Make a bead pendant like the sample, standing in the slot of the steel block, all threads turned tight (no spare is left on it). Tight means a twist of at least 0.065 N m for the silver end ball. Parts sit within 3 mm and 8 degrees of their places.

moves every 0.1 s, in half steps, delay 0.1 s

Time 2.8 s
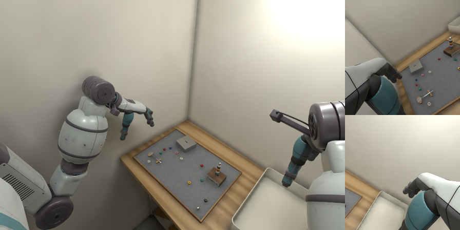C536 R592601330500600499574501567119t521486652i530630654m506630655e553598212 L466628399500600500426501432119t521513652i530370654m506370654e398662332

hold
Ri499500500m500498500
Ri497500500m500476498
Ri494500500m501446482
Ri493500499m502434454
Rm502454449
Rm502481465
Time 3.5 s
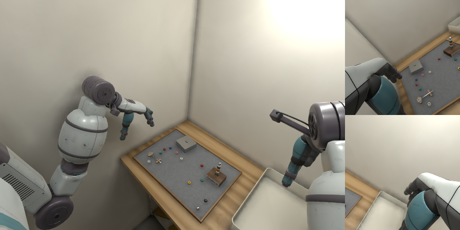C536 R591601330500600499574501567086t521486652i522626654m507559612e553598212 L466628399500600501426501432119t521513652i530370654m506370654e398662332

Rm501495486
Rm500498492
Ri499499500m500500494
R494502503t500503501i499496501
R484506510t500507501i500494500
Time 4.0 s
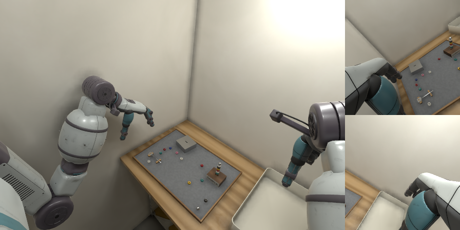C536 R591601330500600499574501567082t521486652i521623655m508554594e553598213 L466628399500600501426501432119t521513652i530370654m506370654e398662332

R468516521t500510501i500493499
R448524536t500510500i500492499
R429532545t500510500i500492499
R415536554t500510500i500491500
R411540558t500511500i500490495
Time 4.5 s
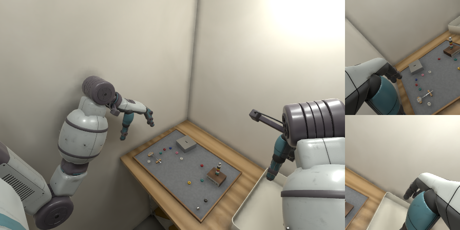C536 R579606338500600499574500567060t522501653i521610654m508555593e551604220 L466628399500600501426501432119t521513652i530370654m506370654e398662332

R408540558t500510499i501490490
R408542558t500510493i502490485
R408542558t502511485i503491486
R410540560501498501500t502510482i502491491
R410540560t502507487i502491496
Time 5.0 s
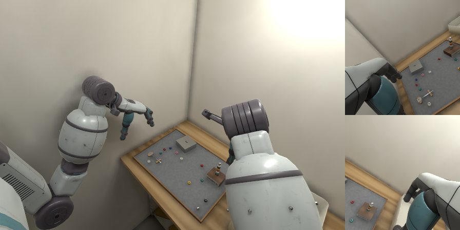C536 R553618355500600500574500567031t524522639i525590636m508555593e546615236 L466628399500600501426501432119t521513652i530370654m506370654e398662332

R408540558t500507494i501490499e475536565
R408542558t500508498i501490500e473534567
R415538554t500509500i501496501
R424534548i500496500
R442524536t500507500
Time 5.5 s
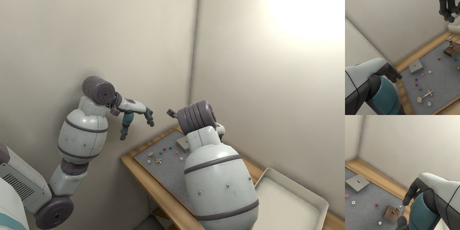C536 R533628368500600500574500567014t524532633i526579635m508555593e539625252 L466628399500600501426501432119t521513652i530370654m506370654e398662333

R463516523t500498499i500498499
R483510511t500503498i501493498m500500497
R493506504t500500501i500499500m500499500
Rt500503501m500500501
R499500501t500503500
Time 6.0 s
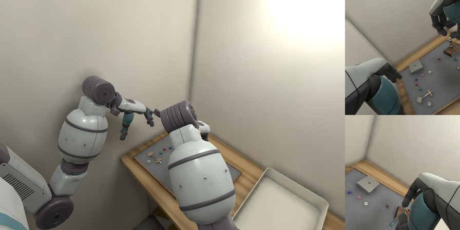C536 R526631373500600500574500567008t524536633i527575634m508554592e536627256 L466628399500600501426501432119t521513652i530370654m506370654e398662332

Rt501504498i501497499m500500499
Rt501508497i502492497m500499496
Rt500501501i500502501m500500501
Ri499504502m500500502 B500498500
B500493500
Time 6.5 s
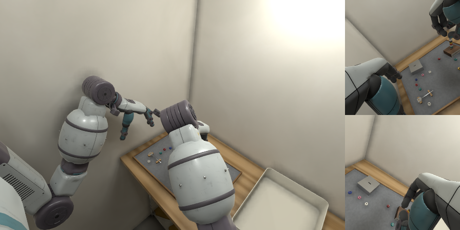C536 R526631373500600500574500567003t525541633i527575635m508554593e536627256 L466628399501600500426501432119t521513652i530370654m506370654e398662332

B500486500
B500479500
B500473500
B500468500
B500465500
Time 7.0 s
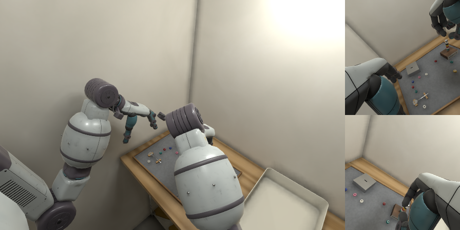C536 R533631364500600500574500567005t524540634i527576636m508554593e544627248 L474628391501600500426501432119t521513652i530370654m506370654e406662324

B500465500
B500466500
B500468500
B500471500
B500476500
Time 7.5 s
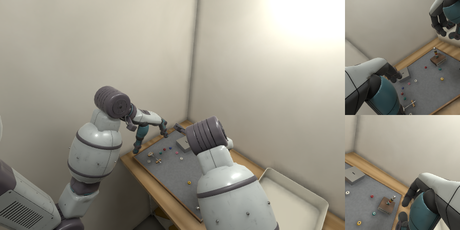C536 R545631351500600500574500567005t524540634i527576636m508554593e555627235 L485628378500600501426501432119t521513652i530370654m506370654e418662311

B500482500
B500489500
hold
hold
hold
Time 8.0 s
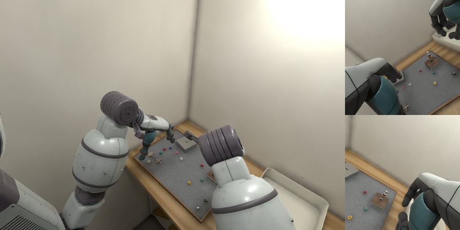C536 R549631348500600500574500567005t524540634i527576636m508554593e559627231 L489628374500600501426501432119t521513652i530370654m506370654e421662307

hold
hold
hold
hold
hold
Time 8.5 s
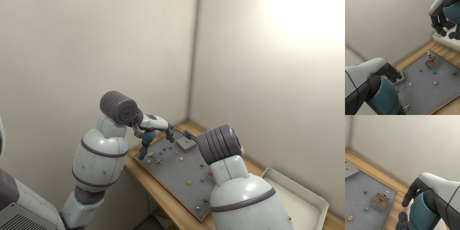C536 R549631348500600500574500567005t524540634i527576636m508554593e559627231 L489628374500600501426501432119t521513652i530370654m506370654e421662307

L500496508503500497500e489500511
L503492517507498496500e476502524
L506486531511496491500e462502538
L507482541516496487500e448500550
R494502506 L509472554521494484500e430496565
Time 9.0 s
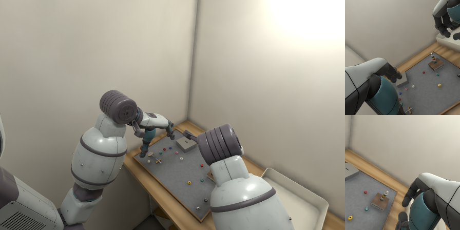C536 R549631348500600500574500567005t524540634i527576636m508554593e559627231 L490626379504600506428508431119t521513652i530370654m506370654e414662315

R487506510 L507466561525494483500e415490577
R477510517501500501500 L506456565528494480500e410482582
R469518526 L503454568530494479500e424484560
R458524534501500501500 L500448565530494479500e452490531
R449528540503500503500 L502446561530494479500e472496509
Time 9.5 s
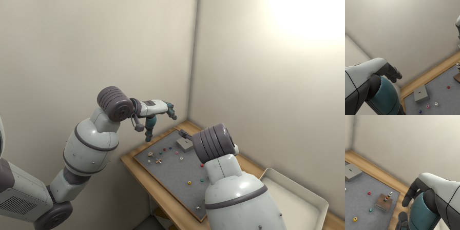C536 R543634352499600501574500567005t524540634i527576636m508554593e555629236 L492615395519594530434534433119t521514652i530370654m506370654e396658332

R442530547 L499442558531494480500
R438532551504498501500 L495440554532494479500
R435534551506498503500 L490438552534494480500
R437534550 L487436550532494482500
R439530550503500503500e465516541 L487430544532494482500
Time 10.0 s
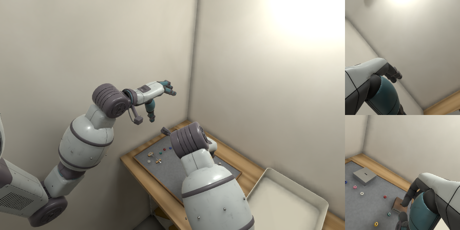C536 R526643366496600504574500568005t524540634i527576636m508554593e545635247 L492597412533576556447564444119t521514652i530370654m506370654e392658334

R439532550504500504500e465514541 L486428540534496480500
R439534550e462516538 L483428534535496481500
R437534550506498503500e459516538 L479428530534496483500
R437530550 L477424526534496483500
R438532548504500501500 L476424521534496483500
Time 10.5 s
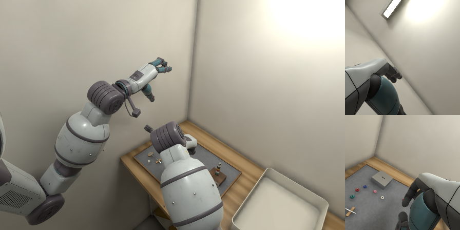C536 R512650378494600506573500568005t524540634i527576636m508554593e535639258 L488579420540554574459583462119t521514652i530370654m506370654e389657335

R438532551504500504500 L475424517534496483500
R439534550504500504500 L473426513534496483500
R437532550506498503500e459506535 L470426507535498481500
R438532548e462504535 L469426500537498483500
R448530544504500501500e462504530 L467426496535498484500
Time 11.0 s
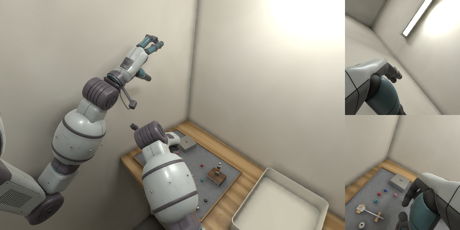C536 R496659391491599509573500569005t524540634i527576636m508554593e524641268 L482558424544523587473596488119t521514652i530370654m506370654e389657334

R456532536503500503500e465506521 L467430493534496486500
R468534527503500503500e475506511 L469434489532498487500
R476538518503500503500 L473444485530498487500
R484536513 L477452486525498489500
R490532507 L480462486523498491500
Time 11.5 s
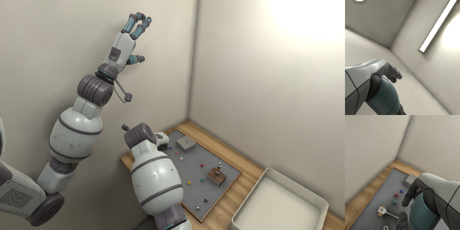C536 R486668399489599511573500568005t524540634i527576636m508554593e516643272 L474540421544493590485598515119t521514652i530370654m506370654e391658332

R496526504 L484472490517500494500
R499520501 L489482494510500496500
R500510500 L494490497506500497500
R501506499 L499496499
hold
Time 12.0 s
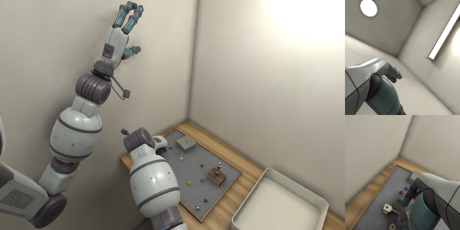C536 R485673400489599511573500568005t524540634i527576636m508554593e515644271 L471534419543482589488596525119t521514652i530370654m506370654e392658331

hold
hold
R499508499
R499516499
R499520499
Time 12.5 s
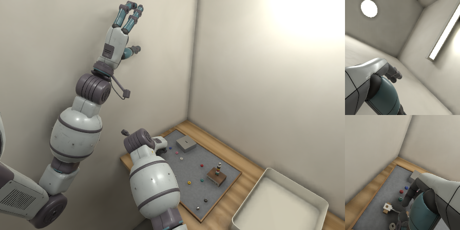C536 R485675400489599511573500568005t524540634i527576636m508554593e515644270 L471533419543482589488596526119t521514652i530370654m506370654e392658332

R500518500
R500518500
R500516500
R500512500e504498499
R500508500
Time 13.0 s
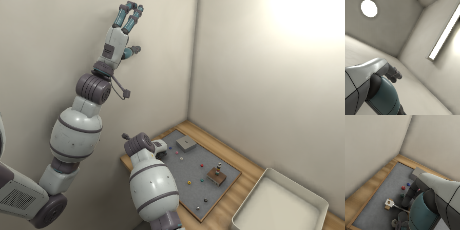C536 R485679399489599511573500568005t524540634i527576636m508554593e514645269 L471533419543482589488596526119t521514652i530370654m506370654e393658332

R501504501
R500504500
hold
hold
R500502500
R500506500
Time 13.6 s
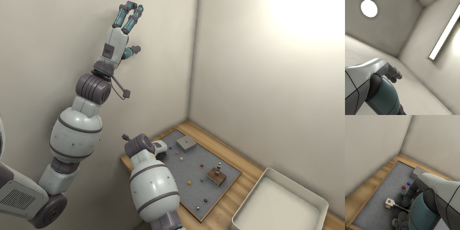C536 R485680400489599511573500568005t524540634i527576636m508554593e514645269 L471533419543482589488596526119t521514652i530370654m506370654e393658331

R500506500
hold
hold
R500504500
R500506500
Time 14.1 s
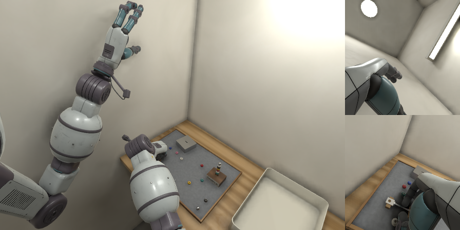C536 R485681400489599511573500568005t524540634i527576636m508554593e514645269 L471533419543482589488596526119t521514652i530370654m506370654e393658331

R500506500
R500504500
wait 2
R504494504t500504500i500496500
R506488506t500506500i501495500
R506488506i501495500
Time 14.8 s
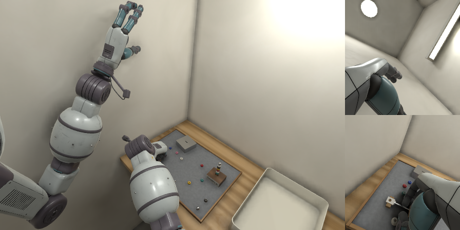C536 R486681400489599511573500568002t524542633i527574636m508554593e514645269 L471534419543482589488596525119t521514652i530370654m506370654e393658331

Rt500504500i501495500
Rt500503500i500495500
Rt500503500i500495500
Rt500503500
Rt499504500
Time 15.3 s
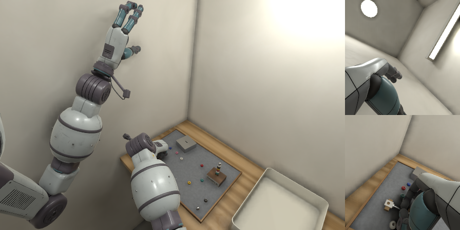C536 R486680400489599511573500568000t524548633i528566636m508554593e515645270 L471533419543482589488596526119t521514652i530370654m506370654e393658331

Rt500502498i501496498m500500499
R500498500t501503498i501495498m500500496
R500490500t501502498
R501478501t501504498m500500496
R507470507500496494500t501505497i501496497m500500496
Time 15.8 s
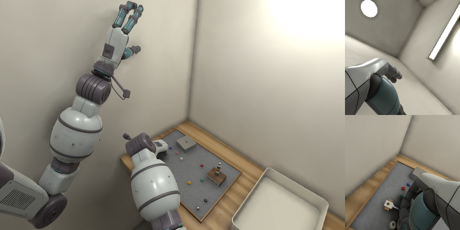C536 R486678400489599511573500568000t524548633i528565636m509554589e515644270 L471533419543482589488596526119t521514652i530370654m506370654e393658331

R516468513500488486500t501506497i501495497m500500496
R531472523500476477500t500504498i500497498m500500496e548468520
R544476530500466469500m500500496e564458521
R554478534500460463500t501505498i501496498m500500496e568452520
R555478535501460462500e565452517
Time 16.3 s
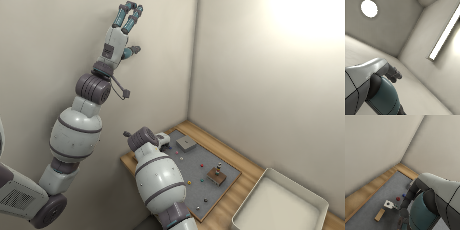C536 R495671406509599511554486583000t524549633i528565636m509554582e526636275 L471533419543482589488596526119t521514652i530370654m506370654e393658331

R555478535501460462500t501506497i501494497m500501497e565450514
R551480534501458462500t501507496e562450511
R554480534501458462500t501508496i501493496m500501498e561448507
R554480534500460463500t502509495i502492495e559446505
R555480532500460463500e558444504
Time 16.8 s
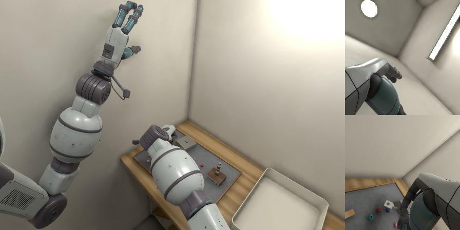C536 R511665416537591520513474596000t524549633i528565636m509555579e542622279 L471533419543481589489596526119t521514652i530370654m506370654e393658331

R555480532501458462500e557444503
R558480532503458463500e555442501
R557482531501460465500e552440501
R555482530501462465500e547440504
R551484528501464467500
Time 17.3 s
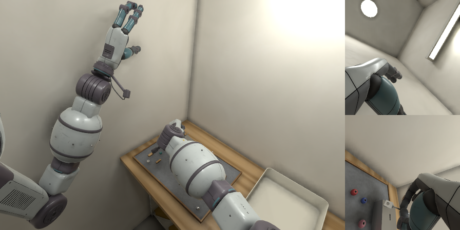C536 R525660424554576535474476593000t525549633i529565636m509555579e555607280 L471533419543482589489596526119t521514652i530370654m506370654e393658331

R535492521500472475500
R523500511499480484500
R511510506499490493500t501507496i500493496
R508512503t501505498i500496498
R501510501501500501500t501504498i500497498
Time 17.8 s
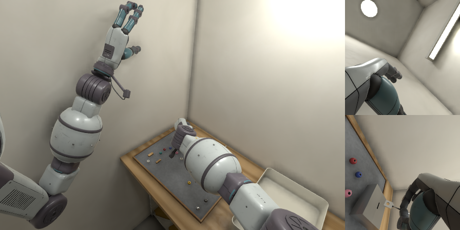C536 R532659429559567546453482587000t524549633i528565636m509555579e559601280 L471533419543482589488596526119t521514652i530370654m506370654e393658331

R501504501
Rm500500501
hold
hold
R497504497499504499500
R497508494496506499500
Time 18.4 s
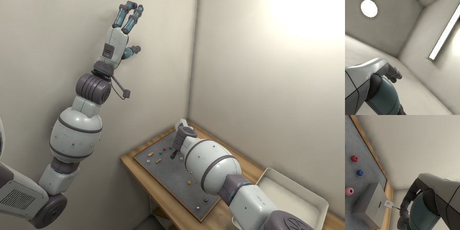C536 R533660429559567546454481587000t524549633i528565636m509555579e559602280 L471533419543482589488596526119t521514652i530370654m506370654e393658331

R496512493493508499500
R499510493493508499500
R499510499
R503506503
R504504507500502500500
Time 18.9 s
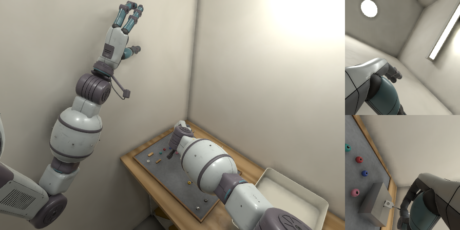C536 R532662427562568540458486590000t524549633i528565636m509555579e557603282 L471533419543482589489596526119t521514652i530370654m506370654e393658331

R506504508
R503506508
R503504506
R503502500
R504502496
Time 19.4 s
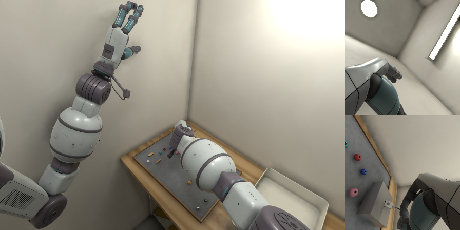C536 R533663429562568539459486590000t524549633i528565636m509555579e556603283 L471533419543482589488596526119t521514652i530370654m506370654e393658331

R503502492503500497500
R500500492506500491500
R491500492508498480500e494518492
R483500492513496470500m500500502e489522494
R477502494511494466500m500500503
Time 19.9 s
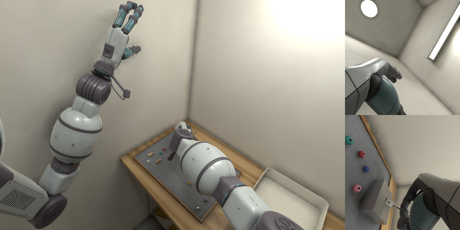C536 R533663427569558544456486589000t524549633i528565636m509555580e555606281 L471533419543482589488596526119t521514652i530370654m506370654e392658331

R477504494506496469500m500499503
R483502497501496479500
R492502500500498489500t502505498i501495498
Rt502506497
Ri501494497
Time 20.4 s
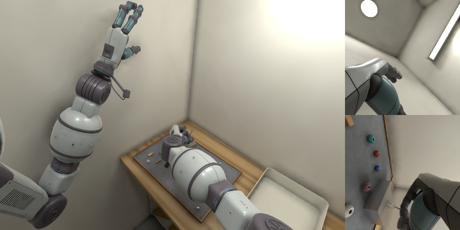C536 R530662427576545547452491587000t524549633i528565636m509554583e553608282 L471533419543482589488596525119t521514652i530370654m506370654e392658331

Rt502507496m500501499
hold
Rt502508496i501493496m500501498
R499498499504498501500
R499496499504496504500
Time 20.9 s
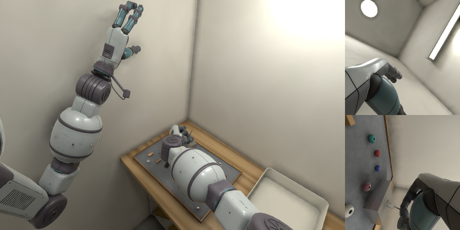C536 R529662427575545548451489587000t524549633i528565636m509556581e553609281 L471534419543482589488596525119t521514652i530370654m506370654e393658331

R503496500500498511500t502509495i502492495m500500498
R507496504496502518500t502507496i501493496
R509498506490502527500t502505497i501496498
R510500504487502530500t501504497
R510500504490502524500
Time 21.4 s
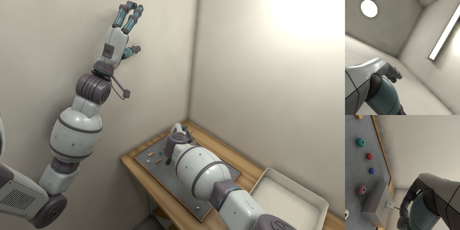C536 R531662427566561544455485588000t524549633i528565636m509556579e556606281 L471533419543481589489596526119t521514652i530370654m506370654e393658332

R506502503494502517500t501504498
R501500501496502510500
R501498501
Rm500500501
hold
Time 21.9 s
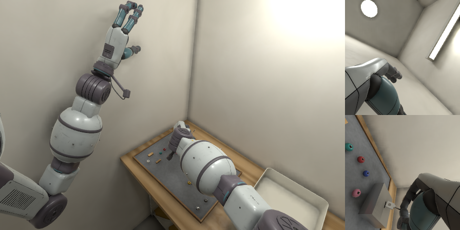C536 R531663428562566542456485589000t524549633i528565636m509556579e557604281 L471533419543482589489596526119t521514652i530370654m506370654e393658331

hold
hold
R501502501501498501500
R503502503501498504500
R506504503
R504502504
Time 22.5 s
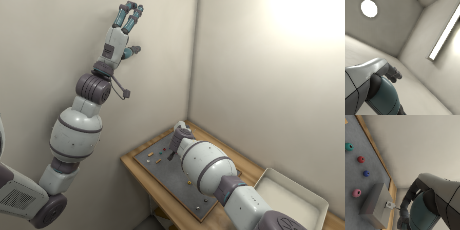C536 R532663428561567543456484588000t524549633i528565636m509556580e557604281 L471533419543482589488596526119t521514652i530370654m506370654e392658331

R501504504e500494506
R501502504
R501502504
R500504503
R500504500
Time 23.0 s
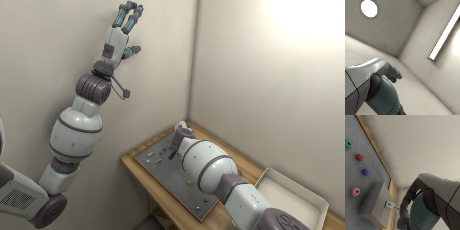C536 R532664429561567543456484588000t524549633i528565636m509556580e556604282 L471533419543482589488596526119t521514652i530370654m506370654e393658331

R503502497
R504502496
R504502496
R503502494503500497500
R500500492506500491500
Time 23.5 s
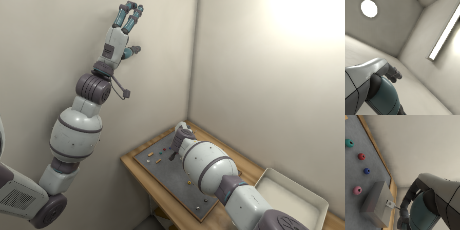C536 R533664428561566543456483588000t525549633i528565636m509556580e557604281 L471533419543482589489596526119t521514652i530370654m506370654e393658331

R494500492507498482500
R489500494510496473500i500497499m500500501
R483502494508496469500
R482502496506496472500m500500501
R486502497503496480500m500499502
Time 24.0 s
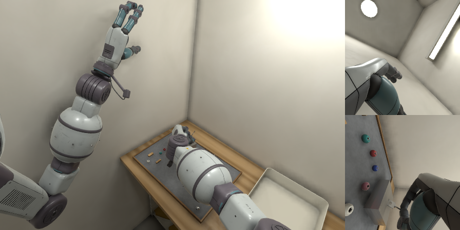C536 R531663427572549549450488586000t524549634i528565636m509556581e554609279 L471533419543482589488596526119t521514652i530370654m506370654e392658331

R493502499500498489500e497498506
R497502500t502505497
Ri501496498
Rt502506497m500501499
Rt502507496i501495497
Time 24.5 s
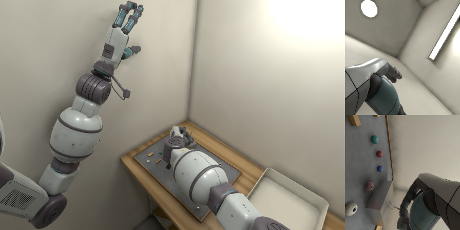C536 R530663427574546550449490585000t525549634i528565636m509555582e554609280 L471533419543482589488596526119t521514652i530370654m506370654e393658331

R500502500501500499500
R493504499501498490500t502508496i501494497
R483508497500498483500i501493496m500500499
R480512497499498482500t502509495
R483512497499498484500
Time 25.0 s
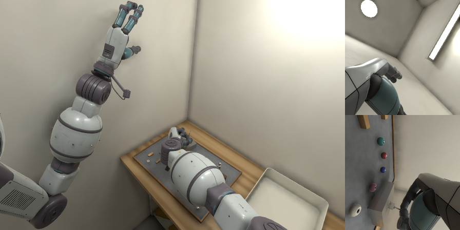C536 R527664426577539551447495585000t525549634i528565636m509556581e552610281 L471534419543482589488596525119t521514652i530370654m506370654e393658331

R490508499t502507496i501495497m500500498
R493508499501500496500t501505497i500497498
Rm500500499
R499504499i501496498
Ri501496498
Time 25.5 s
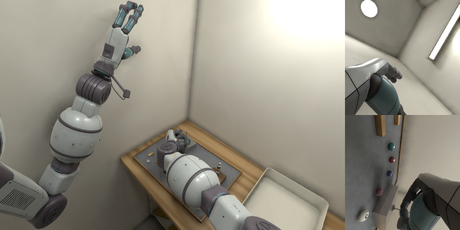C536 R526666426579535551447497584000t525549633i528565636m509556579e550612282 L471533419543482589488596526119t521514652i530370654m506370654e393658331

hold
hold
Rt500502499i500498499
Rt500500501i499500500 L500500500
Rt500499500i500501500
hold
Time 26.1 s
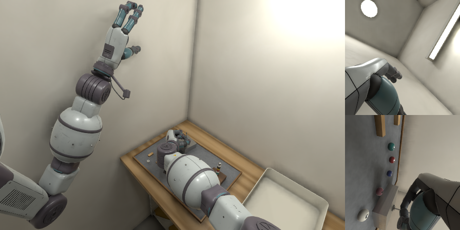C536 R526666426579535551447497584000t524549634i528566636m509556579e550612281 L471533419543482589488596525119t521514652i530370654m506370654e392658331

Rt500497500i500504500m500499505
Rt500493500i499507499m500500507
Rt500491499i499510499m500500507
Rt500490500i499510499m500500507
Rt500494500m500499506
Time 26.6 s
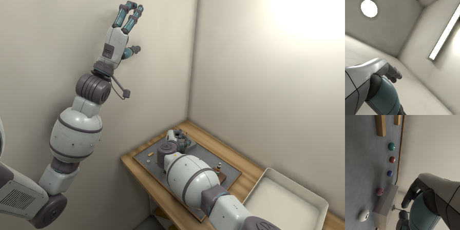C536 R526666426579535551447497584006t524539633i527577635m509555588e550612281 L471533419543482589489596526119t521514652i530370654m506370654e392658331

Rt500498500i499503500m500499505
hold
Rm500500501
R494498497e503494503
R486494492
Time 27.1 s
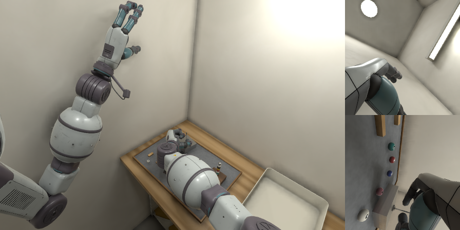C536 R526666426579535551447497584009t524537633i526580635m509554592e550611282 L471533419543482589488596526119t521514652i530370654m506370654e392658331

R479486487
R474476483
R476468485
R483470489497500503500
R486482494493502513500
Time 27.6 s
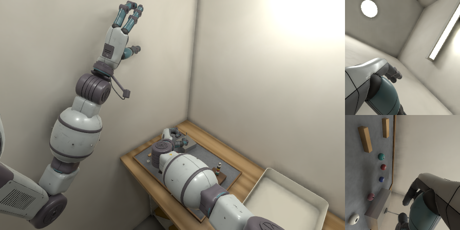C536 R519659422578537551446497584009t524537633i526580635m509554592e552610281 L471533419543481589489596526119t521514652i530370654m506370654e392658331

R484490496487504524500e510482507
R477502492480504534500e510480510
R470508487476506541500e509482508
R466516486475506545500e504486510
R463518486475506548500e503486508
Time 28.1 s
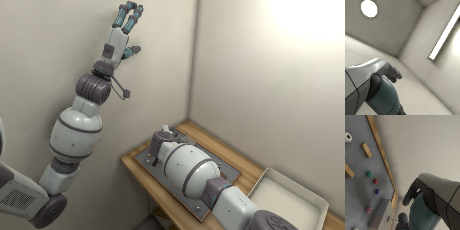C536 R512663419562569538452496587009t524537633i526580635m509554592e554606283 L471533419543482589488596526119t521514652i530370654m506370654e393658331

R465516487473506550500
R465516487473506550500
R465518487473506550500
R467522487473506547500
R469520489473506547500
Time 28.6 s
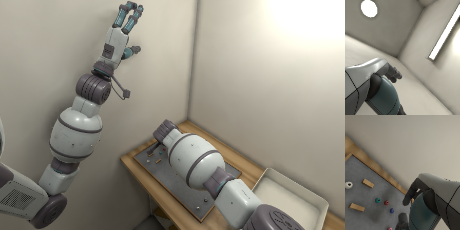C536 R502668415532593518458497591009t524537633i526580635m509554592e554604285 L471533419543482589488596526119t521514652i530370654m506370654e393658331

R469520489475506545500
R475518492479506541500
R482516493485504533500e494504503
R490516496490502521500
R494516497
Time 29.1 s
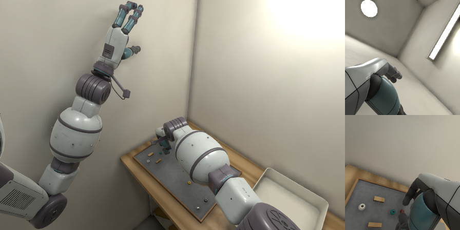C536 R495673412500600501462499592009t524537633i526580635m509554592e552605286 L471533419543482589489596526119t521514652i530370654m506370654e393658331

R496516496497500503500
R499510499
R500504500
R500502500
hold
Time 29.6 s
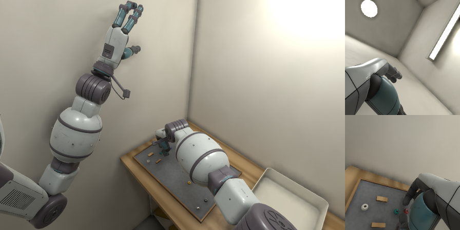C536 R494675412500600500462500592009t524537633i526580635m509554592e551606286 L471533419543482589488596526119t521514652i530370654m506370654e392658331

hold
R496506499
R492512497
R489518497
R493518499
R496518499
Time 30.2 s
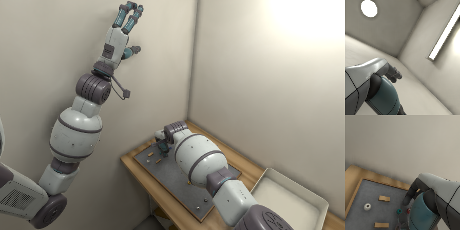C536 R493678411500600500462500592009t524537633i526580635m509554592e550608286 L471533419543482589488596526119t521514652i530370654m506370654e392658331

R497516500
R499510501
hold
hold
hold
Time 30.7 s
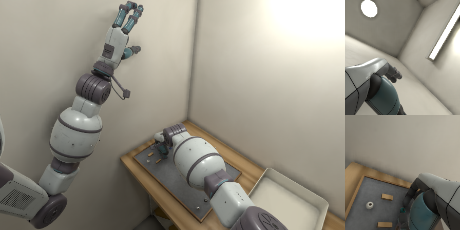C536 R492681411500600500462500592009t524537633i526580635m509554592e549609286 L471533419543482589488596526119t521514652i530370654m506370654e392658331

Rt500503500i500497500
Rt500504500i501495500
Rt500504500
Rt500503500i501495500
Rt500502500i500496500
Rt500502500i500495500
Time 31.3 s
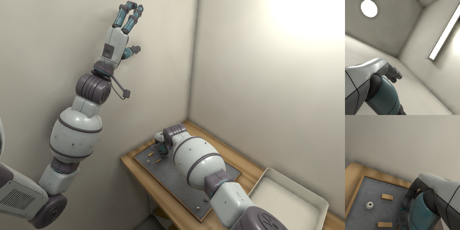C536 R492681411500600500462500592001t524542633i527573635m509554593e549609286 L471533419543482589488596526119t521514652i530370654m506370654e392658331

Rt500503500i500495500
Rt499500500i500498500
Rt500501499i500499499
Rt501504497i501497497m500500497
Rt501506497i501495497m500499496
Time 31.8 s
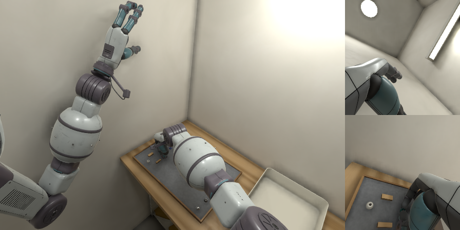C536 R492681411500600500462500592000t524542633i527571635m509554592e549609286 L471533419543482589488596526119t521514652i530370654m506370654e392658331

Rm500500496
R500494500t501507497i501494497m500500496
R500486500m500500496
R503474500m500500496
R504466501m500500496
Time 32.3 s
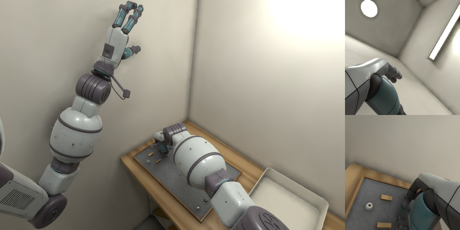C536 R493677411500600500462500593000t524542633i527571635m509554584e550608286 L471533419543482589489596526119t521514652i530370654m506370654e392658331

R508460503500502500500
R513460504500504500500m500500496
R527460510500512500500
R544456515500524500500e518480499
R564452521500534500500m500502499e518478499
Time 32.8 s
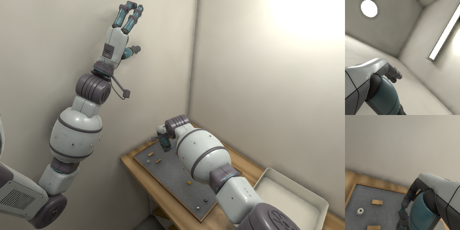C536 R498667413500600500471500596000t524542633i527571635m509554580e553604285 L471533419543482589488596526119t521514652i530370654m506370654e392658331

R581450527500542500500e516480499
R589450529500546500500e511482503
R592452532500546500500e510480507
R588454531500542500500
R576456528499538499500
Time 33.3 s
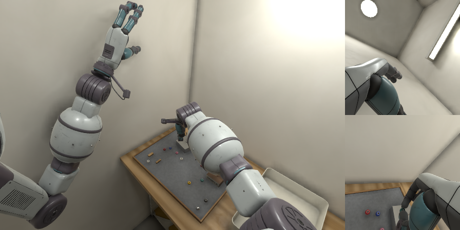C536 R522653421499600500512500599001t524542633i527571635m509556579e557599286 L471533419543482589488596526119t521514652i530370654m506370654e392658331

R558470521499530499500
R538488513500522497500
R523502508501512499500
R510512504501506499500
R504514501
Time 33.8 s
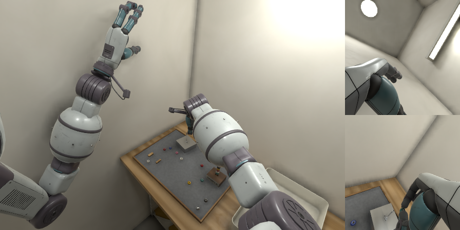C536 R530652424500600500526500596001t524542633i527571635m509556579e556598288 L471533419543482589488596526119t521514652i530370654m506370654e392658331

R503510500
hold
hold
hold
R490502501
R483504503
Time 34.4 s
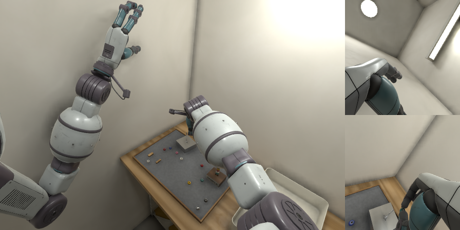C536 R530653424500600500527500596001t524542633i527571635m509556579e555598288 L471533419543482589488596526119t521514652i530370654m506370654e392658332

R476504504
R477506503
R483508503
R493512501
R499512501
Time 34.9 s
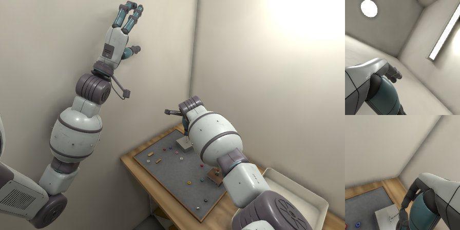C536 R525654425500600500526500596001t524542633i527571635m509556579e553600290 L471533419543482589489596526119t521514652i530370654m506370654e393658331

R500516500
R501526501e497504500
R501538501
R501544501
R501548501
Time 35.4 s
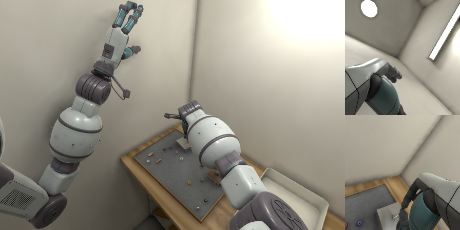C536 R526661425500600500526500596001t524542633i527571635m509556579e551602290 L471533419543482589488596525119t521514652i530370654m506370654e392658331

R504544501
R503536500
R503524500
R500516500
R499508501
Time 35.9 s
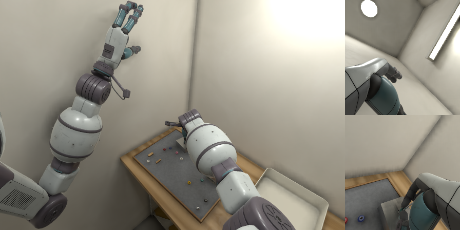C536 R526670425500600500526500596001t524542633i527571635m509556579e549606289 L471533419543482589488596526119t521514652i530370654m506370654e392658332

hold
R500502500
hold
hold
hold
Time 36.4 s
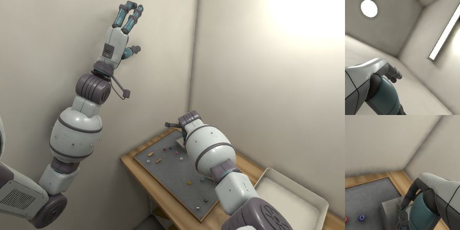C536 R526671425500600500526500596001t524542633i527571635m509556579e549606289 L471533419543482589488596526119t521514652i530370654m506370654e392658332

hold
Rt501503499i501497499
Rt500501500i500499500
Rt500499500i500501500
hold
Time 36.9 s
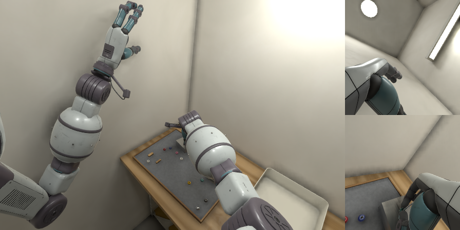C536 R526671425500600500526500596001t524542633i527571635m509556579e549606289 L471533419543482589488596526119t521514652i530370654m506370654e392658331

Rt500498500i500502500
Rt500496500i499505500m500499504
Rt500494500i499508500m500500507
Rt500496500i499506500m500500507
Rm500500507
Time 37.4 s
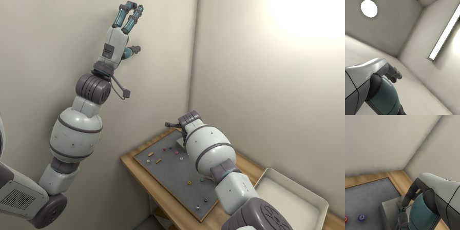C536 R526671425500600500526500596010t524537633i526579635m509555586e549606289 L471533419543482589488596526119t521514652i530370654m506370654e392658332

Rm500499506
R500494500m500499505
R500482500
R500462500e514480503
R500438500t500501500e520470503
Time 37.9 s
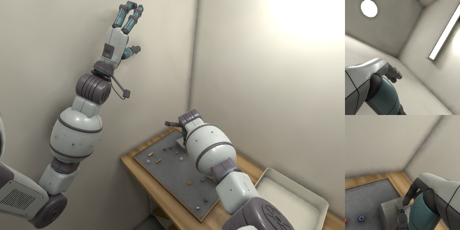C536 R526668425500600500527500596010t524536633i526580635m509554592e550604289 L471533419543482589488596526119t521514652i530370654m506370654e392658332

R499426496e523468500
R497426486
R493448473499510501500
R491472466499528501500
R490500456499544501500
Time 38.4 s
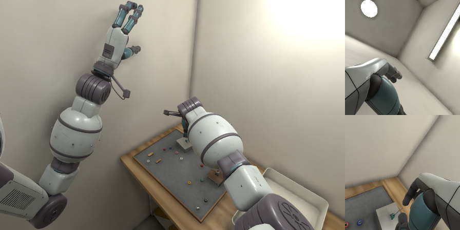C536 R525652421500600500535500594010t524537633i526580635m509554592e555600287 L471533419543482588488596526119t521514652i530370654m506370654e392658331

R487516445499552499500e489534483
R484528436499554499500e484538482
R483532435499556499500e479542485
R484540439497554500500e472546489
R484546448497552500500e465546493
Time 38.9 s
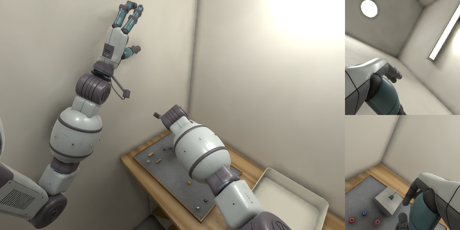C536 R521659405499600501574500567009t524537633i526580635m509554592e550611282 L471534419543482589488596525119t521514652i530370654m506370654e392658331

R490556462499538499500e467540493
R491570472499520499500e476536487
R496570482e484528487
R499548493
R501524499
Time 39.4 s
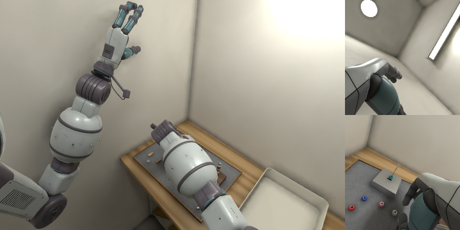C536 R520674399500600500585500553009t524537633i526580635m509554592e545619279 L471533419543482589489596526119t521514652i530370654m506370654e392658332

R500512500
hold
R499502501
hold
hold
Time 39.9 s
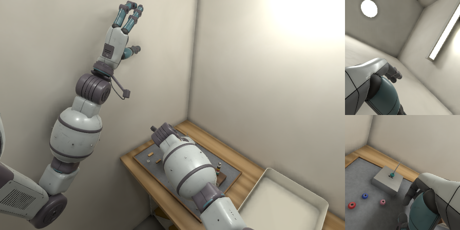C536 R520675399500600500585500553009t524537633i526580635m509554592e544620279 L471533419543482589488596526119t521514652i530370654m506370654e392658331

hold
R506500494
R513500487
R523500474
R531500466
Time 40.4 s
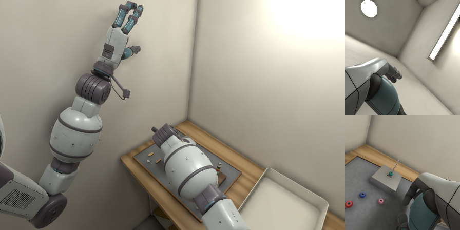C536 R522675396500600500585500553009t524537633i526580635m509554592e546620276 L471533419543482589489596526119t521514652i530370654m506370654e392658332

R537500460e532498459
R535500462e532494459
R527500470
R514500483
R507502493
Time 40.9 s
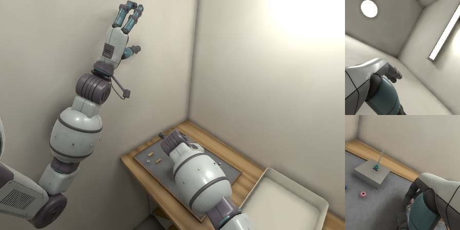C536 R529675388500600500585500553009t524537633i526580635m509554592e553620267 L471533419543482588488596526119t521514652i530370654m506370654e392658331

R503500497
hold
hold
hold
R501500501500494500500
R504498501500488500500
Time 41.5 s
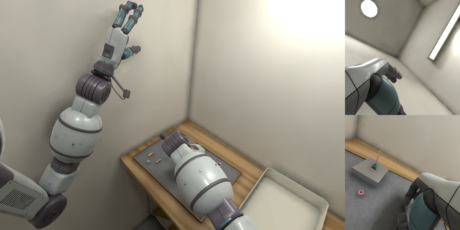C536 R530675388500600500583500556009t524537633i526580635m509554592e553620267 L471533419543482589488596526119t521514652i530370654m506370654e392658331

R510498501500478500500
R514498500500468500500
R517496500500458500500e541472470
R520494500500454500500e547466467
R521494501501450501500e544464467
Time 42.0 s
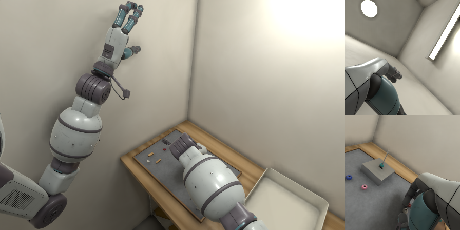C536 R533674388501600499564500577009t524537633i526580635m509554592e561614261 L471533419543482588488596526119t521514652i530370654m506370654e392658332

R521494501501450501500e541464467
R521492501501450501500e540460472
R520496500501450501500e537458477
R520496500501452501500
R518496501501456501500
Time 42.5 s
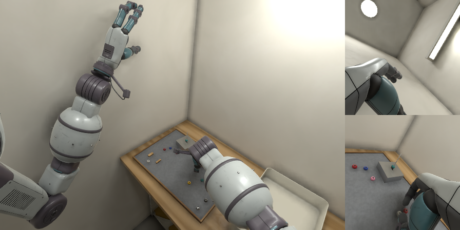C536 R539673388501600500521500598009t524537633i526580635m509554592e571604255 L471533419543481588489596526119t521514652i530370654m506370654e392658331

R513500501500464503500
R507502501500474503500
R506508500500486500500
R506512500500494500500
R503510500
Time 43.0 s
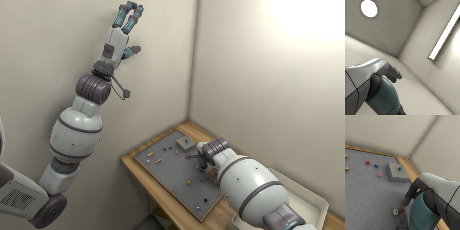C536 R540675388500600500504500600009t524537633i526580635m509554592e573600255 L471533419543482589488596525119t521514652i530370654m506370654e392658331

hold
hold
hold
R496506501
R490514501
R487520501
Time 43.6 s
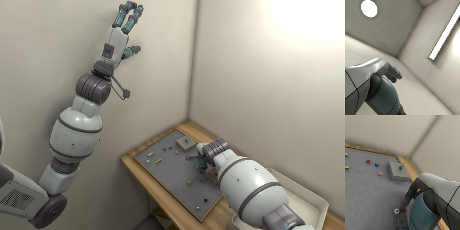C536 R539677388500600500505500600009t524537633i526580635m509554592e573601255 L471533419543482589488596525119t521514652i530370654m506370654e392658331

R490520501
R493518501
R497516500
R500510500
hold
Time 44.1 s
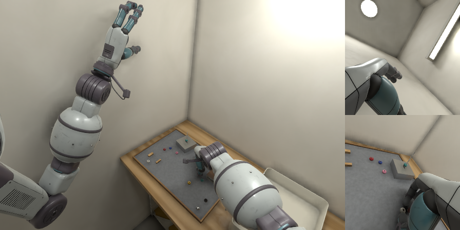C536 R538681389500600500505500600009t524537633i526580635m509554592e571603256 L471533419543482589488596526119t521514652i530370654m506370654e392658331

hold
Rt500501500i500498500
Rt500504500i501495500
hold
Rt500504500i501495500
Ri500495500
Rt500502500i500495500
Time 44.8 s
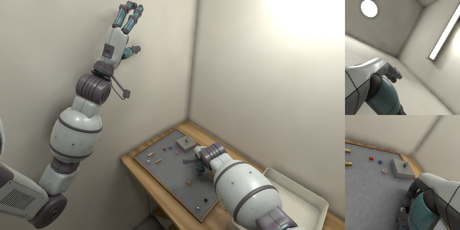C536 R538681389500600500505500600002t524542633i527573636m509554592e571603256 L471533419543482589488596526119t521514652i530370654m506370654e392658331

Rt500499500i500498500
Rt500501499i500498499
R500500500t500503498i500498498m500500497
R500492500m500499496
R500482503t500504499i500496499m500500496
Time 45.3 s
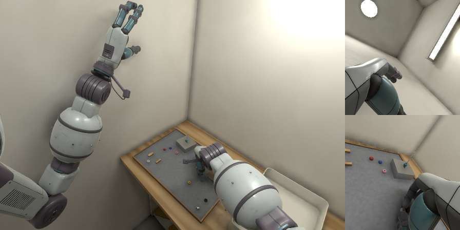C536 R538680389500600500505500600000t524542633i527571635m509554590e571603255 L471533419543482589488596525119t521514652i530370654m506370654e392658331

R497470514500502500500i501496499m500500496e506484514
R492464528500506500500t501504499m500500496e500484528
R486454548500508500500t501505498i501495498m500500496
R485446564500512500500t500503499i500497499m500500496
R482440575500514500500m500501497
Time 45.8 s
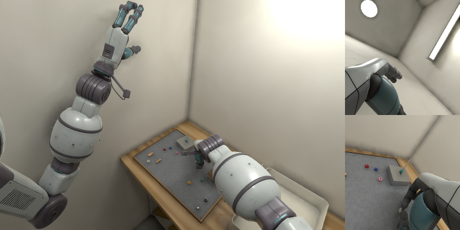C536 R537671396500600500509500600000t524542633i527570636m509554584e570599264 L471533419543482589488596526119t521514652i530370654m506370654e393658332

R482440578500514500500m500501499
R482436581500514500500e472470579
R482438578500514500500t501503499
R483444568500512497500
R486458554500510497500t501504498i501496498
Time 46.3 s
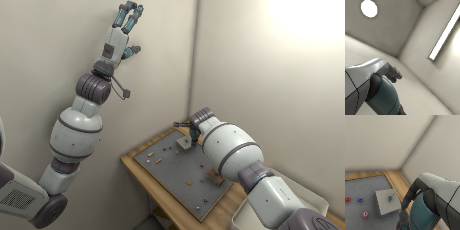C536 R531654417500600499522501597000t524542633i527570636m509555582e562593283 L471533419543482589488596525119t521514652i530370654m506370654e393658331

R490472541501508499500i501497498m500500499
R493488527t501503499
R496506513
R500512506m500500501
R500512503
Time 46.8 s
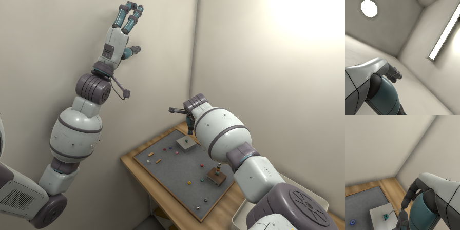C536 R530651424500600500526500597000t524542633i528570635m509555582e558592289 L471533419543482589488596525119t521514652i530370654m506370654e393658331

Ri500497499
R500502500
hold
hold
hold
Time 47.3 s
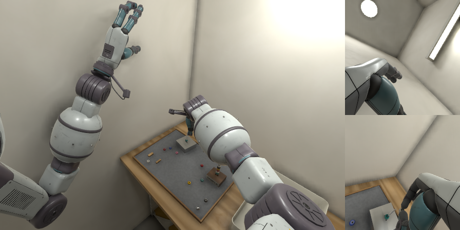C536 R530653424500600500526500597000t524542633i527570636m509555583e558592289 L471533419543482589488596526119t521514652i530370654m506370654e392658331

R493500504
R484502507
R480504509
R484508507
R492510506
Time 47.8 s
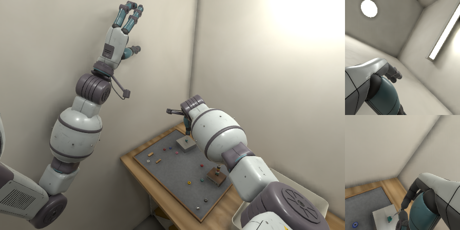C536 R527654426500600500526500597000t524542633i527570636m509555583e556593291 L471533419543482589489596525119t521514652i530370654m506370654e393658331

R497514503e496500504
R499516501e499500501
R500522500t500504498
R499538499i501496498m500500499
R500544500m500500498
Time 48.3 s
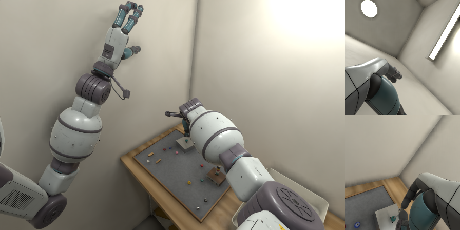C536 R526659426500600500526500597000t524542633i527570636m509555582e555595291 L471534419543482589488596525119t521514652i530370654m506370654e392658331

R500542500t500503499i500497499
R499542499m500500501
R500530500m500500501
R500518500t501503499i501497498m500500501
R500508500
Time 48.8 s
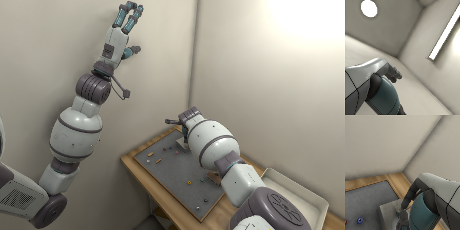C536 R526668426500600500526500597000t524543633i527570636m509555582e552599291 L471533419543482589489596526119t521514652i530370654m506370654e392658332

R501506499
hold
hold
hold
Rt500502499i500498499
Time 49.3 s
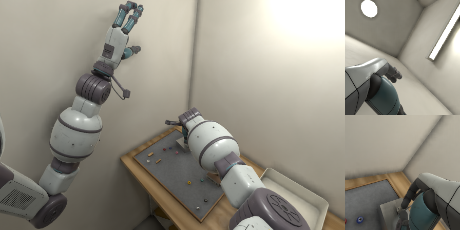C536 R526668426500600500526500597000t525543633i528570635m509555582e552599291 L471533419543482589488596526119t521514652i530370654m506370654e392658331

Rt501500500i500499500
Rt500499500i500501500
hold
Rt500498500i500502500
Rt499495500i499507500m500499505
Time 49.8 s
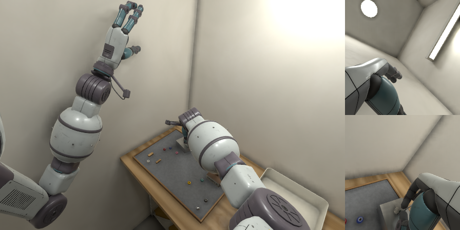C536 R526668426500600500526500597001t525541633i527571636m509555582e552599291 L471533419543482589488596526119t521514652i530370654m506370654e392658331

Rt500493500i499509500m500500507
Rt500496500i499507500m500500507
Rt500499500m500500506
hold
R500494500
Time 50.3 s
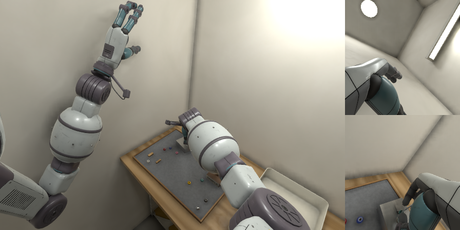C536 R526668426500600500526500597010t524537633i526579636m509554592e552599291 L471533419543482589488596526119t521514652i530370654m506370654e392658331

R499484499
R497464500e511480503
R493446499e516472504
R483446494e513476501
R466468489e506492500
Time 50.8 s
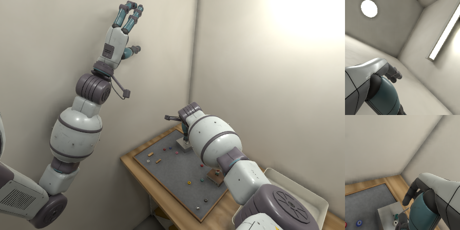C536 R525659425500600500526499597010t524537633i526580636m509554592e555595291 L471533419543481588489596526119t521514652i530370654m506370654e393658331

R448502482499498501500e496510499
R431532476500496500500e486528497
R419550473500496500500e479538496
R416558473500496500500e473542499
R429554478e475536497
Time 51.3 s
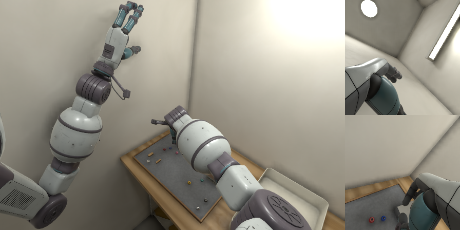C536 R505668419500600500523500597010t524537633i526580636m509554592e551602290 L471534419543482589488596525119t521514652i530370654m506370654e392658331

R448542482500498500500
R467532487
R483526494
R494518497
R500508500
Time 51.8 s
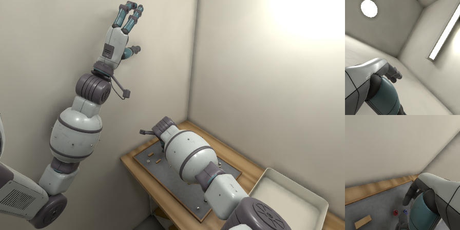C536 R499675417500600500523500597010t524537633i526580636m509554592e547607290 L471533419543482589488596526119t521514652i530370654m506370654e392658331

R500504500
R500500500500498500500
hold
R500500500
hold
R496504501
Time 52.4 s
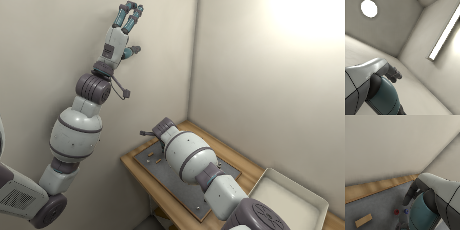C536 R499675417500600500522500598010t524537633i526580636m509554592e547607290 L471533419543482589488596526119t521514652i530370654m506370654e392658331

R494508503
R492516503
R492520503
R493520501
R497516500
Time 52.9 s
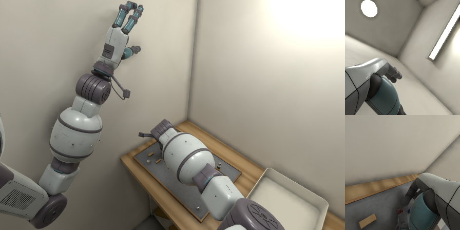C536 R497679417500600500522500598010t524537633i526580636m509554592e545609290 L471533419543482589488596525119t521514652i530370654m506370654e392658331

R500512500
hold
R500502500
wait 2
Rt500505500i500496500
Rt500506500i501495500
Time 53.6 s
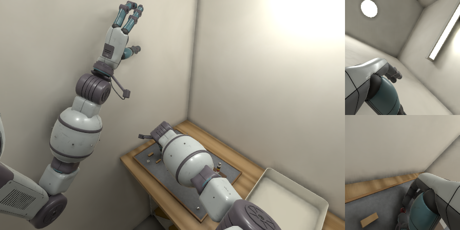C536 R497681417500600500522500598008t524538633i526579636m509554592e544610290 L471533419543482589488596526119t521514652i530370654m506370654e392658331

Ri501495500
Rt500503500i501495500
Ri500495500
Rt500502500i500495500
Rt500499500i500499500
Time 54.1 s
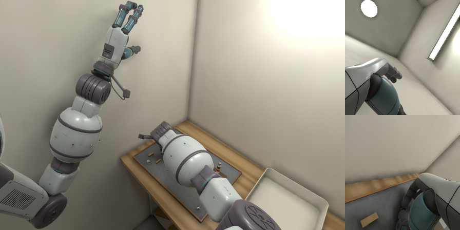C536 R497680417500600500522500598000t524543634i527572636m509554592e544610290 L471533419543482589488596526119t521514652i530370654m506370654e392658331

Rt500502498i500498498m500500499
Rt501504497i501496497m500500496
Rt501506497i501495497
R500494500m500500496
R500484500t500507497i501494497m500500496
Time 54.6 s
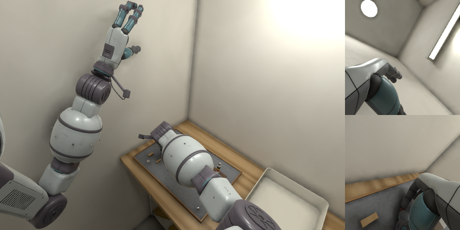C536 R497680417500600500522500598000t524542633i527571635m509554589e544610290 L471533419543482589488596526119t521514652i530370654m506370654e392658331

R503472500m500500496
R507464501m500500496e516478504
R520458503
R535450507500502500500t501506498m500500496
R555444513t501504499i501496499
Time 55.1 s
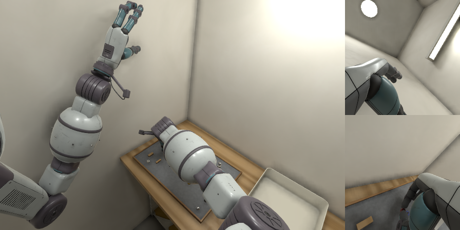C536 R501670418500600501522499597000t524542633i527571635m509554582e549605290 L471533419543482589489596526119t521514652i530370654m506370654e392658331

R571434517499504501500t501503499i501497499m500501498
R583428518m500501500e537450500
R586428518500504500500m500500502e537446500
R579434517
R567444515500502500500
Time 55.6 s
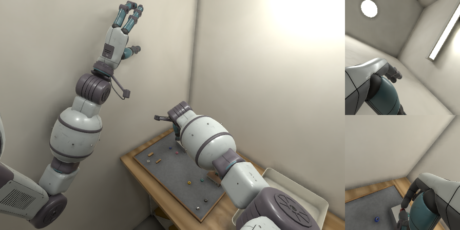C536 R519654422500600500525500597000t524542634i528571636m509555582e557593290 L471533419543482588488596526119t521514652i530370654m506370654e392658331

R552468513
R537490508500502500500
R521512504
R511522503
R503520503
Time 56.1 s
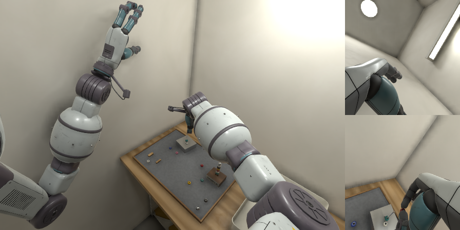C536 R530650424500600500526500597000t524542634i528571636m509555582e559592289 L471534419543482589488596525119t521514652i530370654m506370654e392658331

R500512500
hold
hold
hold
R490502504
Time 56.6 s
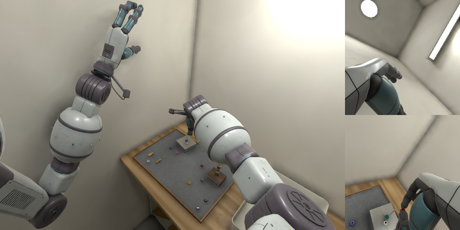C536 R530652424500600500526500597000t524542634i528571636m509555582e558592289 L471533419543482589488596526119t521514652i530370654m506370654e392658331

R482504507
R479508507
R484510504
R492514503
R497516500
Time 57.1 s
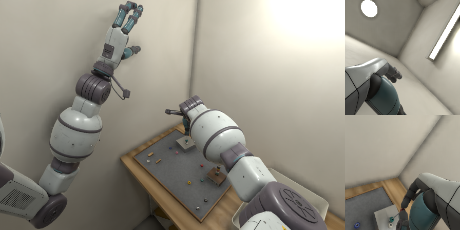C536 R526655426500600500526500597000t524542634i528571636m509555582e556594291 L471533419543482589489596526119t521514652i530370654m506370654e393658331

R500522500e496504501
R500530500e496506501
R499538501
R499544499
R500534500
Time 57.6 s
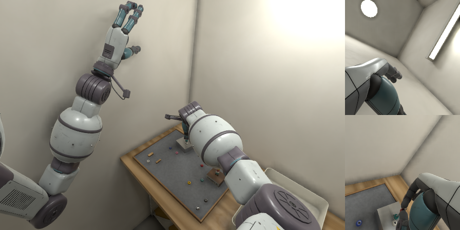C536 R526663426500600500526500597000t524542634i528571636m509555582e554597291 L471534419543482589488596525119t521514652i530370654m506370654e392658331

R500520500
R500510500
hold
hold
hold
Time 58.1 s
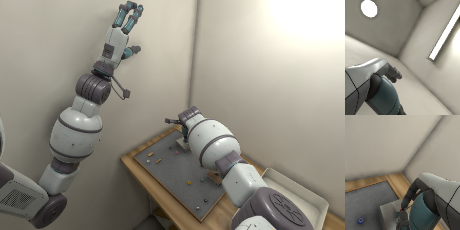C536 R526666426500600500526500597000t524542634i528571636m509555582e553598291 L471533419543482589488596526119t521514652i530370654m506370654e392658331

Rt500502499i500498499
Rt499500500i500499500
Rt500499500i500501500
hold
Rt501498500i500502500
Rt500495500i499506500m500500505
Rt500494500i499508500m500500507
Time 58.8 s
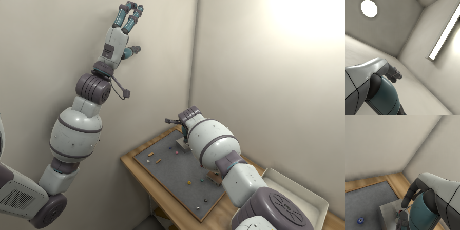C536 R526666426500600500526500597002t524541634i527573636m509555582e553598291 L471533419543482589488596526119t521514652i530370654m506370654e392658331

Rt500496500m500500507
Rt500499500m500500505
Ri499501499m500500504
R500496500
R500486500
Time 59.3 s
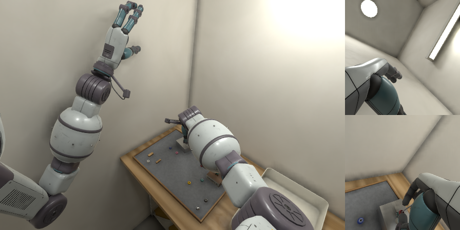C536 R526666425500600500526500597010t524536633i526580635m509554593e553598291 L471533419543482589488596526119t521514652i530370654m506370654e392658331

R501466499
R500444497
R500438486e524470493
R500448469
R503476446
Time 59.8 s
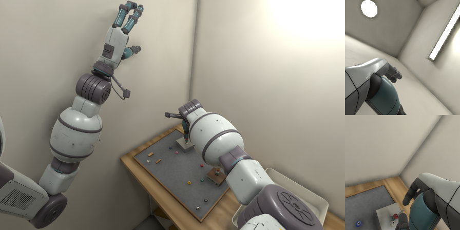C536 R526654422500600501526499597010t524537633i526580635m509554593e558593288 L471533419543481588489596526119t521514652i530370654m506370654e392658331

R504504425499498501500
R505526409
R504536402500498500500e539524418
R502542398e536522415
R502542398499498501500
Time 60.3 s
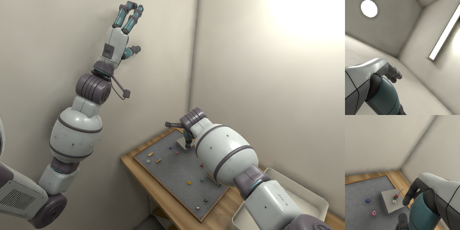C536 R527659400501600501525499597010t524537633i526580635m509554593e568598269 L471533419543482588488596526119t521514652i530370654m506370654e392658332

R502544398497496500500
R505544398
R504542402499498501500
R504538411499498501500e518510419
R501530428
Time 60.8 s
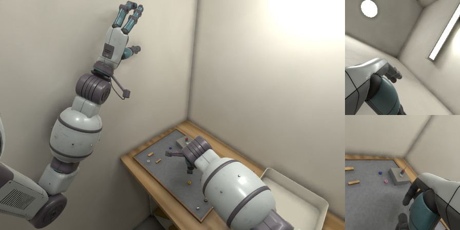C536 R527669376500600501523499597010t524537633i526580635m509554593e574604246 L471533419543482588488596526119t521514652i530370654m506370654e392658332

R501524450
R500522472
R501520487
R499514496
R500508500
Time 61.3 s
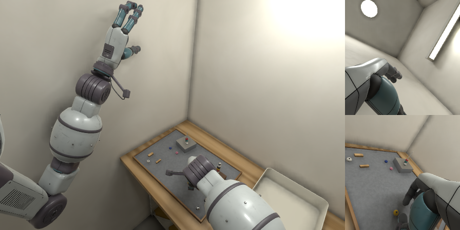C536 R528675367500600500522500597010t524537633i526580635m509554593e574606239 L471533419543482589488596526119t521514652i530370654m506370654e392658331

hold
hold
hold
R496506501
R493512501
R492520503
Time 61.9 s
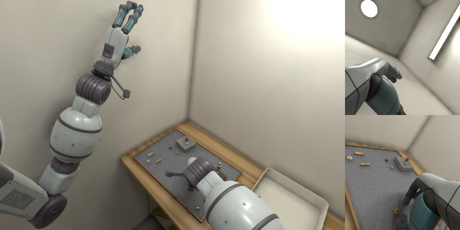C536 R527676367500600500522500597010t524537633i526580635m509554593e573607239 L471533419543482589488596526119t521514652i530370654m506370654e392658331

R494520503
R497518500
R500514500
R500510500
hold
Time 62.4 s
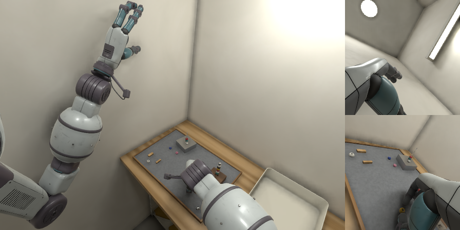C536 R526680367500600500522500597010t524537633i526580635m509554593e572609240 L471533419543482589488596526119t521514652i530370654m506370654e392658331

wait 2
Rt500503500i500497500
Rt500505500i500495500
hold
Rt500503500i501495500
Rt500502500i501495500
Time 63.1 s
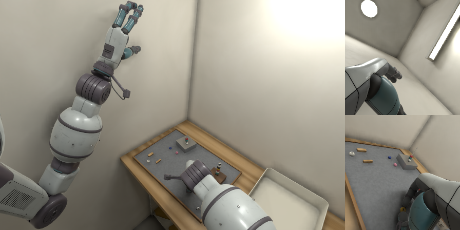C536 R526681367500600500522500597004t524541633i526576635m509554593e572609240 L471533419543482589488596526119t521514652i530370654m506370654e392658331

Rt500502500i501495500
Rt500503500i500495500
Rt500500499i500499499
Rt500502498i500498498m500500498
Rm500500496
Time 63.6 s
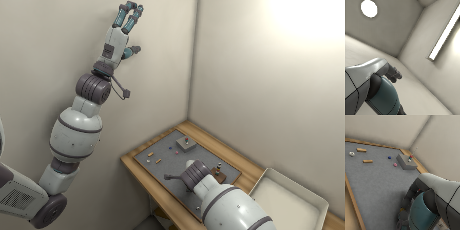C536 R526680367500600500522500597000t524542633i527571635m509554592e572609240 L471533419543482589488596526119t521514652i530370654m506370654e392658331

R500496500t501504498i501496498
R500486500t501505498m500500496
R500474511i501495498m500500496e510484513
R502468530t500504499i500497499m500500496
R503464554t500503499m500500496
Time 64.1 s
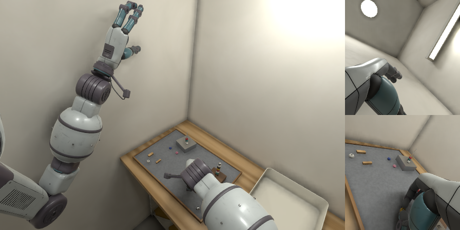C536 R526676370500600500522500597000t524542633i527571635m509555586e573607242 L471533419543482589488596526119t521514652i530370654m506370654e392658331

R504458578m500500497
R506454593500502500500
R506452599e485472586
R506452599500502500500e482468586
R506448599501502499500i501496498m500501499e479468586
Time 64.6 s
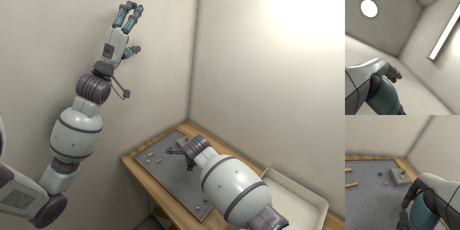C536 R528665393500600500523500597000t524542633i527571635m509555583e570601263 L471533419543481589489596526119t521514652i530370654m506370654e393658331

R505450598500504500500t501504499i501495498m500501498e475472585
R505450598t501505498m500501497e472470582
R506450593i501494497e469468576
R506458582501502499500t500506497m500500498e471470567
R504472564e475480551
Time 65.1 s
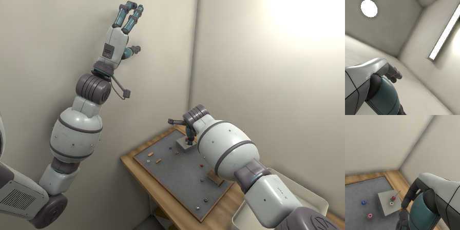C536 R529652417500600499526501597001t524542633i527571636m509556579e562592284 L471533419543482589489596525119t521514652i530370654m506370654e393658331

R503484545t500507497i501493496e480490534
R503498525t501507497e487498518
R501510513t501505498i501495497e493504507
R501514504t501503499i501496498m500500501e496506501
R499510501t500503499m500500502e499504499
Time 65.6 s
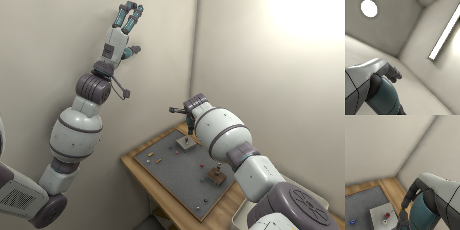C536 R530652424500600499526501597001t524542633i527571636m509556579e559592289 L471534419543482589488596525119t521514652i530370654m506370654e392658332

Rm500499503e500500497
hold
hold
hold
hold
R493502504
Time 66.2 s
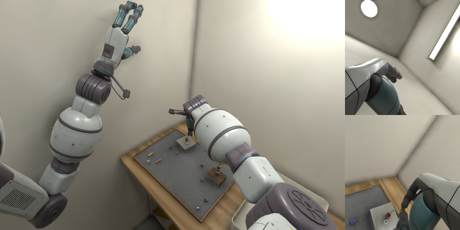C536 R530653424500600500526500597000t524542634i527571636m509555582e559592289 L471533419543482589488596526119t521514652i530370654m506370654e392658332

R486504509
R482506510
R484508507
R490510504
R496514501
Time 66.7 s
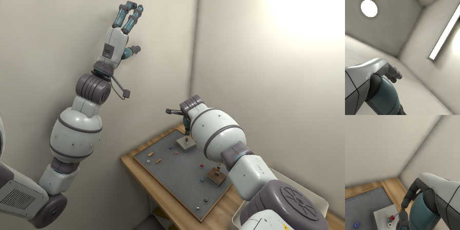C536 R526655426500600499526501597000t524542634i527571636m509555582e556593291 L471533419543482589489596525119t521514652i530370654m506370654e393658332

R500518500
R500522500503500500500
R500530500
R500534500
R500530500
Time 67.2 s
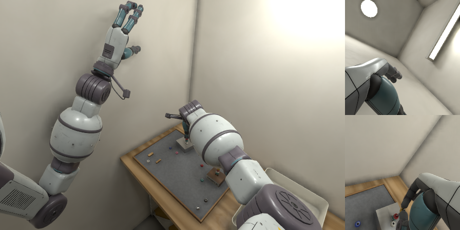C536 R526661426500600500526500597000t524542634i527571636m509555582e554596291 L471533419543482589488596525119t521514652i530370654m506370654e392658332

R500518500
R500508500
hold
R500502500
hold
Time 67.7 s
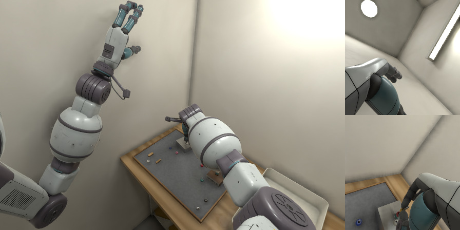C536 R526664426500600501526499597000t524542634i527571636m509555582e554598291 L471533419543482589488596526119t521514652i530370654m506370654e392658332

hold
hold
R500492500e503488503
R500484500e506484503
R500470500
R499466499
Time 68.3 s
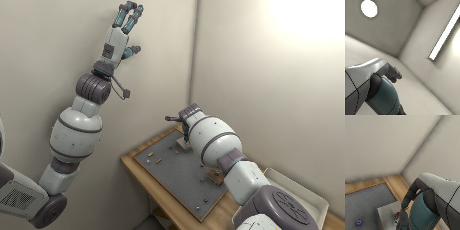C536 R526661426500600501526499597000t524542634i527571636m509555582e555595291 L471533419543481588489596526119t521514652i530370654m506370654e393658331

R500456500
R501452499
R499458490
R499468479
R496486456
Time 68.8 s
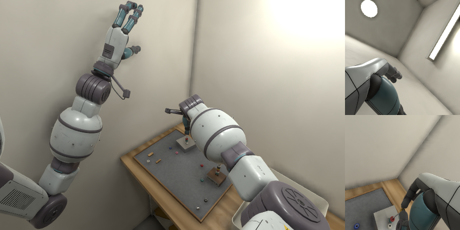C536 R526650425500600501526499597000t524542634i527571636m509555582e558592289 L471533419543482589489596526119t521514652i530370654m506370654e392658331

R494504432e534508452
R491520412499500501500m500500501e539516435
R491530404t501504499m500501500e538524428
R491552410t501505498i501495497m500501498e525534429
R491572424t501506498i501494497e513540436
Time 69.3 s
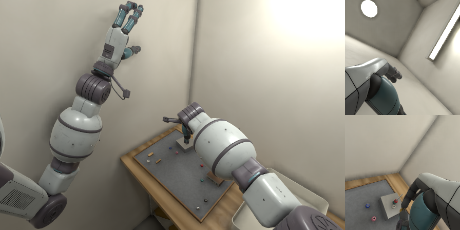C536 R524654405500600501526499597000t524542634i527571636m509555582e567597273 L471534419543482588488596526119t521514652i530370654m506370654e392658332

R493582439m500500498e503542446
R494586449e496542456
R496576462t500506497m500500499e493536467
R497558477e491526480
R500544489
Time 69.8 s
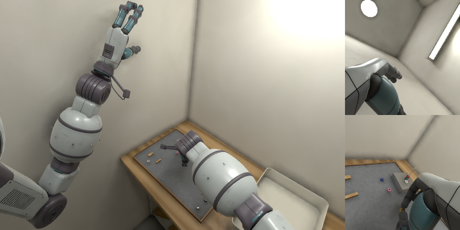C536 R522674391500600500526500597000t524542634i527571636m509556579e566607262 L471533419543482588488596526119t521514652i530370654m506370654e392658332

R500534494t500504498i500496498m500500499
R499522499t500503499m500500501
R500514500m500500502
R501508501m500500503
hold
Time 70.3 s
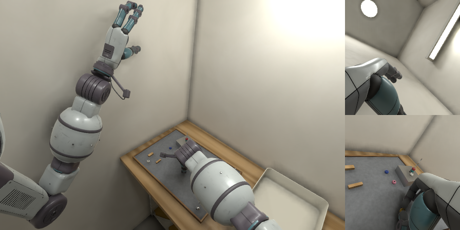C536 R522680390500600500526500597000t524542634i527571636m509556580e565609261 L471533419543482589489596526119t521514652i530370654m506370654e392658331

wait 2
Rt500502499i500498499
Rt500501500i500499500
Rt500499500i500501500
hold
Rt500498500i500502500
Rt500498500
Rt500495500i499505500
Rt500495500i499507500m500499505
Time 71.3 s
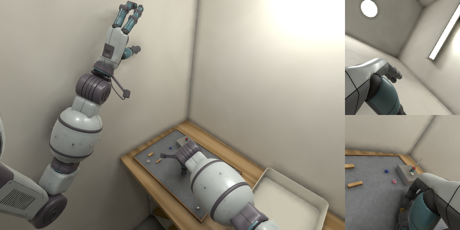C536 R523681390500600500526500597005t524539634i527574636m509556582e565609261 L471533419543482589488596526119t521514652i530370654m506370654e392658331

Rt500497500m500500507
Rm499500507
Rm499500506
hold
Rt500501499
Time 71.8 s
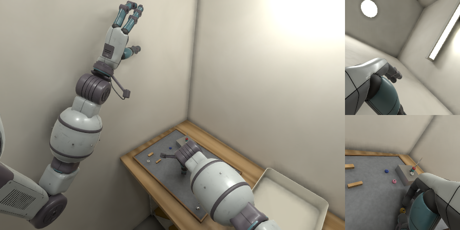C536 R523681390500600500526500597010t524536633i526580636m508555592e565609261 L471533419543482589488596526119t521514652i530370654m506370654e392658331

Rm500500501
R500494500
R500484500
R500472503
R501462507
R503450520e509472523
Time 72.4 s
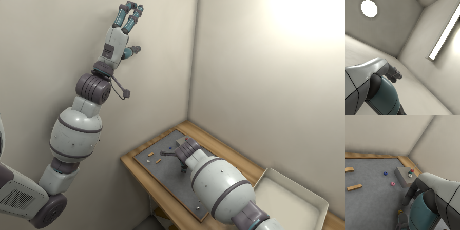C536 R523675391500600500526500597010t524537633i526580636m508555592e566608262 L471533419543482589489596526119t521514652i530370654m506370654e393658331

R503434537e507462538
R506422554e503458551
R504414564e496456558
R506422576e489456568
R509438590e478458576
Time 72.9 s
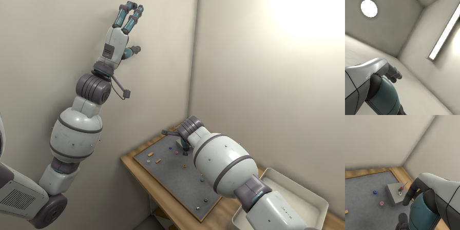C536 R524656405500600500526500597010t524537633i526580636m508555592e566597275 L471533419543481589489596526119t521514652i530370654m506370654e393658331

R510466595
R509484590
R507504569
R506528542
R504546518
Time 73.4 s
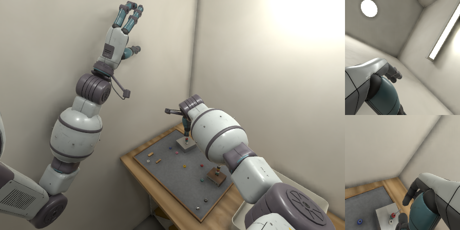C536 R526655425499600499526501597010t524537633i526580636m508555592e557593291 L471534419543482589488596525119t521514652i530370654m506370654e393658331

R501558504
R500556500e487522499
R500548500
R500536500
R499528499
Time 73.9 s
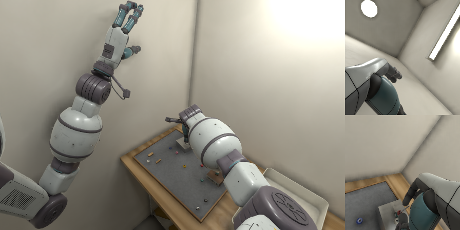C536 R526667425500600500526500597010t524537633i526580636m508555592e553598291 L471533419543482589488596525119t521514652i530370654m506370654e392658331

R500516500
R501508499
hold
R500502500
hold
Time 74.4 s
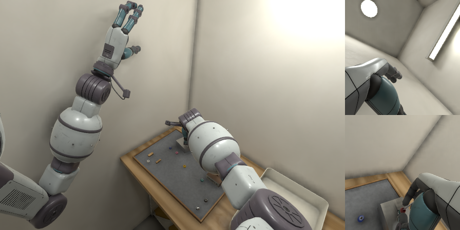C536 R526669425500600500526500597010t524537633i526580636m508555592e553599290 L471533419543482589488596526119t521514652i530370654m506370654e392658331

hold
hold
Rt500503500i500496499
Rt500504500i500494499
hold
Rt500503500i500495500
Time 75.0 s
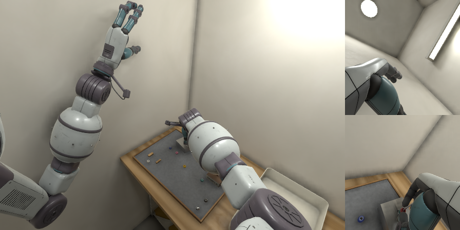C536 R526669425500600500526500597004t524540633i527575635m508555592e553599290 L471533419543482589488596526119t521514652i530370654m506370654e392658331

Ri500496500
Rt500503500i500496500
Rt500503500i500495500
Rt500499500i500500501
Rt501502499i501498499m500500499
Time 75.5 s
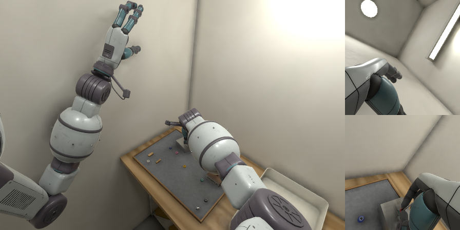C536 R526668425500600500526500597000t524542633i527571636m508555592e553599290 L471533419543482589488596526119t521514652i530370654m506370654e392658331

Rt501504498i501496497m500500496
Rt501506497i501495496
Rm500500496
Rt501507497i501493497m500500496
Rm500500496
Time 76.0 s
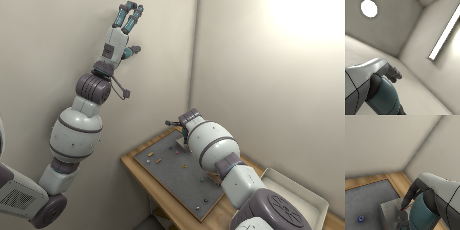C536 R526669425500600500526500597000t524542633i527571635m508555587e553599290 L471533419543482589488596526119t521514652i530370654m506370654e392658331

R500496500m500500496
R500490500
R500478500m501500496
R500466500
R500456500m500500497
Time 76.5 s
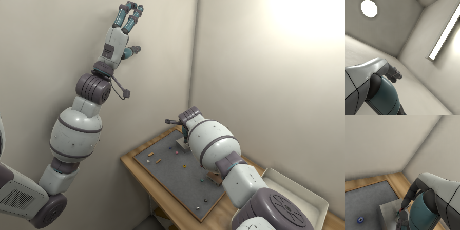C536 R526664425500600500526500597000t524542633i527570636m509555581e554598290 L471533419543482589489596526119t521514652i530370654m506370654e392658331

R500450500m500501498e516472504
R500448500
R500448500
R501456493
R508468480
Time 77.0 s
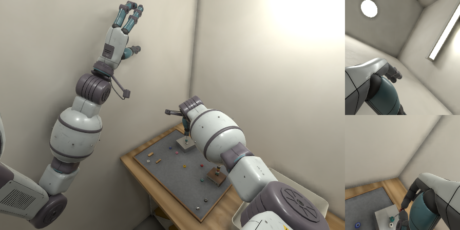C536 R526652425500600501526500597000t524542633i527570636m509556579e557592290 L471533419543482589489596526119t521514652i530370654m506370654e392658331

R515486459
R524506436
R528530424e541516431
R528558421e534524426
R524578431e520534435
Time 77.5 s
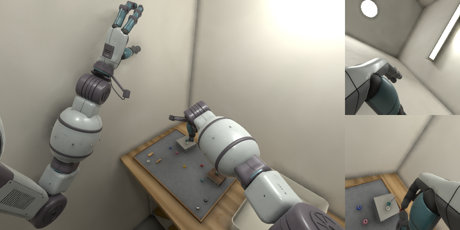C536 R532656409500600501526499597000t524542633i527570636m509556579e566595276 L471533419543482588488596526119t521514652i530370654m506370654e392658332

R520590446e507542448
R513588462e497540463
R507574476e493532476
R507554487
R503544494
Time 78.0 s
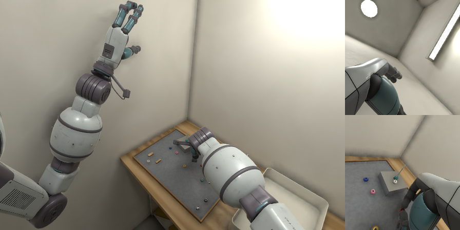C536 R535675400500600500526500597000t524542633i527570636m509556579e566604267 L471533419543482588489596526119t521514652i530370654m506370654e392658332

R500532497
R499520499
R500510500
R500506500
hold
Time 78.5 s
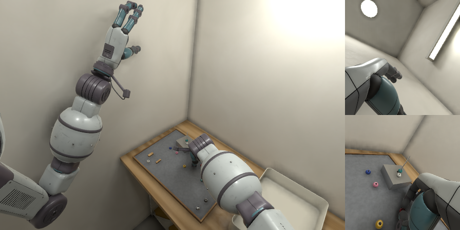C536 R535680399500600500526500597000t524542633i527570636m509556579e564606266 L471533419543482589489596526119t521514652i530370654m506370654e392658331

hold
hold
Rt500504499i501497499
Rt500501500i500499500
Rt500499500i500501500
hold
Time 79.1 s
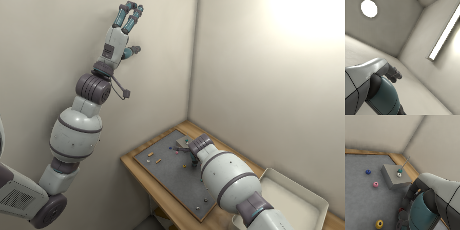C536 R535680399500600500526500597000t524542634i527570636m509556579e564606266 L471533419543482589488596526119t521514652i530370654m506370654e392658331

Rt500498500i500502500
Rt500498500
Rt500495500i499506500m500500501
Rt500494500i499508500m500499506
Rt500497500m500498509
Rm500499509
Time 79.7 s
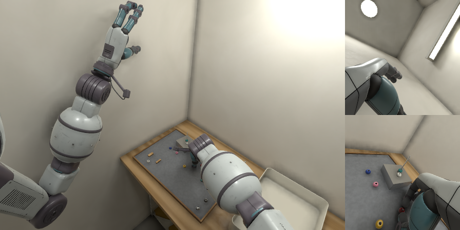C536 R535681399500600500526500597010t524536633i526578636m509555583e564606266 L471533419543482589488596526119t521514652i530370654m506370654e392658331

Rm499500507
hold
Rm500500503
Ri500500499
R500494500
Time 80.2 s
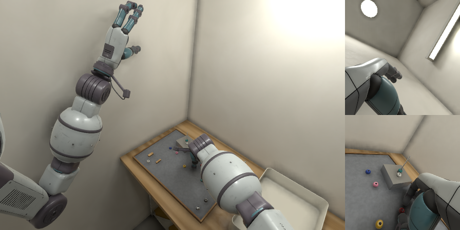C536 R535680399500600500526500597010t524536633i526580635m509554593e564606266 L471533419543482589488596526119t521514652i530370654m506370654e392658331

R500484500
R499474504500506500500
R494470511500518500500
R490472518500532500500e482504530
R487478524499546499500e468512541
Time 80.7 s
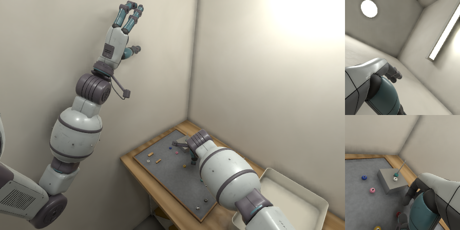C536 R534675401500600500538500593010t524536633i526580635m509554593e563606269 L471533419543482589488596526119t521514652i530370654m506370654e393658331

R485484530499552499500e456518552
R482488530500556500500e449520557
R483488531500556500500
R485486530499556499500
R485488530499556499500
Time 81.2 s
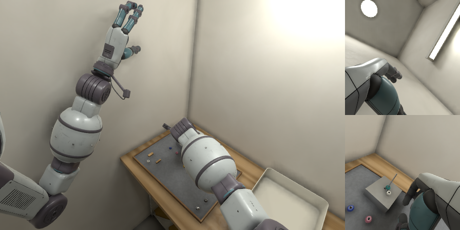C536 R531671409499600500576501564010t524536633i526580635m509554593e550611283 L471533419543482589489596526119t521514652i530370654m506370654e393658331

R483488531499556499500
R483488531499556499500e438484577
R483488531499556499500e448460581
R486488528500552497500e456448578
R487490524499544499500e459452567
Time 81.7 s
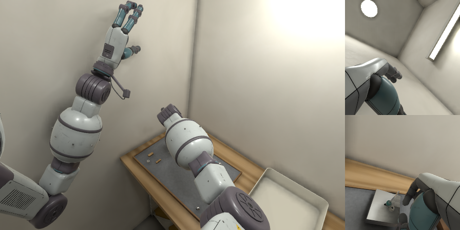C536 R527668416499600501598501521010t524536633i526580635m509554593e536605301 L471533419543482589489596525119t521514652i530370654m506370654e393658331

R493494516499530499500e470464550
R496500510499516499500e483474528
R499504504499506499500e496482516
R500502500500502500500e503484508
Re504488504
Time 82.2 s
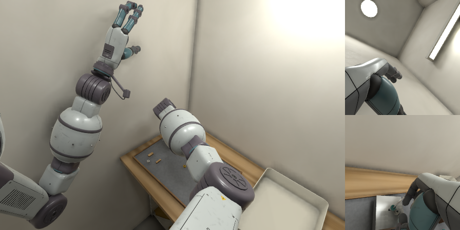C536 R526668419500600500600500506010t524536633i526580635m509554593e532599308 L471534419543482589488596525119t521514652i530370654m506370654e393658331

hold
hold
hold
hold
R500506506
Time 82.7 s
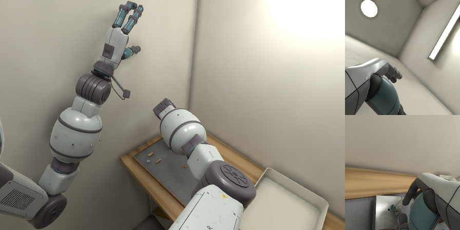C536 R526667419500600500600500506010t524536633i526580635m509554593e533598308 L471533419543482589489596526119t521514652i530370654m506370654e392658331

R499514510
R499520510
R497520508
R497518506
R499514501
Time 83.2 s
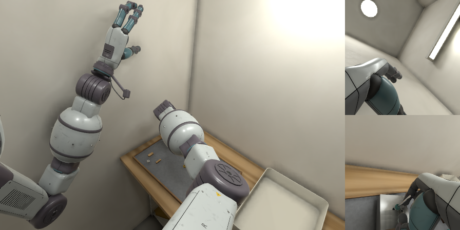C536 R525672421500600500600500506010t524536633i526580635m509554593e529599310 L471533419543482589488596525119t521514652i530370654m506370654e392658331

R503508500
R501506499
R500502500
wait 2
Rt500501500i500499500
Rt500505500i500496501
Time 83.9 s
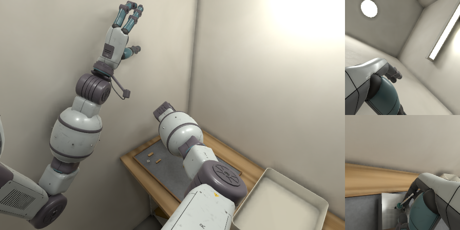C536 R525673421500600500600500506009t524537633i526579635m509554593e529600310 L471533419543482589488596526119t521514652i530370654m506370654e392658331

R501500501
Ri500495500
Rt500502500i501494500
Rt500502500i501494500
Rt500503500i501495500
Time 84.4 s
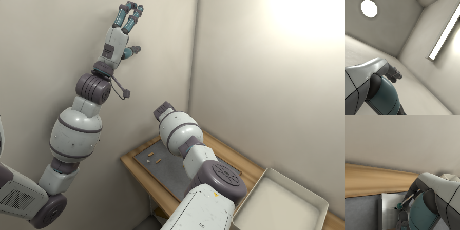C536 R526673421500600500600500506001t524542634i527572636m509554593e529600310 L471533419543482589488596526119t521514652i530370654m506370654e392658331

Rt500500499i500499499
Rt500502498i500497498m500500498
Rm500500496
Rt501504498i501496498
Rm500500496
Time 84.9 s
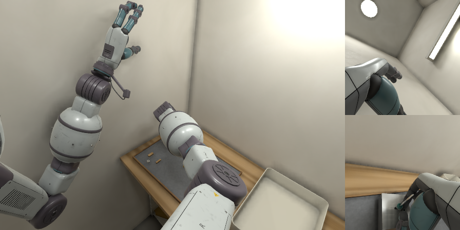C536 R526673421500600500600500506001t524542633i527571636m509554589e529600310 L471533419543482589488596526119t521514652i530370654m506370654e392658331

Rm500500496
Rt500503499m500500496
Rm500500496
Rm500501497
hold
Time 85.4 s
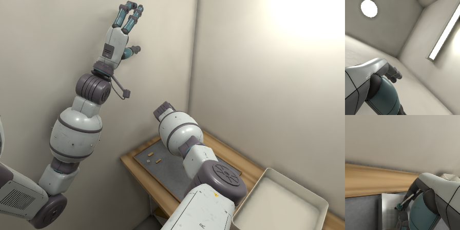C536 R526673421500600500600500506001t524542633i527571636m509555583e529600310 L471533419543482589488596526119t521514652i530370654m506370654e392658331

R500494497
R501486496
R501474496
R500464497e517480503
R499452501e524458510
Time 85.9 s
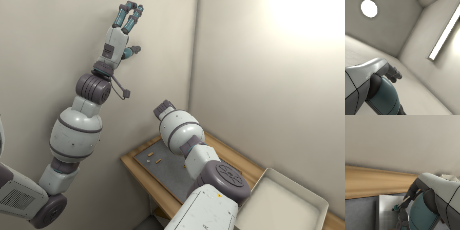C536 R526668420500600500600500506001t524542633i527571636m509555583e531598309 L471533419543482589488596526119t521514652i530370654m506370654e392658331

R500444503e525452511
R500440503e521460510
R500446500
R500458500
R500472500
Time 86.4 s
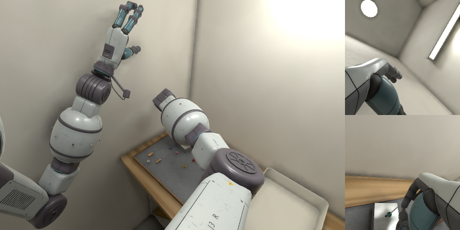C536 R526655421500600501600500506001t524542633i527571636m509555583e537589311 L471533419543482589488596526119t521514652i530370654m506370654e392658331

R500488500
hold
hold
hold
R500500508
R500500517
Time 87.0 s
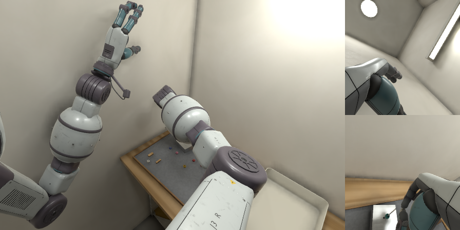C536 R526653421500600500600500506001t524542633i527571636m509555583e536588311 L471533419543482589488596526119t521514652i530370654m506370654e392658331

R499502521
R500506520
R499510513
R501514504
R500518500
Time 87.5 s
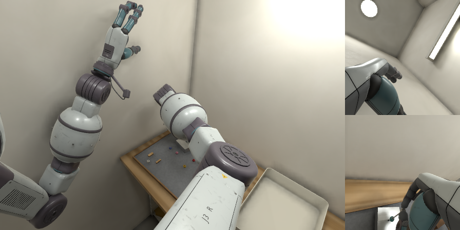C536 R526655425500600500600500506001t524542633i527571636m509555583e532588314 L471533419543482589488596525119t521514652i530370654m506370654e393658331

R500522500
R500530500
R500540500e489512500
R500546500e487512501
R500542500
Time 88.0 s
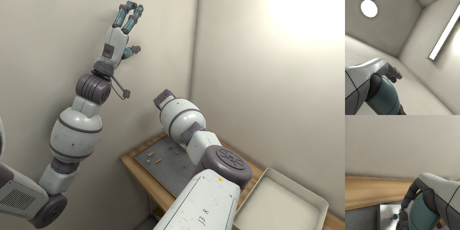C536 R526662425500600500600500506001t524542633i527570635m509555583e530591314 L471533419543482589488596526119t521514652i530370654m506370654e393658331

R499532499
R500518500
R501506501
R500504500
hold
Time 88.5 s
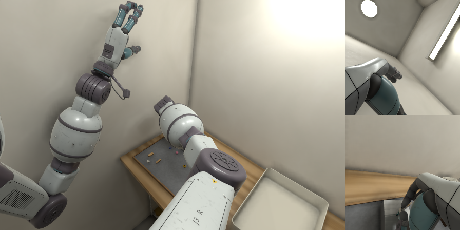C536 R526668425500600500600500506001t524542633i527570635m509555583e528593314 L471533419543482589488596526119t521514652i530370654m506370654e392658331

hold
hold
Rt500502500i500499500
Rt500501500i500500501
Rt500499500i500501500
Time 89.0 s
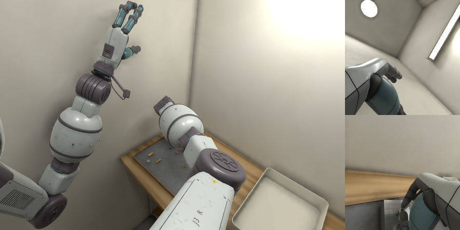C536 R526668425500600500600500506000t524542633i527570636m509555583e528593314 L471533419543482589488596526119t521514652i530370654m506370654e392658331

Rt500498500
Ri500502500
Rt500497500i499505500m500500503
Rt500494500i499508500m500499506
Rt500496500m500500507
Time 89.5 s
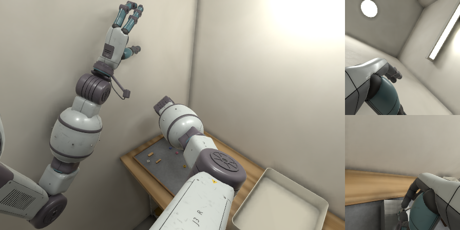C536 R526668425500600500600500506005t524539633i527574635m509555584e528593314 L471533419543482589488596526119t521514652i530370654m506370654e392658331

Rt500499500m500500506
hold
R500496500m500500502
R500484500
R501466499m500500501
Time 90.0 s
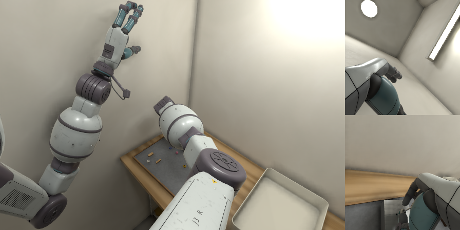C536 R526667425500600500600500506010t524537633i526579635m509555592e529593314 L471533419543482589488596526119t521514652i530370654m506370654e392658331

R501448496
R504446490500496500500
R507462484500490500500
R510484479497478500500e551490472
R510496476497462500500e565490460
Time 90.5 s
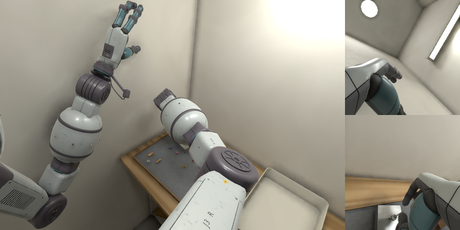C536 R527657422500600500599500513010t524537633i526579635m509555593e537590310 L471534419543482588488596526119t521514652i530370654m506370654e392658331

R513506473500452500500e572494447
R515516470500448500500e573500438
R517522466501446501500e570502432
R515526462500446503500e568502429
R518526462500446503500e565498429
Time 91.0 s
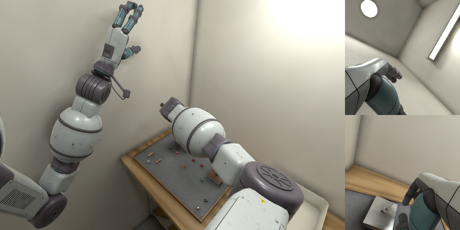C536 R531661414501600500583499556010t524537633i526579635m509555593e555589295 L471533419543481588489596526119t521514652i530370654m506370654e392658332

R517530463500446500500e559496432
R518532462500444500500e554496432
R517528463501444501500e549492433
R518528462500446503500e545490438
R517530463500450503500e541490445
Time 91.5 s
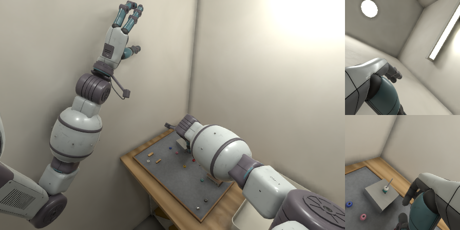C536 R535668404501600500547500588010t524537633i526579635m509555593e568587279 L471533419543482588488596526119t521514652i530370654m506370654e392658331

R515524470500456503500e532488456
R511520480501464501500e523488469
R507518487501476501500
R504518493
R501516496
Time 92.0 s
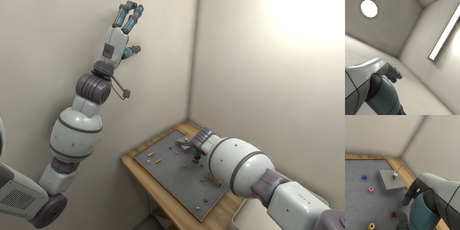C536 R537673399501600500522499598010t524537633i526579635m509555593e573585271 L471533419543482588488596526119t521514652i530370654m506370654e392658332

hold
R500504500
hold
hold
hold
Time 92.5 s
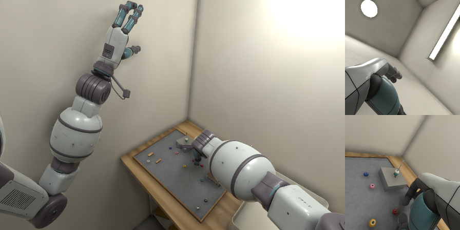C536 R537675399500600500522500598010t524537633i526579635m509555593e573586271 L471533419543482589488596526119t521514652i530370654m506370654e392658332

R493506501
R487512501
R484520501
R487520501
R493520501
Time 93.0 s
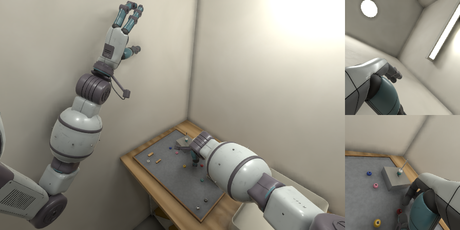C536 R534679399500600500522500598010t524537633i526579635m509555593e571589272 L471533419543482589488596525119t521514652i530370654m506370654e392658331

R497516500
R500510500
hold
R500502500
hold
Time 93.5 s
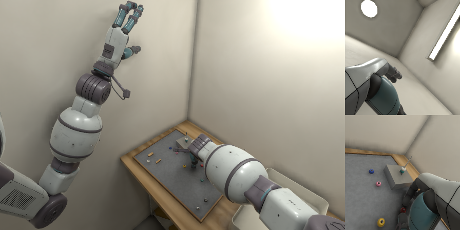C536 R534681399500600500522500598010t524537633i526579635m509555593e571590272 L471533419543482589488596526119t521514652i530370654m506370654e392658332

hold
hold
R501500501t500501500i500498500
Rt500505500i500495500
R501500501i500495500
Ri500495500
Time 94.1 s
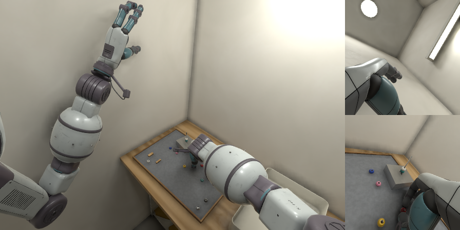C536 R534681399500600500522500598004t524541633i526575635m509555593e570590272 L471533419543482589488596526119t521514652i530370654m506370654e392658332

Rt500502500i500495500
Rt500502500i501495500
Rt500499500i500498500
R500498500t500501499i500498499
R500490500t501503498i501498498m500500497
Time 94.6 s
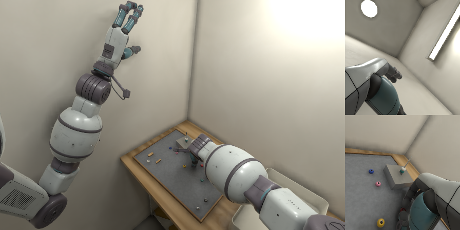C536 R534681399500600500522500598001t524541633i527571636m509555593e570590273 L471533419543482589488596526119t521514652i530370654m506370654e392658332

R500480503m500499496e504482504
R499468513t501504499i501496499m500500496
R496458527i500495498m500500496
R490446544499502501500t500505498m500500496
R489434559499504501500t501507497i501494497m500500496
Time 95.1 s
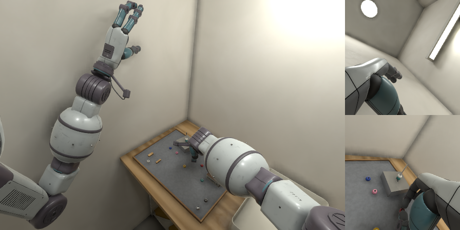C536 R533670406500600500523500597000t524542633i527570636m509554586e570585277 L471533419543482589488596526119t521514652i530370654m506370654e393658331

R488422569500504500500m500500496e482458558
R487422569t501505498i501495498m500500496e480454559
R489430562500502497500t500504499i500497499m500501497e479460552
R490440552501504499500m500501499e479470544
R492460540m500500501
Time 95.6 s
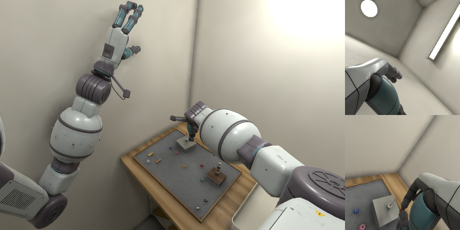C536 R530653421500600500525500597000t524542634i527571636m509555581e565575290 L471533419543482589489596525119t521514652i530370654m506370654e393658331

R496480527500502500500
R499500516
R500508508
R500510503
R500506500
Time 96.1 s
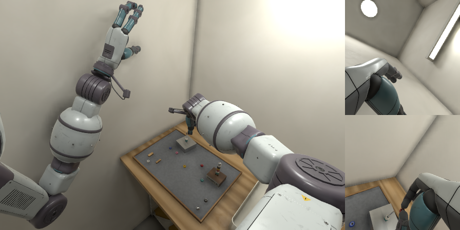C536 R530653425500600500526500596000t524542634i527571636m509555582e562575294 L471533419543482589488596525119t521514652i530370654m506370654e392658331

hold
hold
hold
R493500501
R484502501
R479504501
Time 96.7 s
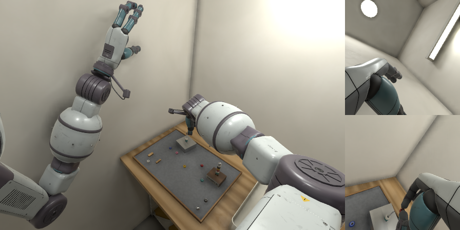C536 R528653425500600500526500596000t524542634i527571636m509555582e562575294 L471533419543482589488596526119t521514652i530370654m506370654e392658331

R480506500
R487510501
R494514500
R500516500
R500518500
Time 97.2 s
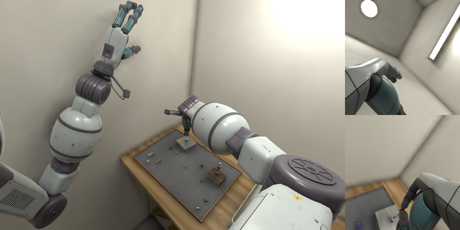C536 R526655425500600500526500596000t524542634i527571636m509555582e560577295 L471533419543482589488596525119t521514652i530370654m506370654e392658331

R501526501
R503536503e492514503
R503538503e492514503
R503534503e492514503
R501524501
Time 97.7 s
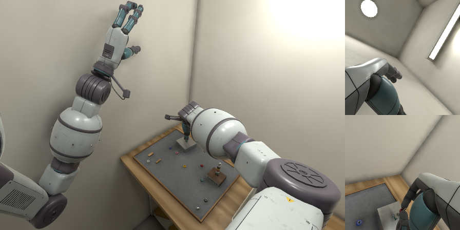C536 R526663426500600500526500596000t524542634i527571636m509555582e558581296 L471533419543482589488596525119t521514652i530370654m506370654e392658331

R500516500
hold
R500504500
hold
hold
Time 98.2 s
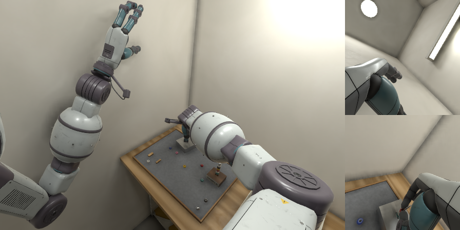C536 R526666426500600500526500596000t524542634i527571636m509555582e558582296 L471533419543482589489596526119t521514652i530370654m506370654e392658332

hold
Rt500502499i500498499
Rt501500500i500499500
Rt500499500i500501500
hold
Rt500498500i500502500
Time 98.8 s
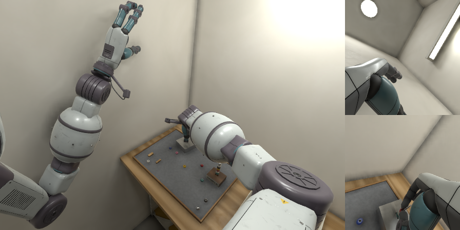C536 R526666426500600500526500596001t524542634i527571636m509555582e558582296 L471533419543482589488596526119t521514652i530370654m506370654e392658331

Rt500497500i499505500m500500504
Rt500494500i499508499m500499507
Rm500500507
Rt500498500m500500506
hold
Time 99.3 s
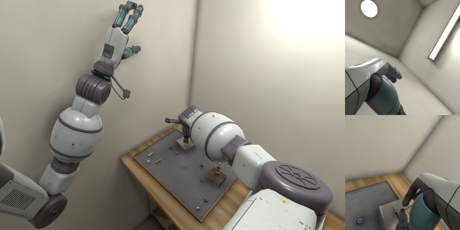C536 R526666426500600500526500596010t524536634i526579635m509554590e558582296 L471533419543482589488596526119t521514652i530370654m506370654e392658331

R500494500
R501484499m500500501
R501466499
R501444496
R497438486e523466489
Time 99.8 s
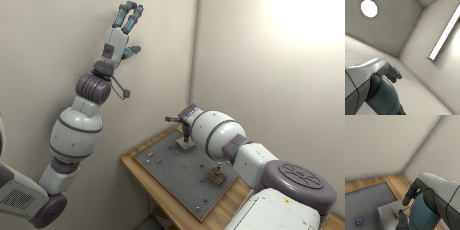C536 R526659426500600500526500596010t524537634i526580635m509554592e560579295 L471533419543482589489596526119t521514652i530370654m506370654e392658332

R497450469e531470477
R497480446500498500500e537486460
R498510425499496501500e541506445
R497530410e541516433
R495542402499496501500e539524426
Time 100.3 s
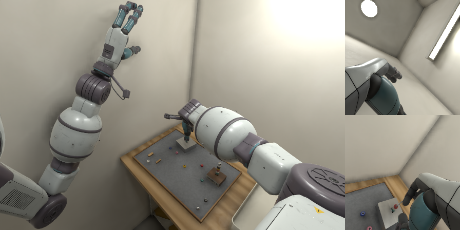C536 R526654413500600500525499597010t524537634i526580635m509554592e569577284 L471533419543482588489596526119t521514652i530370654m506370654e392658332

R494548404e535526428
R497550412499496501500
R496556431
R497560455
R499556476
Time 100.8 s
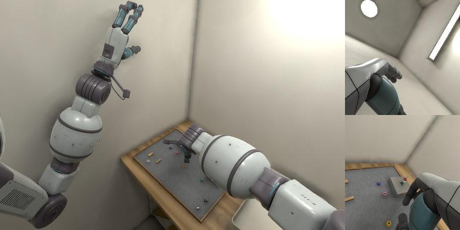C536 R524667391500600501522499597010t524537634i526580635m509554592e575586268 L471533419543482588488596526119t521514652i530370654m506370654e392658332

R499540490e496516496
R500522497
R500510500
R500506500
hold
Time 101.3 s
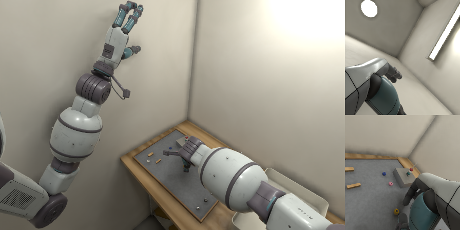C536 R524675389500600500522500597010t524537634i526580635m509554592e574588267 L471533419543482589488596526119t521514652i530370654m506370654e392658332

hold
hold
R494504503
R492512506
R490518504
R493520504
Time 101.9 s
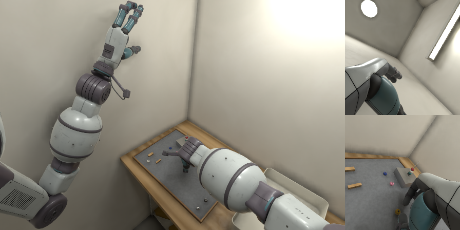C536 R523677390500600500522500597010t524537634i526580635m509554592e573590268 L471533419543482589488596525119t521514652i530370654m506370654e392658332

R496518501
R499516501
R500510500
hold
hold
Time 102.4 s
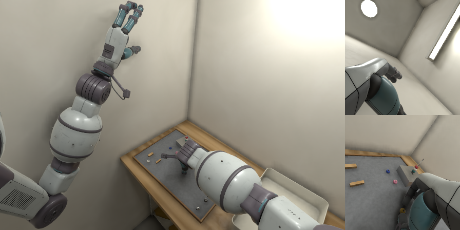C536 R522680390500600500522500597010t524537634i526580635m509554592e572592269 L471533419543482589488596526119t521514652i530370654m506370654e392658332

hold
Rt500503500i500496500
Rt500505500i500495500
Ri500495500
Rt500503500i500495500
Rt500502500i500495500
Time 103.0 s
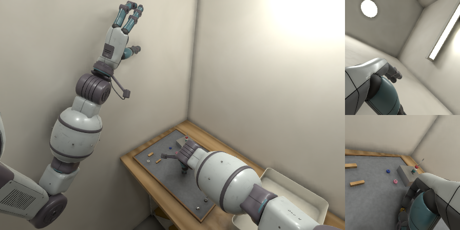C536 R522680390500600500522500597002t524541634i527574636m509554592e572592269 L471533419543482589488596526119t521514652i530370654m506370654e392658332

Rt500503500i501495500
Rt500504500i501495500
Rt500500499i500499499
Rt501503497i501497497m500500498
Rt501504497i501496497m500499496
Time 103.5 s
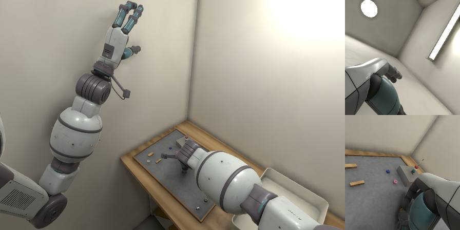C536 R522680390500600500522500597000t524542633i527571635m509554591e572592269 L471533419543482589488596525119t521514652i530370654m506370654e392658332

R500494500t501506498i501494498
R500484500t501506498m500500496
R501472501t501507497i501493497m500500496e507480501
R501464501i501493496m500500496e508474503
R501460504m500500496e510474504
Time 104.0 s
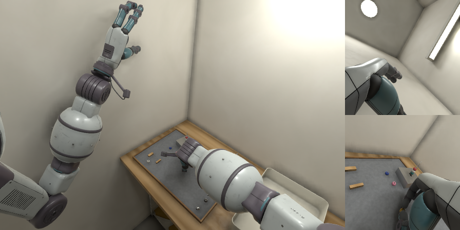C536 R523675391500600500522500597000t524542634i527570636m509554585e573589269 L471533419543481588489596526119t521514652i530370654m506370654e393658331

R500462508e507478507
R503460514m500500496e506476511
R506456523t500506498i501495497
R509456537t500504499i501496498m500501498
R512454559500502500500m500502500
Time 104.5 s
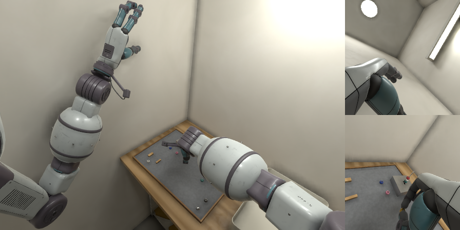C536 R524665395500600500522500597000t524542634i527570636m509554580e574583272 L471533419543482589488596526119t521514652i530370654m506370654e393658331

R514450579500504500500m500501502
R519450592e473464567
R519452592501504499500e469464568
R517456585t501505498
R513468566i501495497m500500499
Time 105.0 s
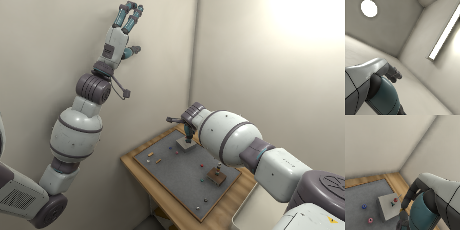C536 R528652417500600500525500597000t524542634i527570636m509555582e567575288 L471533419543482589489596525119t521514652i530370654m506370654e393658331

R511482548500502500500t501506497i501494497m500500498
R509498528m500501498
R503510514m500501498
R500514506
R499510501
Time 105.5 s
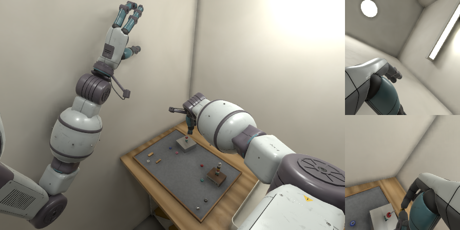C536 R530652425500600499526501597001t524542634i527570636m509556579e563575294 L471534419543482589488596525119t521514652i530370654m506370654e393658331

R503504500501500499500
hold
R500500500
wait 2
R492502503
R484504504
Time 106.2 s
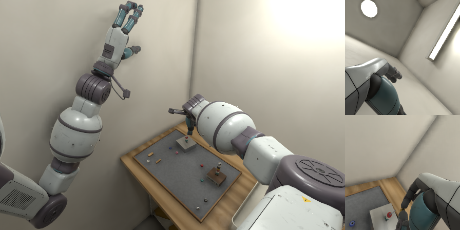C536 R529652425500600500526500597001t524542634i527570636m509556579e562575294 L471533419543482589488596526119t521514652i530370654m506370654e392658331

R480506506
R484508504
R489512503
R496514501
R500518500e497504503
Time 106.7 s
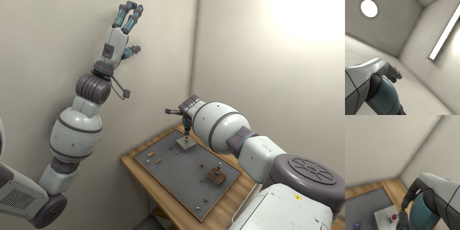C536 R526655426500600500526500597001t524542634i527570636m509556579e560577295 L471533419543482589488596525119t521514652i530370654m506370654e392658331

R500522500t501507497i501493496e496504501
R499536499e494514500
R500538500
R501530499
R500518500t501505498i501495497m500500499
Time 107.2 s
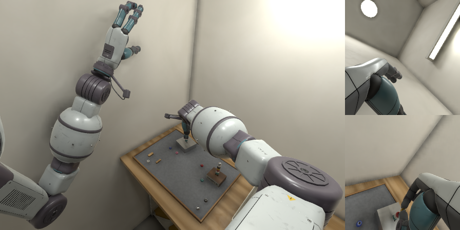C536 R526662426500600500526500597000t524542633i527570636m509556579e559580296 L471534419543482589488596525119t521514652i530370654m506370654e392658332

R500508500t501503499i501496498m500499500
R500506500m500499502
Rm500499503
hold
hold
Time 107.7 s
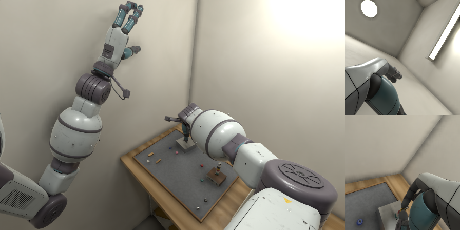C536 R526663426500600500526500597000t525542634i527570636m509555581e558581296 L471533419543482589488596526119t521514652i530370654m506370654e392658332

hold
Rt500504498
Rt500502499i500498499
Rt501500500i500499500
Rt500499500i500501500
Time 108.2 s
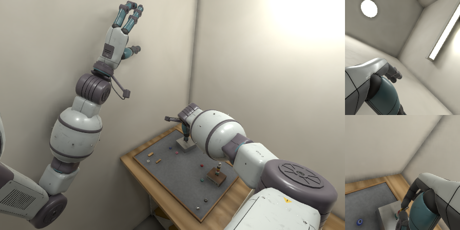C536 R526663426500600500526500597001t525542634i527570636m509555582e558581296 L471533419543482589488596526119t521514652i530370654m506370654e392658332

Rt500499500
Rt500498500i500502500
Rt499497500i499506500m500499504
Rt500494500i499508500m500500507
Rt500496499m500500508
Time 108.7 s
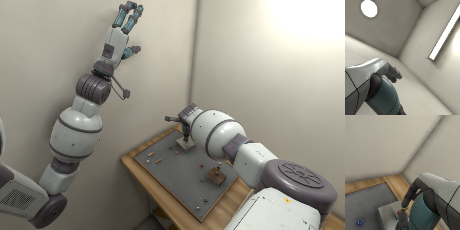C536 R526663426500600500526500597007t524538634i527576636m509554585e558581296 L471533419543482589488596526119t521514652i530370654m506370654e392658331

Rt500499499m500500506
Rm499500504
R500494500i500501499
R500484500
R501468493500502500500m500500501
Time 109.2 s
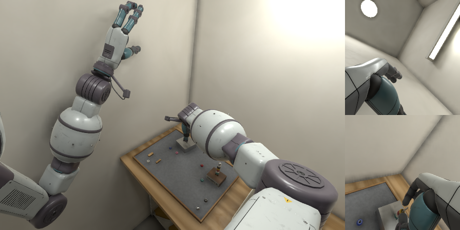C536 R526662426500600500526500597010t524537633i526580635m508554592e559580296 L471533419543482589488596526119t521514652i530370654m506370654e392658331

R503454483
R507454462500512500500e532476473
R513470436500526500500e538486459
R517492412499536501500e541504445
R519502398499538501500e538514436
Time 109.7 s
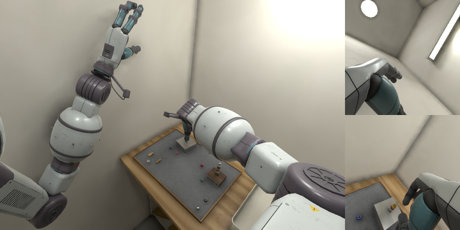C536 R528653413500600501541499591010t524537633i526580635m508554593e567577287 L471533419543482588488596526119t521514652i530370654m506370654e392658332

R519506392499540501500e537518435
R519508390497542500500e532518436
R519512390497542500500e527520439
R519510392497540500500e524518439
R519508392497540500500e521518442
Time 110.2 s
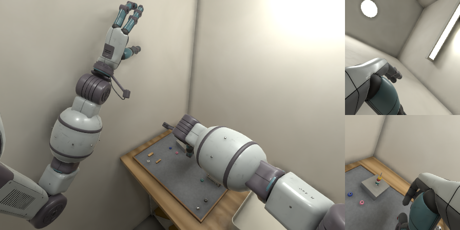C536 R533654386500600502571499571010t524537633i526580635m508554593e576582269 L471533419543481588489596526119t521514652i530370654m506370654e392658332

R518512388497542500500e518522442
R519510390497542500500e517522441
R521508391497540500500e514520441
R519514395497540500500e510522445
R517520404497540500500e504526450
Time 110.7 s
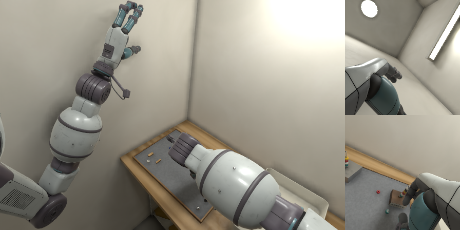C536 R539657355500600502593499538010t524537633i526580635m508554593e580588253 L471533419543482588488596526119t521514652i530370654m506370654e392658332

R512530422496532501500e500528460
R510542445494522500500e496528470
R506558466497512500500e493528482
R504568484499504499500e489528489
R501566493e489528494
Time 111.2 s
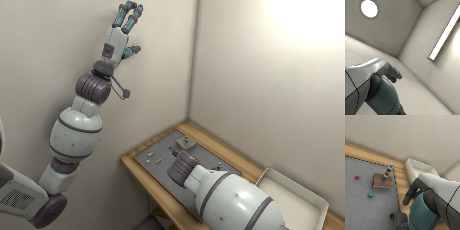C536 R540671344500600500597500525010t524537633i526580635m508554593e579595245 L471534419543482589488596525119t521514652i530370654m506370654e392658332

R499544499e490518499
R500524500
R500512500
hold
hold
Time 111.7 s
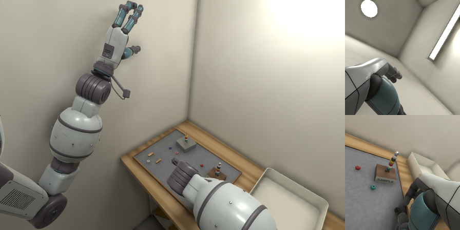C536 R540675344500600500597500525010t524537633i526580635m508554593e577598245 L471533419543482589488596526119t521514652i530370654m506370654e392658331

hold
R503506506
R504512510
R504518513
R503520511
R501520507
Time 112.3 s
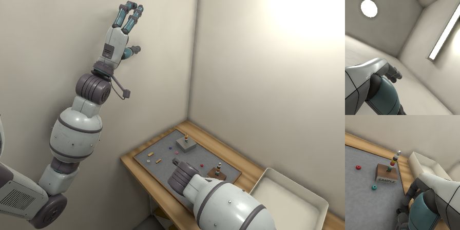C536 R541678346500600500597500525010t524537633i526580635m508554593e576599246 L471533419543482589488596525119t521514652i530370654m506370654e392658331

R500516503
R500508500
R500504500
hold
hold
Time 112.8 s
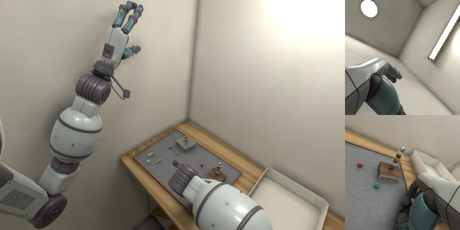C536 R541681347500600500597500525010t524537633i526580635m508554593e576600246 L471533419543482589489596526119t521514652i530370654m506370654e392658331

hold
Rt500501500i500499500
Rt500504500i500496500
hold
Rt500503500i501495500
Rt500502500i501495500
Rt500502500
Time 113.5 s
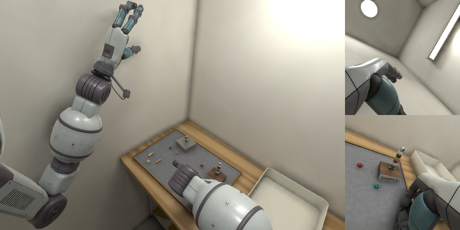C536 R541681347500600500597500525003t524541633i527574635m508554593e576600246 L471533419543482589488596526119t521514652i530370654m506370654e392658331

Rt500503500i500495500
Rt500499500i500499500
Rt500501499i500498499m500500498
Rm500500496
R500498500t500504499i500497499
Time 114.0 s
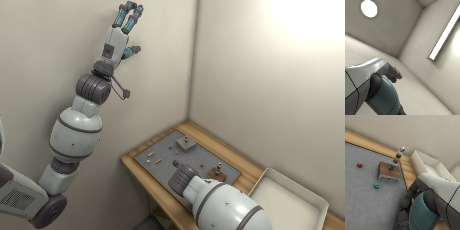C536 R541681347500600500597500525001t524541633i527572635m508554591e576600246 L471533419543482589488596526119t521514652i530370654m506370654e392658331

R500490500m500500496
R500480500m500500496e508488503
R500468500t501504498i501496498e510482504
R499462499t501503499m500500496e510482501
R500458500i501497499e508482500
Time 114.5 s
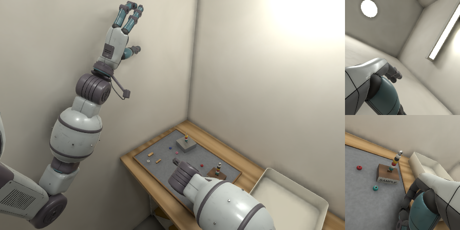C536 R541676347500600500597500525000t524543633i527571635m508554586e577597246 L471534419543482589488596525119t521514652i530370654m506370654e393658332

R500458500e507482501
R500458500i500497499e508482503
R500458500e508482503
R500462503e507484504
R500460508e506482508
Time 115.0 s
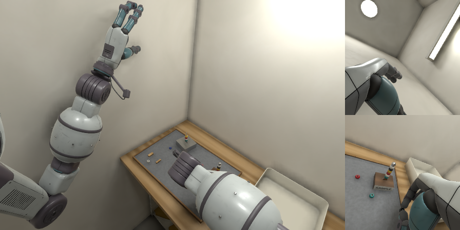C536 R541664347500600500597500525000t524543633i527571636m508554583e579593247 L471533419543482589488596526119t521514652i530370654m506370654e392658331

R497460514
R496464521500496500500
R494468540500484500500
R492474559500472500500
R486484582500464500500e497470545
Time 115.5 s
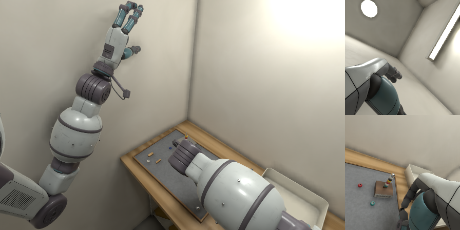C536 R540656353500600500595500532000t524543633i527571636m508554583e580588252 L471533419543482589489596526119t521514652i530370654m506370654e393658331

R486492599500460500500m500501499e493472555
R482494609500456500500t500504499i501496498m500501498e489476559
R483498610500456500500t500505498i501495497m500501497e485480558
R483496610503456500500e483480557
R483494610504458501500t501506497i501494497e480480557
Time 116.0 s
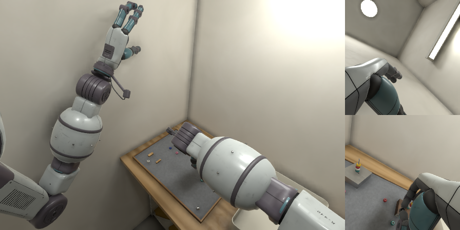C536 R536654379501600498577501564000t524543633i527571635m508556580e576581268 L471533419543482589488596525119t521514652i530370654m506370654e393658332

R482498609503458500500m500500499e478484557
R485496612503456500500e473484558
R485496612503456500500e469484560
R483498608504458501500e466484560
R485498598504462501500
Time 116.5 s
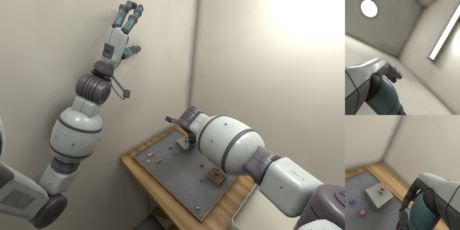C536 R532653411500600499544501590000t524543633i527571635m508556579e569576285 L471533419543482589488596525119t521514652i530370654m506370654e393658331

R489498582503468500500
R492498557503478500500
R496498535503486500500
R499500516501492501500
R500500506t501504498i501496498m500500499
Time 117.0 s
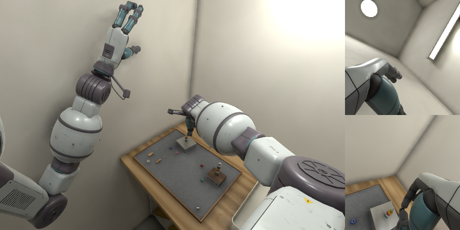C536 R530653424501600499527500596000t524543633i527571635m508556579e563575293 L471533419543482589488596525119t521514652i530370654m506370654e393658331

Rt500503499i500497499m501500500
Rm500500502
hold
Rm500499503
R499500501
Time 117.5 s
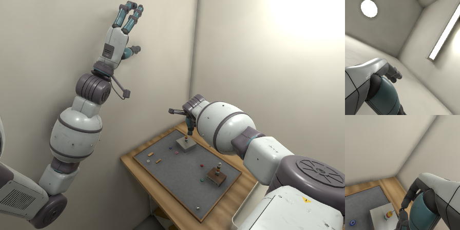C536 R530653424500600500526500596000t524543633i527571636m509555581e563575293 L471533419543482589488596526119t521514652i530370654m506370654e392658331

R492502503
R483502503
R479506501
R480506503
R487510501
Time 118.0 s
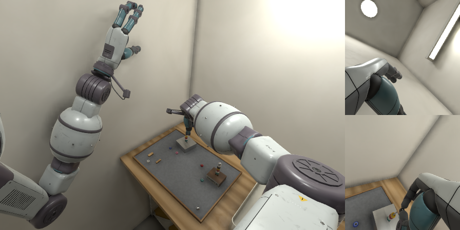C536 R526653425500600500526500596000t524543633i527571636m509555582e561576295 L471533419543482589488596526119t521514652i530370654m506370654e393658331

R496512501
R500516500
R501516501e499502501
R504520501
R507524504
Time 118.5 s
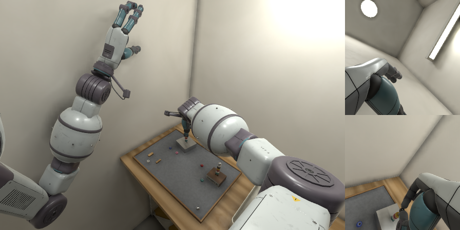C536 R526657425500600500526500596000t524543633i527571636m509555582e560578295 L471533419543482589488596525119t521514652i530370654m506370654e392658331

R503522503
R501514501
R501506501
hold
hold
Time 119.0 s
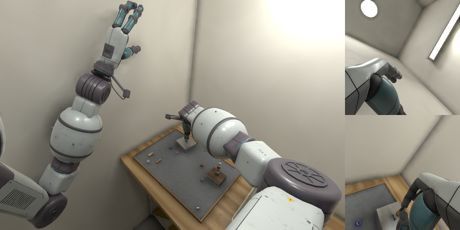C536 R527661426500600500526500596000t524543633i527571636m509555582e559580296 L471533419543482589488596526119t521514652i530370654m506370654e392658332

hold
hold
Rt500501499i500499499
Rt500501500i500499500
Rt500499500i500501500
hold
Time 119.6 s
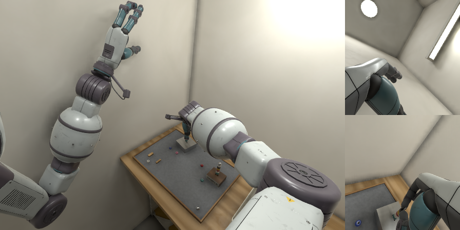C536 R526661426500600500526500596000t524542633i527571636m509555582e559580295 L471533419543482589488596526119t521514652i530370654m506370654e392658332

Rt500498500i500502500
Rt500496500i499505500m500500504
Rt500494500i499508500m500500507
Rt500496500m500500507
Rm500500506
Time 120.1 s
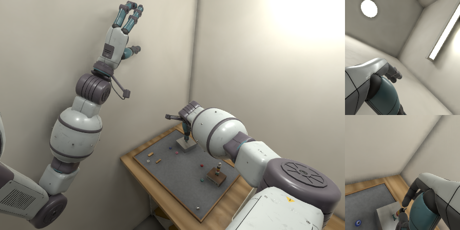C536 R526661426500600500526500596009t524537633i526579636m509554589e559580295 L471533419543482589488596526119t521514652i530370654m506370654e392658332

hold
R500496500
R499486499
R494474497500498500500m500500501
R487466493500494500500
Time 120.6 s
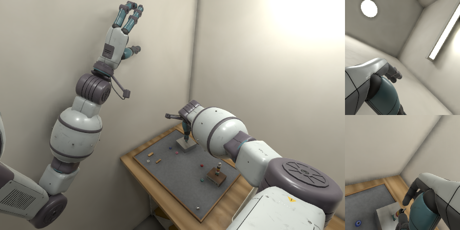C536 R526658426500600500526500597010t524536634i526580636m509554592e560579295 L471533419543482589489596526119t521514652i530370654m506370654e392658332

R472476483500486500500e514480491
R450498470500472500500e516490487
R433520459500460500500e513502484
R421532452500454500500e510510484
R414534451500452500500e506508489
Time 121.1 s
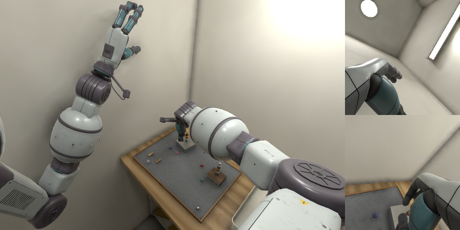C536 R513658418501600500500500600010t524536634i526580636m509554593e563577292 L471533419543482588488596526119t521514652i530370654m506370654e392658332

R409538449499450501500e500508494
R411540448499450501500e497506500
R412538449499450501500e494504506
R415538452499452501500e492504509
R421534455499456501500e487504513
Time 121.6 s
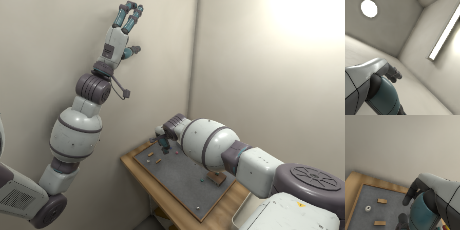C536 R488669404501600500453500588010t524536634i526580636m509554593e562579292 L471533419543482589488596525119t521514652i530370654m506370654e392658331

R436528465499464501500e487502513
R455524475499474501500e490504510
R474522486499484501500e493508507
R487518493e494508503
R496512499
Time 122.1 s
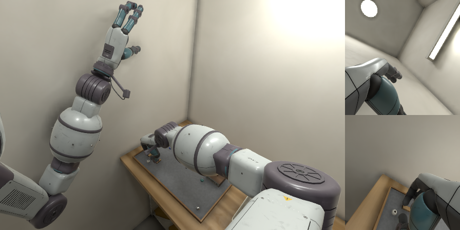C536 R479674399500600500439500579010t524536634i526580636m509554593e560580295 L471533419543482589488596525119t521514652i530370654m506370654e392658332

R499506499
hold
R500502500
hold
hold
hold
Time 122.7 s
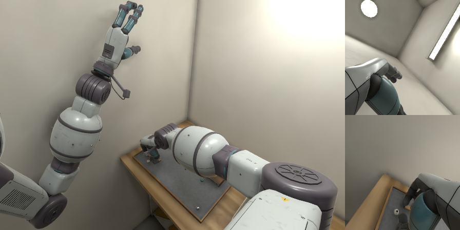C536 R479675399500600500439500579010t524536634i526580636m509554593e559581295 L471533419543482589488596526119t521514652i530370654m506370654e392658331

R496506496
R493512493
R491518492
R493520496
R496520496
R499516499
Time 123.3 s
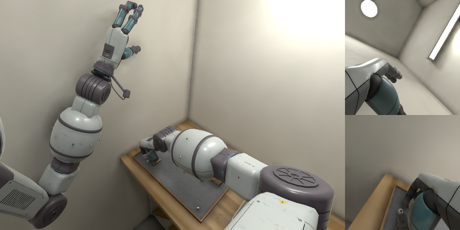C536 R477679397500600500439500579010t524536634i526580636m509554593e558584294 L471533419543482589488596525119t521514652i530370654m506370654e392658331

R500508500
hold
hold
Rt500502500i500497500
Rt501505500i501494500
hold
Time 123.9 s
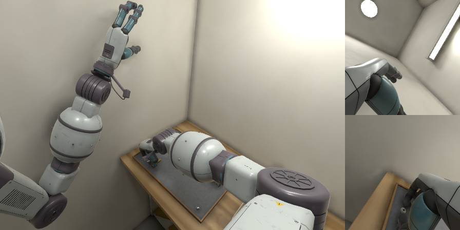C536 R477680397500600500439500579007t524538633i526577636m509554593e558584294 L471533419543482589488596526119t521514652i530370654m506370654e392658331

Rt500503500i501494500
Rt500502500i501494500
Rt500503500i501494500
Rt500500499i500497500
Rt500501498i500498498m500500499
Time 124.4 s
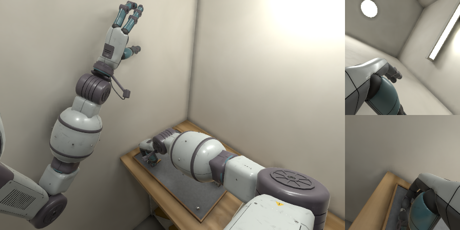C536 R477680397500600500439500579000t524541634i527570637m509554593e558584294 L471533419543482589488596526119t521514652i530370654m506370654e392658331

Rt500504498i500496497m500500496
Rt500504498
Rt500506498i501495498m500500496
R500490500t501507497i501494497m500500496
R504480501500502500500m500500496
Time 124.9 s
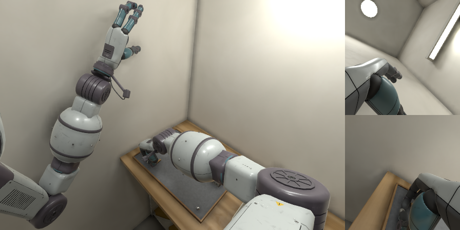C536 R477680397500600500439500579000t524541633i527570636m509554588e558584294 L471533419543482589488596526119t521514652i530370654m506370654e392658331

R520470511500510500500t501507497i501493496m500500496
R540468520500520500500t501505498i501495497m500500496e514484491
R561462532500530500500t501504499i501496499m500500496e518484487
R578456541500538500500m500501498e518486484
R588454545500544500500e518488484
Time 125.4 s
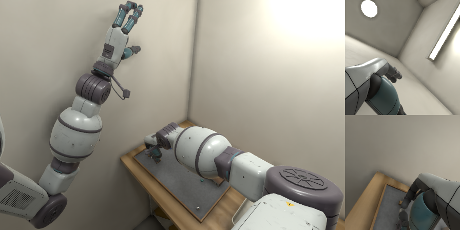C536 R489671403500600500457500590000t524541634i527569636m509555581e562581291 L471533419543482589488596526119t521514652i530370654m506370654e392658332

R591450548500546500500i500496497e516486487
R591452548500546500500t500505498e510488493
R591450548501546499500i501495497m500500499e507486496
R591450548501546499500t501507497i501494497m500500498e503482503
R589452546501544499500e500482508
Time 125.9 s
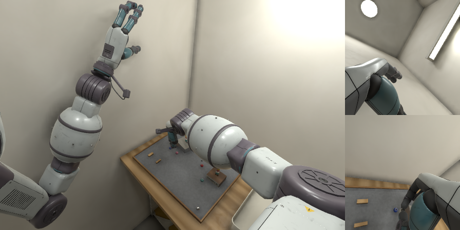C536 R513658415499600500497500600001t524541634i527569636m509555580e565577290 L471533419543482589489596526119t521514652i530370654m506370654e392658331

R581456544501542499500i501493497e497484511
R569462538501536499500e494486514
R550478527500526497500m500501499
R531492517500518497500
R514508508
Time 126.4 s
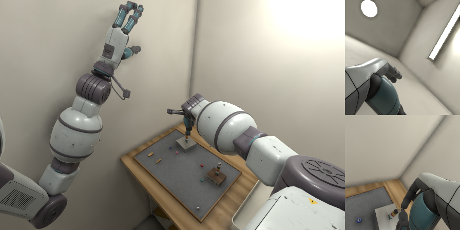C536 R528650423500600500524500597001t524541634i527569636m509556579e563574293 L471533419543482589489596526119t521514652i530370654m506370654e393658331

R507514504t501505498i501495497
R501512501t501504498i501497498m500499501
R500508500m500499502
Rm500499503
hold
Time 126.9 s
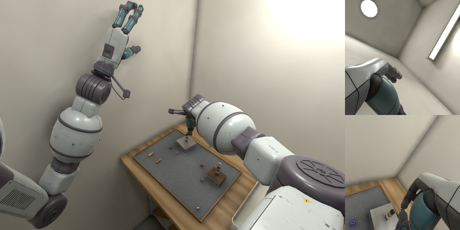C536 R530652424500600500526500597000t524541634i528570636m509555581e563575293 L471533419543482589488596526119t521514652i530370654m506370654e393658331

hold
R493502504
R487504507
R483506509
R487510507
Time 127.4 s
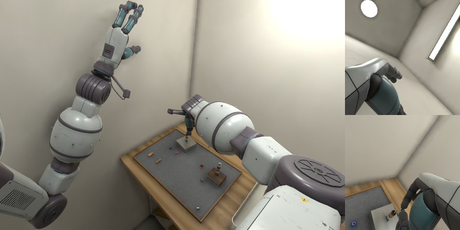C536 R528653425500600500526500597000t524541634i528570636m509555582e561576294 L471533419543482589488596525119t521514652i530370654m506370654e393658331

R493512504
R497514500
R500514500
R500514500
R500514500e499502501
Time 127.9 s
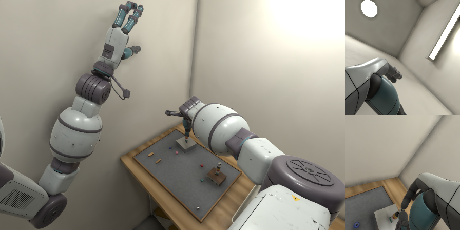C536 R527656426500600500526500597000t524541634i528570636m509555582e560578295 L471533419543482589488596526119t521514652i530370654m506370654e392658331

R499512499
R500508500
hold
hold
hold
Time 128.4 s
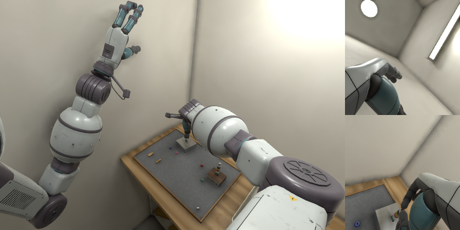C536 R527658426500600500526500597000t524541634i528570636m509555582e560578295 L471533419543482589488596526119t521514652i530370654m506370654e392658331

hold
Rt500502499i500498499
Rt500499500i500499500
Ri500501500
Rt500499500
Rt500499500i500502500
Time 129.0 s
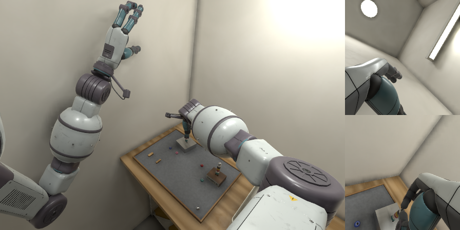C536 R527658426500600500526500597002t524540634i527570636m509555582e560578295 L471533419543482589488596526119t521514652i530370654m506370654e392658331

Rt500497500i499505500m500499503
Rt500494500i499509500m500499507
Ri499508499m500500507
Rt500498500m500500507
Rt500501500
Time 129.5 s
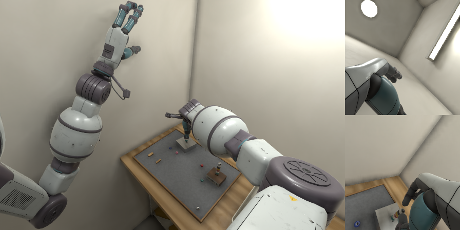C536 R527658426500600500526500597011t524535634i526580635m509554591e560578295 L471533419543482589488596526119t521514652i530370654m506370654e392658331

R500496500
R499486499m500500501
R500476492500504500500
R501474479500510500500
R503486458500518500500
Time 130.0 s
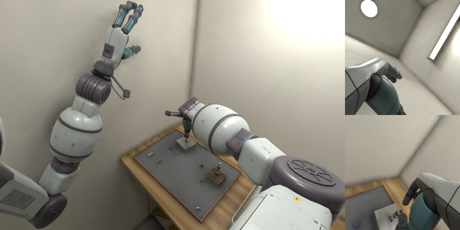C536 R527654423501600500530499595010t524536633i526580635m509554592e562577294 L471533419543482589489596526119t521514652i530370654m506370654e392658331

R505504435499528501500e527508462
R505518415499538501500e530518453
R507522402500544500500e528524449
R505526395500546500500e524532448
R505524395497546500500e518532450
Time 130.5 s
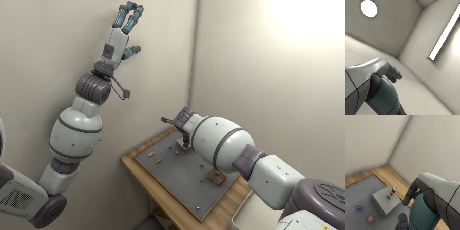C536 R528658400500600501562499578010t524537633i526580635m509554592e569582281 L471533419543481588489596526119t521514652i530370654m506370654e392658332

R504526394497546500500e513534453
R504526394497548500500e511536455
R507526394497548500500e508538455
R505526395497548500500e504538456
R505526395497546500500e501538456
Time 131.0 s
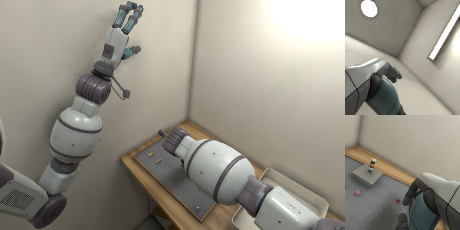C536 R529664372500600502589499546010t524537633i526580635m509554592e572592268 L471533419543481588489596526119t521514652i530370654m506370654e392658332

R507526394497546500500e500540455
R505528393496548501500e498544453
R507526394497548500500e496544451
R505524401496546499500e494542452
R505524409496540499500e491538455
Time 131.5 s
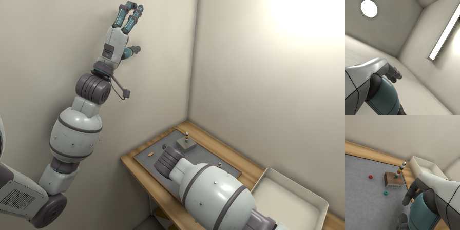C536 R531670346500600502600500507010t524537633i526580635m509554592e572602254 L471533419543482588488596526119t521514652i530370654m506370654e392658332

R504522428497532500500e491532463
R501518450497524500500e494524475
R500516472497514500500
R501516487497506500500
R501514496
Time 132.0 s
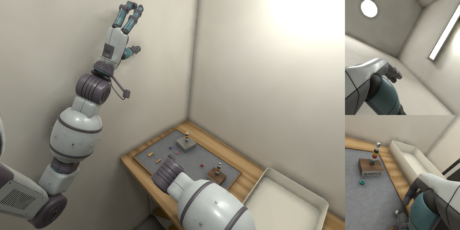C536 R532674336500600501600500492010t524537633i526580635m509554592e571608247 L471533419543482589488596526119t521514652i530370654m506370654e392658332

R500510497
hold
hold
hold
R501506504
R501512507
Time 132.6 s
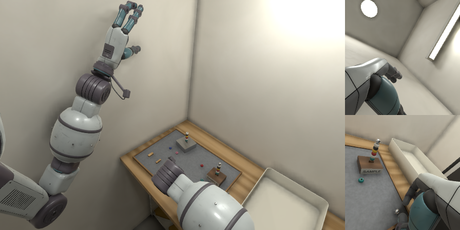C536 R532675336500600500600500492010t524537633i526580635m509554592e570609247 L471533419543482589488596526119t521514652i530370654m506370654e392658332

R501518510
R501520507
R500520506
R500518503
R500514503
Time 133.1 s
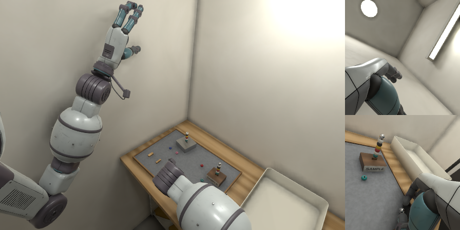C536 R532680338500600500600500492010t524537633i526580635m509554592e569611248 L471533419543482589488596525119t521514652i530370654m506370654e392658332

R500510500
R500510500
hold
R501510499
Rt501500500i500499500
Rt500502499i500497499m500500497
Rm500499496
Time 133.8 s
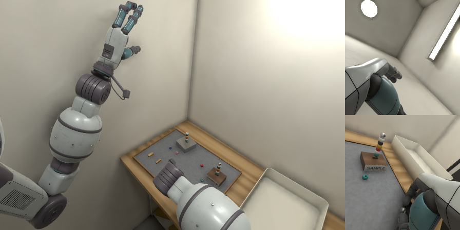C536 R532681338500600500600500492010t524537632i526580635m509554592e569611248 L471534419543482589488596525119t521514652i530370654m506370654e392658331

Rt500503499i500496499m500500496
R497502500t501505499i501495499m500500496
R496498501i501495499m500500496e501494504
R496496501t501504499i501495499m500500496
Rt500504500m500500496
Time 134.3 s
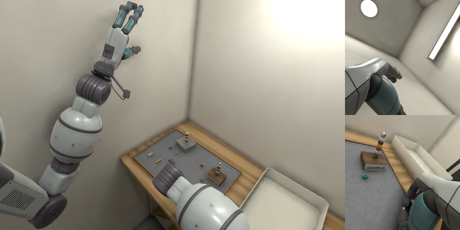C536 R532681338500600500600500492001t525542631i527574633m509554585e569610249 L471533419543482589488596526119t521514652i530370654m506370654e393658332

Rt500501500i500499500m500500496
Rt500500501i500500501
Ri500499501m500501498
R501500501t500500501m500501500
R501492501t500501500
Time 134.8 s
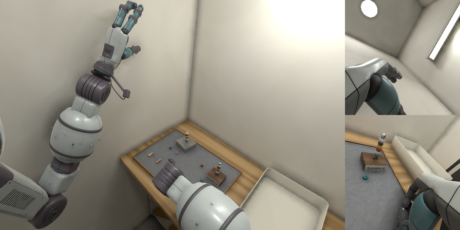C536 R532680338500600500600500492000t525543632i527573634m509555580e569610249 L471533419543482589489596526119t521514652i530370654m506370654e393658331

R500482503500498500500i500499500
R499478513500488500500t500502500i500498500
R499480524500478500500
R497482540500464500500m500500501e520464517
R496484550500452500500t500503499i500498499e523454520
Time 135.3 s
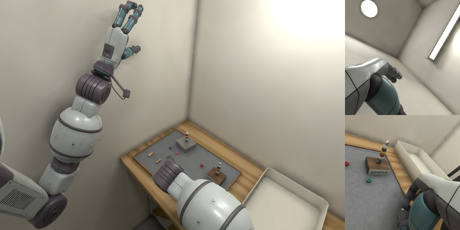C536 R532676342500600500600500503000t525544633i527572635m509555581e571605251 L471533419543481589489596526119t521514652i530370654m506370654e393658331

R496482555500448500500i500497499e523452517
R496482555500446500500t500504499m500501499e521454513
R495482557501446501500i501496498m500501498e521456510
R497482557501446501500t501505498i501495498e520456506
R497482557503446500500t501506497i501494497m500500498e520456506
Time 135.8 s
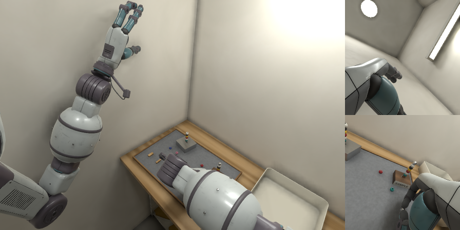C536 R530672356500600499588500548000t524544633i527572635m509556580e577593255 L471533419543482589488596525119t521514652i530370654m506370654e393658331

R497482557503446500500e517456506
R495484557501446501500e516460507
R497480559501446501500t501507497i501493497e514458508
R496482558501446501500e511458511
R497482557503448503500e511456514
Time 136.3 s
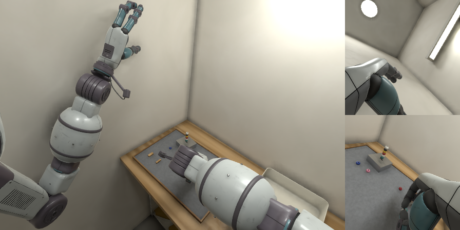C536 R529667371501600499556500583000t524544633i527572635m509556579e580582259 L471533419543482589488596526119t521514652i530370654m506370654e393658331

R497480557503448503500
R497484557500446503500
R496482558501446501500
R496482558501446501500
R496482558501446501500e492434551
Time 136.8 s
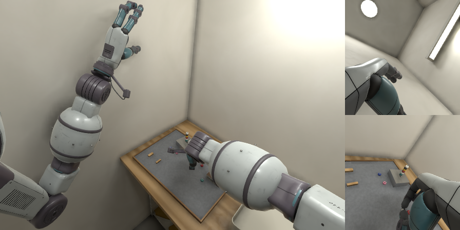C536 R528663386501600500511500599000t524544633i527572636m509556579e581570267 L471533419543482589489596526119t521514652i530370654m506370654e393658332

R499480558501448501500
R497482554500452503500
R499486550500456503500
R500484548501458501500
R500484548500460500500
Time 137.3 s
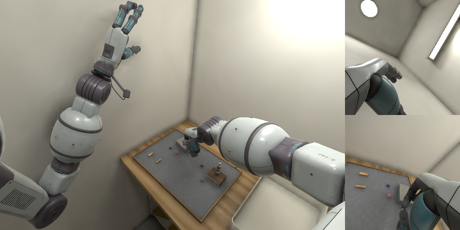C536 R528659399500600500467500595000t524544633i527572636m509556579e576556281 L471533419543482589488596525119t521514652i530370654m506370654e393658331

R497486545500458500500e476556524
R496486550500454500500e468580527
R499486552500450500500
R496484558501448499500
R495482559501446499500
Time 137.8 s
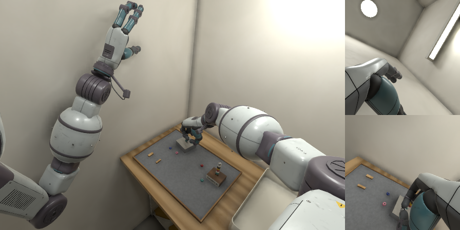C536 R527654414500600500429500570000t524544633i527572636m509556579e566571291 L471533419543482589488596525119t521514652i530370654m506370654e393658332

R493484558500446497500
R495486557499448499500
R496488550500454497500
R496492541500460497500
R499496530500470497500
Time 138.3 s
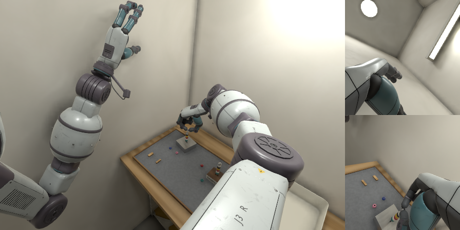C536 R526651426499600500407499537000t524544633i527572636m509556579e540574315 L471533419542482589488596525119t521514652i530370654m506370654e393658331

R499500518500480497500
R501508510499488496500
R503514506t502506497i501495497
R501514504t502506498
R501510504t502505498i501496498
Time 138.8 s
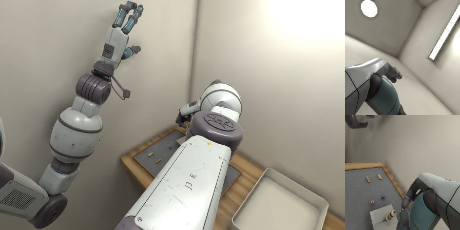C536 R525652430499600500403499523000t524544633i527572635m509556579e522573325 L471533419543482589488596525119t521514652i530370654m506370654e393658331

Rt502503499i501497499
Rm500500501
Rm500500502
Ri500497498
hold
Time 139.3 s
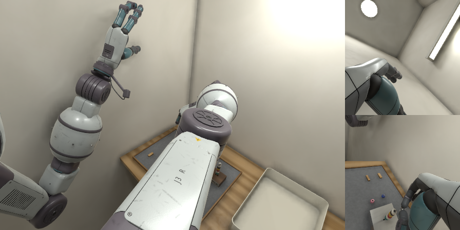C536 R525653430500600500403500524000t525544633i527572636m509556580e519572327 L471533419543482589488596526119t521514652i530370654m506370654e392658332

R501500496
R500500489
R501502482t500504498
R501504482
R500506489
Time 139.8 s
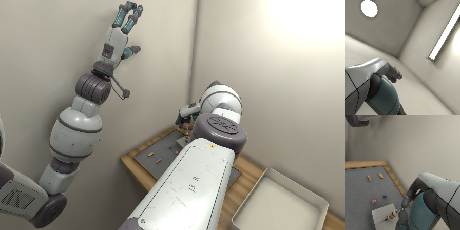C536 R525653428501600500403501524000t525544633i527572635m509556581e531574320 L471533419543482588488596526119t521514652i530370654m506370654e392658332

R497508494
R496508499
R500508500m500499501
hold
hold
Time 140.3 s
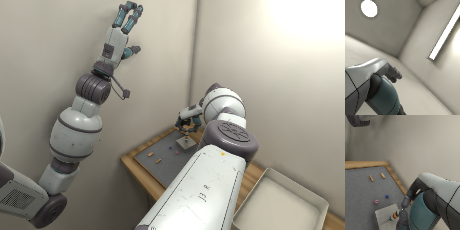C536 R525655427500600500403500524000t525544633i527572635m509555581e532576320 L471533419543482589489596526119t521514652i530370654m506370654e392658332

R500504500
Rt501505498i501496498m500501498
Ri501495498
Rt501506498i501494498m500501498
Rt501507497i501493497
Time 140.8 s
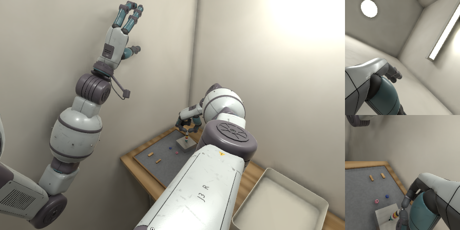C536 R525655426500600500403500524000t525544633i527572635m509556579e531576320 L471533419543482589488596526119t521514652i530370654m506370654e392658331

R500500500m500500499
R500496500
hold
R501496501t501506497i501495497
R500496500t501504498i501497498e503492500
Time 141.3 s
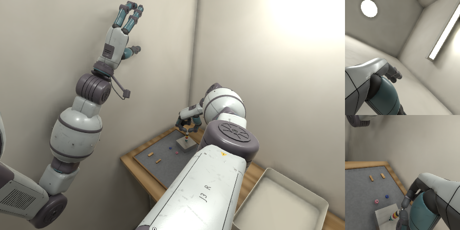C536 R525655427500600500403500524000t524544633i527572635m509556579e532575319 L471533419543482589488596526119t521514652i530370654m506370654e392658332

Rt501503499m500500501e503492500
Ri500497499m500500502
hold
hold
hold
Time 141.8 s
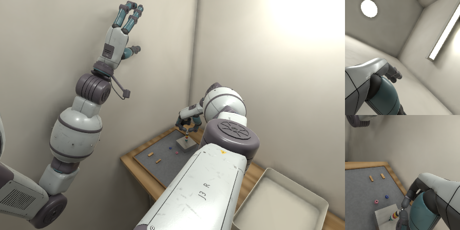C536 R525654426500600500403500524000t525544633i527572635m509556581e533575319 L471533419543482589488596526119t521514652i530370654m506370654e392658331

R501502501500508500500t501504498i501497498m500499501
R501504501500516500500i501496498m500499500
R501504499501530501500t501505498m500500499
R501502499501542501500m500501498
R506502497501556501500t501506497i501495497e583498436
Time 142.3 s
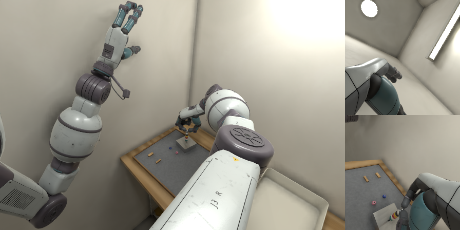C536 R525655427501600499412501547000t524544633i527572635m509556580e543576312 L471533419543482588488596526119t521514652i530370654m506370654e392658332

R504502499501564501500t501507497i501494497
R503502497501568501500t501508497i501493497e575472442
R500502497503568503500t501509496i501492496e563450456
R501502499503562503500t502510496m500500499
R503502497501554501500t502510495i502491495
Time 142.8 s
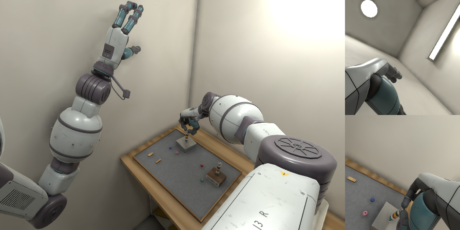C536 R526655426500600499452500588000t524544633i527572635m509556579e559566301 L471533419543481588489596526119t521514652i530370654m506370654e392658331

R500502497501550501500
R500502497503546500500
R500502497501544501500e500446508
R500504497500544500500e500480503
R499504499500544500500e506514494
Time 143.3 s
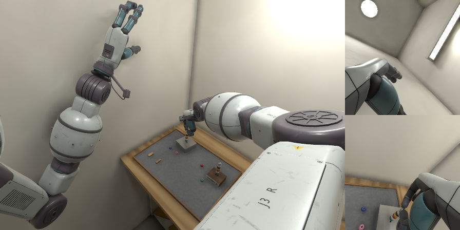C536 R526655426500600500487500599000t524544633i528572635m509556578e561553301 L471533419543481589489596526119t521514652i530370654m506370654e393658331

R499504499500550500500e508550486
R500504497500562500500e503586480
R501504499499574499500
R503504497499580499500
R499504499499582499500
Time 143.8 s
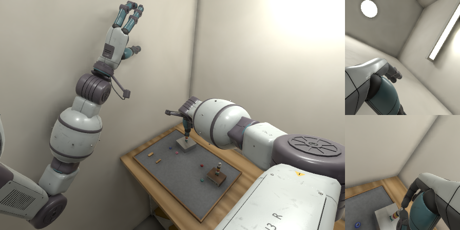C536 R527655425499600500549500587000t524544633i528572635m509556578e560567300 L471533419543482589488596526119t521514652i530370654m506370654e392658331

R499504499499582499500
R499504499500582497500e445544541
R497502497500582497500e432576537
R497504497497582497500
R499504496496582499500
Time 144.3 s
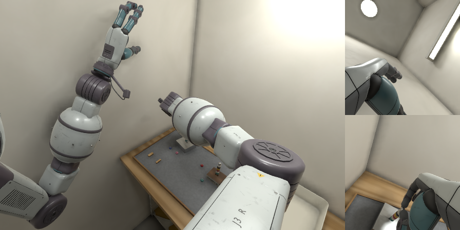C536 R526655424499600501594500533000t524545633i528572635m509556578e546580308 L471533419543482589488596526119t521514652i530370654m506370654e393658331

R497504497496580499500
R494504497497576500500e415508554
R494504497499566499500
R497502497497548497500
R499502496496532499500
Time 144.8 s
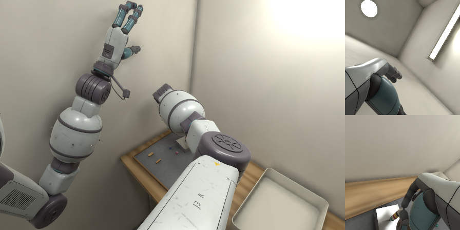C536 R525655424500600501598500478000t524545633i528572635m509556578e527583319 L471533419543482589488596525119t521514652i530370654m506370654e393658331

R500502497497518500500
hold
Rt502507497i500493497
Rt502505498i500496498
hold
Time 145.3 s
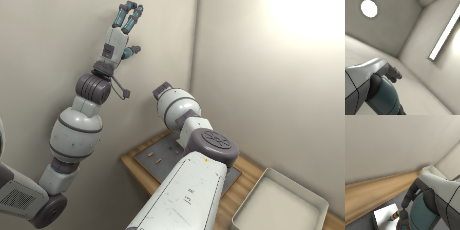C536 R525655424500600500596500473000t524544633i527572635m509556578e524583321 L471533419543482589489596526119t521514652i530370654m506370654e393658332

R500504500t502506497i501494497
Rt501503499i501497499
Rt500501500i500499500
R500504500500498500500t500499500i500501500
R500504500500496500500
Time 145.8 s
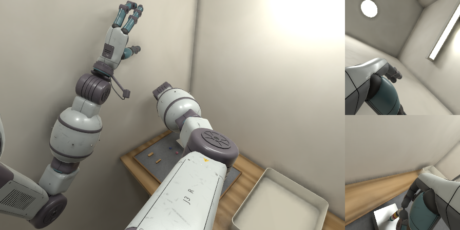C536 R525655424500600501597500474000t524544633i527572635m509556578e524583321 L471533419543482589488596526119t521514652i530370654m506370654e392658331

R500502500500494500500t500498500i500502500
R500500500500490500500t500498500
R500502500500484500500t500495500i499505500
R501504501500472500500t500495500i499506500m500499506e531494486
R503506503500454500500m500498509
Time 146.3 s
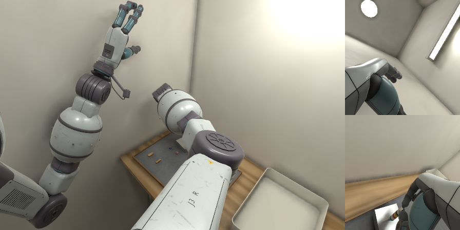C536 R525656424501600500600499490008t524539633i526578635m509555582e528583319 L471533419543482588489596526119t521514652i530370654m506370654e392658332

R506506503500430500500i500502500m500499510
R503508500499410501500m499500507e590506437
R503508500499400501500m499500505e593510426
R503506503501396501500m500500503e590500426
R503502503501394501500m500500502
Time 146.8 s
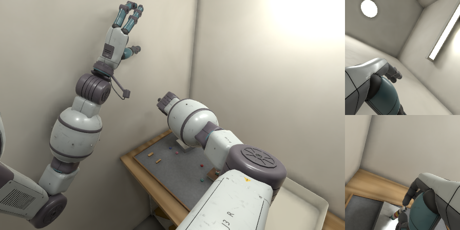C536 R526658425501600499575500567009t524537633i526580635m508554592e548583305 L471533419543482588488596526119t521514652i530370654m506370654e392658332

R503500503503398503500e572478439
R501498501503404503500
R501498501503412503500
R500500503501424504500
R501498504500434503500e516478493
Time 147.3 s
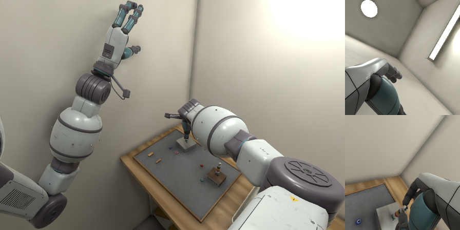C536 R526658425501600500506500600009t524537633i526580635m508554593e561578294 L471533419543482588488596526119t521514652i530370654m506370654e392658332

R501496504501440501500
R501498504501442501500
R501498504500442503500
R501498504500442503500
R500500503500444503500
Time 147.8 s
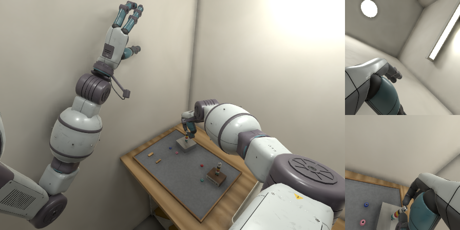C536 R526657426501600500459500591009t524537633i526580635m508554593e560578296 L471533419543482589488596526119t521514652i530370654m506370654e392658332

R499502501499440501500
R497500503500434500500
R496500501500432500500e441500557
R496500501499434499500
R500498503500436497500
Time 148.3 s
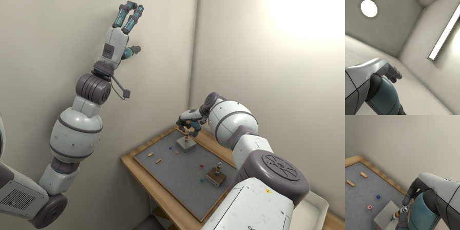C536 R526657426500600501413499550009t524537633i526580635m508554593e547581306 L471533419543481589489596526119t521514652i530370654m506370654e393658331

R497504500499452499500
R497502500497474497500
R500498500497490497500
hold
hold
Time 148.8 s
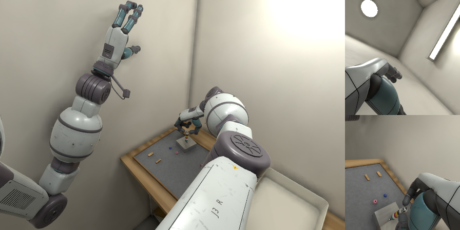C536 R525658426500600500406500534009t524537633i526580635m508554593e537580315 L471533419543482589488596526119t521514652i530370654m506370654e393658331

hold
hold
hold
Rt500502500i500497500
R503500500t500504500i500495500
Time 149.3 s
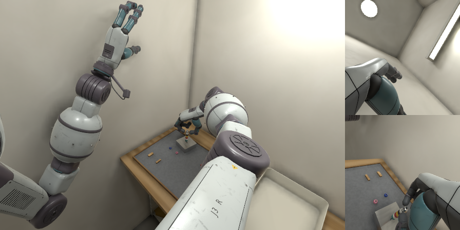C536 R525658426500600500406500534007t524538633i526578635m508554593e537580315 L471533419543482589488596526119t521514652i530370654m506370654e392658331

Rt500504500
Rt500503500i501495500
R500500500t500502500i501495500
R500500500500502500500t500503500i501495500
R500500500500508500500t500501499i500498498m500500499
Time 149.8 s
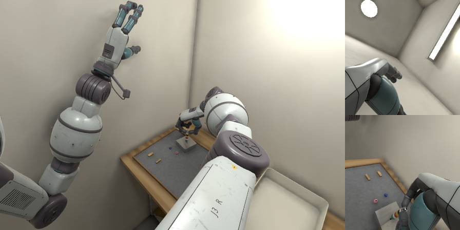C536 R526657426500600500406500534001t524542634i527572636m508554593e537580315 L471533419543482589488596526119t521514652i530370654m506370654e392658331

R501500499500516500500t501505497i501495496m500500496
R501500499500530500500t501508495i501492495e549506462
R503500500501544501500i501493496m500500496
R501500499501560501500t501509497i501491497m500500496
R503500497501570501500m500500496e573490438
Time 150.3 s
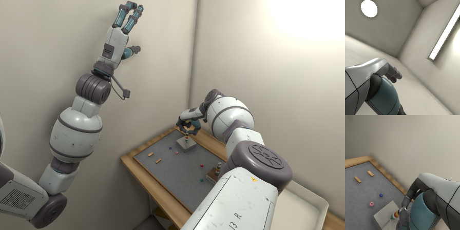C536 R526658426501600499421501562000t524543632i527572635m508554587e549581305 L471533419543482588488596526119t521514652i530370654m506370654e392658332

R501500496501568501500m500500496
R500500497503560503500m500500496
R499502499503556503500
R501500499501556501500m500500496e528480477
R500500497500556500500e517508477
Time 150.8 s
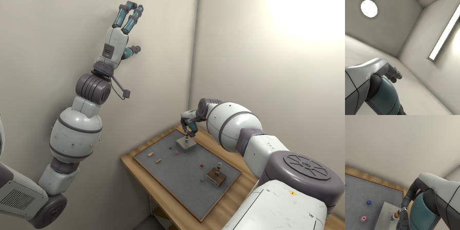C536 R526658426500600500466500594000t524543633i527571635m508554581e560575296 L471533419543481588489596526119t521514652i530370654m506370654e392658331

R499502496500558500500e504542476
R500502497500566500500m500502499e489574475
R501500499500574500500e479576485
R500502497501580499500
R500502497500584497500
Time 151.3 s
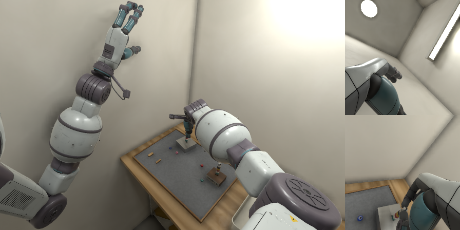C536 R526658425499600500533500594001t524543633i527571635m508556579e558589292 L471533419543482589488596526119t521514652i530370654m506370654e392658332

R499502499499586499500e452524534
R497502500499586499500
R499500499497586497500e437510555
R496502496497586497500e432500562
R496500499497586497500e427490568
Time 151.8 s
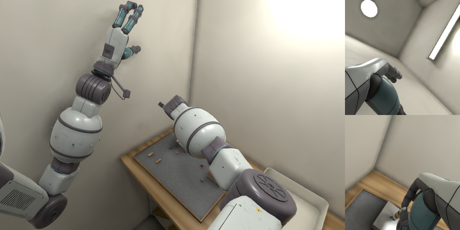C536 R526658425499600501589500545001t524543633i527571636m508556579e544594302 L471533419543482589488596525119t521514652i530370654m506370654e393658331

R496500499497586497500e422476572
R496502499496584499500e420470572
R496500499496578499500e420464567
R496500499497562500500
R496500499497544500500e445478538
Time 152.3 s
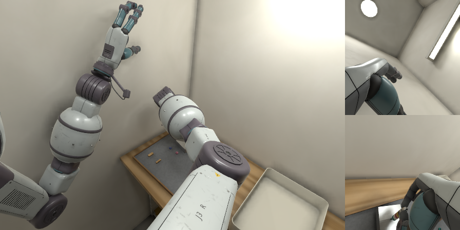C536 R525658425500600501598501482001t524543633i527571635m508556579e526588318 L471533419543482589489596525119t521514652i530370654m506370654e393658331

R497502497497528500500
R499500499499514499500e483480517
R500502500
hold
hold
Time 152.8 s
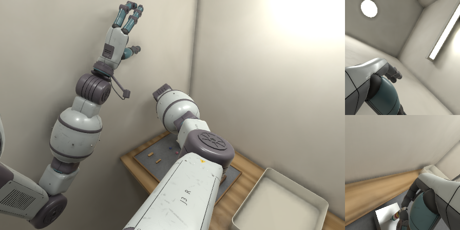C536 R525658425500600500596500473001t524543633i527571635m508556579e522585321 L471533419543482589488596526119t521514652i530370654m506370654e393658331

hold
Rt502505498i501495498
R500500500500498500500t500501500i500499500
R500500500500496500500t500499500i500501500
R500500500500494500500
R500500500499492501500t500499499i500501499
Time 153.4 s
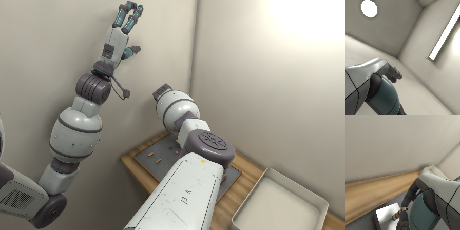C536 R525658425500600500597500476003t524541633i527573636m508556579e523585321 L471533419543482589488596526119t521514652i530370654m506370654e392658331

R501500499500488500500t500499500
R501500499500478500500t500496500i499504500
R501500499500464500500t500494501i499507500m500499506
R503500500500440500500t500496500i499506500m500500507e572492462
R504500501500416500500t501499500i500502500m500500507
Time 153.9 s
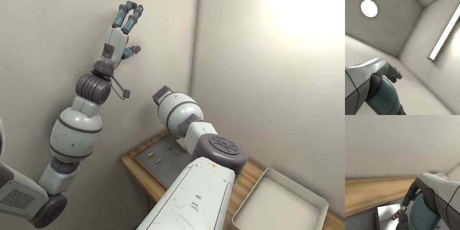C536 R525658425501600500599499511012t523536633i526580635m508556585e532584316 L471533419543482588489596526119t521514652i530370654m506370654e392658332

R504502499500402500500t501501500m500500507e600500430
R504500499500398503500m500499506
R503502500500396503500t500501500m500499505
R503498503503396503500
R501500501503402503500
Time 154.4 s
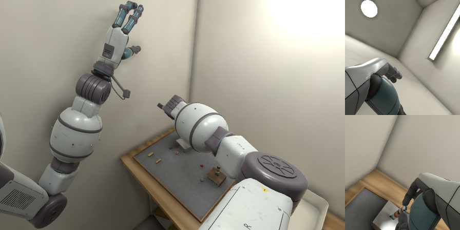C536 R526658425501600499552500585009t524537633i526579636m508555592e554582299 L471533419543482588488596526119t521514652i530370654m506370654e392658332

R503500503503408503500e547478459
R501498504503418503500
R503496503501430501500
R501502501500438503500
R503498506500442503500
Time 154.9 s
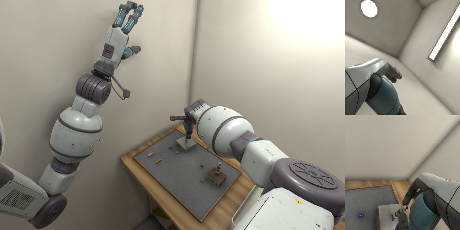C536 R526658425502600500493501600009t524537633i526579636m508555592e561577294 L471533419543482589488596525119t521514652i530370654m506370654e392658331

R503498506500444503500
R500498503501444501500
R499500501501444501500
R500500503500442500500
R497500503497436500500
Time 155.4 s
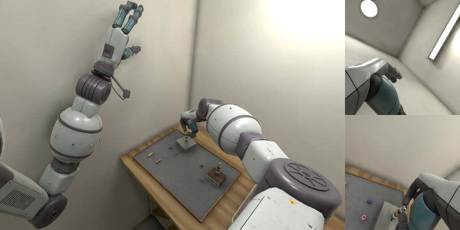C536 R526658426500600500441500580009t524537633i526579636m508555592e557582297 L471533419543482589488596526119t521514652i530370654m506370654e393658331

R499502501499432499500
R497502503500432500500e435492562
R499502501499434499500
R500496503499444499500
R497502500499466499500
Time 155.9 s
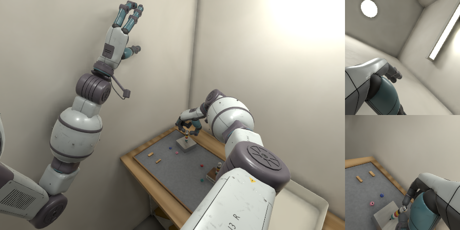C536 R525658427499600501407498537009t524537633i526579636m508555592e540581312 L471533419543482589488596525119t521514652i530370654m506370654e393658331

R499502499497484497500
hold
hold
hold
hold
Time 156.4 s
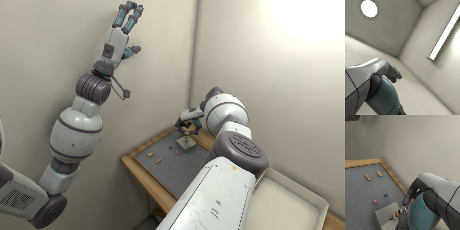C536 R525658426500600500406500534009t524537633i526579636m508555592e536580315 L471533419543482589488596526119t521514652i530370654m506370654e393658331

R501500501t500502500i500497500
Rt500504500i500495500
Rt500504500i501495500
R501500499t500503500i501495500
Rt500503500i501495500
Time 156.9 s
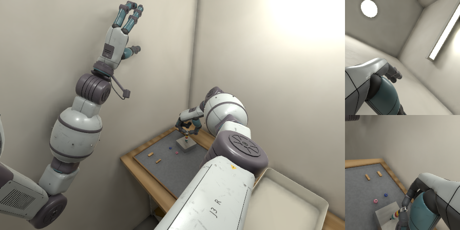C536 R525658426500600500406500534003t524541633i527574636m508555592e536580315 L471533419543482589488596526119t521514652i530370654m506370654e392658331

R500500500500502500500t500503500i500498500
R500500500500508500500t500502498i500497498m500500499
R500502500500516500500t501505496i501494496m500500496
R501500499501530501500t501508496i502491495e552506462
R501500499501544501500m500500496
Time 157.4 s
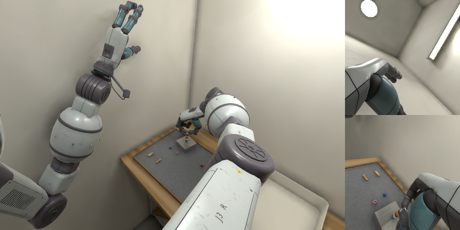C536 R526658426501600500412501548000t524542632i528571635m508555589e542581311 L471534419543482589488596525119t521514652i530370654m506370654e392658331

R504498499501560501500t501509497i501491496m500500496
R503500497501570501500m500500496
R503498497501568501500m500500496e565480446
R500498497503562503500m500500496
R501500499503560503500
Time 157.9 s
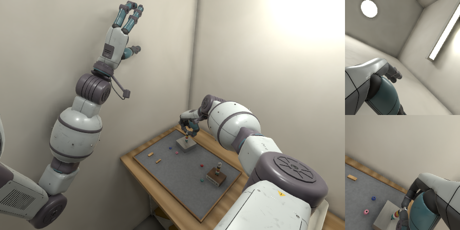C536 R526658426500600499448501585000t524543633i527572635m509555583e558578298 L471533419543482588488596526119t521514652i530370654m506370654e392658331

R500500497501558501500m500500496e527486476
R500500497500556500500e513518476
R499500499500558500500e500550477
R499500499500564500500e486576477
R501500499501572499500e476574485
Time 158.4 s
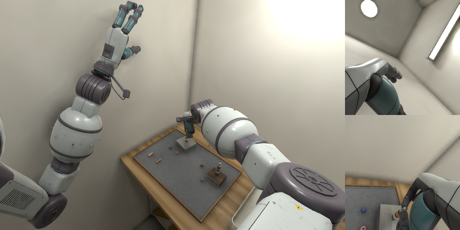C536 R526658425499600499505501600000t524543633i527572635m509555579e560585292 L471533419543482589488596525119t521514652i530370654m506370654e392658332

R500500497501578499500
R500500497500584497500
R499500499499586499500e453526536
R497500500499586499500
R497500500499586499500e441500557
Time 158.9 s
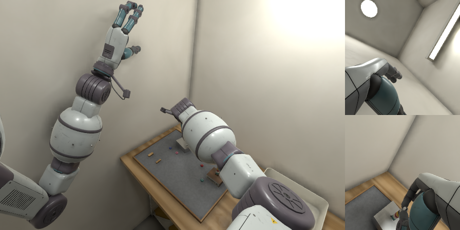C536 R526658425498600501571501570000t524543633i527572635m509555579e550595296 L471533419543482589488596525119t521514652i530370654m506370654e393658331

R496500499497586497500e437484567
R499500499497586497500e432472571
R496500499497586497500
R496498499497584497500e418474571
R493502499496578499500e421464568
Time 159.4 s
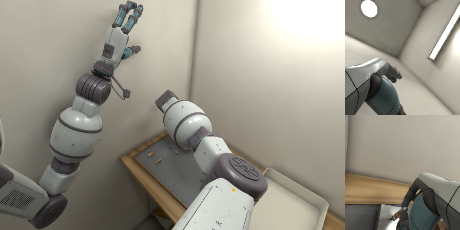C536 R525658425499600501600501509000t524543633i527572636m509555579e533591312 L471534419543482589488596525119t521514652i530370654m506370654e393658331

R497498500496562499500e435460557
R499498499497544500500
R500498497499526499500
R499498499499514499500
hold
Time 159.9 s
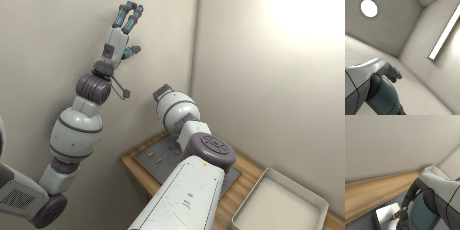C536 R525658424500600500596500474000t524543633i527572636m509555579e522586321 L471533419543482589488596525119t521514652i530370654m506370654e393658332

hold
hold
R500500500
Rt501505498i501494497m500501500
R500500500500498500500t500501500i500499500m500501500
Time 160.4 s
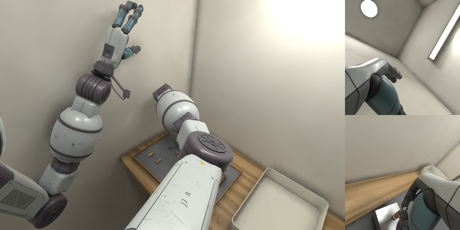C536 R525658425501600500596500473000t524543633i527572636m509555579e521586321 L471533419543482589488596526119t521514652i530370654m506370654e392658332

Rt500499500i500501500m500499500
R500500500500496500500m500499500
R500500500500494500500t500499500i500501500
R500500500500492500500t500499500
R500500500500486500500t500495500i499504499e520494491
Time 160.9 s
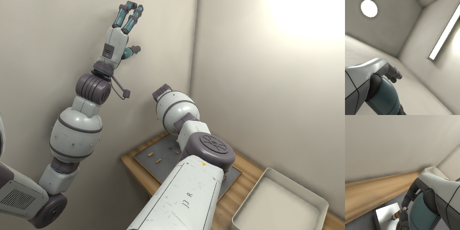C536 R525658425501600500598499478003t524540633i527574636m509555579e523586320 L471533419543482589488596526119t521514652i530370654m506370654e392658332

R500500500500474500500t500494500i499507499m500500506
R503500500500456500500t500496500i499506499m500499508
R503502500500432503500t501500500i500502500m500499509
R506500500501412501500m500500507e599486440
R507500499500400500500t500501500m500501505
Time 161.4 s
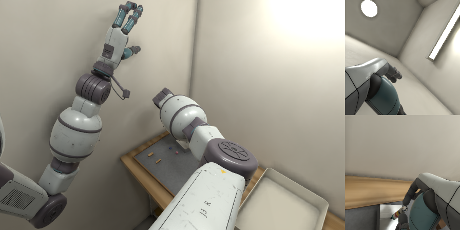C536 R525658425501600500597499525009t524537633i526579635m509553589e538585312 L471533419543482588489596526119t521514652i530370654m506370654e392658332

R506500500500396500500m500501503e599476432
R503502500500396503500
R501500501501398504500m500500501e575476439
R503494503503404503500
R503496503503410503500e542458469
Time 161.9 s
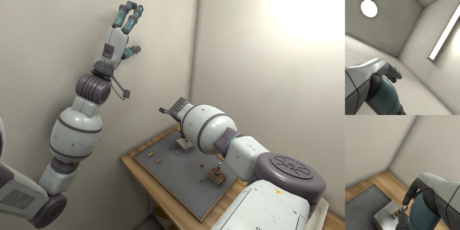C536 R526658425502600499541500591009t524537633i526579635m509554592e558578297 L471533419543481588489596526119t521514652i530370654m506370654e392658332

R501502501500422503500
R504496504500436503500
R501498504501442504500e508488497
R501500504503444503500
R501498504501446501500
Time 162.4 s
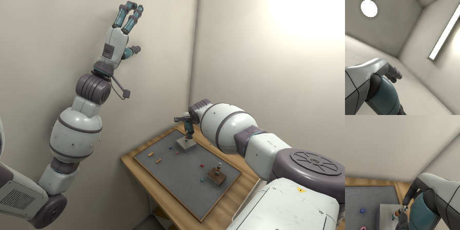C536 R526658425501600500477500597009t524537633i526579635m509554593e562572295 L471534419543482589488596525119t521514652i530370654m506370654e392658331

R500496503501446501500
R500498503499446501500
R499502501499442501500
R497500503500436500500e458522537
R499502501500432500500
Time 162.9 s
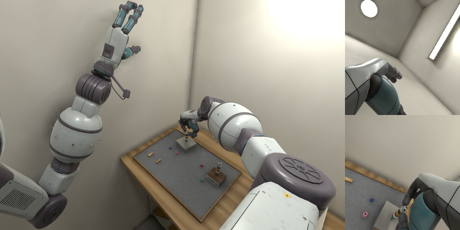C536 R526658426500600500431500572009t524537633i526579635m509554593e555580299 L471533419543482589488596525119t521514652i530370654m506370654e392658331

R499500504499432499500
R496502501499434499500
R497500503500446497500
R500500500499466499500
R501500499497484497500
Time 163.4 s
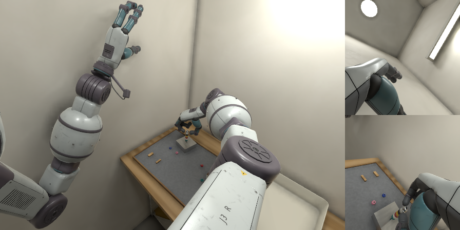C536 R525658426499600501406499535009t524537633i526579635m509554593e539580313 L471533419543482589489596525119t521514652i530370654m506370654e393658331

R501500499
hold
hold
hold
Rt500503500i500497500
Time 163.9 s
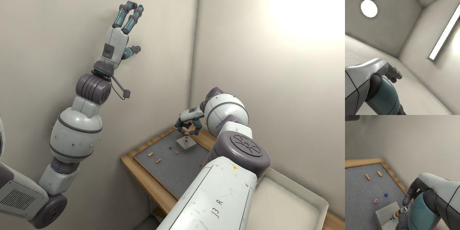C536 R525658426500600500406500534009t524537633i526579635m509554593e537580315 L471533419543482589488596526119t521514652i530370654m506370654e393658331

R500500503t500504500i500495500
Rt500504500
Rt500503500i500495500
Rt500503500i501495500
Rt500499500i500499500
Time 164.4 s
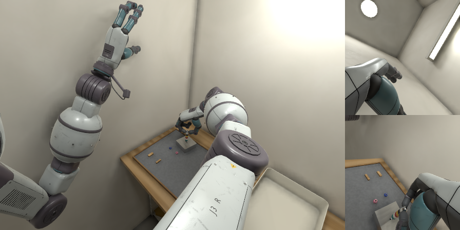C536 R525658427500600500406500534002t524541633i527573636m509554593e536580315 L471533419543482589488596526119t521514652i530370654m506370654e392658331

R501500499500508500500t501501498i501498498m500500499
R501500499500518500500t501505497i501495497m500500496e535500476
R503500497500530500500t501509496i501492496
R503498497501544501500m500500496
R503500497501560501500t501509497i501492497m500500496
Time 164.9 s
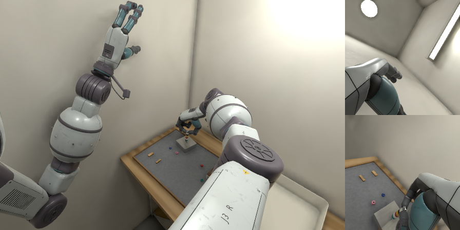C536 R526658426501600499418501557000t524542632i527572634m509554588e546580308 L471533419543482588488596526119t521514652i530370654m506370654e392658332

R503500497501570501500m500500496e575486439
R501498499503568503500m500500496
R500498497503560503500m500500496
R500500497501556501500
R500498497501556501500m500500496
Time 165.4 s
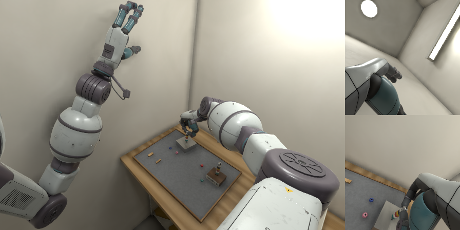C536 R526658426500600499456501590000t524543633i527572635m509554582e560574297 L471533419543482588488596526119t521514652i530370654m506370654e392658332

R499500499501554501500e517482486
R499500499501552501500e508520483
R497502497500558500500m500502499e499560479
R500500497500566500500e486582480
R501500499500574500500
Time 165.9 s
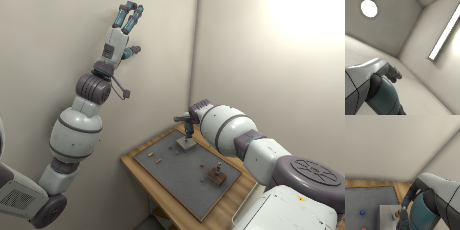C536 R526658425499600500507500600001t524543633i527572635m509556579e561581293 L471534419543482589488596525119t521514652i530370654m506370654e392658331

R501498499501580499500
R499500499500584497500
R496502499499586499500
R497500500499588499500
R497500500499588499500e434504561
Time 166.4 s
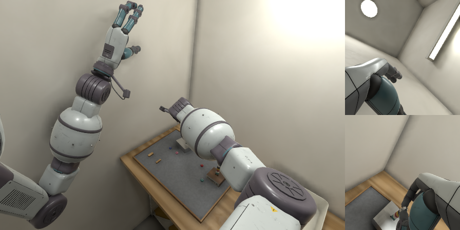C536 R526658425499600501572500569001t524543633i527572635m509556579e550590299 L471533419543482589488596525119t521514652i530370654m506370654e393658331

R496500499497586497500
R496498499496586499500e417498567
R494502497496586499500
R496502499496582499500e414480567
R494502497496568499500
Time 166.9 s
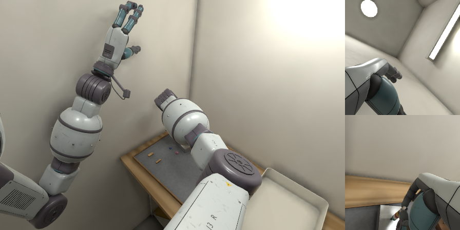C536 R526658425499600501600501501001t524543633i527572635m509556579e531590314 L471533419543482589488596525119t521514652i530370654m506370654e393658331

R497498497496552499500e441476543
R497500497497534500500e459478530
R499498499499518499500
R499500499499508499500e490486510
Re496490504
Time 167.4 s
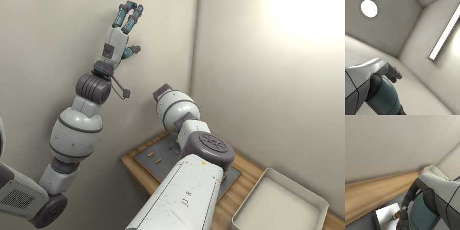C536 R525658424501600500596499473001t524543633i527572635m509556579e522585321 L471534419543482589488596525119t521514652i530370654m506370654e393658332

hold
R500500500i502491495
hold
hold
hold
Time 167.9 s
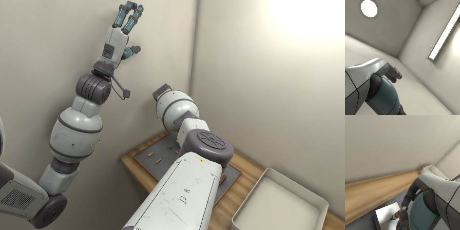C536 R525658425501600500596499473001t524543633i527572635m509556579e522584322 L471533419543482589488596526119t521514652i530370654m506370654e392658331

R500500500500498500500t501507497i501493496
Rt500503499i500497499
R500500500501496501500t500499500i500501500
R500498500501496501500
R500498500500492500500t500499500i500501500
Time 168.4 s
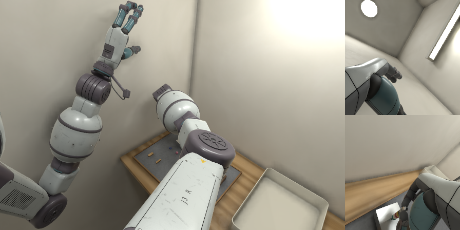C536 R525658425500600501597500475003t524541633i527573636m509556579e523585321 L471533419543482589488596526119t521514652i530370654m506370654e392658332

R500500500500488500500t500499500
R501500499500478500500t500497500i500502500
R503500500500464500500t500494500i499506499m500499503
R503500500500438500500t500496500m500499507
R503502500500416500500t500499500m500500507e593486446
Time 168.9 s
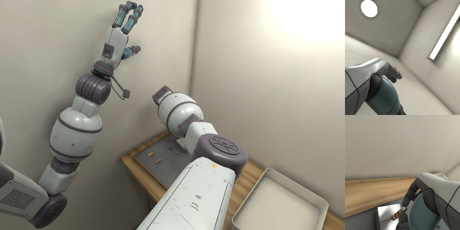C536 R525658425501600500600499504010t524536633i526578635m509555582e532585316 L471533419543482588489596526119t521514652i530370654m506370654e392658332

R504502499500402500500m500500508e599496432
R506498500501398501500m500500506e593506423
R504502499500396503500m500499506
R503500500501396501500
R503498503501402501500e563476447
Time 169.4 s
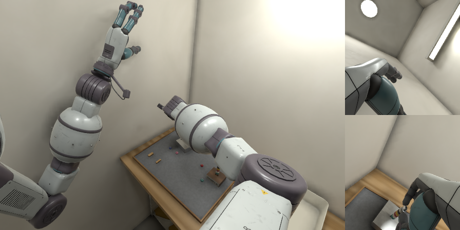C536 R526658425502600499559500580010t524537633i526580635m509554592e554583299 L471533419543482588488596526119t521514652i530370654m506370654e392658332

R503500503501408504500
R501498504501418504500
R501498504503430503500e520478486
R500498503501438501500
R503498503501442501500
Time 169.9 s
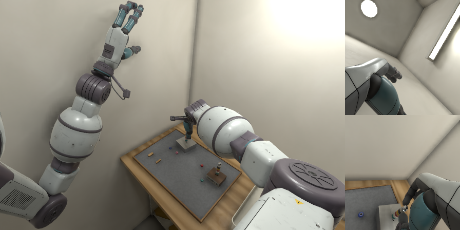C536 R526658425502600500488500599009t524537633i526580635m509554593e561577294 L471533419543482589489596526119t521514652i530370654m506370654e392658332

R503500503500444503500
R501500504500444503500
R501498504500444503500
R500500503499442501500
R497502503499436499500
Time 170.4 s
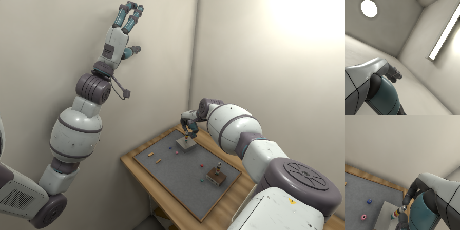C536 R526658426500600500445500584009t524537633i526580635m509554593e557581297 L471533419543482589488596525119t521514652i530370654m506370654e393658331

R497500503499432499500
R496502501500432500500e435494562
R497502500499434499500
R499498501499444499500
R497500500499466499500
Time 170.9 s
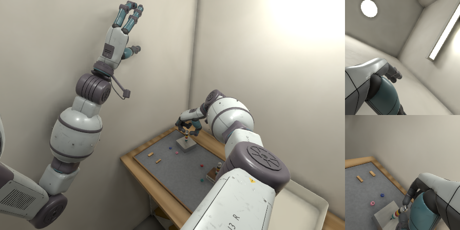C536 R525658426499600501408499540009t524537633i526580635m509554593e540581312 L471533419543482589489596525119t521514652i530370654m506370654e393658331

R500502500499486499500
hold
R501500499499498499500
hold
hold
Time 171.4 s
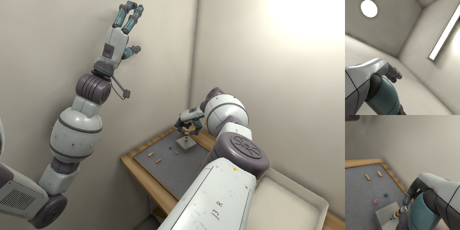C536 R525658426500600500406499534009t524537633i526580635m509554593e537580315 L471533419543482589488596526119t521514652i530370654m506370654e393658331

R499500501t500503500i500498500
R499500501t500504500i500496500
R499500501
Rt500503500i500496500
Ri500496500
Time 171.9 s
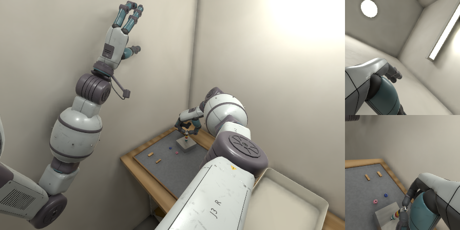C536 R525658426500600500406500534004t524541633i527575635m509554593e536580315 L471533419543482589488596526119t521514652i530370654m506370654e392658331

R500500500500502500500t500502500i500496500
R503500500500508500500t500498500i500501500
R503500500500518500500t501502498i501498498m500500498
R503500497500530500500t501506497i501494497m500499496e552504462
R503500497500544500500t501509496i501492496
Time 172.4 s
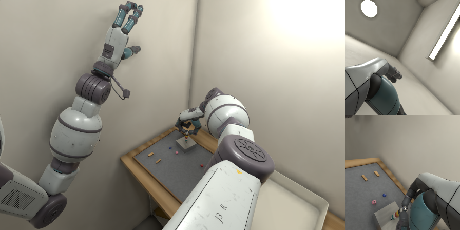C536 R525658426501600500412501548000t524542632i527572634m509554590e542581311 L471534419543482588488596526119t521514652i530370654m506370654e392658331

R506498497501558501500t501507497i501493497m500500496
R504498499501568501500t501508497i501492497m500500496
R503498497501568501500m500500496e565480446
R500498497503564503500m500500496
R500498497503560503500t502509497m500500496
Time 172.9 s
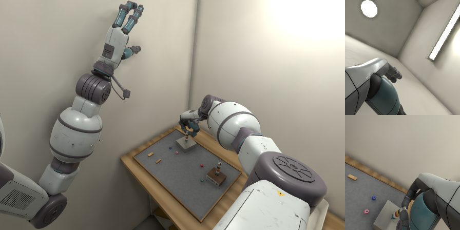C536 R526658426500600499453501588000t524543632i527572634m509554584e558578298 L471533419543482588488596526119t521514652i530370654m506370654e392658332

R500498497501558501500e527486476
R499498499503556500500m500500497e513516476
R497500500501558501500e501550476
R499500499500564500500m500501498e486578477
R501502499499572499500e476576487
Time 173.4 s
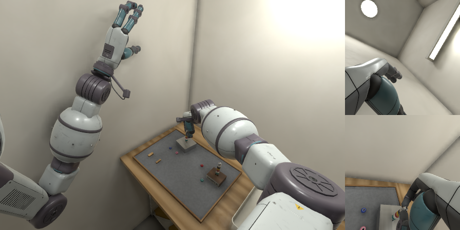C536 R526658425499600500505501600000t524543633i527572635m509555580e560585292 L471534419543482589488596525119t521514652i530370654m506370654e392658331

R501500499500578497500
R501498499500582497500
R499500499500586497500
R496498499499586499500e444516545
R496500499499586499500e441498557
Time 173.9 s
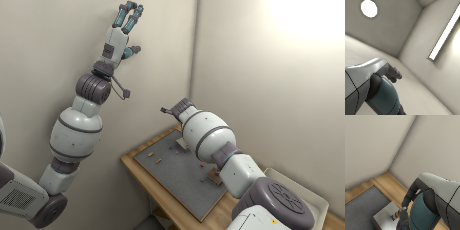C536 R526658425499600500566501575000t524543633i527572635m509555579e550595296 L471533419543482589488596525119t521514652i530370654m506370654e393658332

R497498500499586499500e438484565
R496502499497588497500e432476571
R496500499497586497500
R497498500497582497500e418474571
R496500499496578499500e417470567
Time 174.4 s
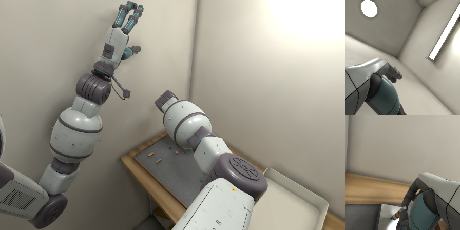C536 R526658425499600502600501509000t524543633i527572635m509555579e533591312 L471534419543482589488596525119t521514652i530370654m506370654e393658331

R499496499496562499500e428468555
R496502496497544500500e446474540
R499498499499526499500
R499498499497514500500t501507497m500501499
Rt501504498i501495498
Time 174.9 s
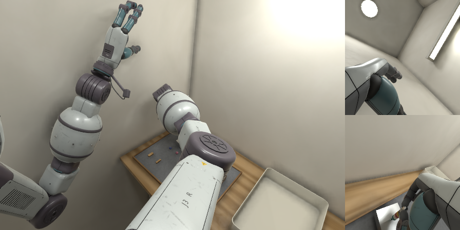C536 R525658424500600500596500473000t524543633i527572635m509556579e521586321 L471533419543482589488596525119t521514652i530370654m506370654e393658331

Rt501503499i501497499
hold
hold
R500500500t501502499i500498499
R500500500500498500500t500501500i500499500
R500500500500496500500t500499500i500501500
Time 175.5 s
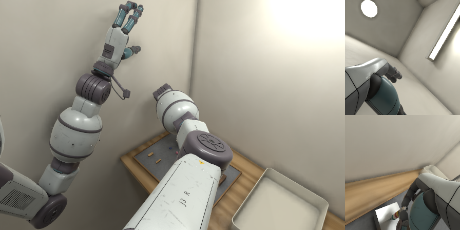C536 R525658425500600500597500474002t524542633i527573635m509556579e521586321 L471533419543482589488596526119t521514652i530370654m506370654e392658331

R500500500500494500500
R500500500500492500500t500499499i500501499
R500500500500488500500t500499500i500501500
R500500500500478500500t500496500i499504500
R503500500500464500500t500496500i499505500m500499506e551496477
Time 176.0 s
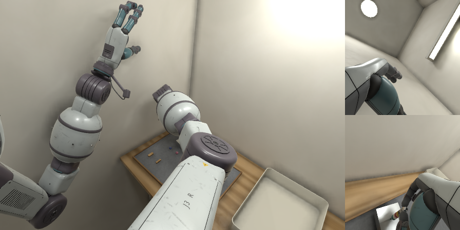C536 R525658425500600500599500487007t523539633i527576635m509556579e525586319 L471533419543482589489596526119t521514652i530370654m506370654e392658331

R506500500500440500500m500500507
R506500500501416501500t501499500m500500507
R504498501501402501500m500500507e604482432
R504498499501398501500m500499506
R503498500501396501500m500499505e590474432
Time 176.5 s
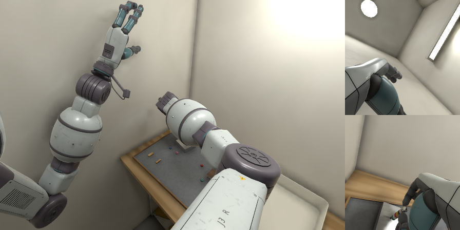C536 R526658425501600499579500561010t524537633i526579635m509555591e547582306 L471533419543481588489596526119t521514652i530370654m506370654e392658332

R500502500501396501500
R503500503501402501500e563474447
R503500503501408504500e549462464
R503498503501418504500
R503496503503432503500e520470489
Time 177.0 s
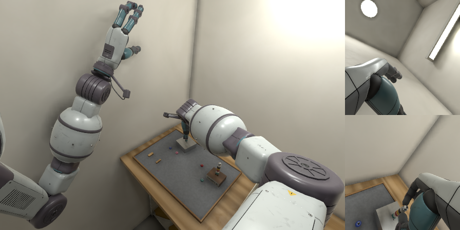C536 R526658425501600499510500599009t524537633i526579635m509554592e561574296 L471533419543482588488596526119t521514652i530370654m506370654e392658332

R501498501500442503500
R501496504500444503500
R501498504501444501500
R501500504501446501500
R501500504501446501500
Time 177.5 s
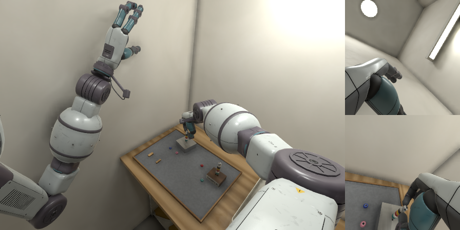C536 R526658426501600500461500592009t524537633i526579635m509554592e561574296 L471533419543482589488596526119t521514652i530370654m506370654e392658331

R500500503499444501500
R499502501499438501500e462524533
R499500501500434500500
R497500503499432499500
R496500501499432499500
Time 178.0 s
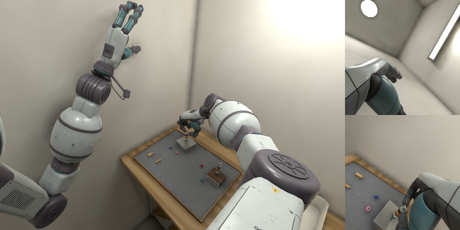C536 R526658426500600500417499556009t524537633i526579635m509554592e550581304 L471533419543482589488596525119t521514652i530370654m506370654e393658332

R497500503499440499500
R499502501499460499500
R499500499497480497500
hold
R503500497499498499500
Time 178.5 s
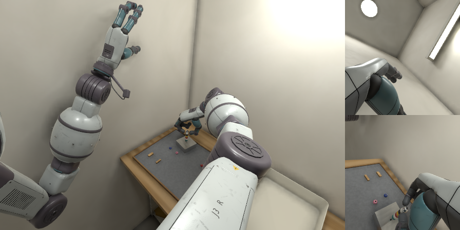C536 R525658426500600500406500534009t524537633i526579635m509554592e538580314 L471533419543482589489596526119t521514652i530370654m506370654e393658332

hold
hold
R500500503
hold
R499498501
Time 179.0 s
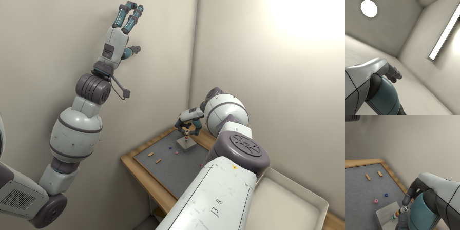C536 R525658426500600500406500534009t524537633i526579635m509554592e537580315 L471533419543482589489596526119t521514652i530370654m506370654e392658332

R499498501
hold
R500500503
hold
hold
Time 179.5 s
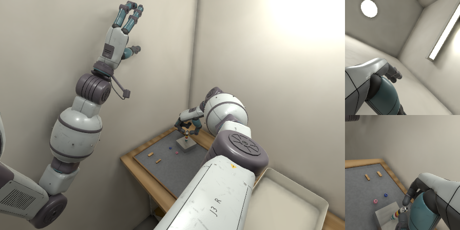C536 R525658427500600500406500534009t524537633i526579635m509554592e536580315 L471533419543482589488596526119t521514652i530370654m506370654e392658332

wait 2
Rt500504500i500496500
Rt500505500i500495500
hold
Rt500503500i501495500
Ri501495500
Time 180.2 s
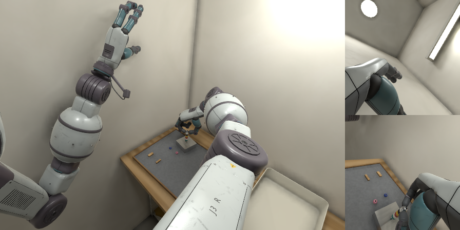C536 R525658427500600500406500534003t524541633i527575635m509554592e536580315 L471533419543482589488596526119t521514652i530370654m506370654e392658332

Rt500498500i500500499
Rt500501498i500498498m500500499
Rt501506497i501495497m500499496
Rt501509496i501492496
R500500500t501507497m500500496
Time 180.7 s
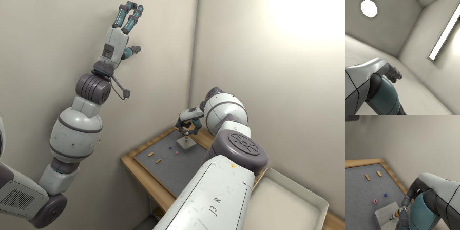C536 R525658427500600500406500534000t524542632i527572634m509554590e536580315 L471533419543482589488596526119t521514652i530370654m506370654e392658332

Rt501508497i501492497m500500496
Rm500500496
Rt501509497m500500496
Rm500500496
R500500500500506500500
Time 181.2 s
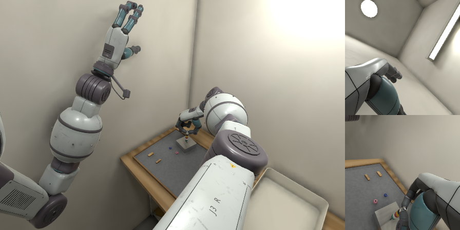C536 R525658427500600500406500534000t524543633i527572635m509554583e536580315 L471533419543482589488596526119t521514652i530370654m506370654e392658332

R501500499500512500500i502491496m500501497e527498482
R503500497500524500500
R504500499500538500500
R503502497500554500500m500501498
R503500497503566500500e576492435
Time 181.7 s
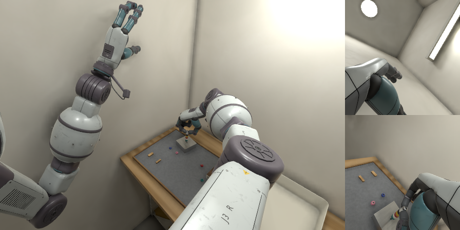C536 R526658426501600499418501558000t524543633i528571635m509555579e548580307 L471533419543482588488596526119t521514652i530370654m506370654e392658332

R503500497504570501500
R501498496503564503500
R500502497503558503500e541462473
R501500499501556501500
R500500497501554501500e521472487
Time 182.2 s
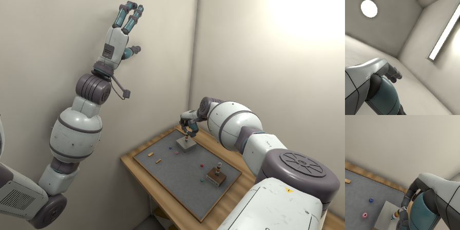C536 R526658426500600500462500593000t524543633i528571635m509556578e560571297 L471533419543481588489596526119t521514652i530370654m506370654e392658331

R499500496501552501500e514510483
R497500497500556500500e503546480
R499500499500564500500e490576479
R501500499500570500500e479580487
R501500499500578500500
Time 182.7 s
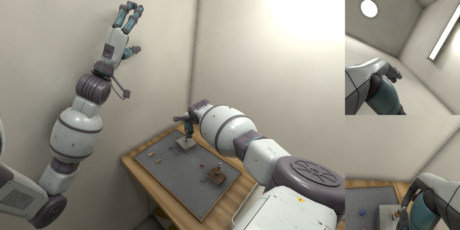C536 R526658425499600500508500600000t524543633i528571635m509556578e560583293 L471533419543482588488596526119t521514652i530370654m506370654e392658331

R499500499499584499500
R499500499500586497500
R496500499500586497500e444520545
R496500499499586499500e438504557
R496500499497586497500t503509496e430496565
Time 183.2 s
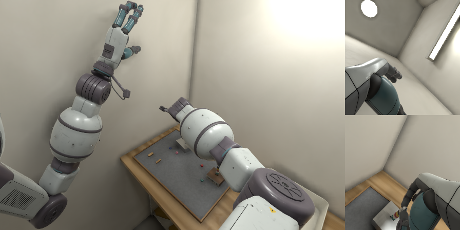C536 R526658425499600501579500562000t524543633i528571635m509556578e549590301 L471533419543482589489596526119t521514652i530370654m506370654e393658331

R496502499496586499500
R496500499496586499500
R496500499496582499500e413488565
R496500499497576497500e420472564
R496498499497560497500
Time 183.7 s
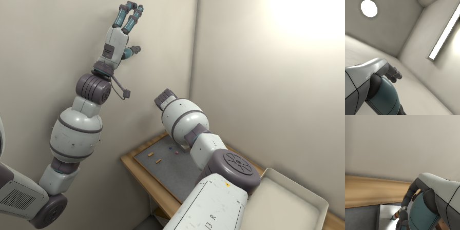C536 R526658425499600501600501500000t525543633i528571635m509556578e529588316 L471533419543482589489596525119t521514652i530370654m506370654e393658331

R496500499497542500500e448480536
R499500499497522500500
R501498499499510499500e487480513
hold
R500498500500502500500
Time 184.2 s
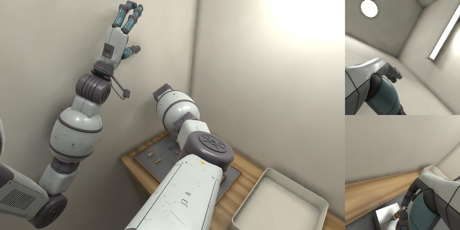C536 R525658425501600500596499473000t525543633i528571635m509556578e522585321 L471533419543482589488596526119t521514652i530370654m506370654e393658331

hold
hold
R500500500500498500500t501504498i500496498
R500500500500496500500t499500500i500499500
Rt500499500i500501500
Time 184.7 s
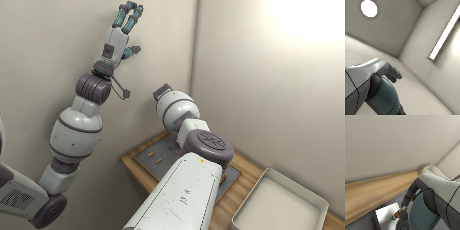C536 R525658425500600500596500474001t525542633i527571635m509556578e522585321 L471533419543482589488596526119t521514652i530370654m506370654e392658331

R500500500500496500500
R499500501500492500500t501499500i500501500
R500500500500488500500i500501500
R501500499500478500500t501495500i500505499m500500501
R501500499500464500500t500494500i499507499m500499507
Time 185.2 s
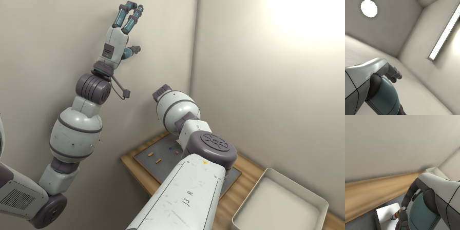C536 R525658425500600500598500481004t525540633i527574636m509556578e526585319 L471533419543482589489596526119t521514652i530370654m506370654e392658331

R503500500500438500500t499497500i499505500m500498509e575492462
R504500501500416500500t499500500m500498509
R504502499499404501500m500500507e600498430
R504500499500398503500m500501505e593508423
R503500500501396501500
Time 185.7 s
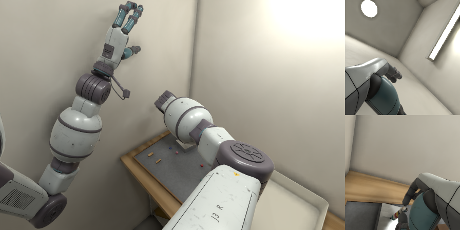C536 R526658425501600499585500553010t524537633i526580635m509554591e546584306 L471534419543482588488596526119t521514652i530370654m506370654e392658332

R504498501503396503500e578484433
R501500501503402503500m500500501
R503500503503408503500
R500500503501418501500
R503498503500430503500e520474489
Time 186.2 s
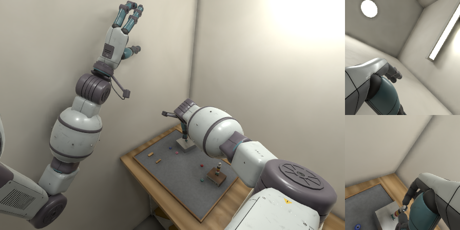C536 R526658425502600500516500599010t524537633i526580635m509554593e560580294 L471533419543482588488596526119t521514652i530370654m506370654e392658332

R501500504500438503500
R503498506501442504500
R501500504501442504500
R500500503501444501500
R500500503500444500500
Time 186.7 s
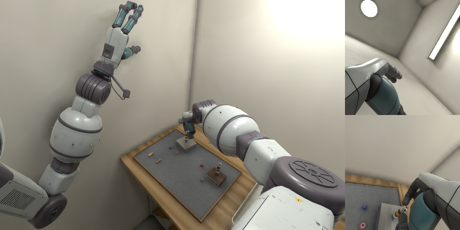C536 R526658426501600500468500595010t524537633i526580635m509554593e560579295 L471533419543482589488596525119t521514652i530370654m506370654e392658331

R500498503499442501500
R497500503499436501500
R497502503500432500500
R496502501499432499500e437492564
R499500501499434499500
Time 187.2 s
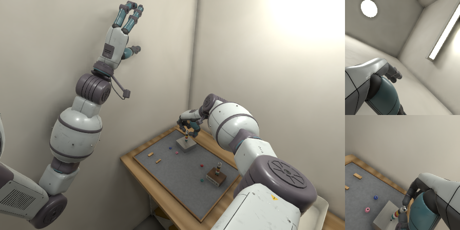C536 R526658426499600501422499563010t524537633i526580635m509554593e548583305 L471533419543482589488596525119t521514652i530370654m506370654e393658331

R500498503499446499500
R497502500499466499500
R499502499497484497500
hold
hold
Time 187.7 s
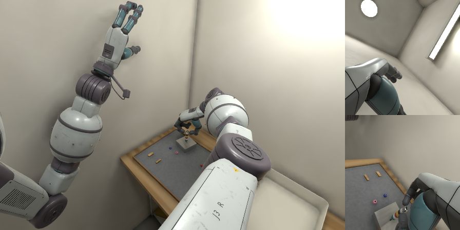C536 R525658426499600500406499534010t524537633i526580635m509554593e537581315 L471533419543482589489596525119t521514652i530370654m506370654e393658332

hold
hold
R500498503t500502500i500497500
Rt500504500i500495500
Rt500504500i500495500
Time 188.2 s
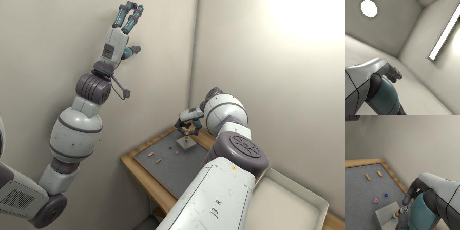C536 R525658427500600500406500534007t524539633i526577635m509554593e536580315 L471533419543482589488596526119t521514652i530370654m506370654e392658332

Rt500503500i501495500
Rt500502500i501495500
Rt500503500i501495500
R500500500500508500500t500500499i500499499
R500502500500518500500t500504498i500496497m500500497
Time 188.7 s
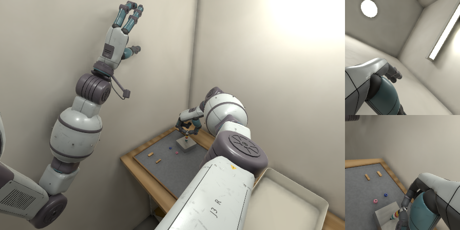C536 R525658427500600500407500535002t524541633i527572636m509554593e537580315 L471533419543482589489596526119t521514652i530370654m506370654e392658332

R503502497500532500500t501508496i501493495m500499496e552506459
R503500497501544501500i501492496m500499496
R506498497501558501500t502509497i502491497m500500496
R503500497501568501500m500500496e575494436
R503498497501568501500m500500496
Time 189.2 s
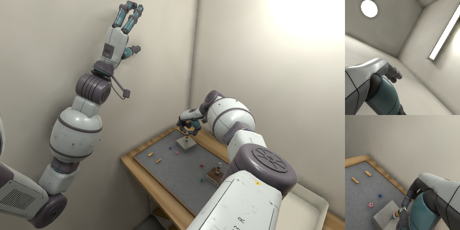C536 R526658426501600499425501567000t524542633i527571635m509554587e552581302 L471533419543482588488596526119t521514652i530370654m506370654e392658332

R500498497503564503500t501509496m500500496
R500500497504560501500
R500500497503558500500i501491495m500500496e527484476
R500500497501556501500e511516477
R497500500501558501500e499550476
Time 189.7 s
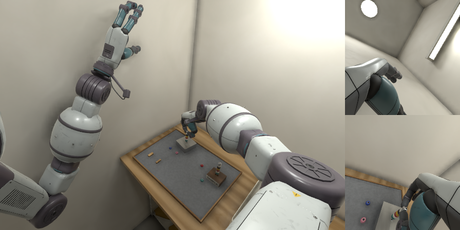C536 R526658426500600500472500596000t524542633i528571636m509554581e561577294 L471533419543482588489596526119t521514652i530370654m506370654e392658331

R499500499500564500500m500502498e486576477
R500500497500572500500e476574487
R501500499500578500500
R500498500500582497500
R499500499500586497500
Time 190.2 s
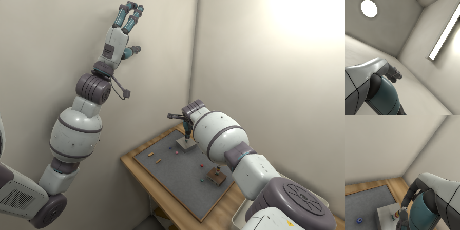C536 R526658425498600500533500594001t524542633i528571635m509556579e555592292 L471533419543481588489596526119t521514652i530370654m506370654e393658331

R496500499500588497500e444520545
R497500497497588497500e441502557
R497498500497586497500e435492565
R497500500497586497500e432478571
R496498499497586497500e422474572
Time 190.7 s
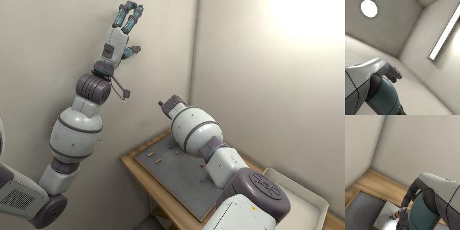C536 R526658425499600501592501538001t524542633i528571635m509556579e541594306 L471534419543482589488596525119t521514652i530370654m506370654e393658331

R496498499497582497500e421466571
R494498500497578500500e418470565
R497498500497562500500e429474554
R497498500497546500500e446474540
R500498500499528499500
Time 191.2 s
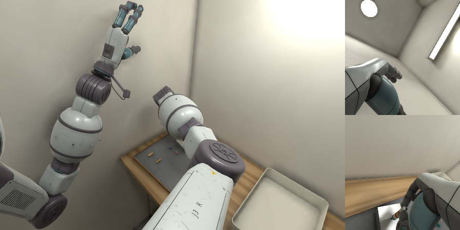C536 R525658425499600501598501479001t524542633i528571635m509556579e524587319 L471533419543482589489596525119t521514652i530370654m506370654e393658331

R499498499499514499500
hold
hold
R500500500
hold
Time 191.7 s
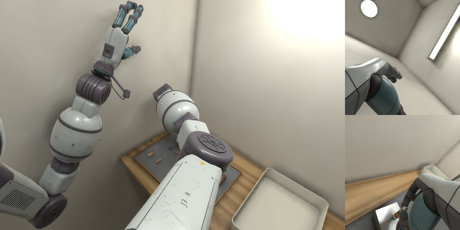C536 R525658425500600500596500473001t524542633i528571635m509556579e521586321 L471533419543482589488596526119t521514652i530370654m506370654e393658331

Rt502508496i501493496
R500500500500498500500t501503499i500497499
Rt500499500i501500500
R500500500500496500500i500501500
R500500500500496500500t500499500
R500500500500494500500t500499500i500501500
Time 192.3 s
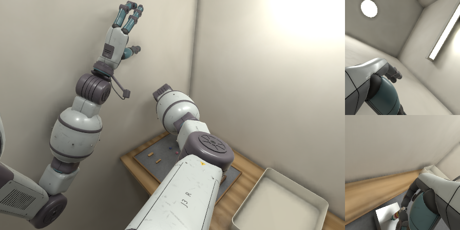C536 R525658425500600500597500475003t524541633i527573636m509556579e522586321 L471533419543482589488596526119t521514652i530370654m506370654e392658331

R500500500500490500500t500498500i500502500
R500500500500480500500t500494500i499507499m500499503
R501500499500468500500t500495500m500499507e544494479
R504500499500444500500t500498500i499504500m500500507
R506500500500420500500t500501500m500500508
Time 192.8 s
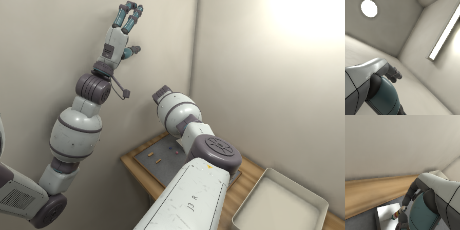C536 R525658425501600500600499500011t524536633i526579635m509555585e531585316 L471533419543482588489596526119t521514652i530370654m506370654e392658332

R506502500500404500500m500500507e603486436
R506500500501398501500t500501500
R503498500500396503500m500500503e593474432
R501500501500396503500
R503498503501400501500e565474446
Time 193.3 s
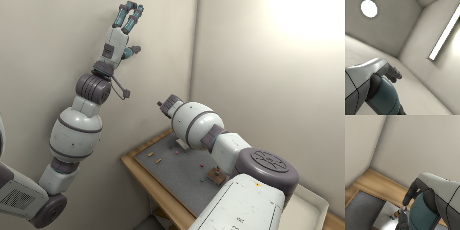C536 R526658425501600499563500578010t524537633i526579635m509555592e554580301 L471533419543481588489596526119t521514652i530370654m506370654e392658332

R501500501503406503500e552466459
R503498503501416504500e538458476
R503496503501430504500
R501500504500440503500
R501500504501444501500
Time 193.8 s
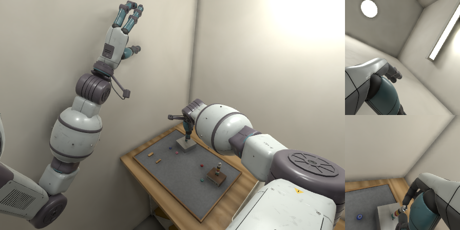C536 R526659425501600499502501600010t524537633i526579635m509555592e562573295 L471533419543482589488596525119t521514652i530370654m506370654e392658331

R503496506501446501500
R501498504501446501500
R499498504500446503500
R499500501500446503500
R500500503500442500500e465522527
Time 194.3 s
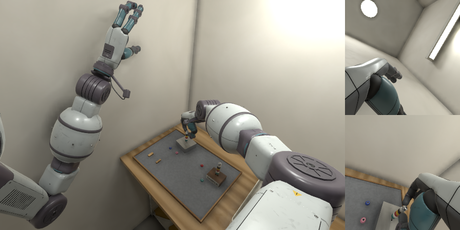C536 R526658426500600500454500589010t524537633i526579635m509555592e559578297 L471533419543482589488596525119t521514652i530370654m506370654e392658331

R500502503499436499500
R497498503499432499500
R496504501499432499500e428506564
R497502503499436499500
R499498501499454499500
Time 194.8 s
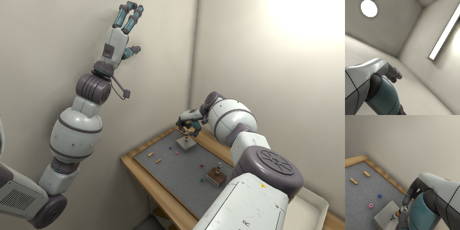C536 R526658426500600501411499545010t524537633i526579635m509555592e543580310 L471533419543482589488596525119t521514652i530370654m506370654e393658331

R499500499499474499500
hold
hold
R501500499499500499500
hold
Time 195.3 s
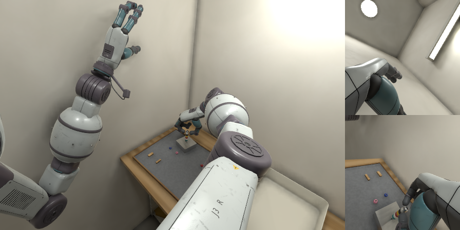C536 R525658426500600501406500534010t524537633i526579635m509555592e538580314 L471533419543482589488596526119t521514652i530370654m506370654e393658331

Ri500499500
R500500503t500504500i500495500
hold
Rt500504500i501495500
R500498500t500503500i501495500
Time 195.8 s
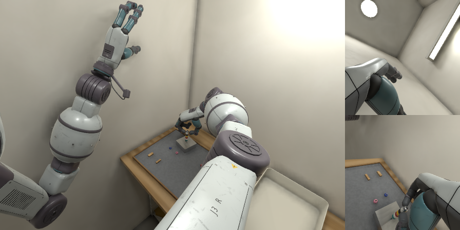C536 R525658426500600500406500534004t524540633i526575636m509555592e537579315 L471533419543482589488596526119t521514652i530370654m506370654e392658331

Ri501495500
R500500500t500499499i500499499
Rt501503497i501497497m500500498
Rt501507496i501494496m500499496
Rt501509496i501492496
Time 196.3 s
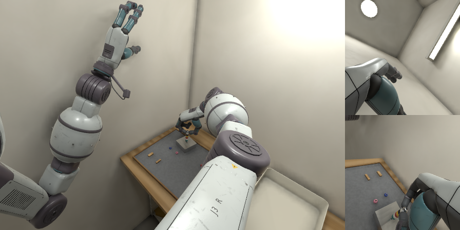C536 R525658426500600500406500534001t524542632i528571634m509554590e537580315 L471533419543482589488596526119t521514652i530370654m506370654e392658331

Rt501509497i501492496m500500496
Rm500500496
Rt501506498i501493498m500500496
Rt501503499i501496499m500500496
Rm500500496
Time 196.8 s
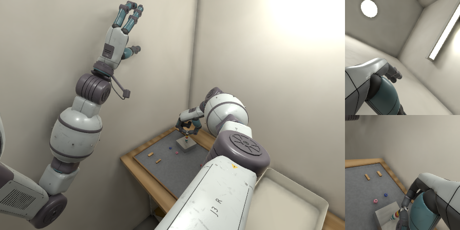C536 R525658426500600500406500534000t524542632i527571635m509554585e537579315 L471533419543482589488596526119t521514652i530370654m506370654e392658331

R500500500500506500500t500503499m500500496
R500500500500514500500m500500497
R503500500500528500500t500505499i500495498m500501498
R504500499500540500500m500502498e562502452
R504500496501556501500t501506498i501494498
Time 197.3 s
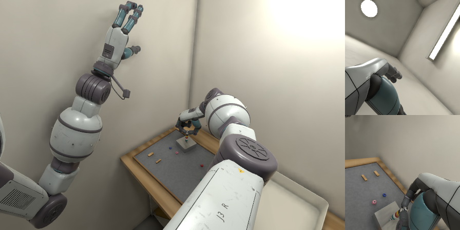C536 R525658427501600500412501547001t524542633i527571635m509555580e545580309 L471533419543482588489596526119t521514652i530370654m506370654e392658332

R504500496501568501500t501507497i501493497
R503498497503570503500t501508497i501492496e565476446
R500498497503562503500t502509496i502491495
R500498497501558501500i502490495
R500502497501556501500
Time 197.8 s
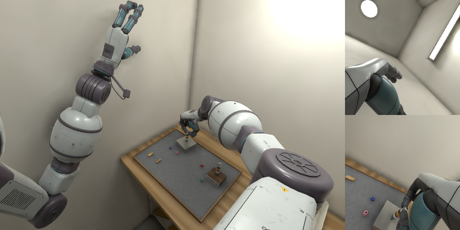C536 R526658426500600500450500587001t524542633i527571636m509556579e559574298 L471533419543481588489596526119t521514652i530370654m506370654e392658331

R500502497501554501500e520480486
R500500497500552500500e511516483
R497502497500556500500e500552480
R499500499500564500500e487578479
R501498499500572500500e477576489
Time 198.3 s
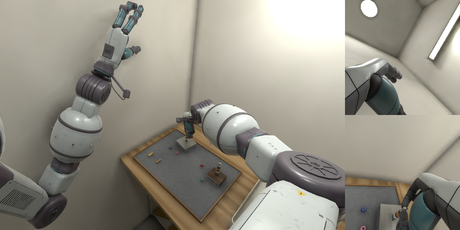C536 R526658425499600500504500600001t524542633i527571636m509556579e561580293 L471533419543482588488596526119t521514652i530370654m506370654e392658331

R500502497499580499500
R499500499500584497500
R497500500500586497500e451524538
R496500499499586499500
R496500499499586499500e437504558
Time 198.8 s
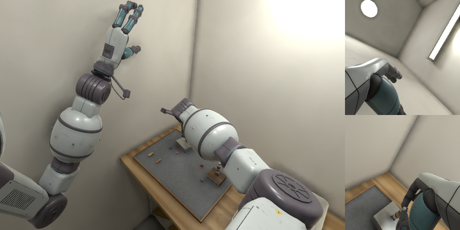C536 R526658425499600501570500571001t524542633i527571636m509556579e551590299 L471533419543482589489596526119t521514652i530370654m506370654e393658331

R496502499497586497500
R497498500497586497500e417500567
R494502497496586499500
R496500499496582499500e414482567
R494502497496572499500e421474562
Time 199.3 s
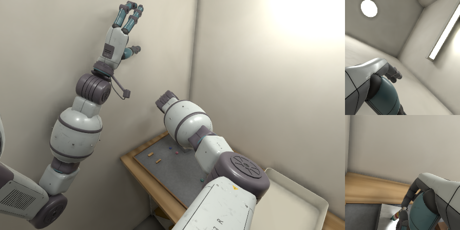C536 R526658425499600501600501504001t524542633i527571636m509556579e531590314 L471533419543482589488596525119t521514652i530370654m506370654e393658331

R496498499497556497500
R496498499499538499500e453480533
R497500497497520500500
R501498499497508500500e490482513
hold
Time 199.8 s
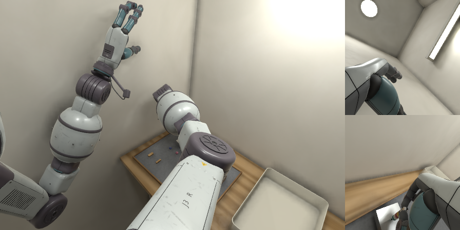C536 R525658425500600500596500474001t524542633i527571636m509556579e522585321 L471533419543481589489596526119t521514652i530370654m506370654e393658331

R499500501500500500500
hold
hold
hold
Rt501506498i501494497
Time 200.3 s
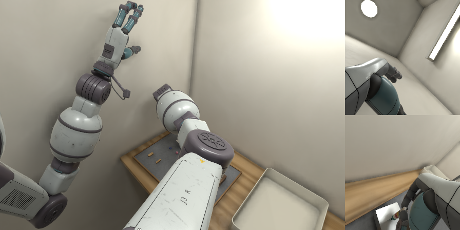C536 R525658425500600500596500473001t524542633i527571636m509556579e522585322 L471533419543482589488596526119t521514652i530370654m506370654e392658332

R500498500500498500500t500501499i500498499
R500498500500496500500t500499500i500501500
R500500500500496500500
R500500500500494500500t500499500i500501500
R500500500500488500500t500499500i500501500
R501500499500476500500t500496500i499504500
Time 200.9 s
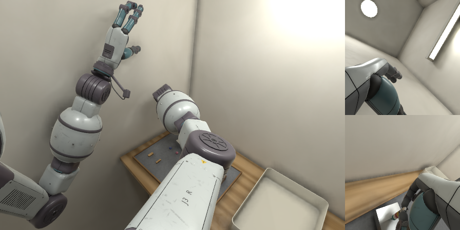C536 R525658425500600500597500477004t524540633i527573636m509556579e524585320 L471533419543482589488596526119t521514652i530370654m506370654e392658332

R501500499500464500500t500494500i499507499m500499505
R504500499500440500500t500496500m500498509e575492459
R506500500501416501500t500499500i500503500m500498509
R506502500501402501500t500502500m500500507e602498429
R504502499501398501500m500500505e593508423
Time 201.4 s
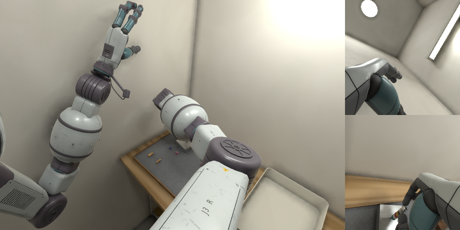C536 R526658425501600500593499537010t524536633i526580636m509554589e542584309 L471533419543482588488596526119t521514652i530370654m506370654e392658332

R503500500501396501500m499500504
R504498501501396501500
R503498503501402501500e561476447
R503500503500408503500
R501498504501418504500
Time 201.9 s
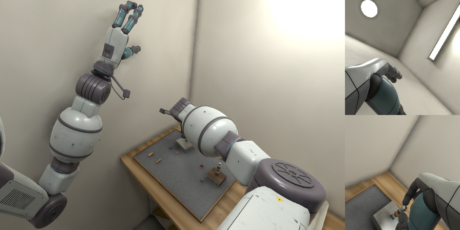C536 R526658425502600499530500595009t524537633i526580636m508554592e559580295 L471533419543481588489596526119t521514652i530370654m506370654e392658332

R503500503501430504500e521480487
R500502503501438504500
R501498504501442501500
R501498504501444501500
R501498504501444501500
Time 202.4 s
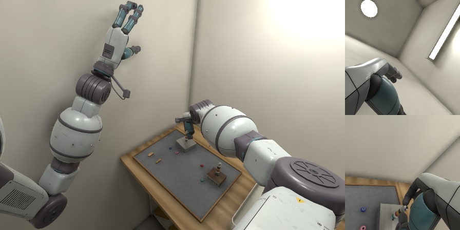C536 R526658426501600500473500596009t524537633i526580636m508554592e561577294 L471533419543482589488596526119t521514652i530370654m506370654e392658331

R500500503500444503500
R500500503499442501500
R499502501499436499500
R499500501499432499500
R496500501499432499500e434492564
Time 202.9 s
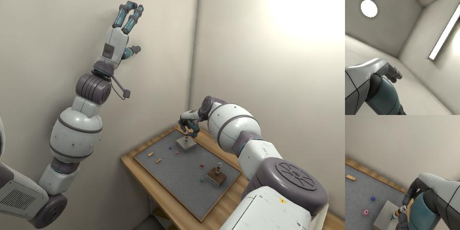C536 R526658426500600500427500568009t524537633i526580636m508554593e551584301 L471533419543482589488596525119t521514652i530370654m506370654e393658331

R497500503499434499500
R500498503499444499500
R497504500499466499500
R499502499499484499500
hold
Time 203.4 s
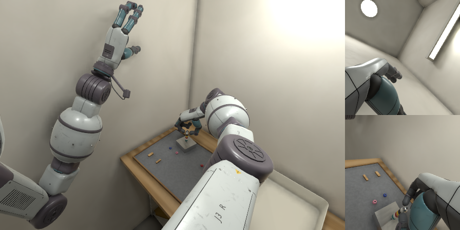C536 R525658427499600501406499535009t524537633i526580636m508554593e537581314 L471534419543482589489596525119t521514652i530370654m506370654e393658331

hold
hold
hold
R500500503
R500500503
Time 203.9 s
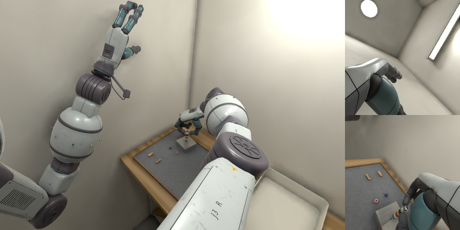C536 R525658426500600500406500534009t524537633i526580636m508554593e536581315 L471533419543482589488596526119t521514652i530370654m506370654e392658331

hold
hold
hold
Rt500502500i500496500
Rt500504500i500494500
hold
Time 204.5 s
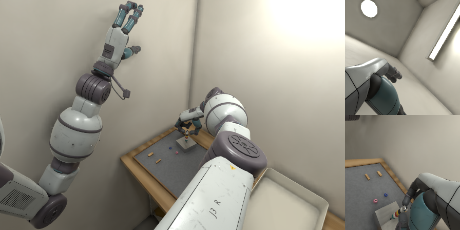C536 R525658427500600500406500534006t524539633i526576636m508554592e536580315 L471533419543482589488596526119t521514652i530370654m506370654e392658331

Rt500503500i501494500
Rt500503500i501494500
Rt500498499i500499499
Rt501503497i501495496m500500499
Rt502510495i502491494m501500496
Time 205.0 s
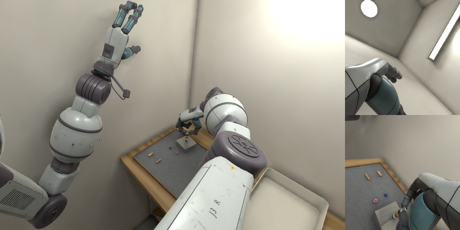C536 R525658427500600500406500534001t524541632i527571635m508554592e536580315 L471533419543482589488596526119t521514652i530370654m506370654e392658331

Rt502514494i503488493
Ri502489494m500500496
Rt501513494i501487494m500500496
Rt501513494i501487494m500500496
Rm500500496
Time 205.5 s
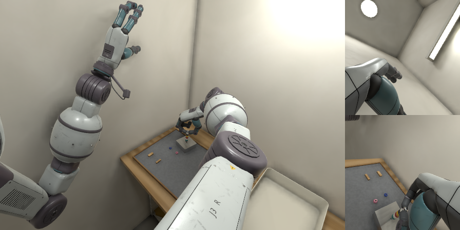C536 R525658427500600500406500534000t524542633i527571635m509554585e536580315 L471533419543482589489596526119t521514652i530370654m506370654e392658331

Rm500500496
R500500500499504499500
R500500500499512499500m500500497
R503500500500524500500e547504467
R503500497501536501500m500501498
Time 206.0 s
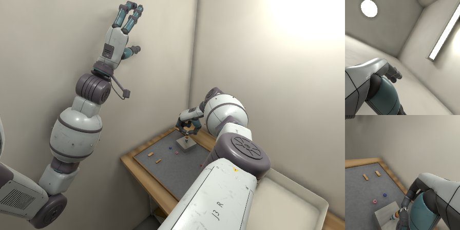C536 R525658427500600500411500545000t524542633i527571635m509554580e540581312 L471534419543482589488596525119t521514652i530370654m506370654e392658331

R506500497501552501500
R506498497500566500500
R503498497501570501500e569484439
R501498496504566501500
R501498496504560501500
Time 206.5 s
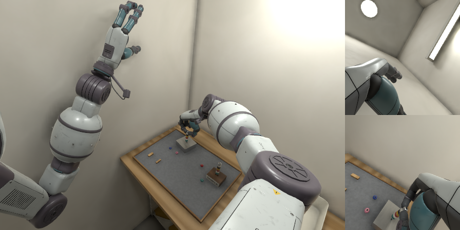C536 R526658426500600500444501583000t524542633i527571635m509555579e557579298 L471533419543481588489596526119t521514652i530370654m506370654e392658332

R500500497501558501500e532474476
R500500497500558500500e518498479
R499500499500556500500e507532476
R499500499501560501500e494564475
R500500497500568500500e480580480
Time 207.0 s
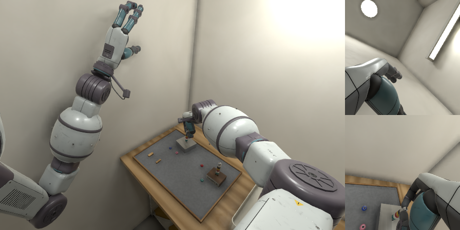C536 R526659426499600500492500600000t523542633i527571635m509555579e561582292 L471534419543482589488596525119t521514652i530370654m506370654e392658331

R501498496500576500500
R500498497500582497500
R499500499500584497500
R496500499499586499500e446524540
R497500497499586499500e441512551
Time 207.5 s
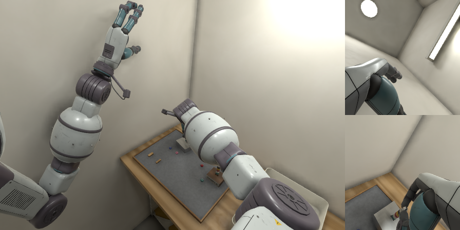C536 R526659425498600501560500580000t523542633i527571635m509555579e552595295 L471533419543482589488596525119t521514652i530370654m506370654e393658331

R496498499497586497500e437498561
R496500499497588497500e432486568
R494500500497588497500e427476574
R494498500497584497500e422472572
R494498500496580499500e420468570
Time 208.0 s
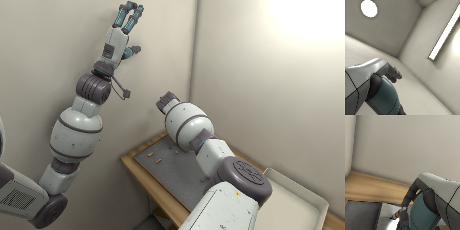C536 R526658425499600501600500510000t523542633i527571636m509555579e535592311 L471533419543482589488596525119t521514652i530370654m506370654e393658331

R496498499497572500500t504513494m500501499e422472561
R496498499499554499500e437472547
R496498499499536499500e456474533
R499498499499520499500
R499500499t503511495i502490494
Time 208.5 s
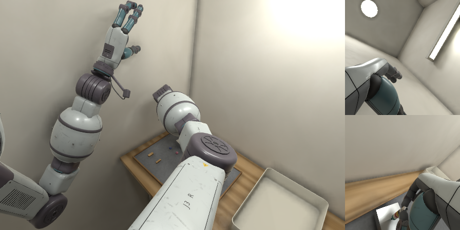C536 R525658424500600501597500474001t524542633i527571635m509556578e522586321 L471533419543482589489596525119t521514652i530370654m506370654e393658331

R500498500499502501500t502506498i501494497m500500499
Rt502505498
hold
Rm500500501
hold
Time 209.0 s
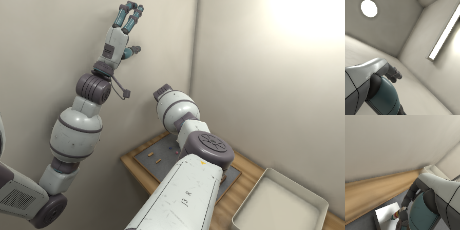C536 R525658424500600500596500473001t524542633i527571635m509556579e522586321 L471533419543482589488596526119t521514652i530370654m506370654e393658331

Rt501503498i501497498
R499500501500498500500t500501500i500499500m500500499
Rt500499500i500501500
R500500500500496500500
R500500500500494500500t500499500i500501500
R501500499500492500500i500501500
R501500499500486500500t500496500i499504500
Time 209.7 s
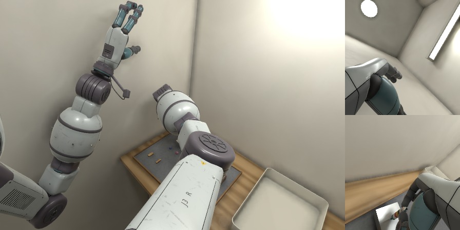C536 R525658425500600500597500477004t524540633i527573636m509556578e523586320 L471533419543482589488596526119t521514652i530370654m506370654e392658331

R501500499500474500500t501494500i499508499m500499506
R503500500500456500500t500496500i499506499m500497509
R503500500500432500500t500499500i500503500m500498509e580492456
R506500500500412500500t500502500m500500508
R506500500501400501500t500502500m500501506e603480433
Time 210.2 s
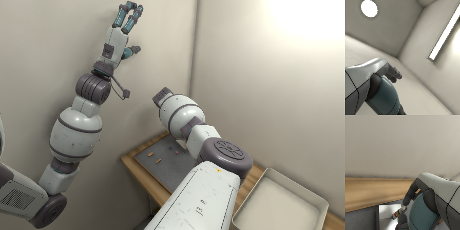C536 R526658425501600499597499525010t524536633i526580635m509553588e538585312 L471533419543482588489596526119t521514652i530370654m506370654e392658332

R506502500501396501500m500501504
R504498501501396501500e589474433
R501500501500398503500m500500501
R501498501501404504500e559472452
R503498503503410503500e545458469
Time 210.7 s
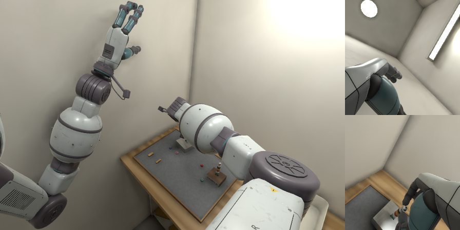C536 R526659425501600499540501591009t524537633i526580635m509554592e558578297 L471533419543482588488596526119t521514652i530370654m506370654e392658332

R503498503503422503500
R501500501500436503500
R500500503500444503500
R503496506501444501500
R503498506501446501500
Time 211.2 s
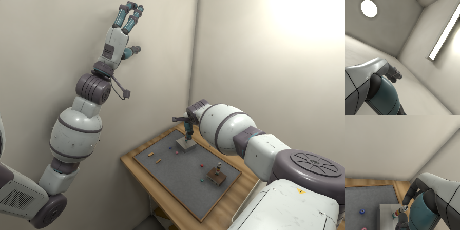C536 R526658425502600500482501598009t524537633i526580635m509554592e562573295 L471533419543482589489596526119t521514652i530370654m506370654e392658332

R501500504500446503500
R499502501500448503500
R499500501499444501500e470530518
R499500501500438500500e459516535
R499500504500434500500
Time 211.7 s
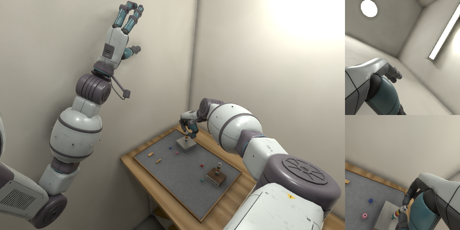C536 R526658426500600500436500577009t524537633i526580635m509554592e556579299 L471533419543482589488596525119t521514652i530370654m506370654e393658331

R497500503499432499500
R496504501499434499500
R499502501499442499500
R500500500497464497500
R499500499497484497500
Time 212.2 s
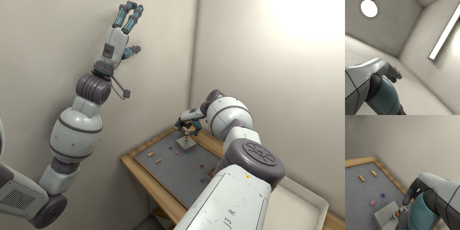C536 R525658426499600501407498537009t524537633i526580635m509554592e538580314 L471533419543482589489596525119t521514652i530370654m506370654e393658331

hold
R501500499499498499500
hold
hold
R500500503
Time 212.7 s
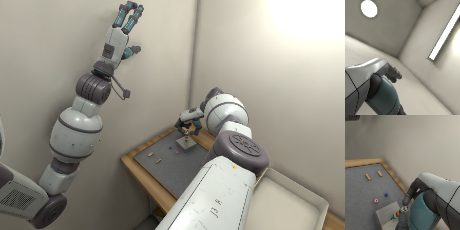C536 R525658426500600500406500534009t524537633i526580635m509554592e536580315 L471533419543482589488596526119t521514652i530370654m506370654e393658331

R499500504
hold
hold
hold
hold
Rt500503500i500496500
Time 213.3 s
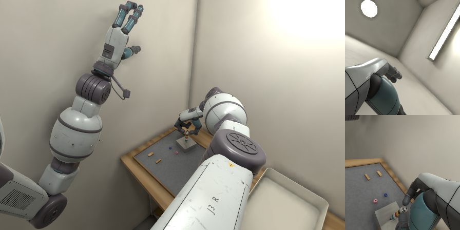C536 R525658427500600500406500534009t524537633i526580635m509554592e535579316 L471533419543482589488596526119t521514652i530370654m506370654e392658331

Rt500504500i500495500
Ri501495500
Rt500503500i501495500
Ri501495500
Rt500499500i500498500
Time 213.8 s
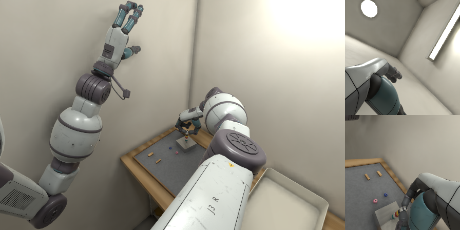C536 R525658427500600500406500534002t524541634i527573636m509554592e535579316 L471533419543482589488596526119t521514652i530370654m506370654e392658331

Rt500503497i500496497m500500499
Rt501509495i501491494m500500496
Rt502514494i503488493
Ri502489494m500500496
Rt501513495i502487494m500500496
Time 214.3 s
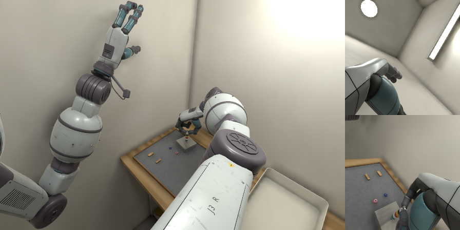C536 R525658427500600500406500534000t525543632i527572635m509554588e535579316 L471533419543482589488596526119t521514652i530370654m506370654e392658331

Rt501513494m500500496
Rm500500496
Rm500500496
R501500501500504500500
R503500500500512500500m500500496
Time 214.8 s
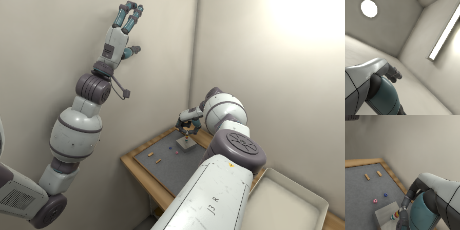C536 R525658427500600500407500536000t524543633i527571635m509554582e536580315 L471533419543482589489596526119t521514652i530370654m506370654e392658331

R503500497500522500500e547502467
R501500496500534500500
R504500496500548500500m500501499
R504500496501562501500
R503498497503566500500e575474442
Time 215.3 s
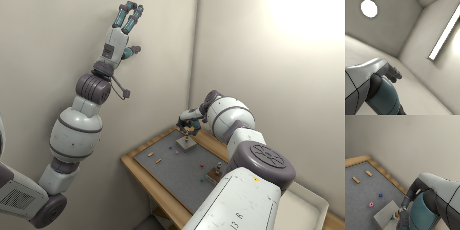C536 R526658426501600499424501565000t523543633i527572635m509555579e550580304 L471533419543482588488596526119t521514652i530370654m506370654e392658332

R501498496504564501500
R500498497503560503500e547446473
R500500497501558501500
R500498497501554501500e521450493
R499500496501550501500e514484489
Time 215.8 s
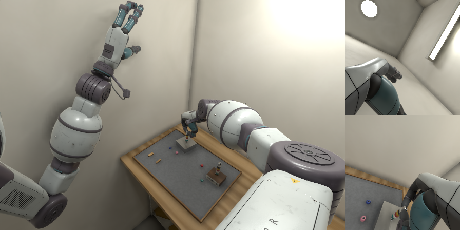C536 R526658426500600500468500595000t523543633i527572635m509555579e561568298 L471533419543481589489596526119t521514652i530370654m506370654e393658331

R500500497501542501500e508508489
R499500499500532500500
R500498500500520500500
hold
hold
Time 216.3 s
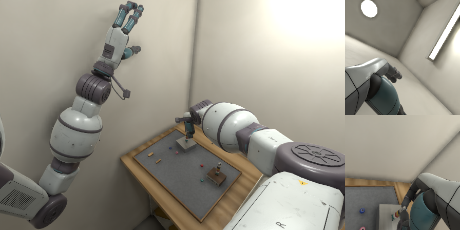C536 R526658426500600500492500600000t523543633i527572636m509555579e562569296 L471533419543482589488596525119t521514652i530370654m506370654e393658331

R499500499499502499500
hold
R499500501500500500500
hold
hold
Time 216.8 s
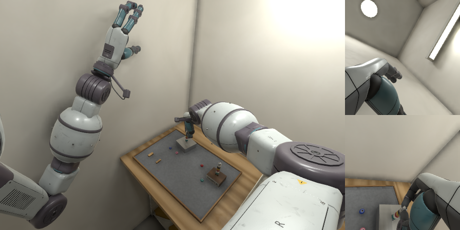C536 R526659426500600500492500600000t523543633i527572636m509555579e562569296 L471533419543482589488596526119t521514652i530370654m506370654e392658331

R499500499500508500500t504513494i503486492
R499500499500518500500
R499500499500530500500
R499500499500540500500
R499500499500554500500e489510511
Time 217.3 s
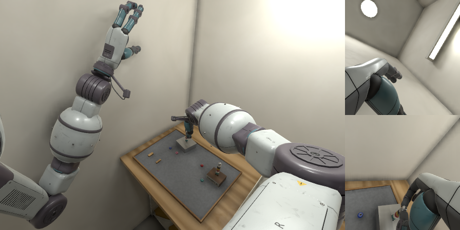C536 R527658425500600500512500599000t524543633i528572636m509555579e562570296 L471533419543482589488596526119t521514652i530370654m506370654e392658331

R497500497500562500500
R499500499499554499500
R499500499499538499500
R499500499499522499500
R499500499500512500500
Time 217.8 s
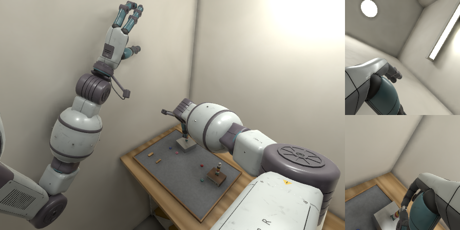C536 R526658425500600500550500587000t524543633i528572636m509555579e558573299 L471533419543482589489596525119t521514652i530370654m506370654e393658331

Re497494506
Rt504514493i502485491
hold
hold
R499500499500498500500t502507497i502492496
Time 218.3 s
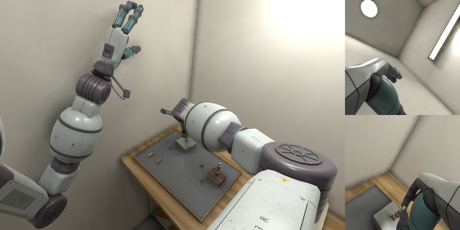C536 R526658425500600500551500586000t524543633i527571635m509555579e558572300 L471533419543482589488596526119t521514652i530370654m506370654e392658331

Rt499500500i500499500
R500500500500496500500t500499500i500501500
hold
R501498501500494500500t501499500i500501500
R500498500500488500500i500501500
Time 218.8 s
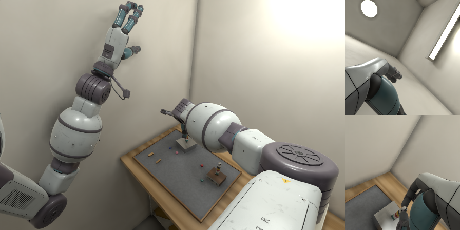C536 R526658425500600500547500588003t524541633i527573636m509555579e558572300 L471533419543482589488596526119t521514652i530370654m506370654e392658331

R500500500500476500500t500495500i499505499m500500501
R501500501500464500500t500494500i499508499m500499507
R501500501500450500500t500496500i499505500m500500507e516472493
R501500501500442500500t501500500m500500507
R503500503500438500500m500500507e511470497
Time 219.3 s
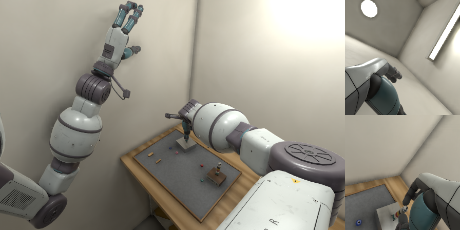C536 R526658425501600500514500599011t524536633i526580635m509555586e561568298 L471533419543481588489596526119t521514652i530370654m506370654e393658331

R501502501499442501500i500499500m500499506
R501498504500446500500m500500504
R501498504501448501500m500500502
R501500501501448501500
R500502500500448500500
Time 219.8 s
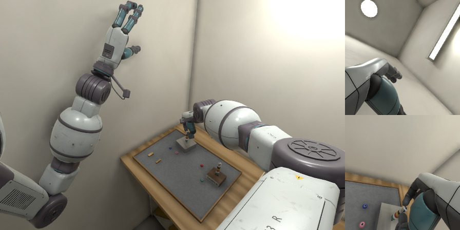C536 R526658426501600500461500592009t524537633i526579635m509554592e561570297 L471534419543482589488596525119t521514652i530370654m506370654e392658332

R500500503500444500500e467572507
R499500501499446501500
R499504499499462501500
R499500501500480500500
hold
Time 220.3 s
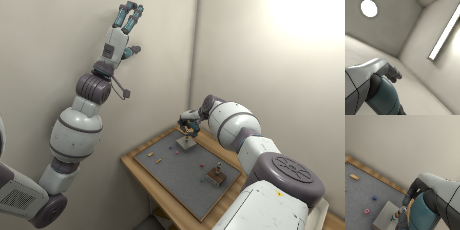C536 R526658426499600500433499574009t524537633i526579635m509554592e554581300 L471533419543482589489596526119t521514652i530370654m506370654e393658332

R500502500499498499500
hold
hold
Rt499501500i500498500
R501500499t500504500i501495500
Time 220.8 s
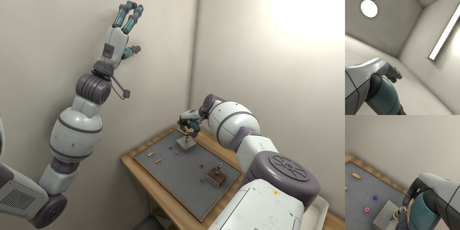C536 R526659426500600500433500574009t524537633i526579635m509554592e554581301 L471533419543482589488596525119t521514652i530370654m506370654e392658331

Ri501495500
R503498500t500504500i501495500
Rt500503500i501495500
R500500500t500498500i500499500
R500500500500506500500t501504497i501495497m500500499
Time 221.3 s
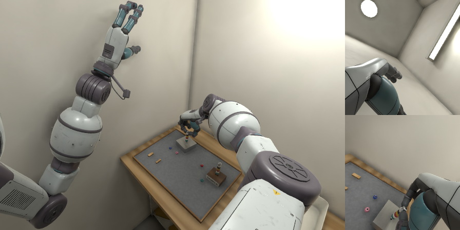C536 R526658426500600500433500574003t524540633i527573636m509554592e554581301 L471533419543482589488596526119t521514652i530370654m506370654e392658331

R500500500500516500500t501510495i501490494m500500496
R499500499501528501500t502515493i503487492
R499500499501538501500m500500496
R501500496500548500500t502514494i502486493m500500496
R500500497500554500500m500500496e524490479
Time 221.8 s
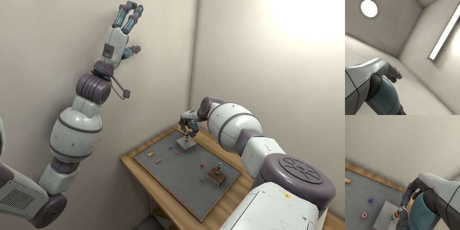C536 R526658426500600500460500592000t523543632i528572635m509554586e559577297 L471533419543482588489596526119t521514652i530370654m506370654e392658332

R500500497500558500500i501485492m500500496e514522474
R499504496500560500500m500500496e500556472
R500500497500554500500e494550480
R501500499500542500500m500500497
R501500499501526499500
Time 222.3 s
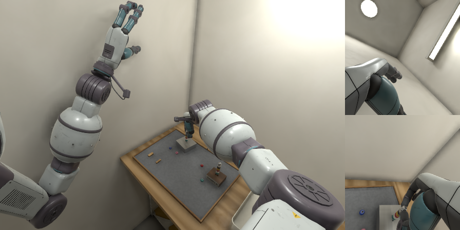C536 R526658426499600500501500600000t523543633i528571635m509554581e560585292 L471533419543482589488596526119t521514652i530370654m506370654e392658332

R499500499500512497500t504514493m500501498
Ri502486492m500501498
R500500500500502500500t503510495i501489494m500501498
Rt504511495i502488494
Rt504512494i503487493
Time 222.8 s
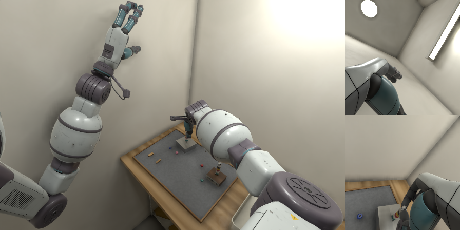C536 R526658426500600501507499600000t524543633i528571635m509556578e560586292 L471533419543482589488596526119t521514652i530370654m506370654e392658332

R499500499
R499500499499506499500t503510495i501489494
R499500499499512499500t502508496i500491495
R499500499499524501500
R500500497499538501500t502506497i501493496
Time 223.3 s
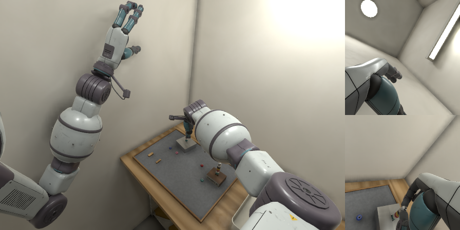C536 R526658426500600500515500599000t524543633i527571635m509556578e559587292 L471533419543482589488596526119t521514652i530370654m506370654e392658332

R500500497500552500500t503507497
R500500497500562500500t503509497i501491496e473516518
R497500497500556500500t504511495i502490495
R497498500500544497500t503512494i502489494m500500501
R500500500500528497500t503514493i503488493
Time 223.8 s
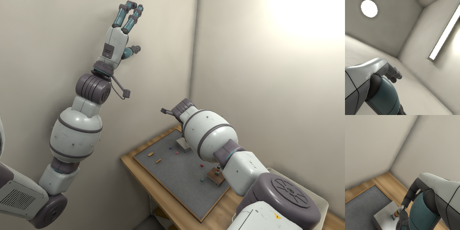C536 R526658425499600501557500582000t525543633i527570635m509556578e553591295 L471533419543482589489596526119t521514652i530370654m506370654e393658331

R499500501499514499500t503515493i503487493
Rt503512494i502489494
Rt502508496i499492496m500501499
Rt502506497i499494497
Ri500495497m500500499
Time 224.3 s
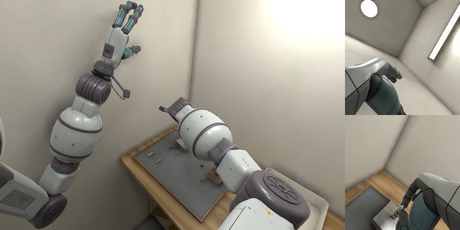C536 R526659425500600500562500578000t525543633i527570635m509557578e552592297 L471533419543482589488596526119t521514652i530370654m506370654e393658331

hold
Rt501505498
Rt500502499i500498499
R500498500500498500500t500499500i501500500
Ri500501500
R501500499500496500500t500499500i500501500
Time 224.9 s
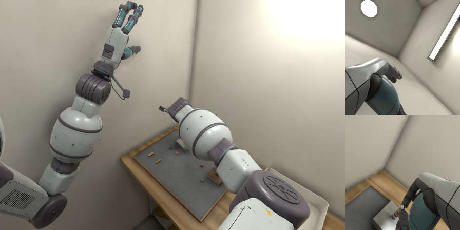C536 R526658425500600500562500579001t525542633i528571635m509556578e552592297 L471533419543482589488596526119t521514652i530370654m506370654e392658331

R500500500500494500500t500499500i499501500
R500500500500490500500t501498500i500502500
R500500500500482500500t500494500i499507500m500500503
R501500499500472500500t499495500m500499507e521488487
R501500501500452500500t499498500m500499507
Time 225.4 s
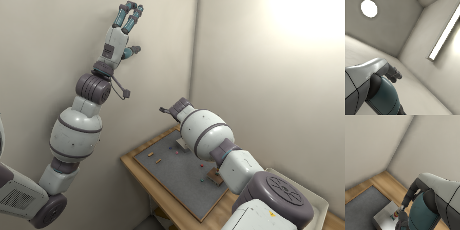C536 R526659425500600500550500586009t525537633i526578635m509556581e554591295 L471533419543482589488596525119t521514652i530370654m506370654e392658331

R500498503500432500500m500500507
R501500501501424501500m500500507e532460484
R501500501501428501500m500500506
R504496504501434501500m500499505
R500502503500438503500
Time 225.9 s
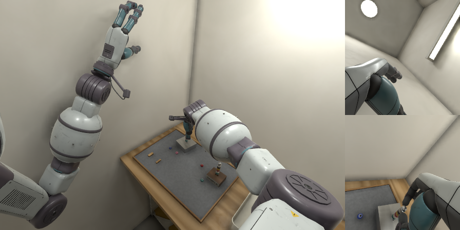C536 R526658425501600500497500600010t524537633i526579635m509555591e560583292 L471533419543481588489596526119t521514652i530370654m506370654e392658331

R501500504500440503500
R499498504501440501500
R497500503500440500500
R497500503499442501500
R500498503499456501500e472504528
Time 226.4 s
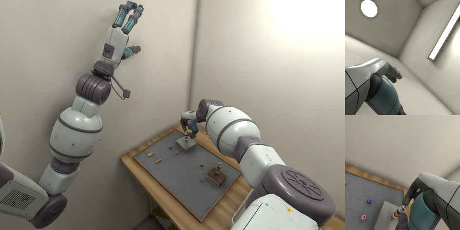C536 R526659426501600500446500584009t524537633i526579635m509554593e555585297 L471533419543482589488596525119t521514652i530370654m506370654e393658331

R499500501500476500500
R500502500499490499500
hold
R500498500500500500500
hold
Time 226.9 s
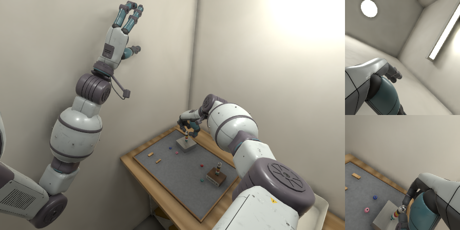C536 R526658426500600500433500574009t524537633i526579635m509554593e553585300 L471533419543482589488596526119t521514652i530370654m506370654e393658332

hold
R499500499
R497500494
R496500493
hold
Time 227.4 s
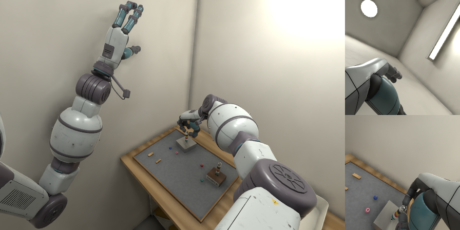C536 R525658425500600500433500574009t524537633i526579635m509554593e553585299 L471533419543482589488596526119t521514652i530370654m506370654e392658332

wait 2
Rt500502500i500498500
Rt500505500i500495500
hold
Ri501495500
Rt500502500i501495500
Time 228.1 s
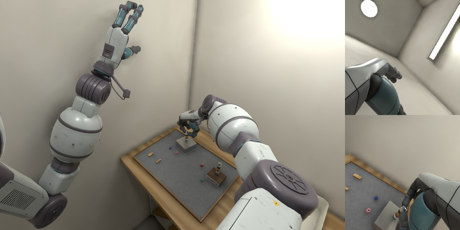C536 R525658425500600500433500574002t524541633i527574635m509554593e553585299 L471533419543482589488596526119t521514652i530370654m506370654e392658332

Rt500499500i500499500
Rt500502498i500497498m500500499
Rt501509496i501492495m500500496
Rt502514493i503487492
Ri503487493m500500496
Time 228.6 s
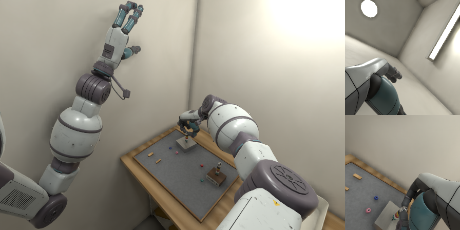C536 R525658425500600500433500574000t524543632i527572635m509554590e553586299 L471533419543482589488596525119t521514652i530370654m506370654e392658332

Rt502514494i503485493m500500496
Rm500500496
Ri501485492m500500496
Rm500500496
R500500500500502500500
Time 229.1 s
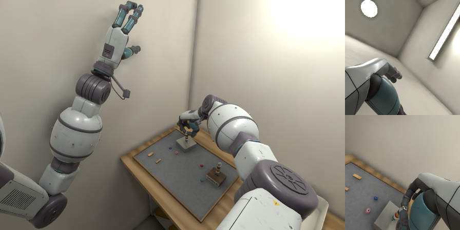C536 R525658425500600500433500574000t524543633i527572636m509554583e553586299 L471533419543482589488596526119t521514652i530370654m506370654e392658332

R501500501500508500500m500500496
R501500501500518500500
R504500501500530500500m500501497
R504500499500540500500t502509496i502489494
R504500499500550500500t502508497i502490495m500502499
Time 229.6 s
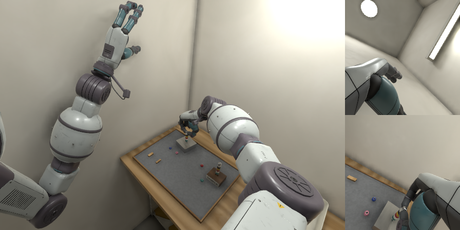C536 R526658426500600500445500584000t524543633i527572636m509555579e557585296 L471533419543482589489596526119t521514652i530370654m506370654e392658332

R501500499500558500500t502510496i502489494e517506474
R500500500500562500500t503512495i503487493e504536473
R499500499500562500500t503513493i503486492
R499500499501550499500t504514493
R501498499501534499500i502485492
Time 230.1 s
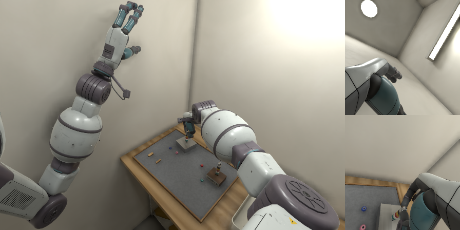C536 R526659425500600500497500600001t523543633i528572635m509556578e559589291 L471533419543482589488596526119t521514652i530370654m506370654e392658332

R500500500500520500500
R500500500500510500500
hold
hold
hold
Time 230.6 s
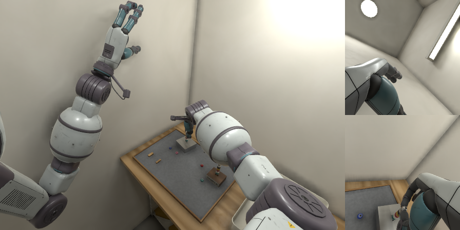C536 R526659425500600500507500600000t523543633i529571636m509556578e558590291 L471533419543482589488596526119t521514652i530370654m506370654e392658332

R500500500500506500500
R500500500500512500500
R499500499500522500500
R499498499500530500500
R500500497500536500500
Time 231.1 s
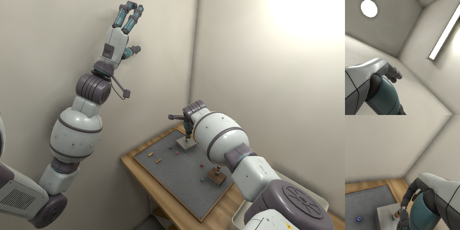C536 R526658425499600500524500597000t523543633i529571636m509556578e557592291 L471533419543482589488596525119t521514652i530370654m506370654e392658332

R500500497499538499500
R499500499499534499500
R497500500499526499500
R499500499500516500500e492498509
R499500499500508500500t505515493m500499500
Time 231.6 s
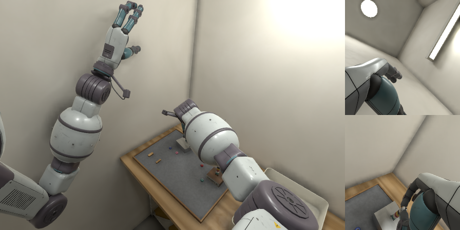C536 R526658425500600500546500589000t523543633i529571636m509556578e554595293 L471533419543482589489596526119t521514652i530370654m506370654e393658331

hold
hold
hold
hold
R500500500500508500500
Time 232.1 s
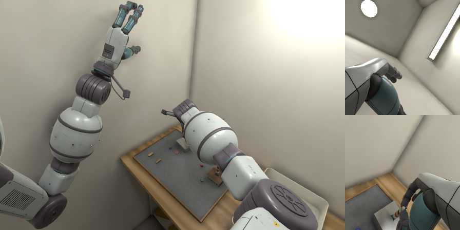C536 R526658425500600500546500589000t523543633i529571636m509556578e554594293 L471533419543482589488596526119t521514652i530370654m506370654e392658331

R500500500500516500500
R499500499500524500500
R497500500500532500500
R497500500499540499500
R497500500499544499500
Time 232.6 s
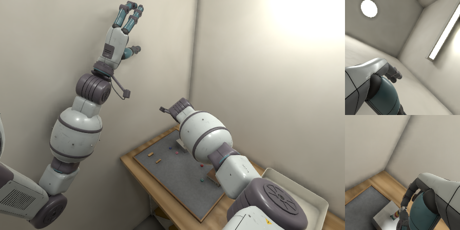C536 R526658425500600500568500573000t524543633i529571636m509556578e549597296 L471533419543482589488596526119t521514652i530370654m506370654e393658331

R499500499499544499500e468502530
R499500499500544500500t505515492e475486534
R497498500499538499500e482474533
R499498499499528499500
R497498500499518499500
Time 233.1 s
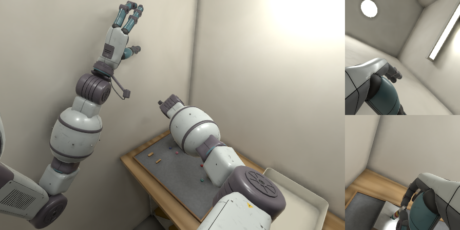C536 R526658425500600500587500549000t524543633i529571636m509556578e543594303 L471534419543482589488596525119t521514652i530370654m506370654e393658331

hold
hold
hold
hold
Rt502507497i500492496
Rt499500500i500499500
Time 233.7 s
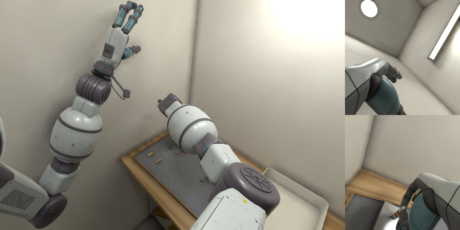C536 R526658425500600500589500546000t524543633i528571636m509556578e542594304 L471533419543482589488596526119t521514652i530370654m506370654e392658332

Rt500499500i500501500
hold
Rt501499500i500501500
Ri500501500
Rt501495500i500505499m500500501
Rt501491500i499510499m500499507
Rt500494500i498507499m500498509
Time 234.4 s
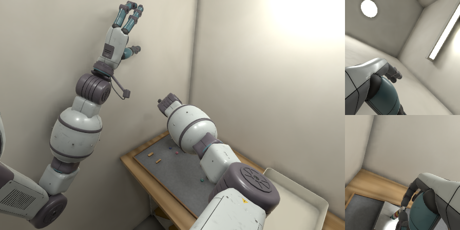C536 R526658424500600500589500546007t525538633i528576636m509555579e542594304 L471533419543482589488596526119t521514652i530370654m506370654e392658332

Rt499499500i498503500m500498509
Rm500500507
Rm500501505
R500496500
R500488500
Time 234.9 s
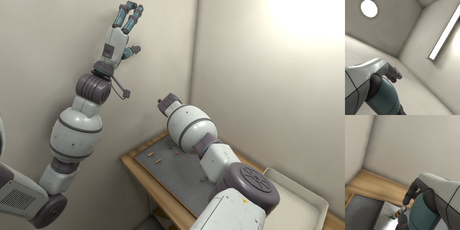C536 R526658424500600500589500546012t524535633i526581635m509554592e542594304 L471533419543482589488596526119t521514652i530370654m506370654e392658331

R499476499
R497462497e514472503
R494458492500510500500e516456510
R490460487500524500500e503460520
R482470482499536501500m500500501e489470525
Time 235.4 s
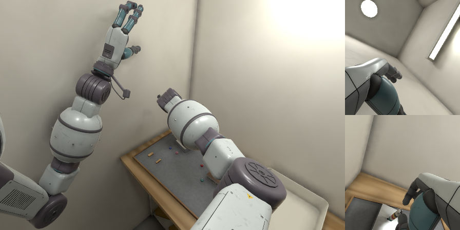C536 R525650423500600501591499542012t524535633i526581635m509554592e544587306 L471533419543481588489596526119t521514652i530370654m506370654e393658331

R474468477499544501500e482468530
R474466477500544500500e480464531
R476472476497540500500e480466528
R483480480497530500500e483474523
R489484489497520500500e487484516
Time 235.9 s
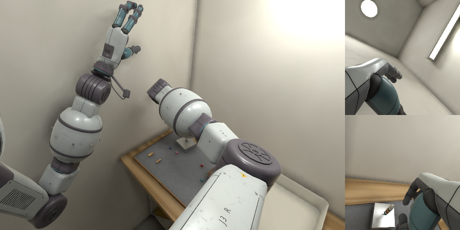C536 R519642417500600501600500506012t524536633i526581635m509554593e541580312 L471533419543482589489596526119t521514652i530370654m506370654e393658331

R494492494497512500500
hold
hold
R500498500500500500500
hold
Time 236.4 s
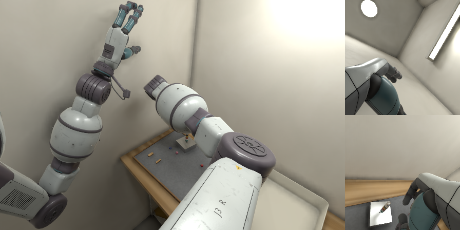C536 R518641417500600500600500501012t524536633i526581635m509554593e539579313 L471533419543482589489596526119t521514652i530370654m506370654e392658332

hold
hold
hold
hold
hold
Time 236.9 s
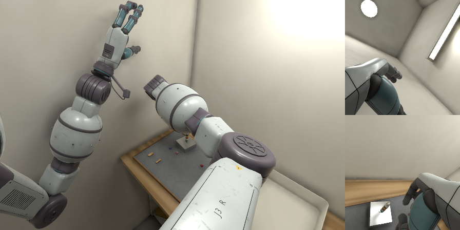C536 R518641417500600500600500501012t524536633i526581635m509554593e539579313 L471533419543482589488596526119t521514652i530370654m506370654e392658332

hold
hold
hold
hold
hold
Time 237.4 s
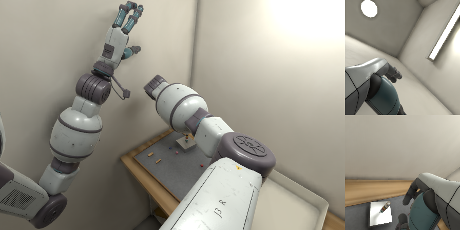C536 R518641416500600500600500501012t524536633i526581635m509554593e539579313 L471533419543482589488596526119t521514652i530370654m506370654e392658332

done
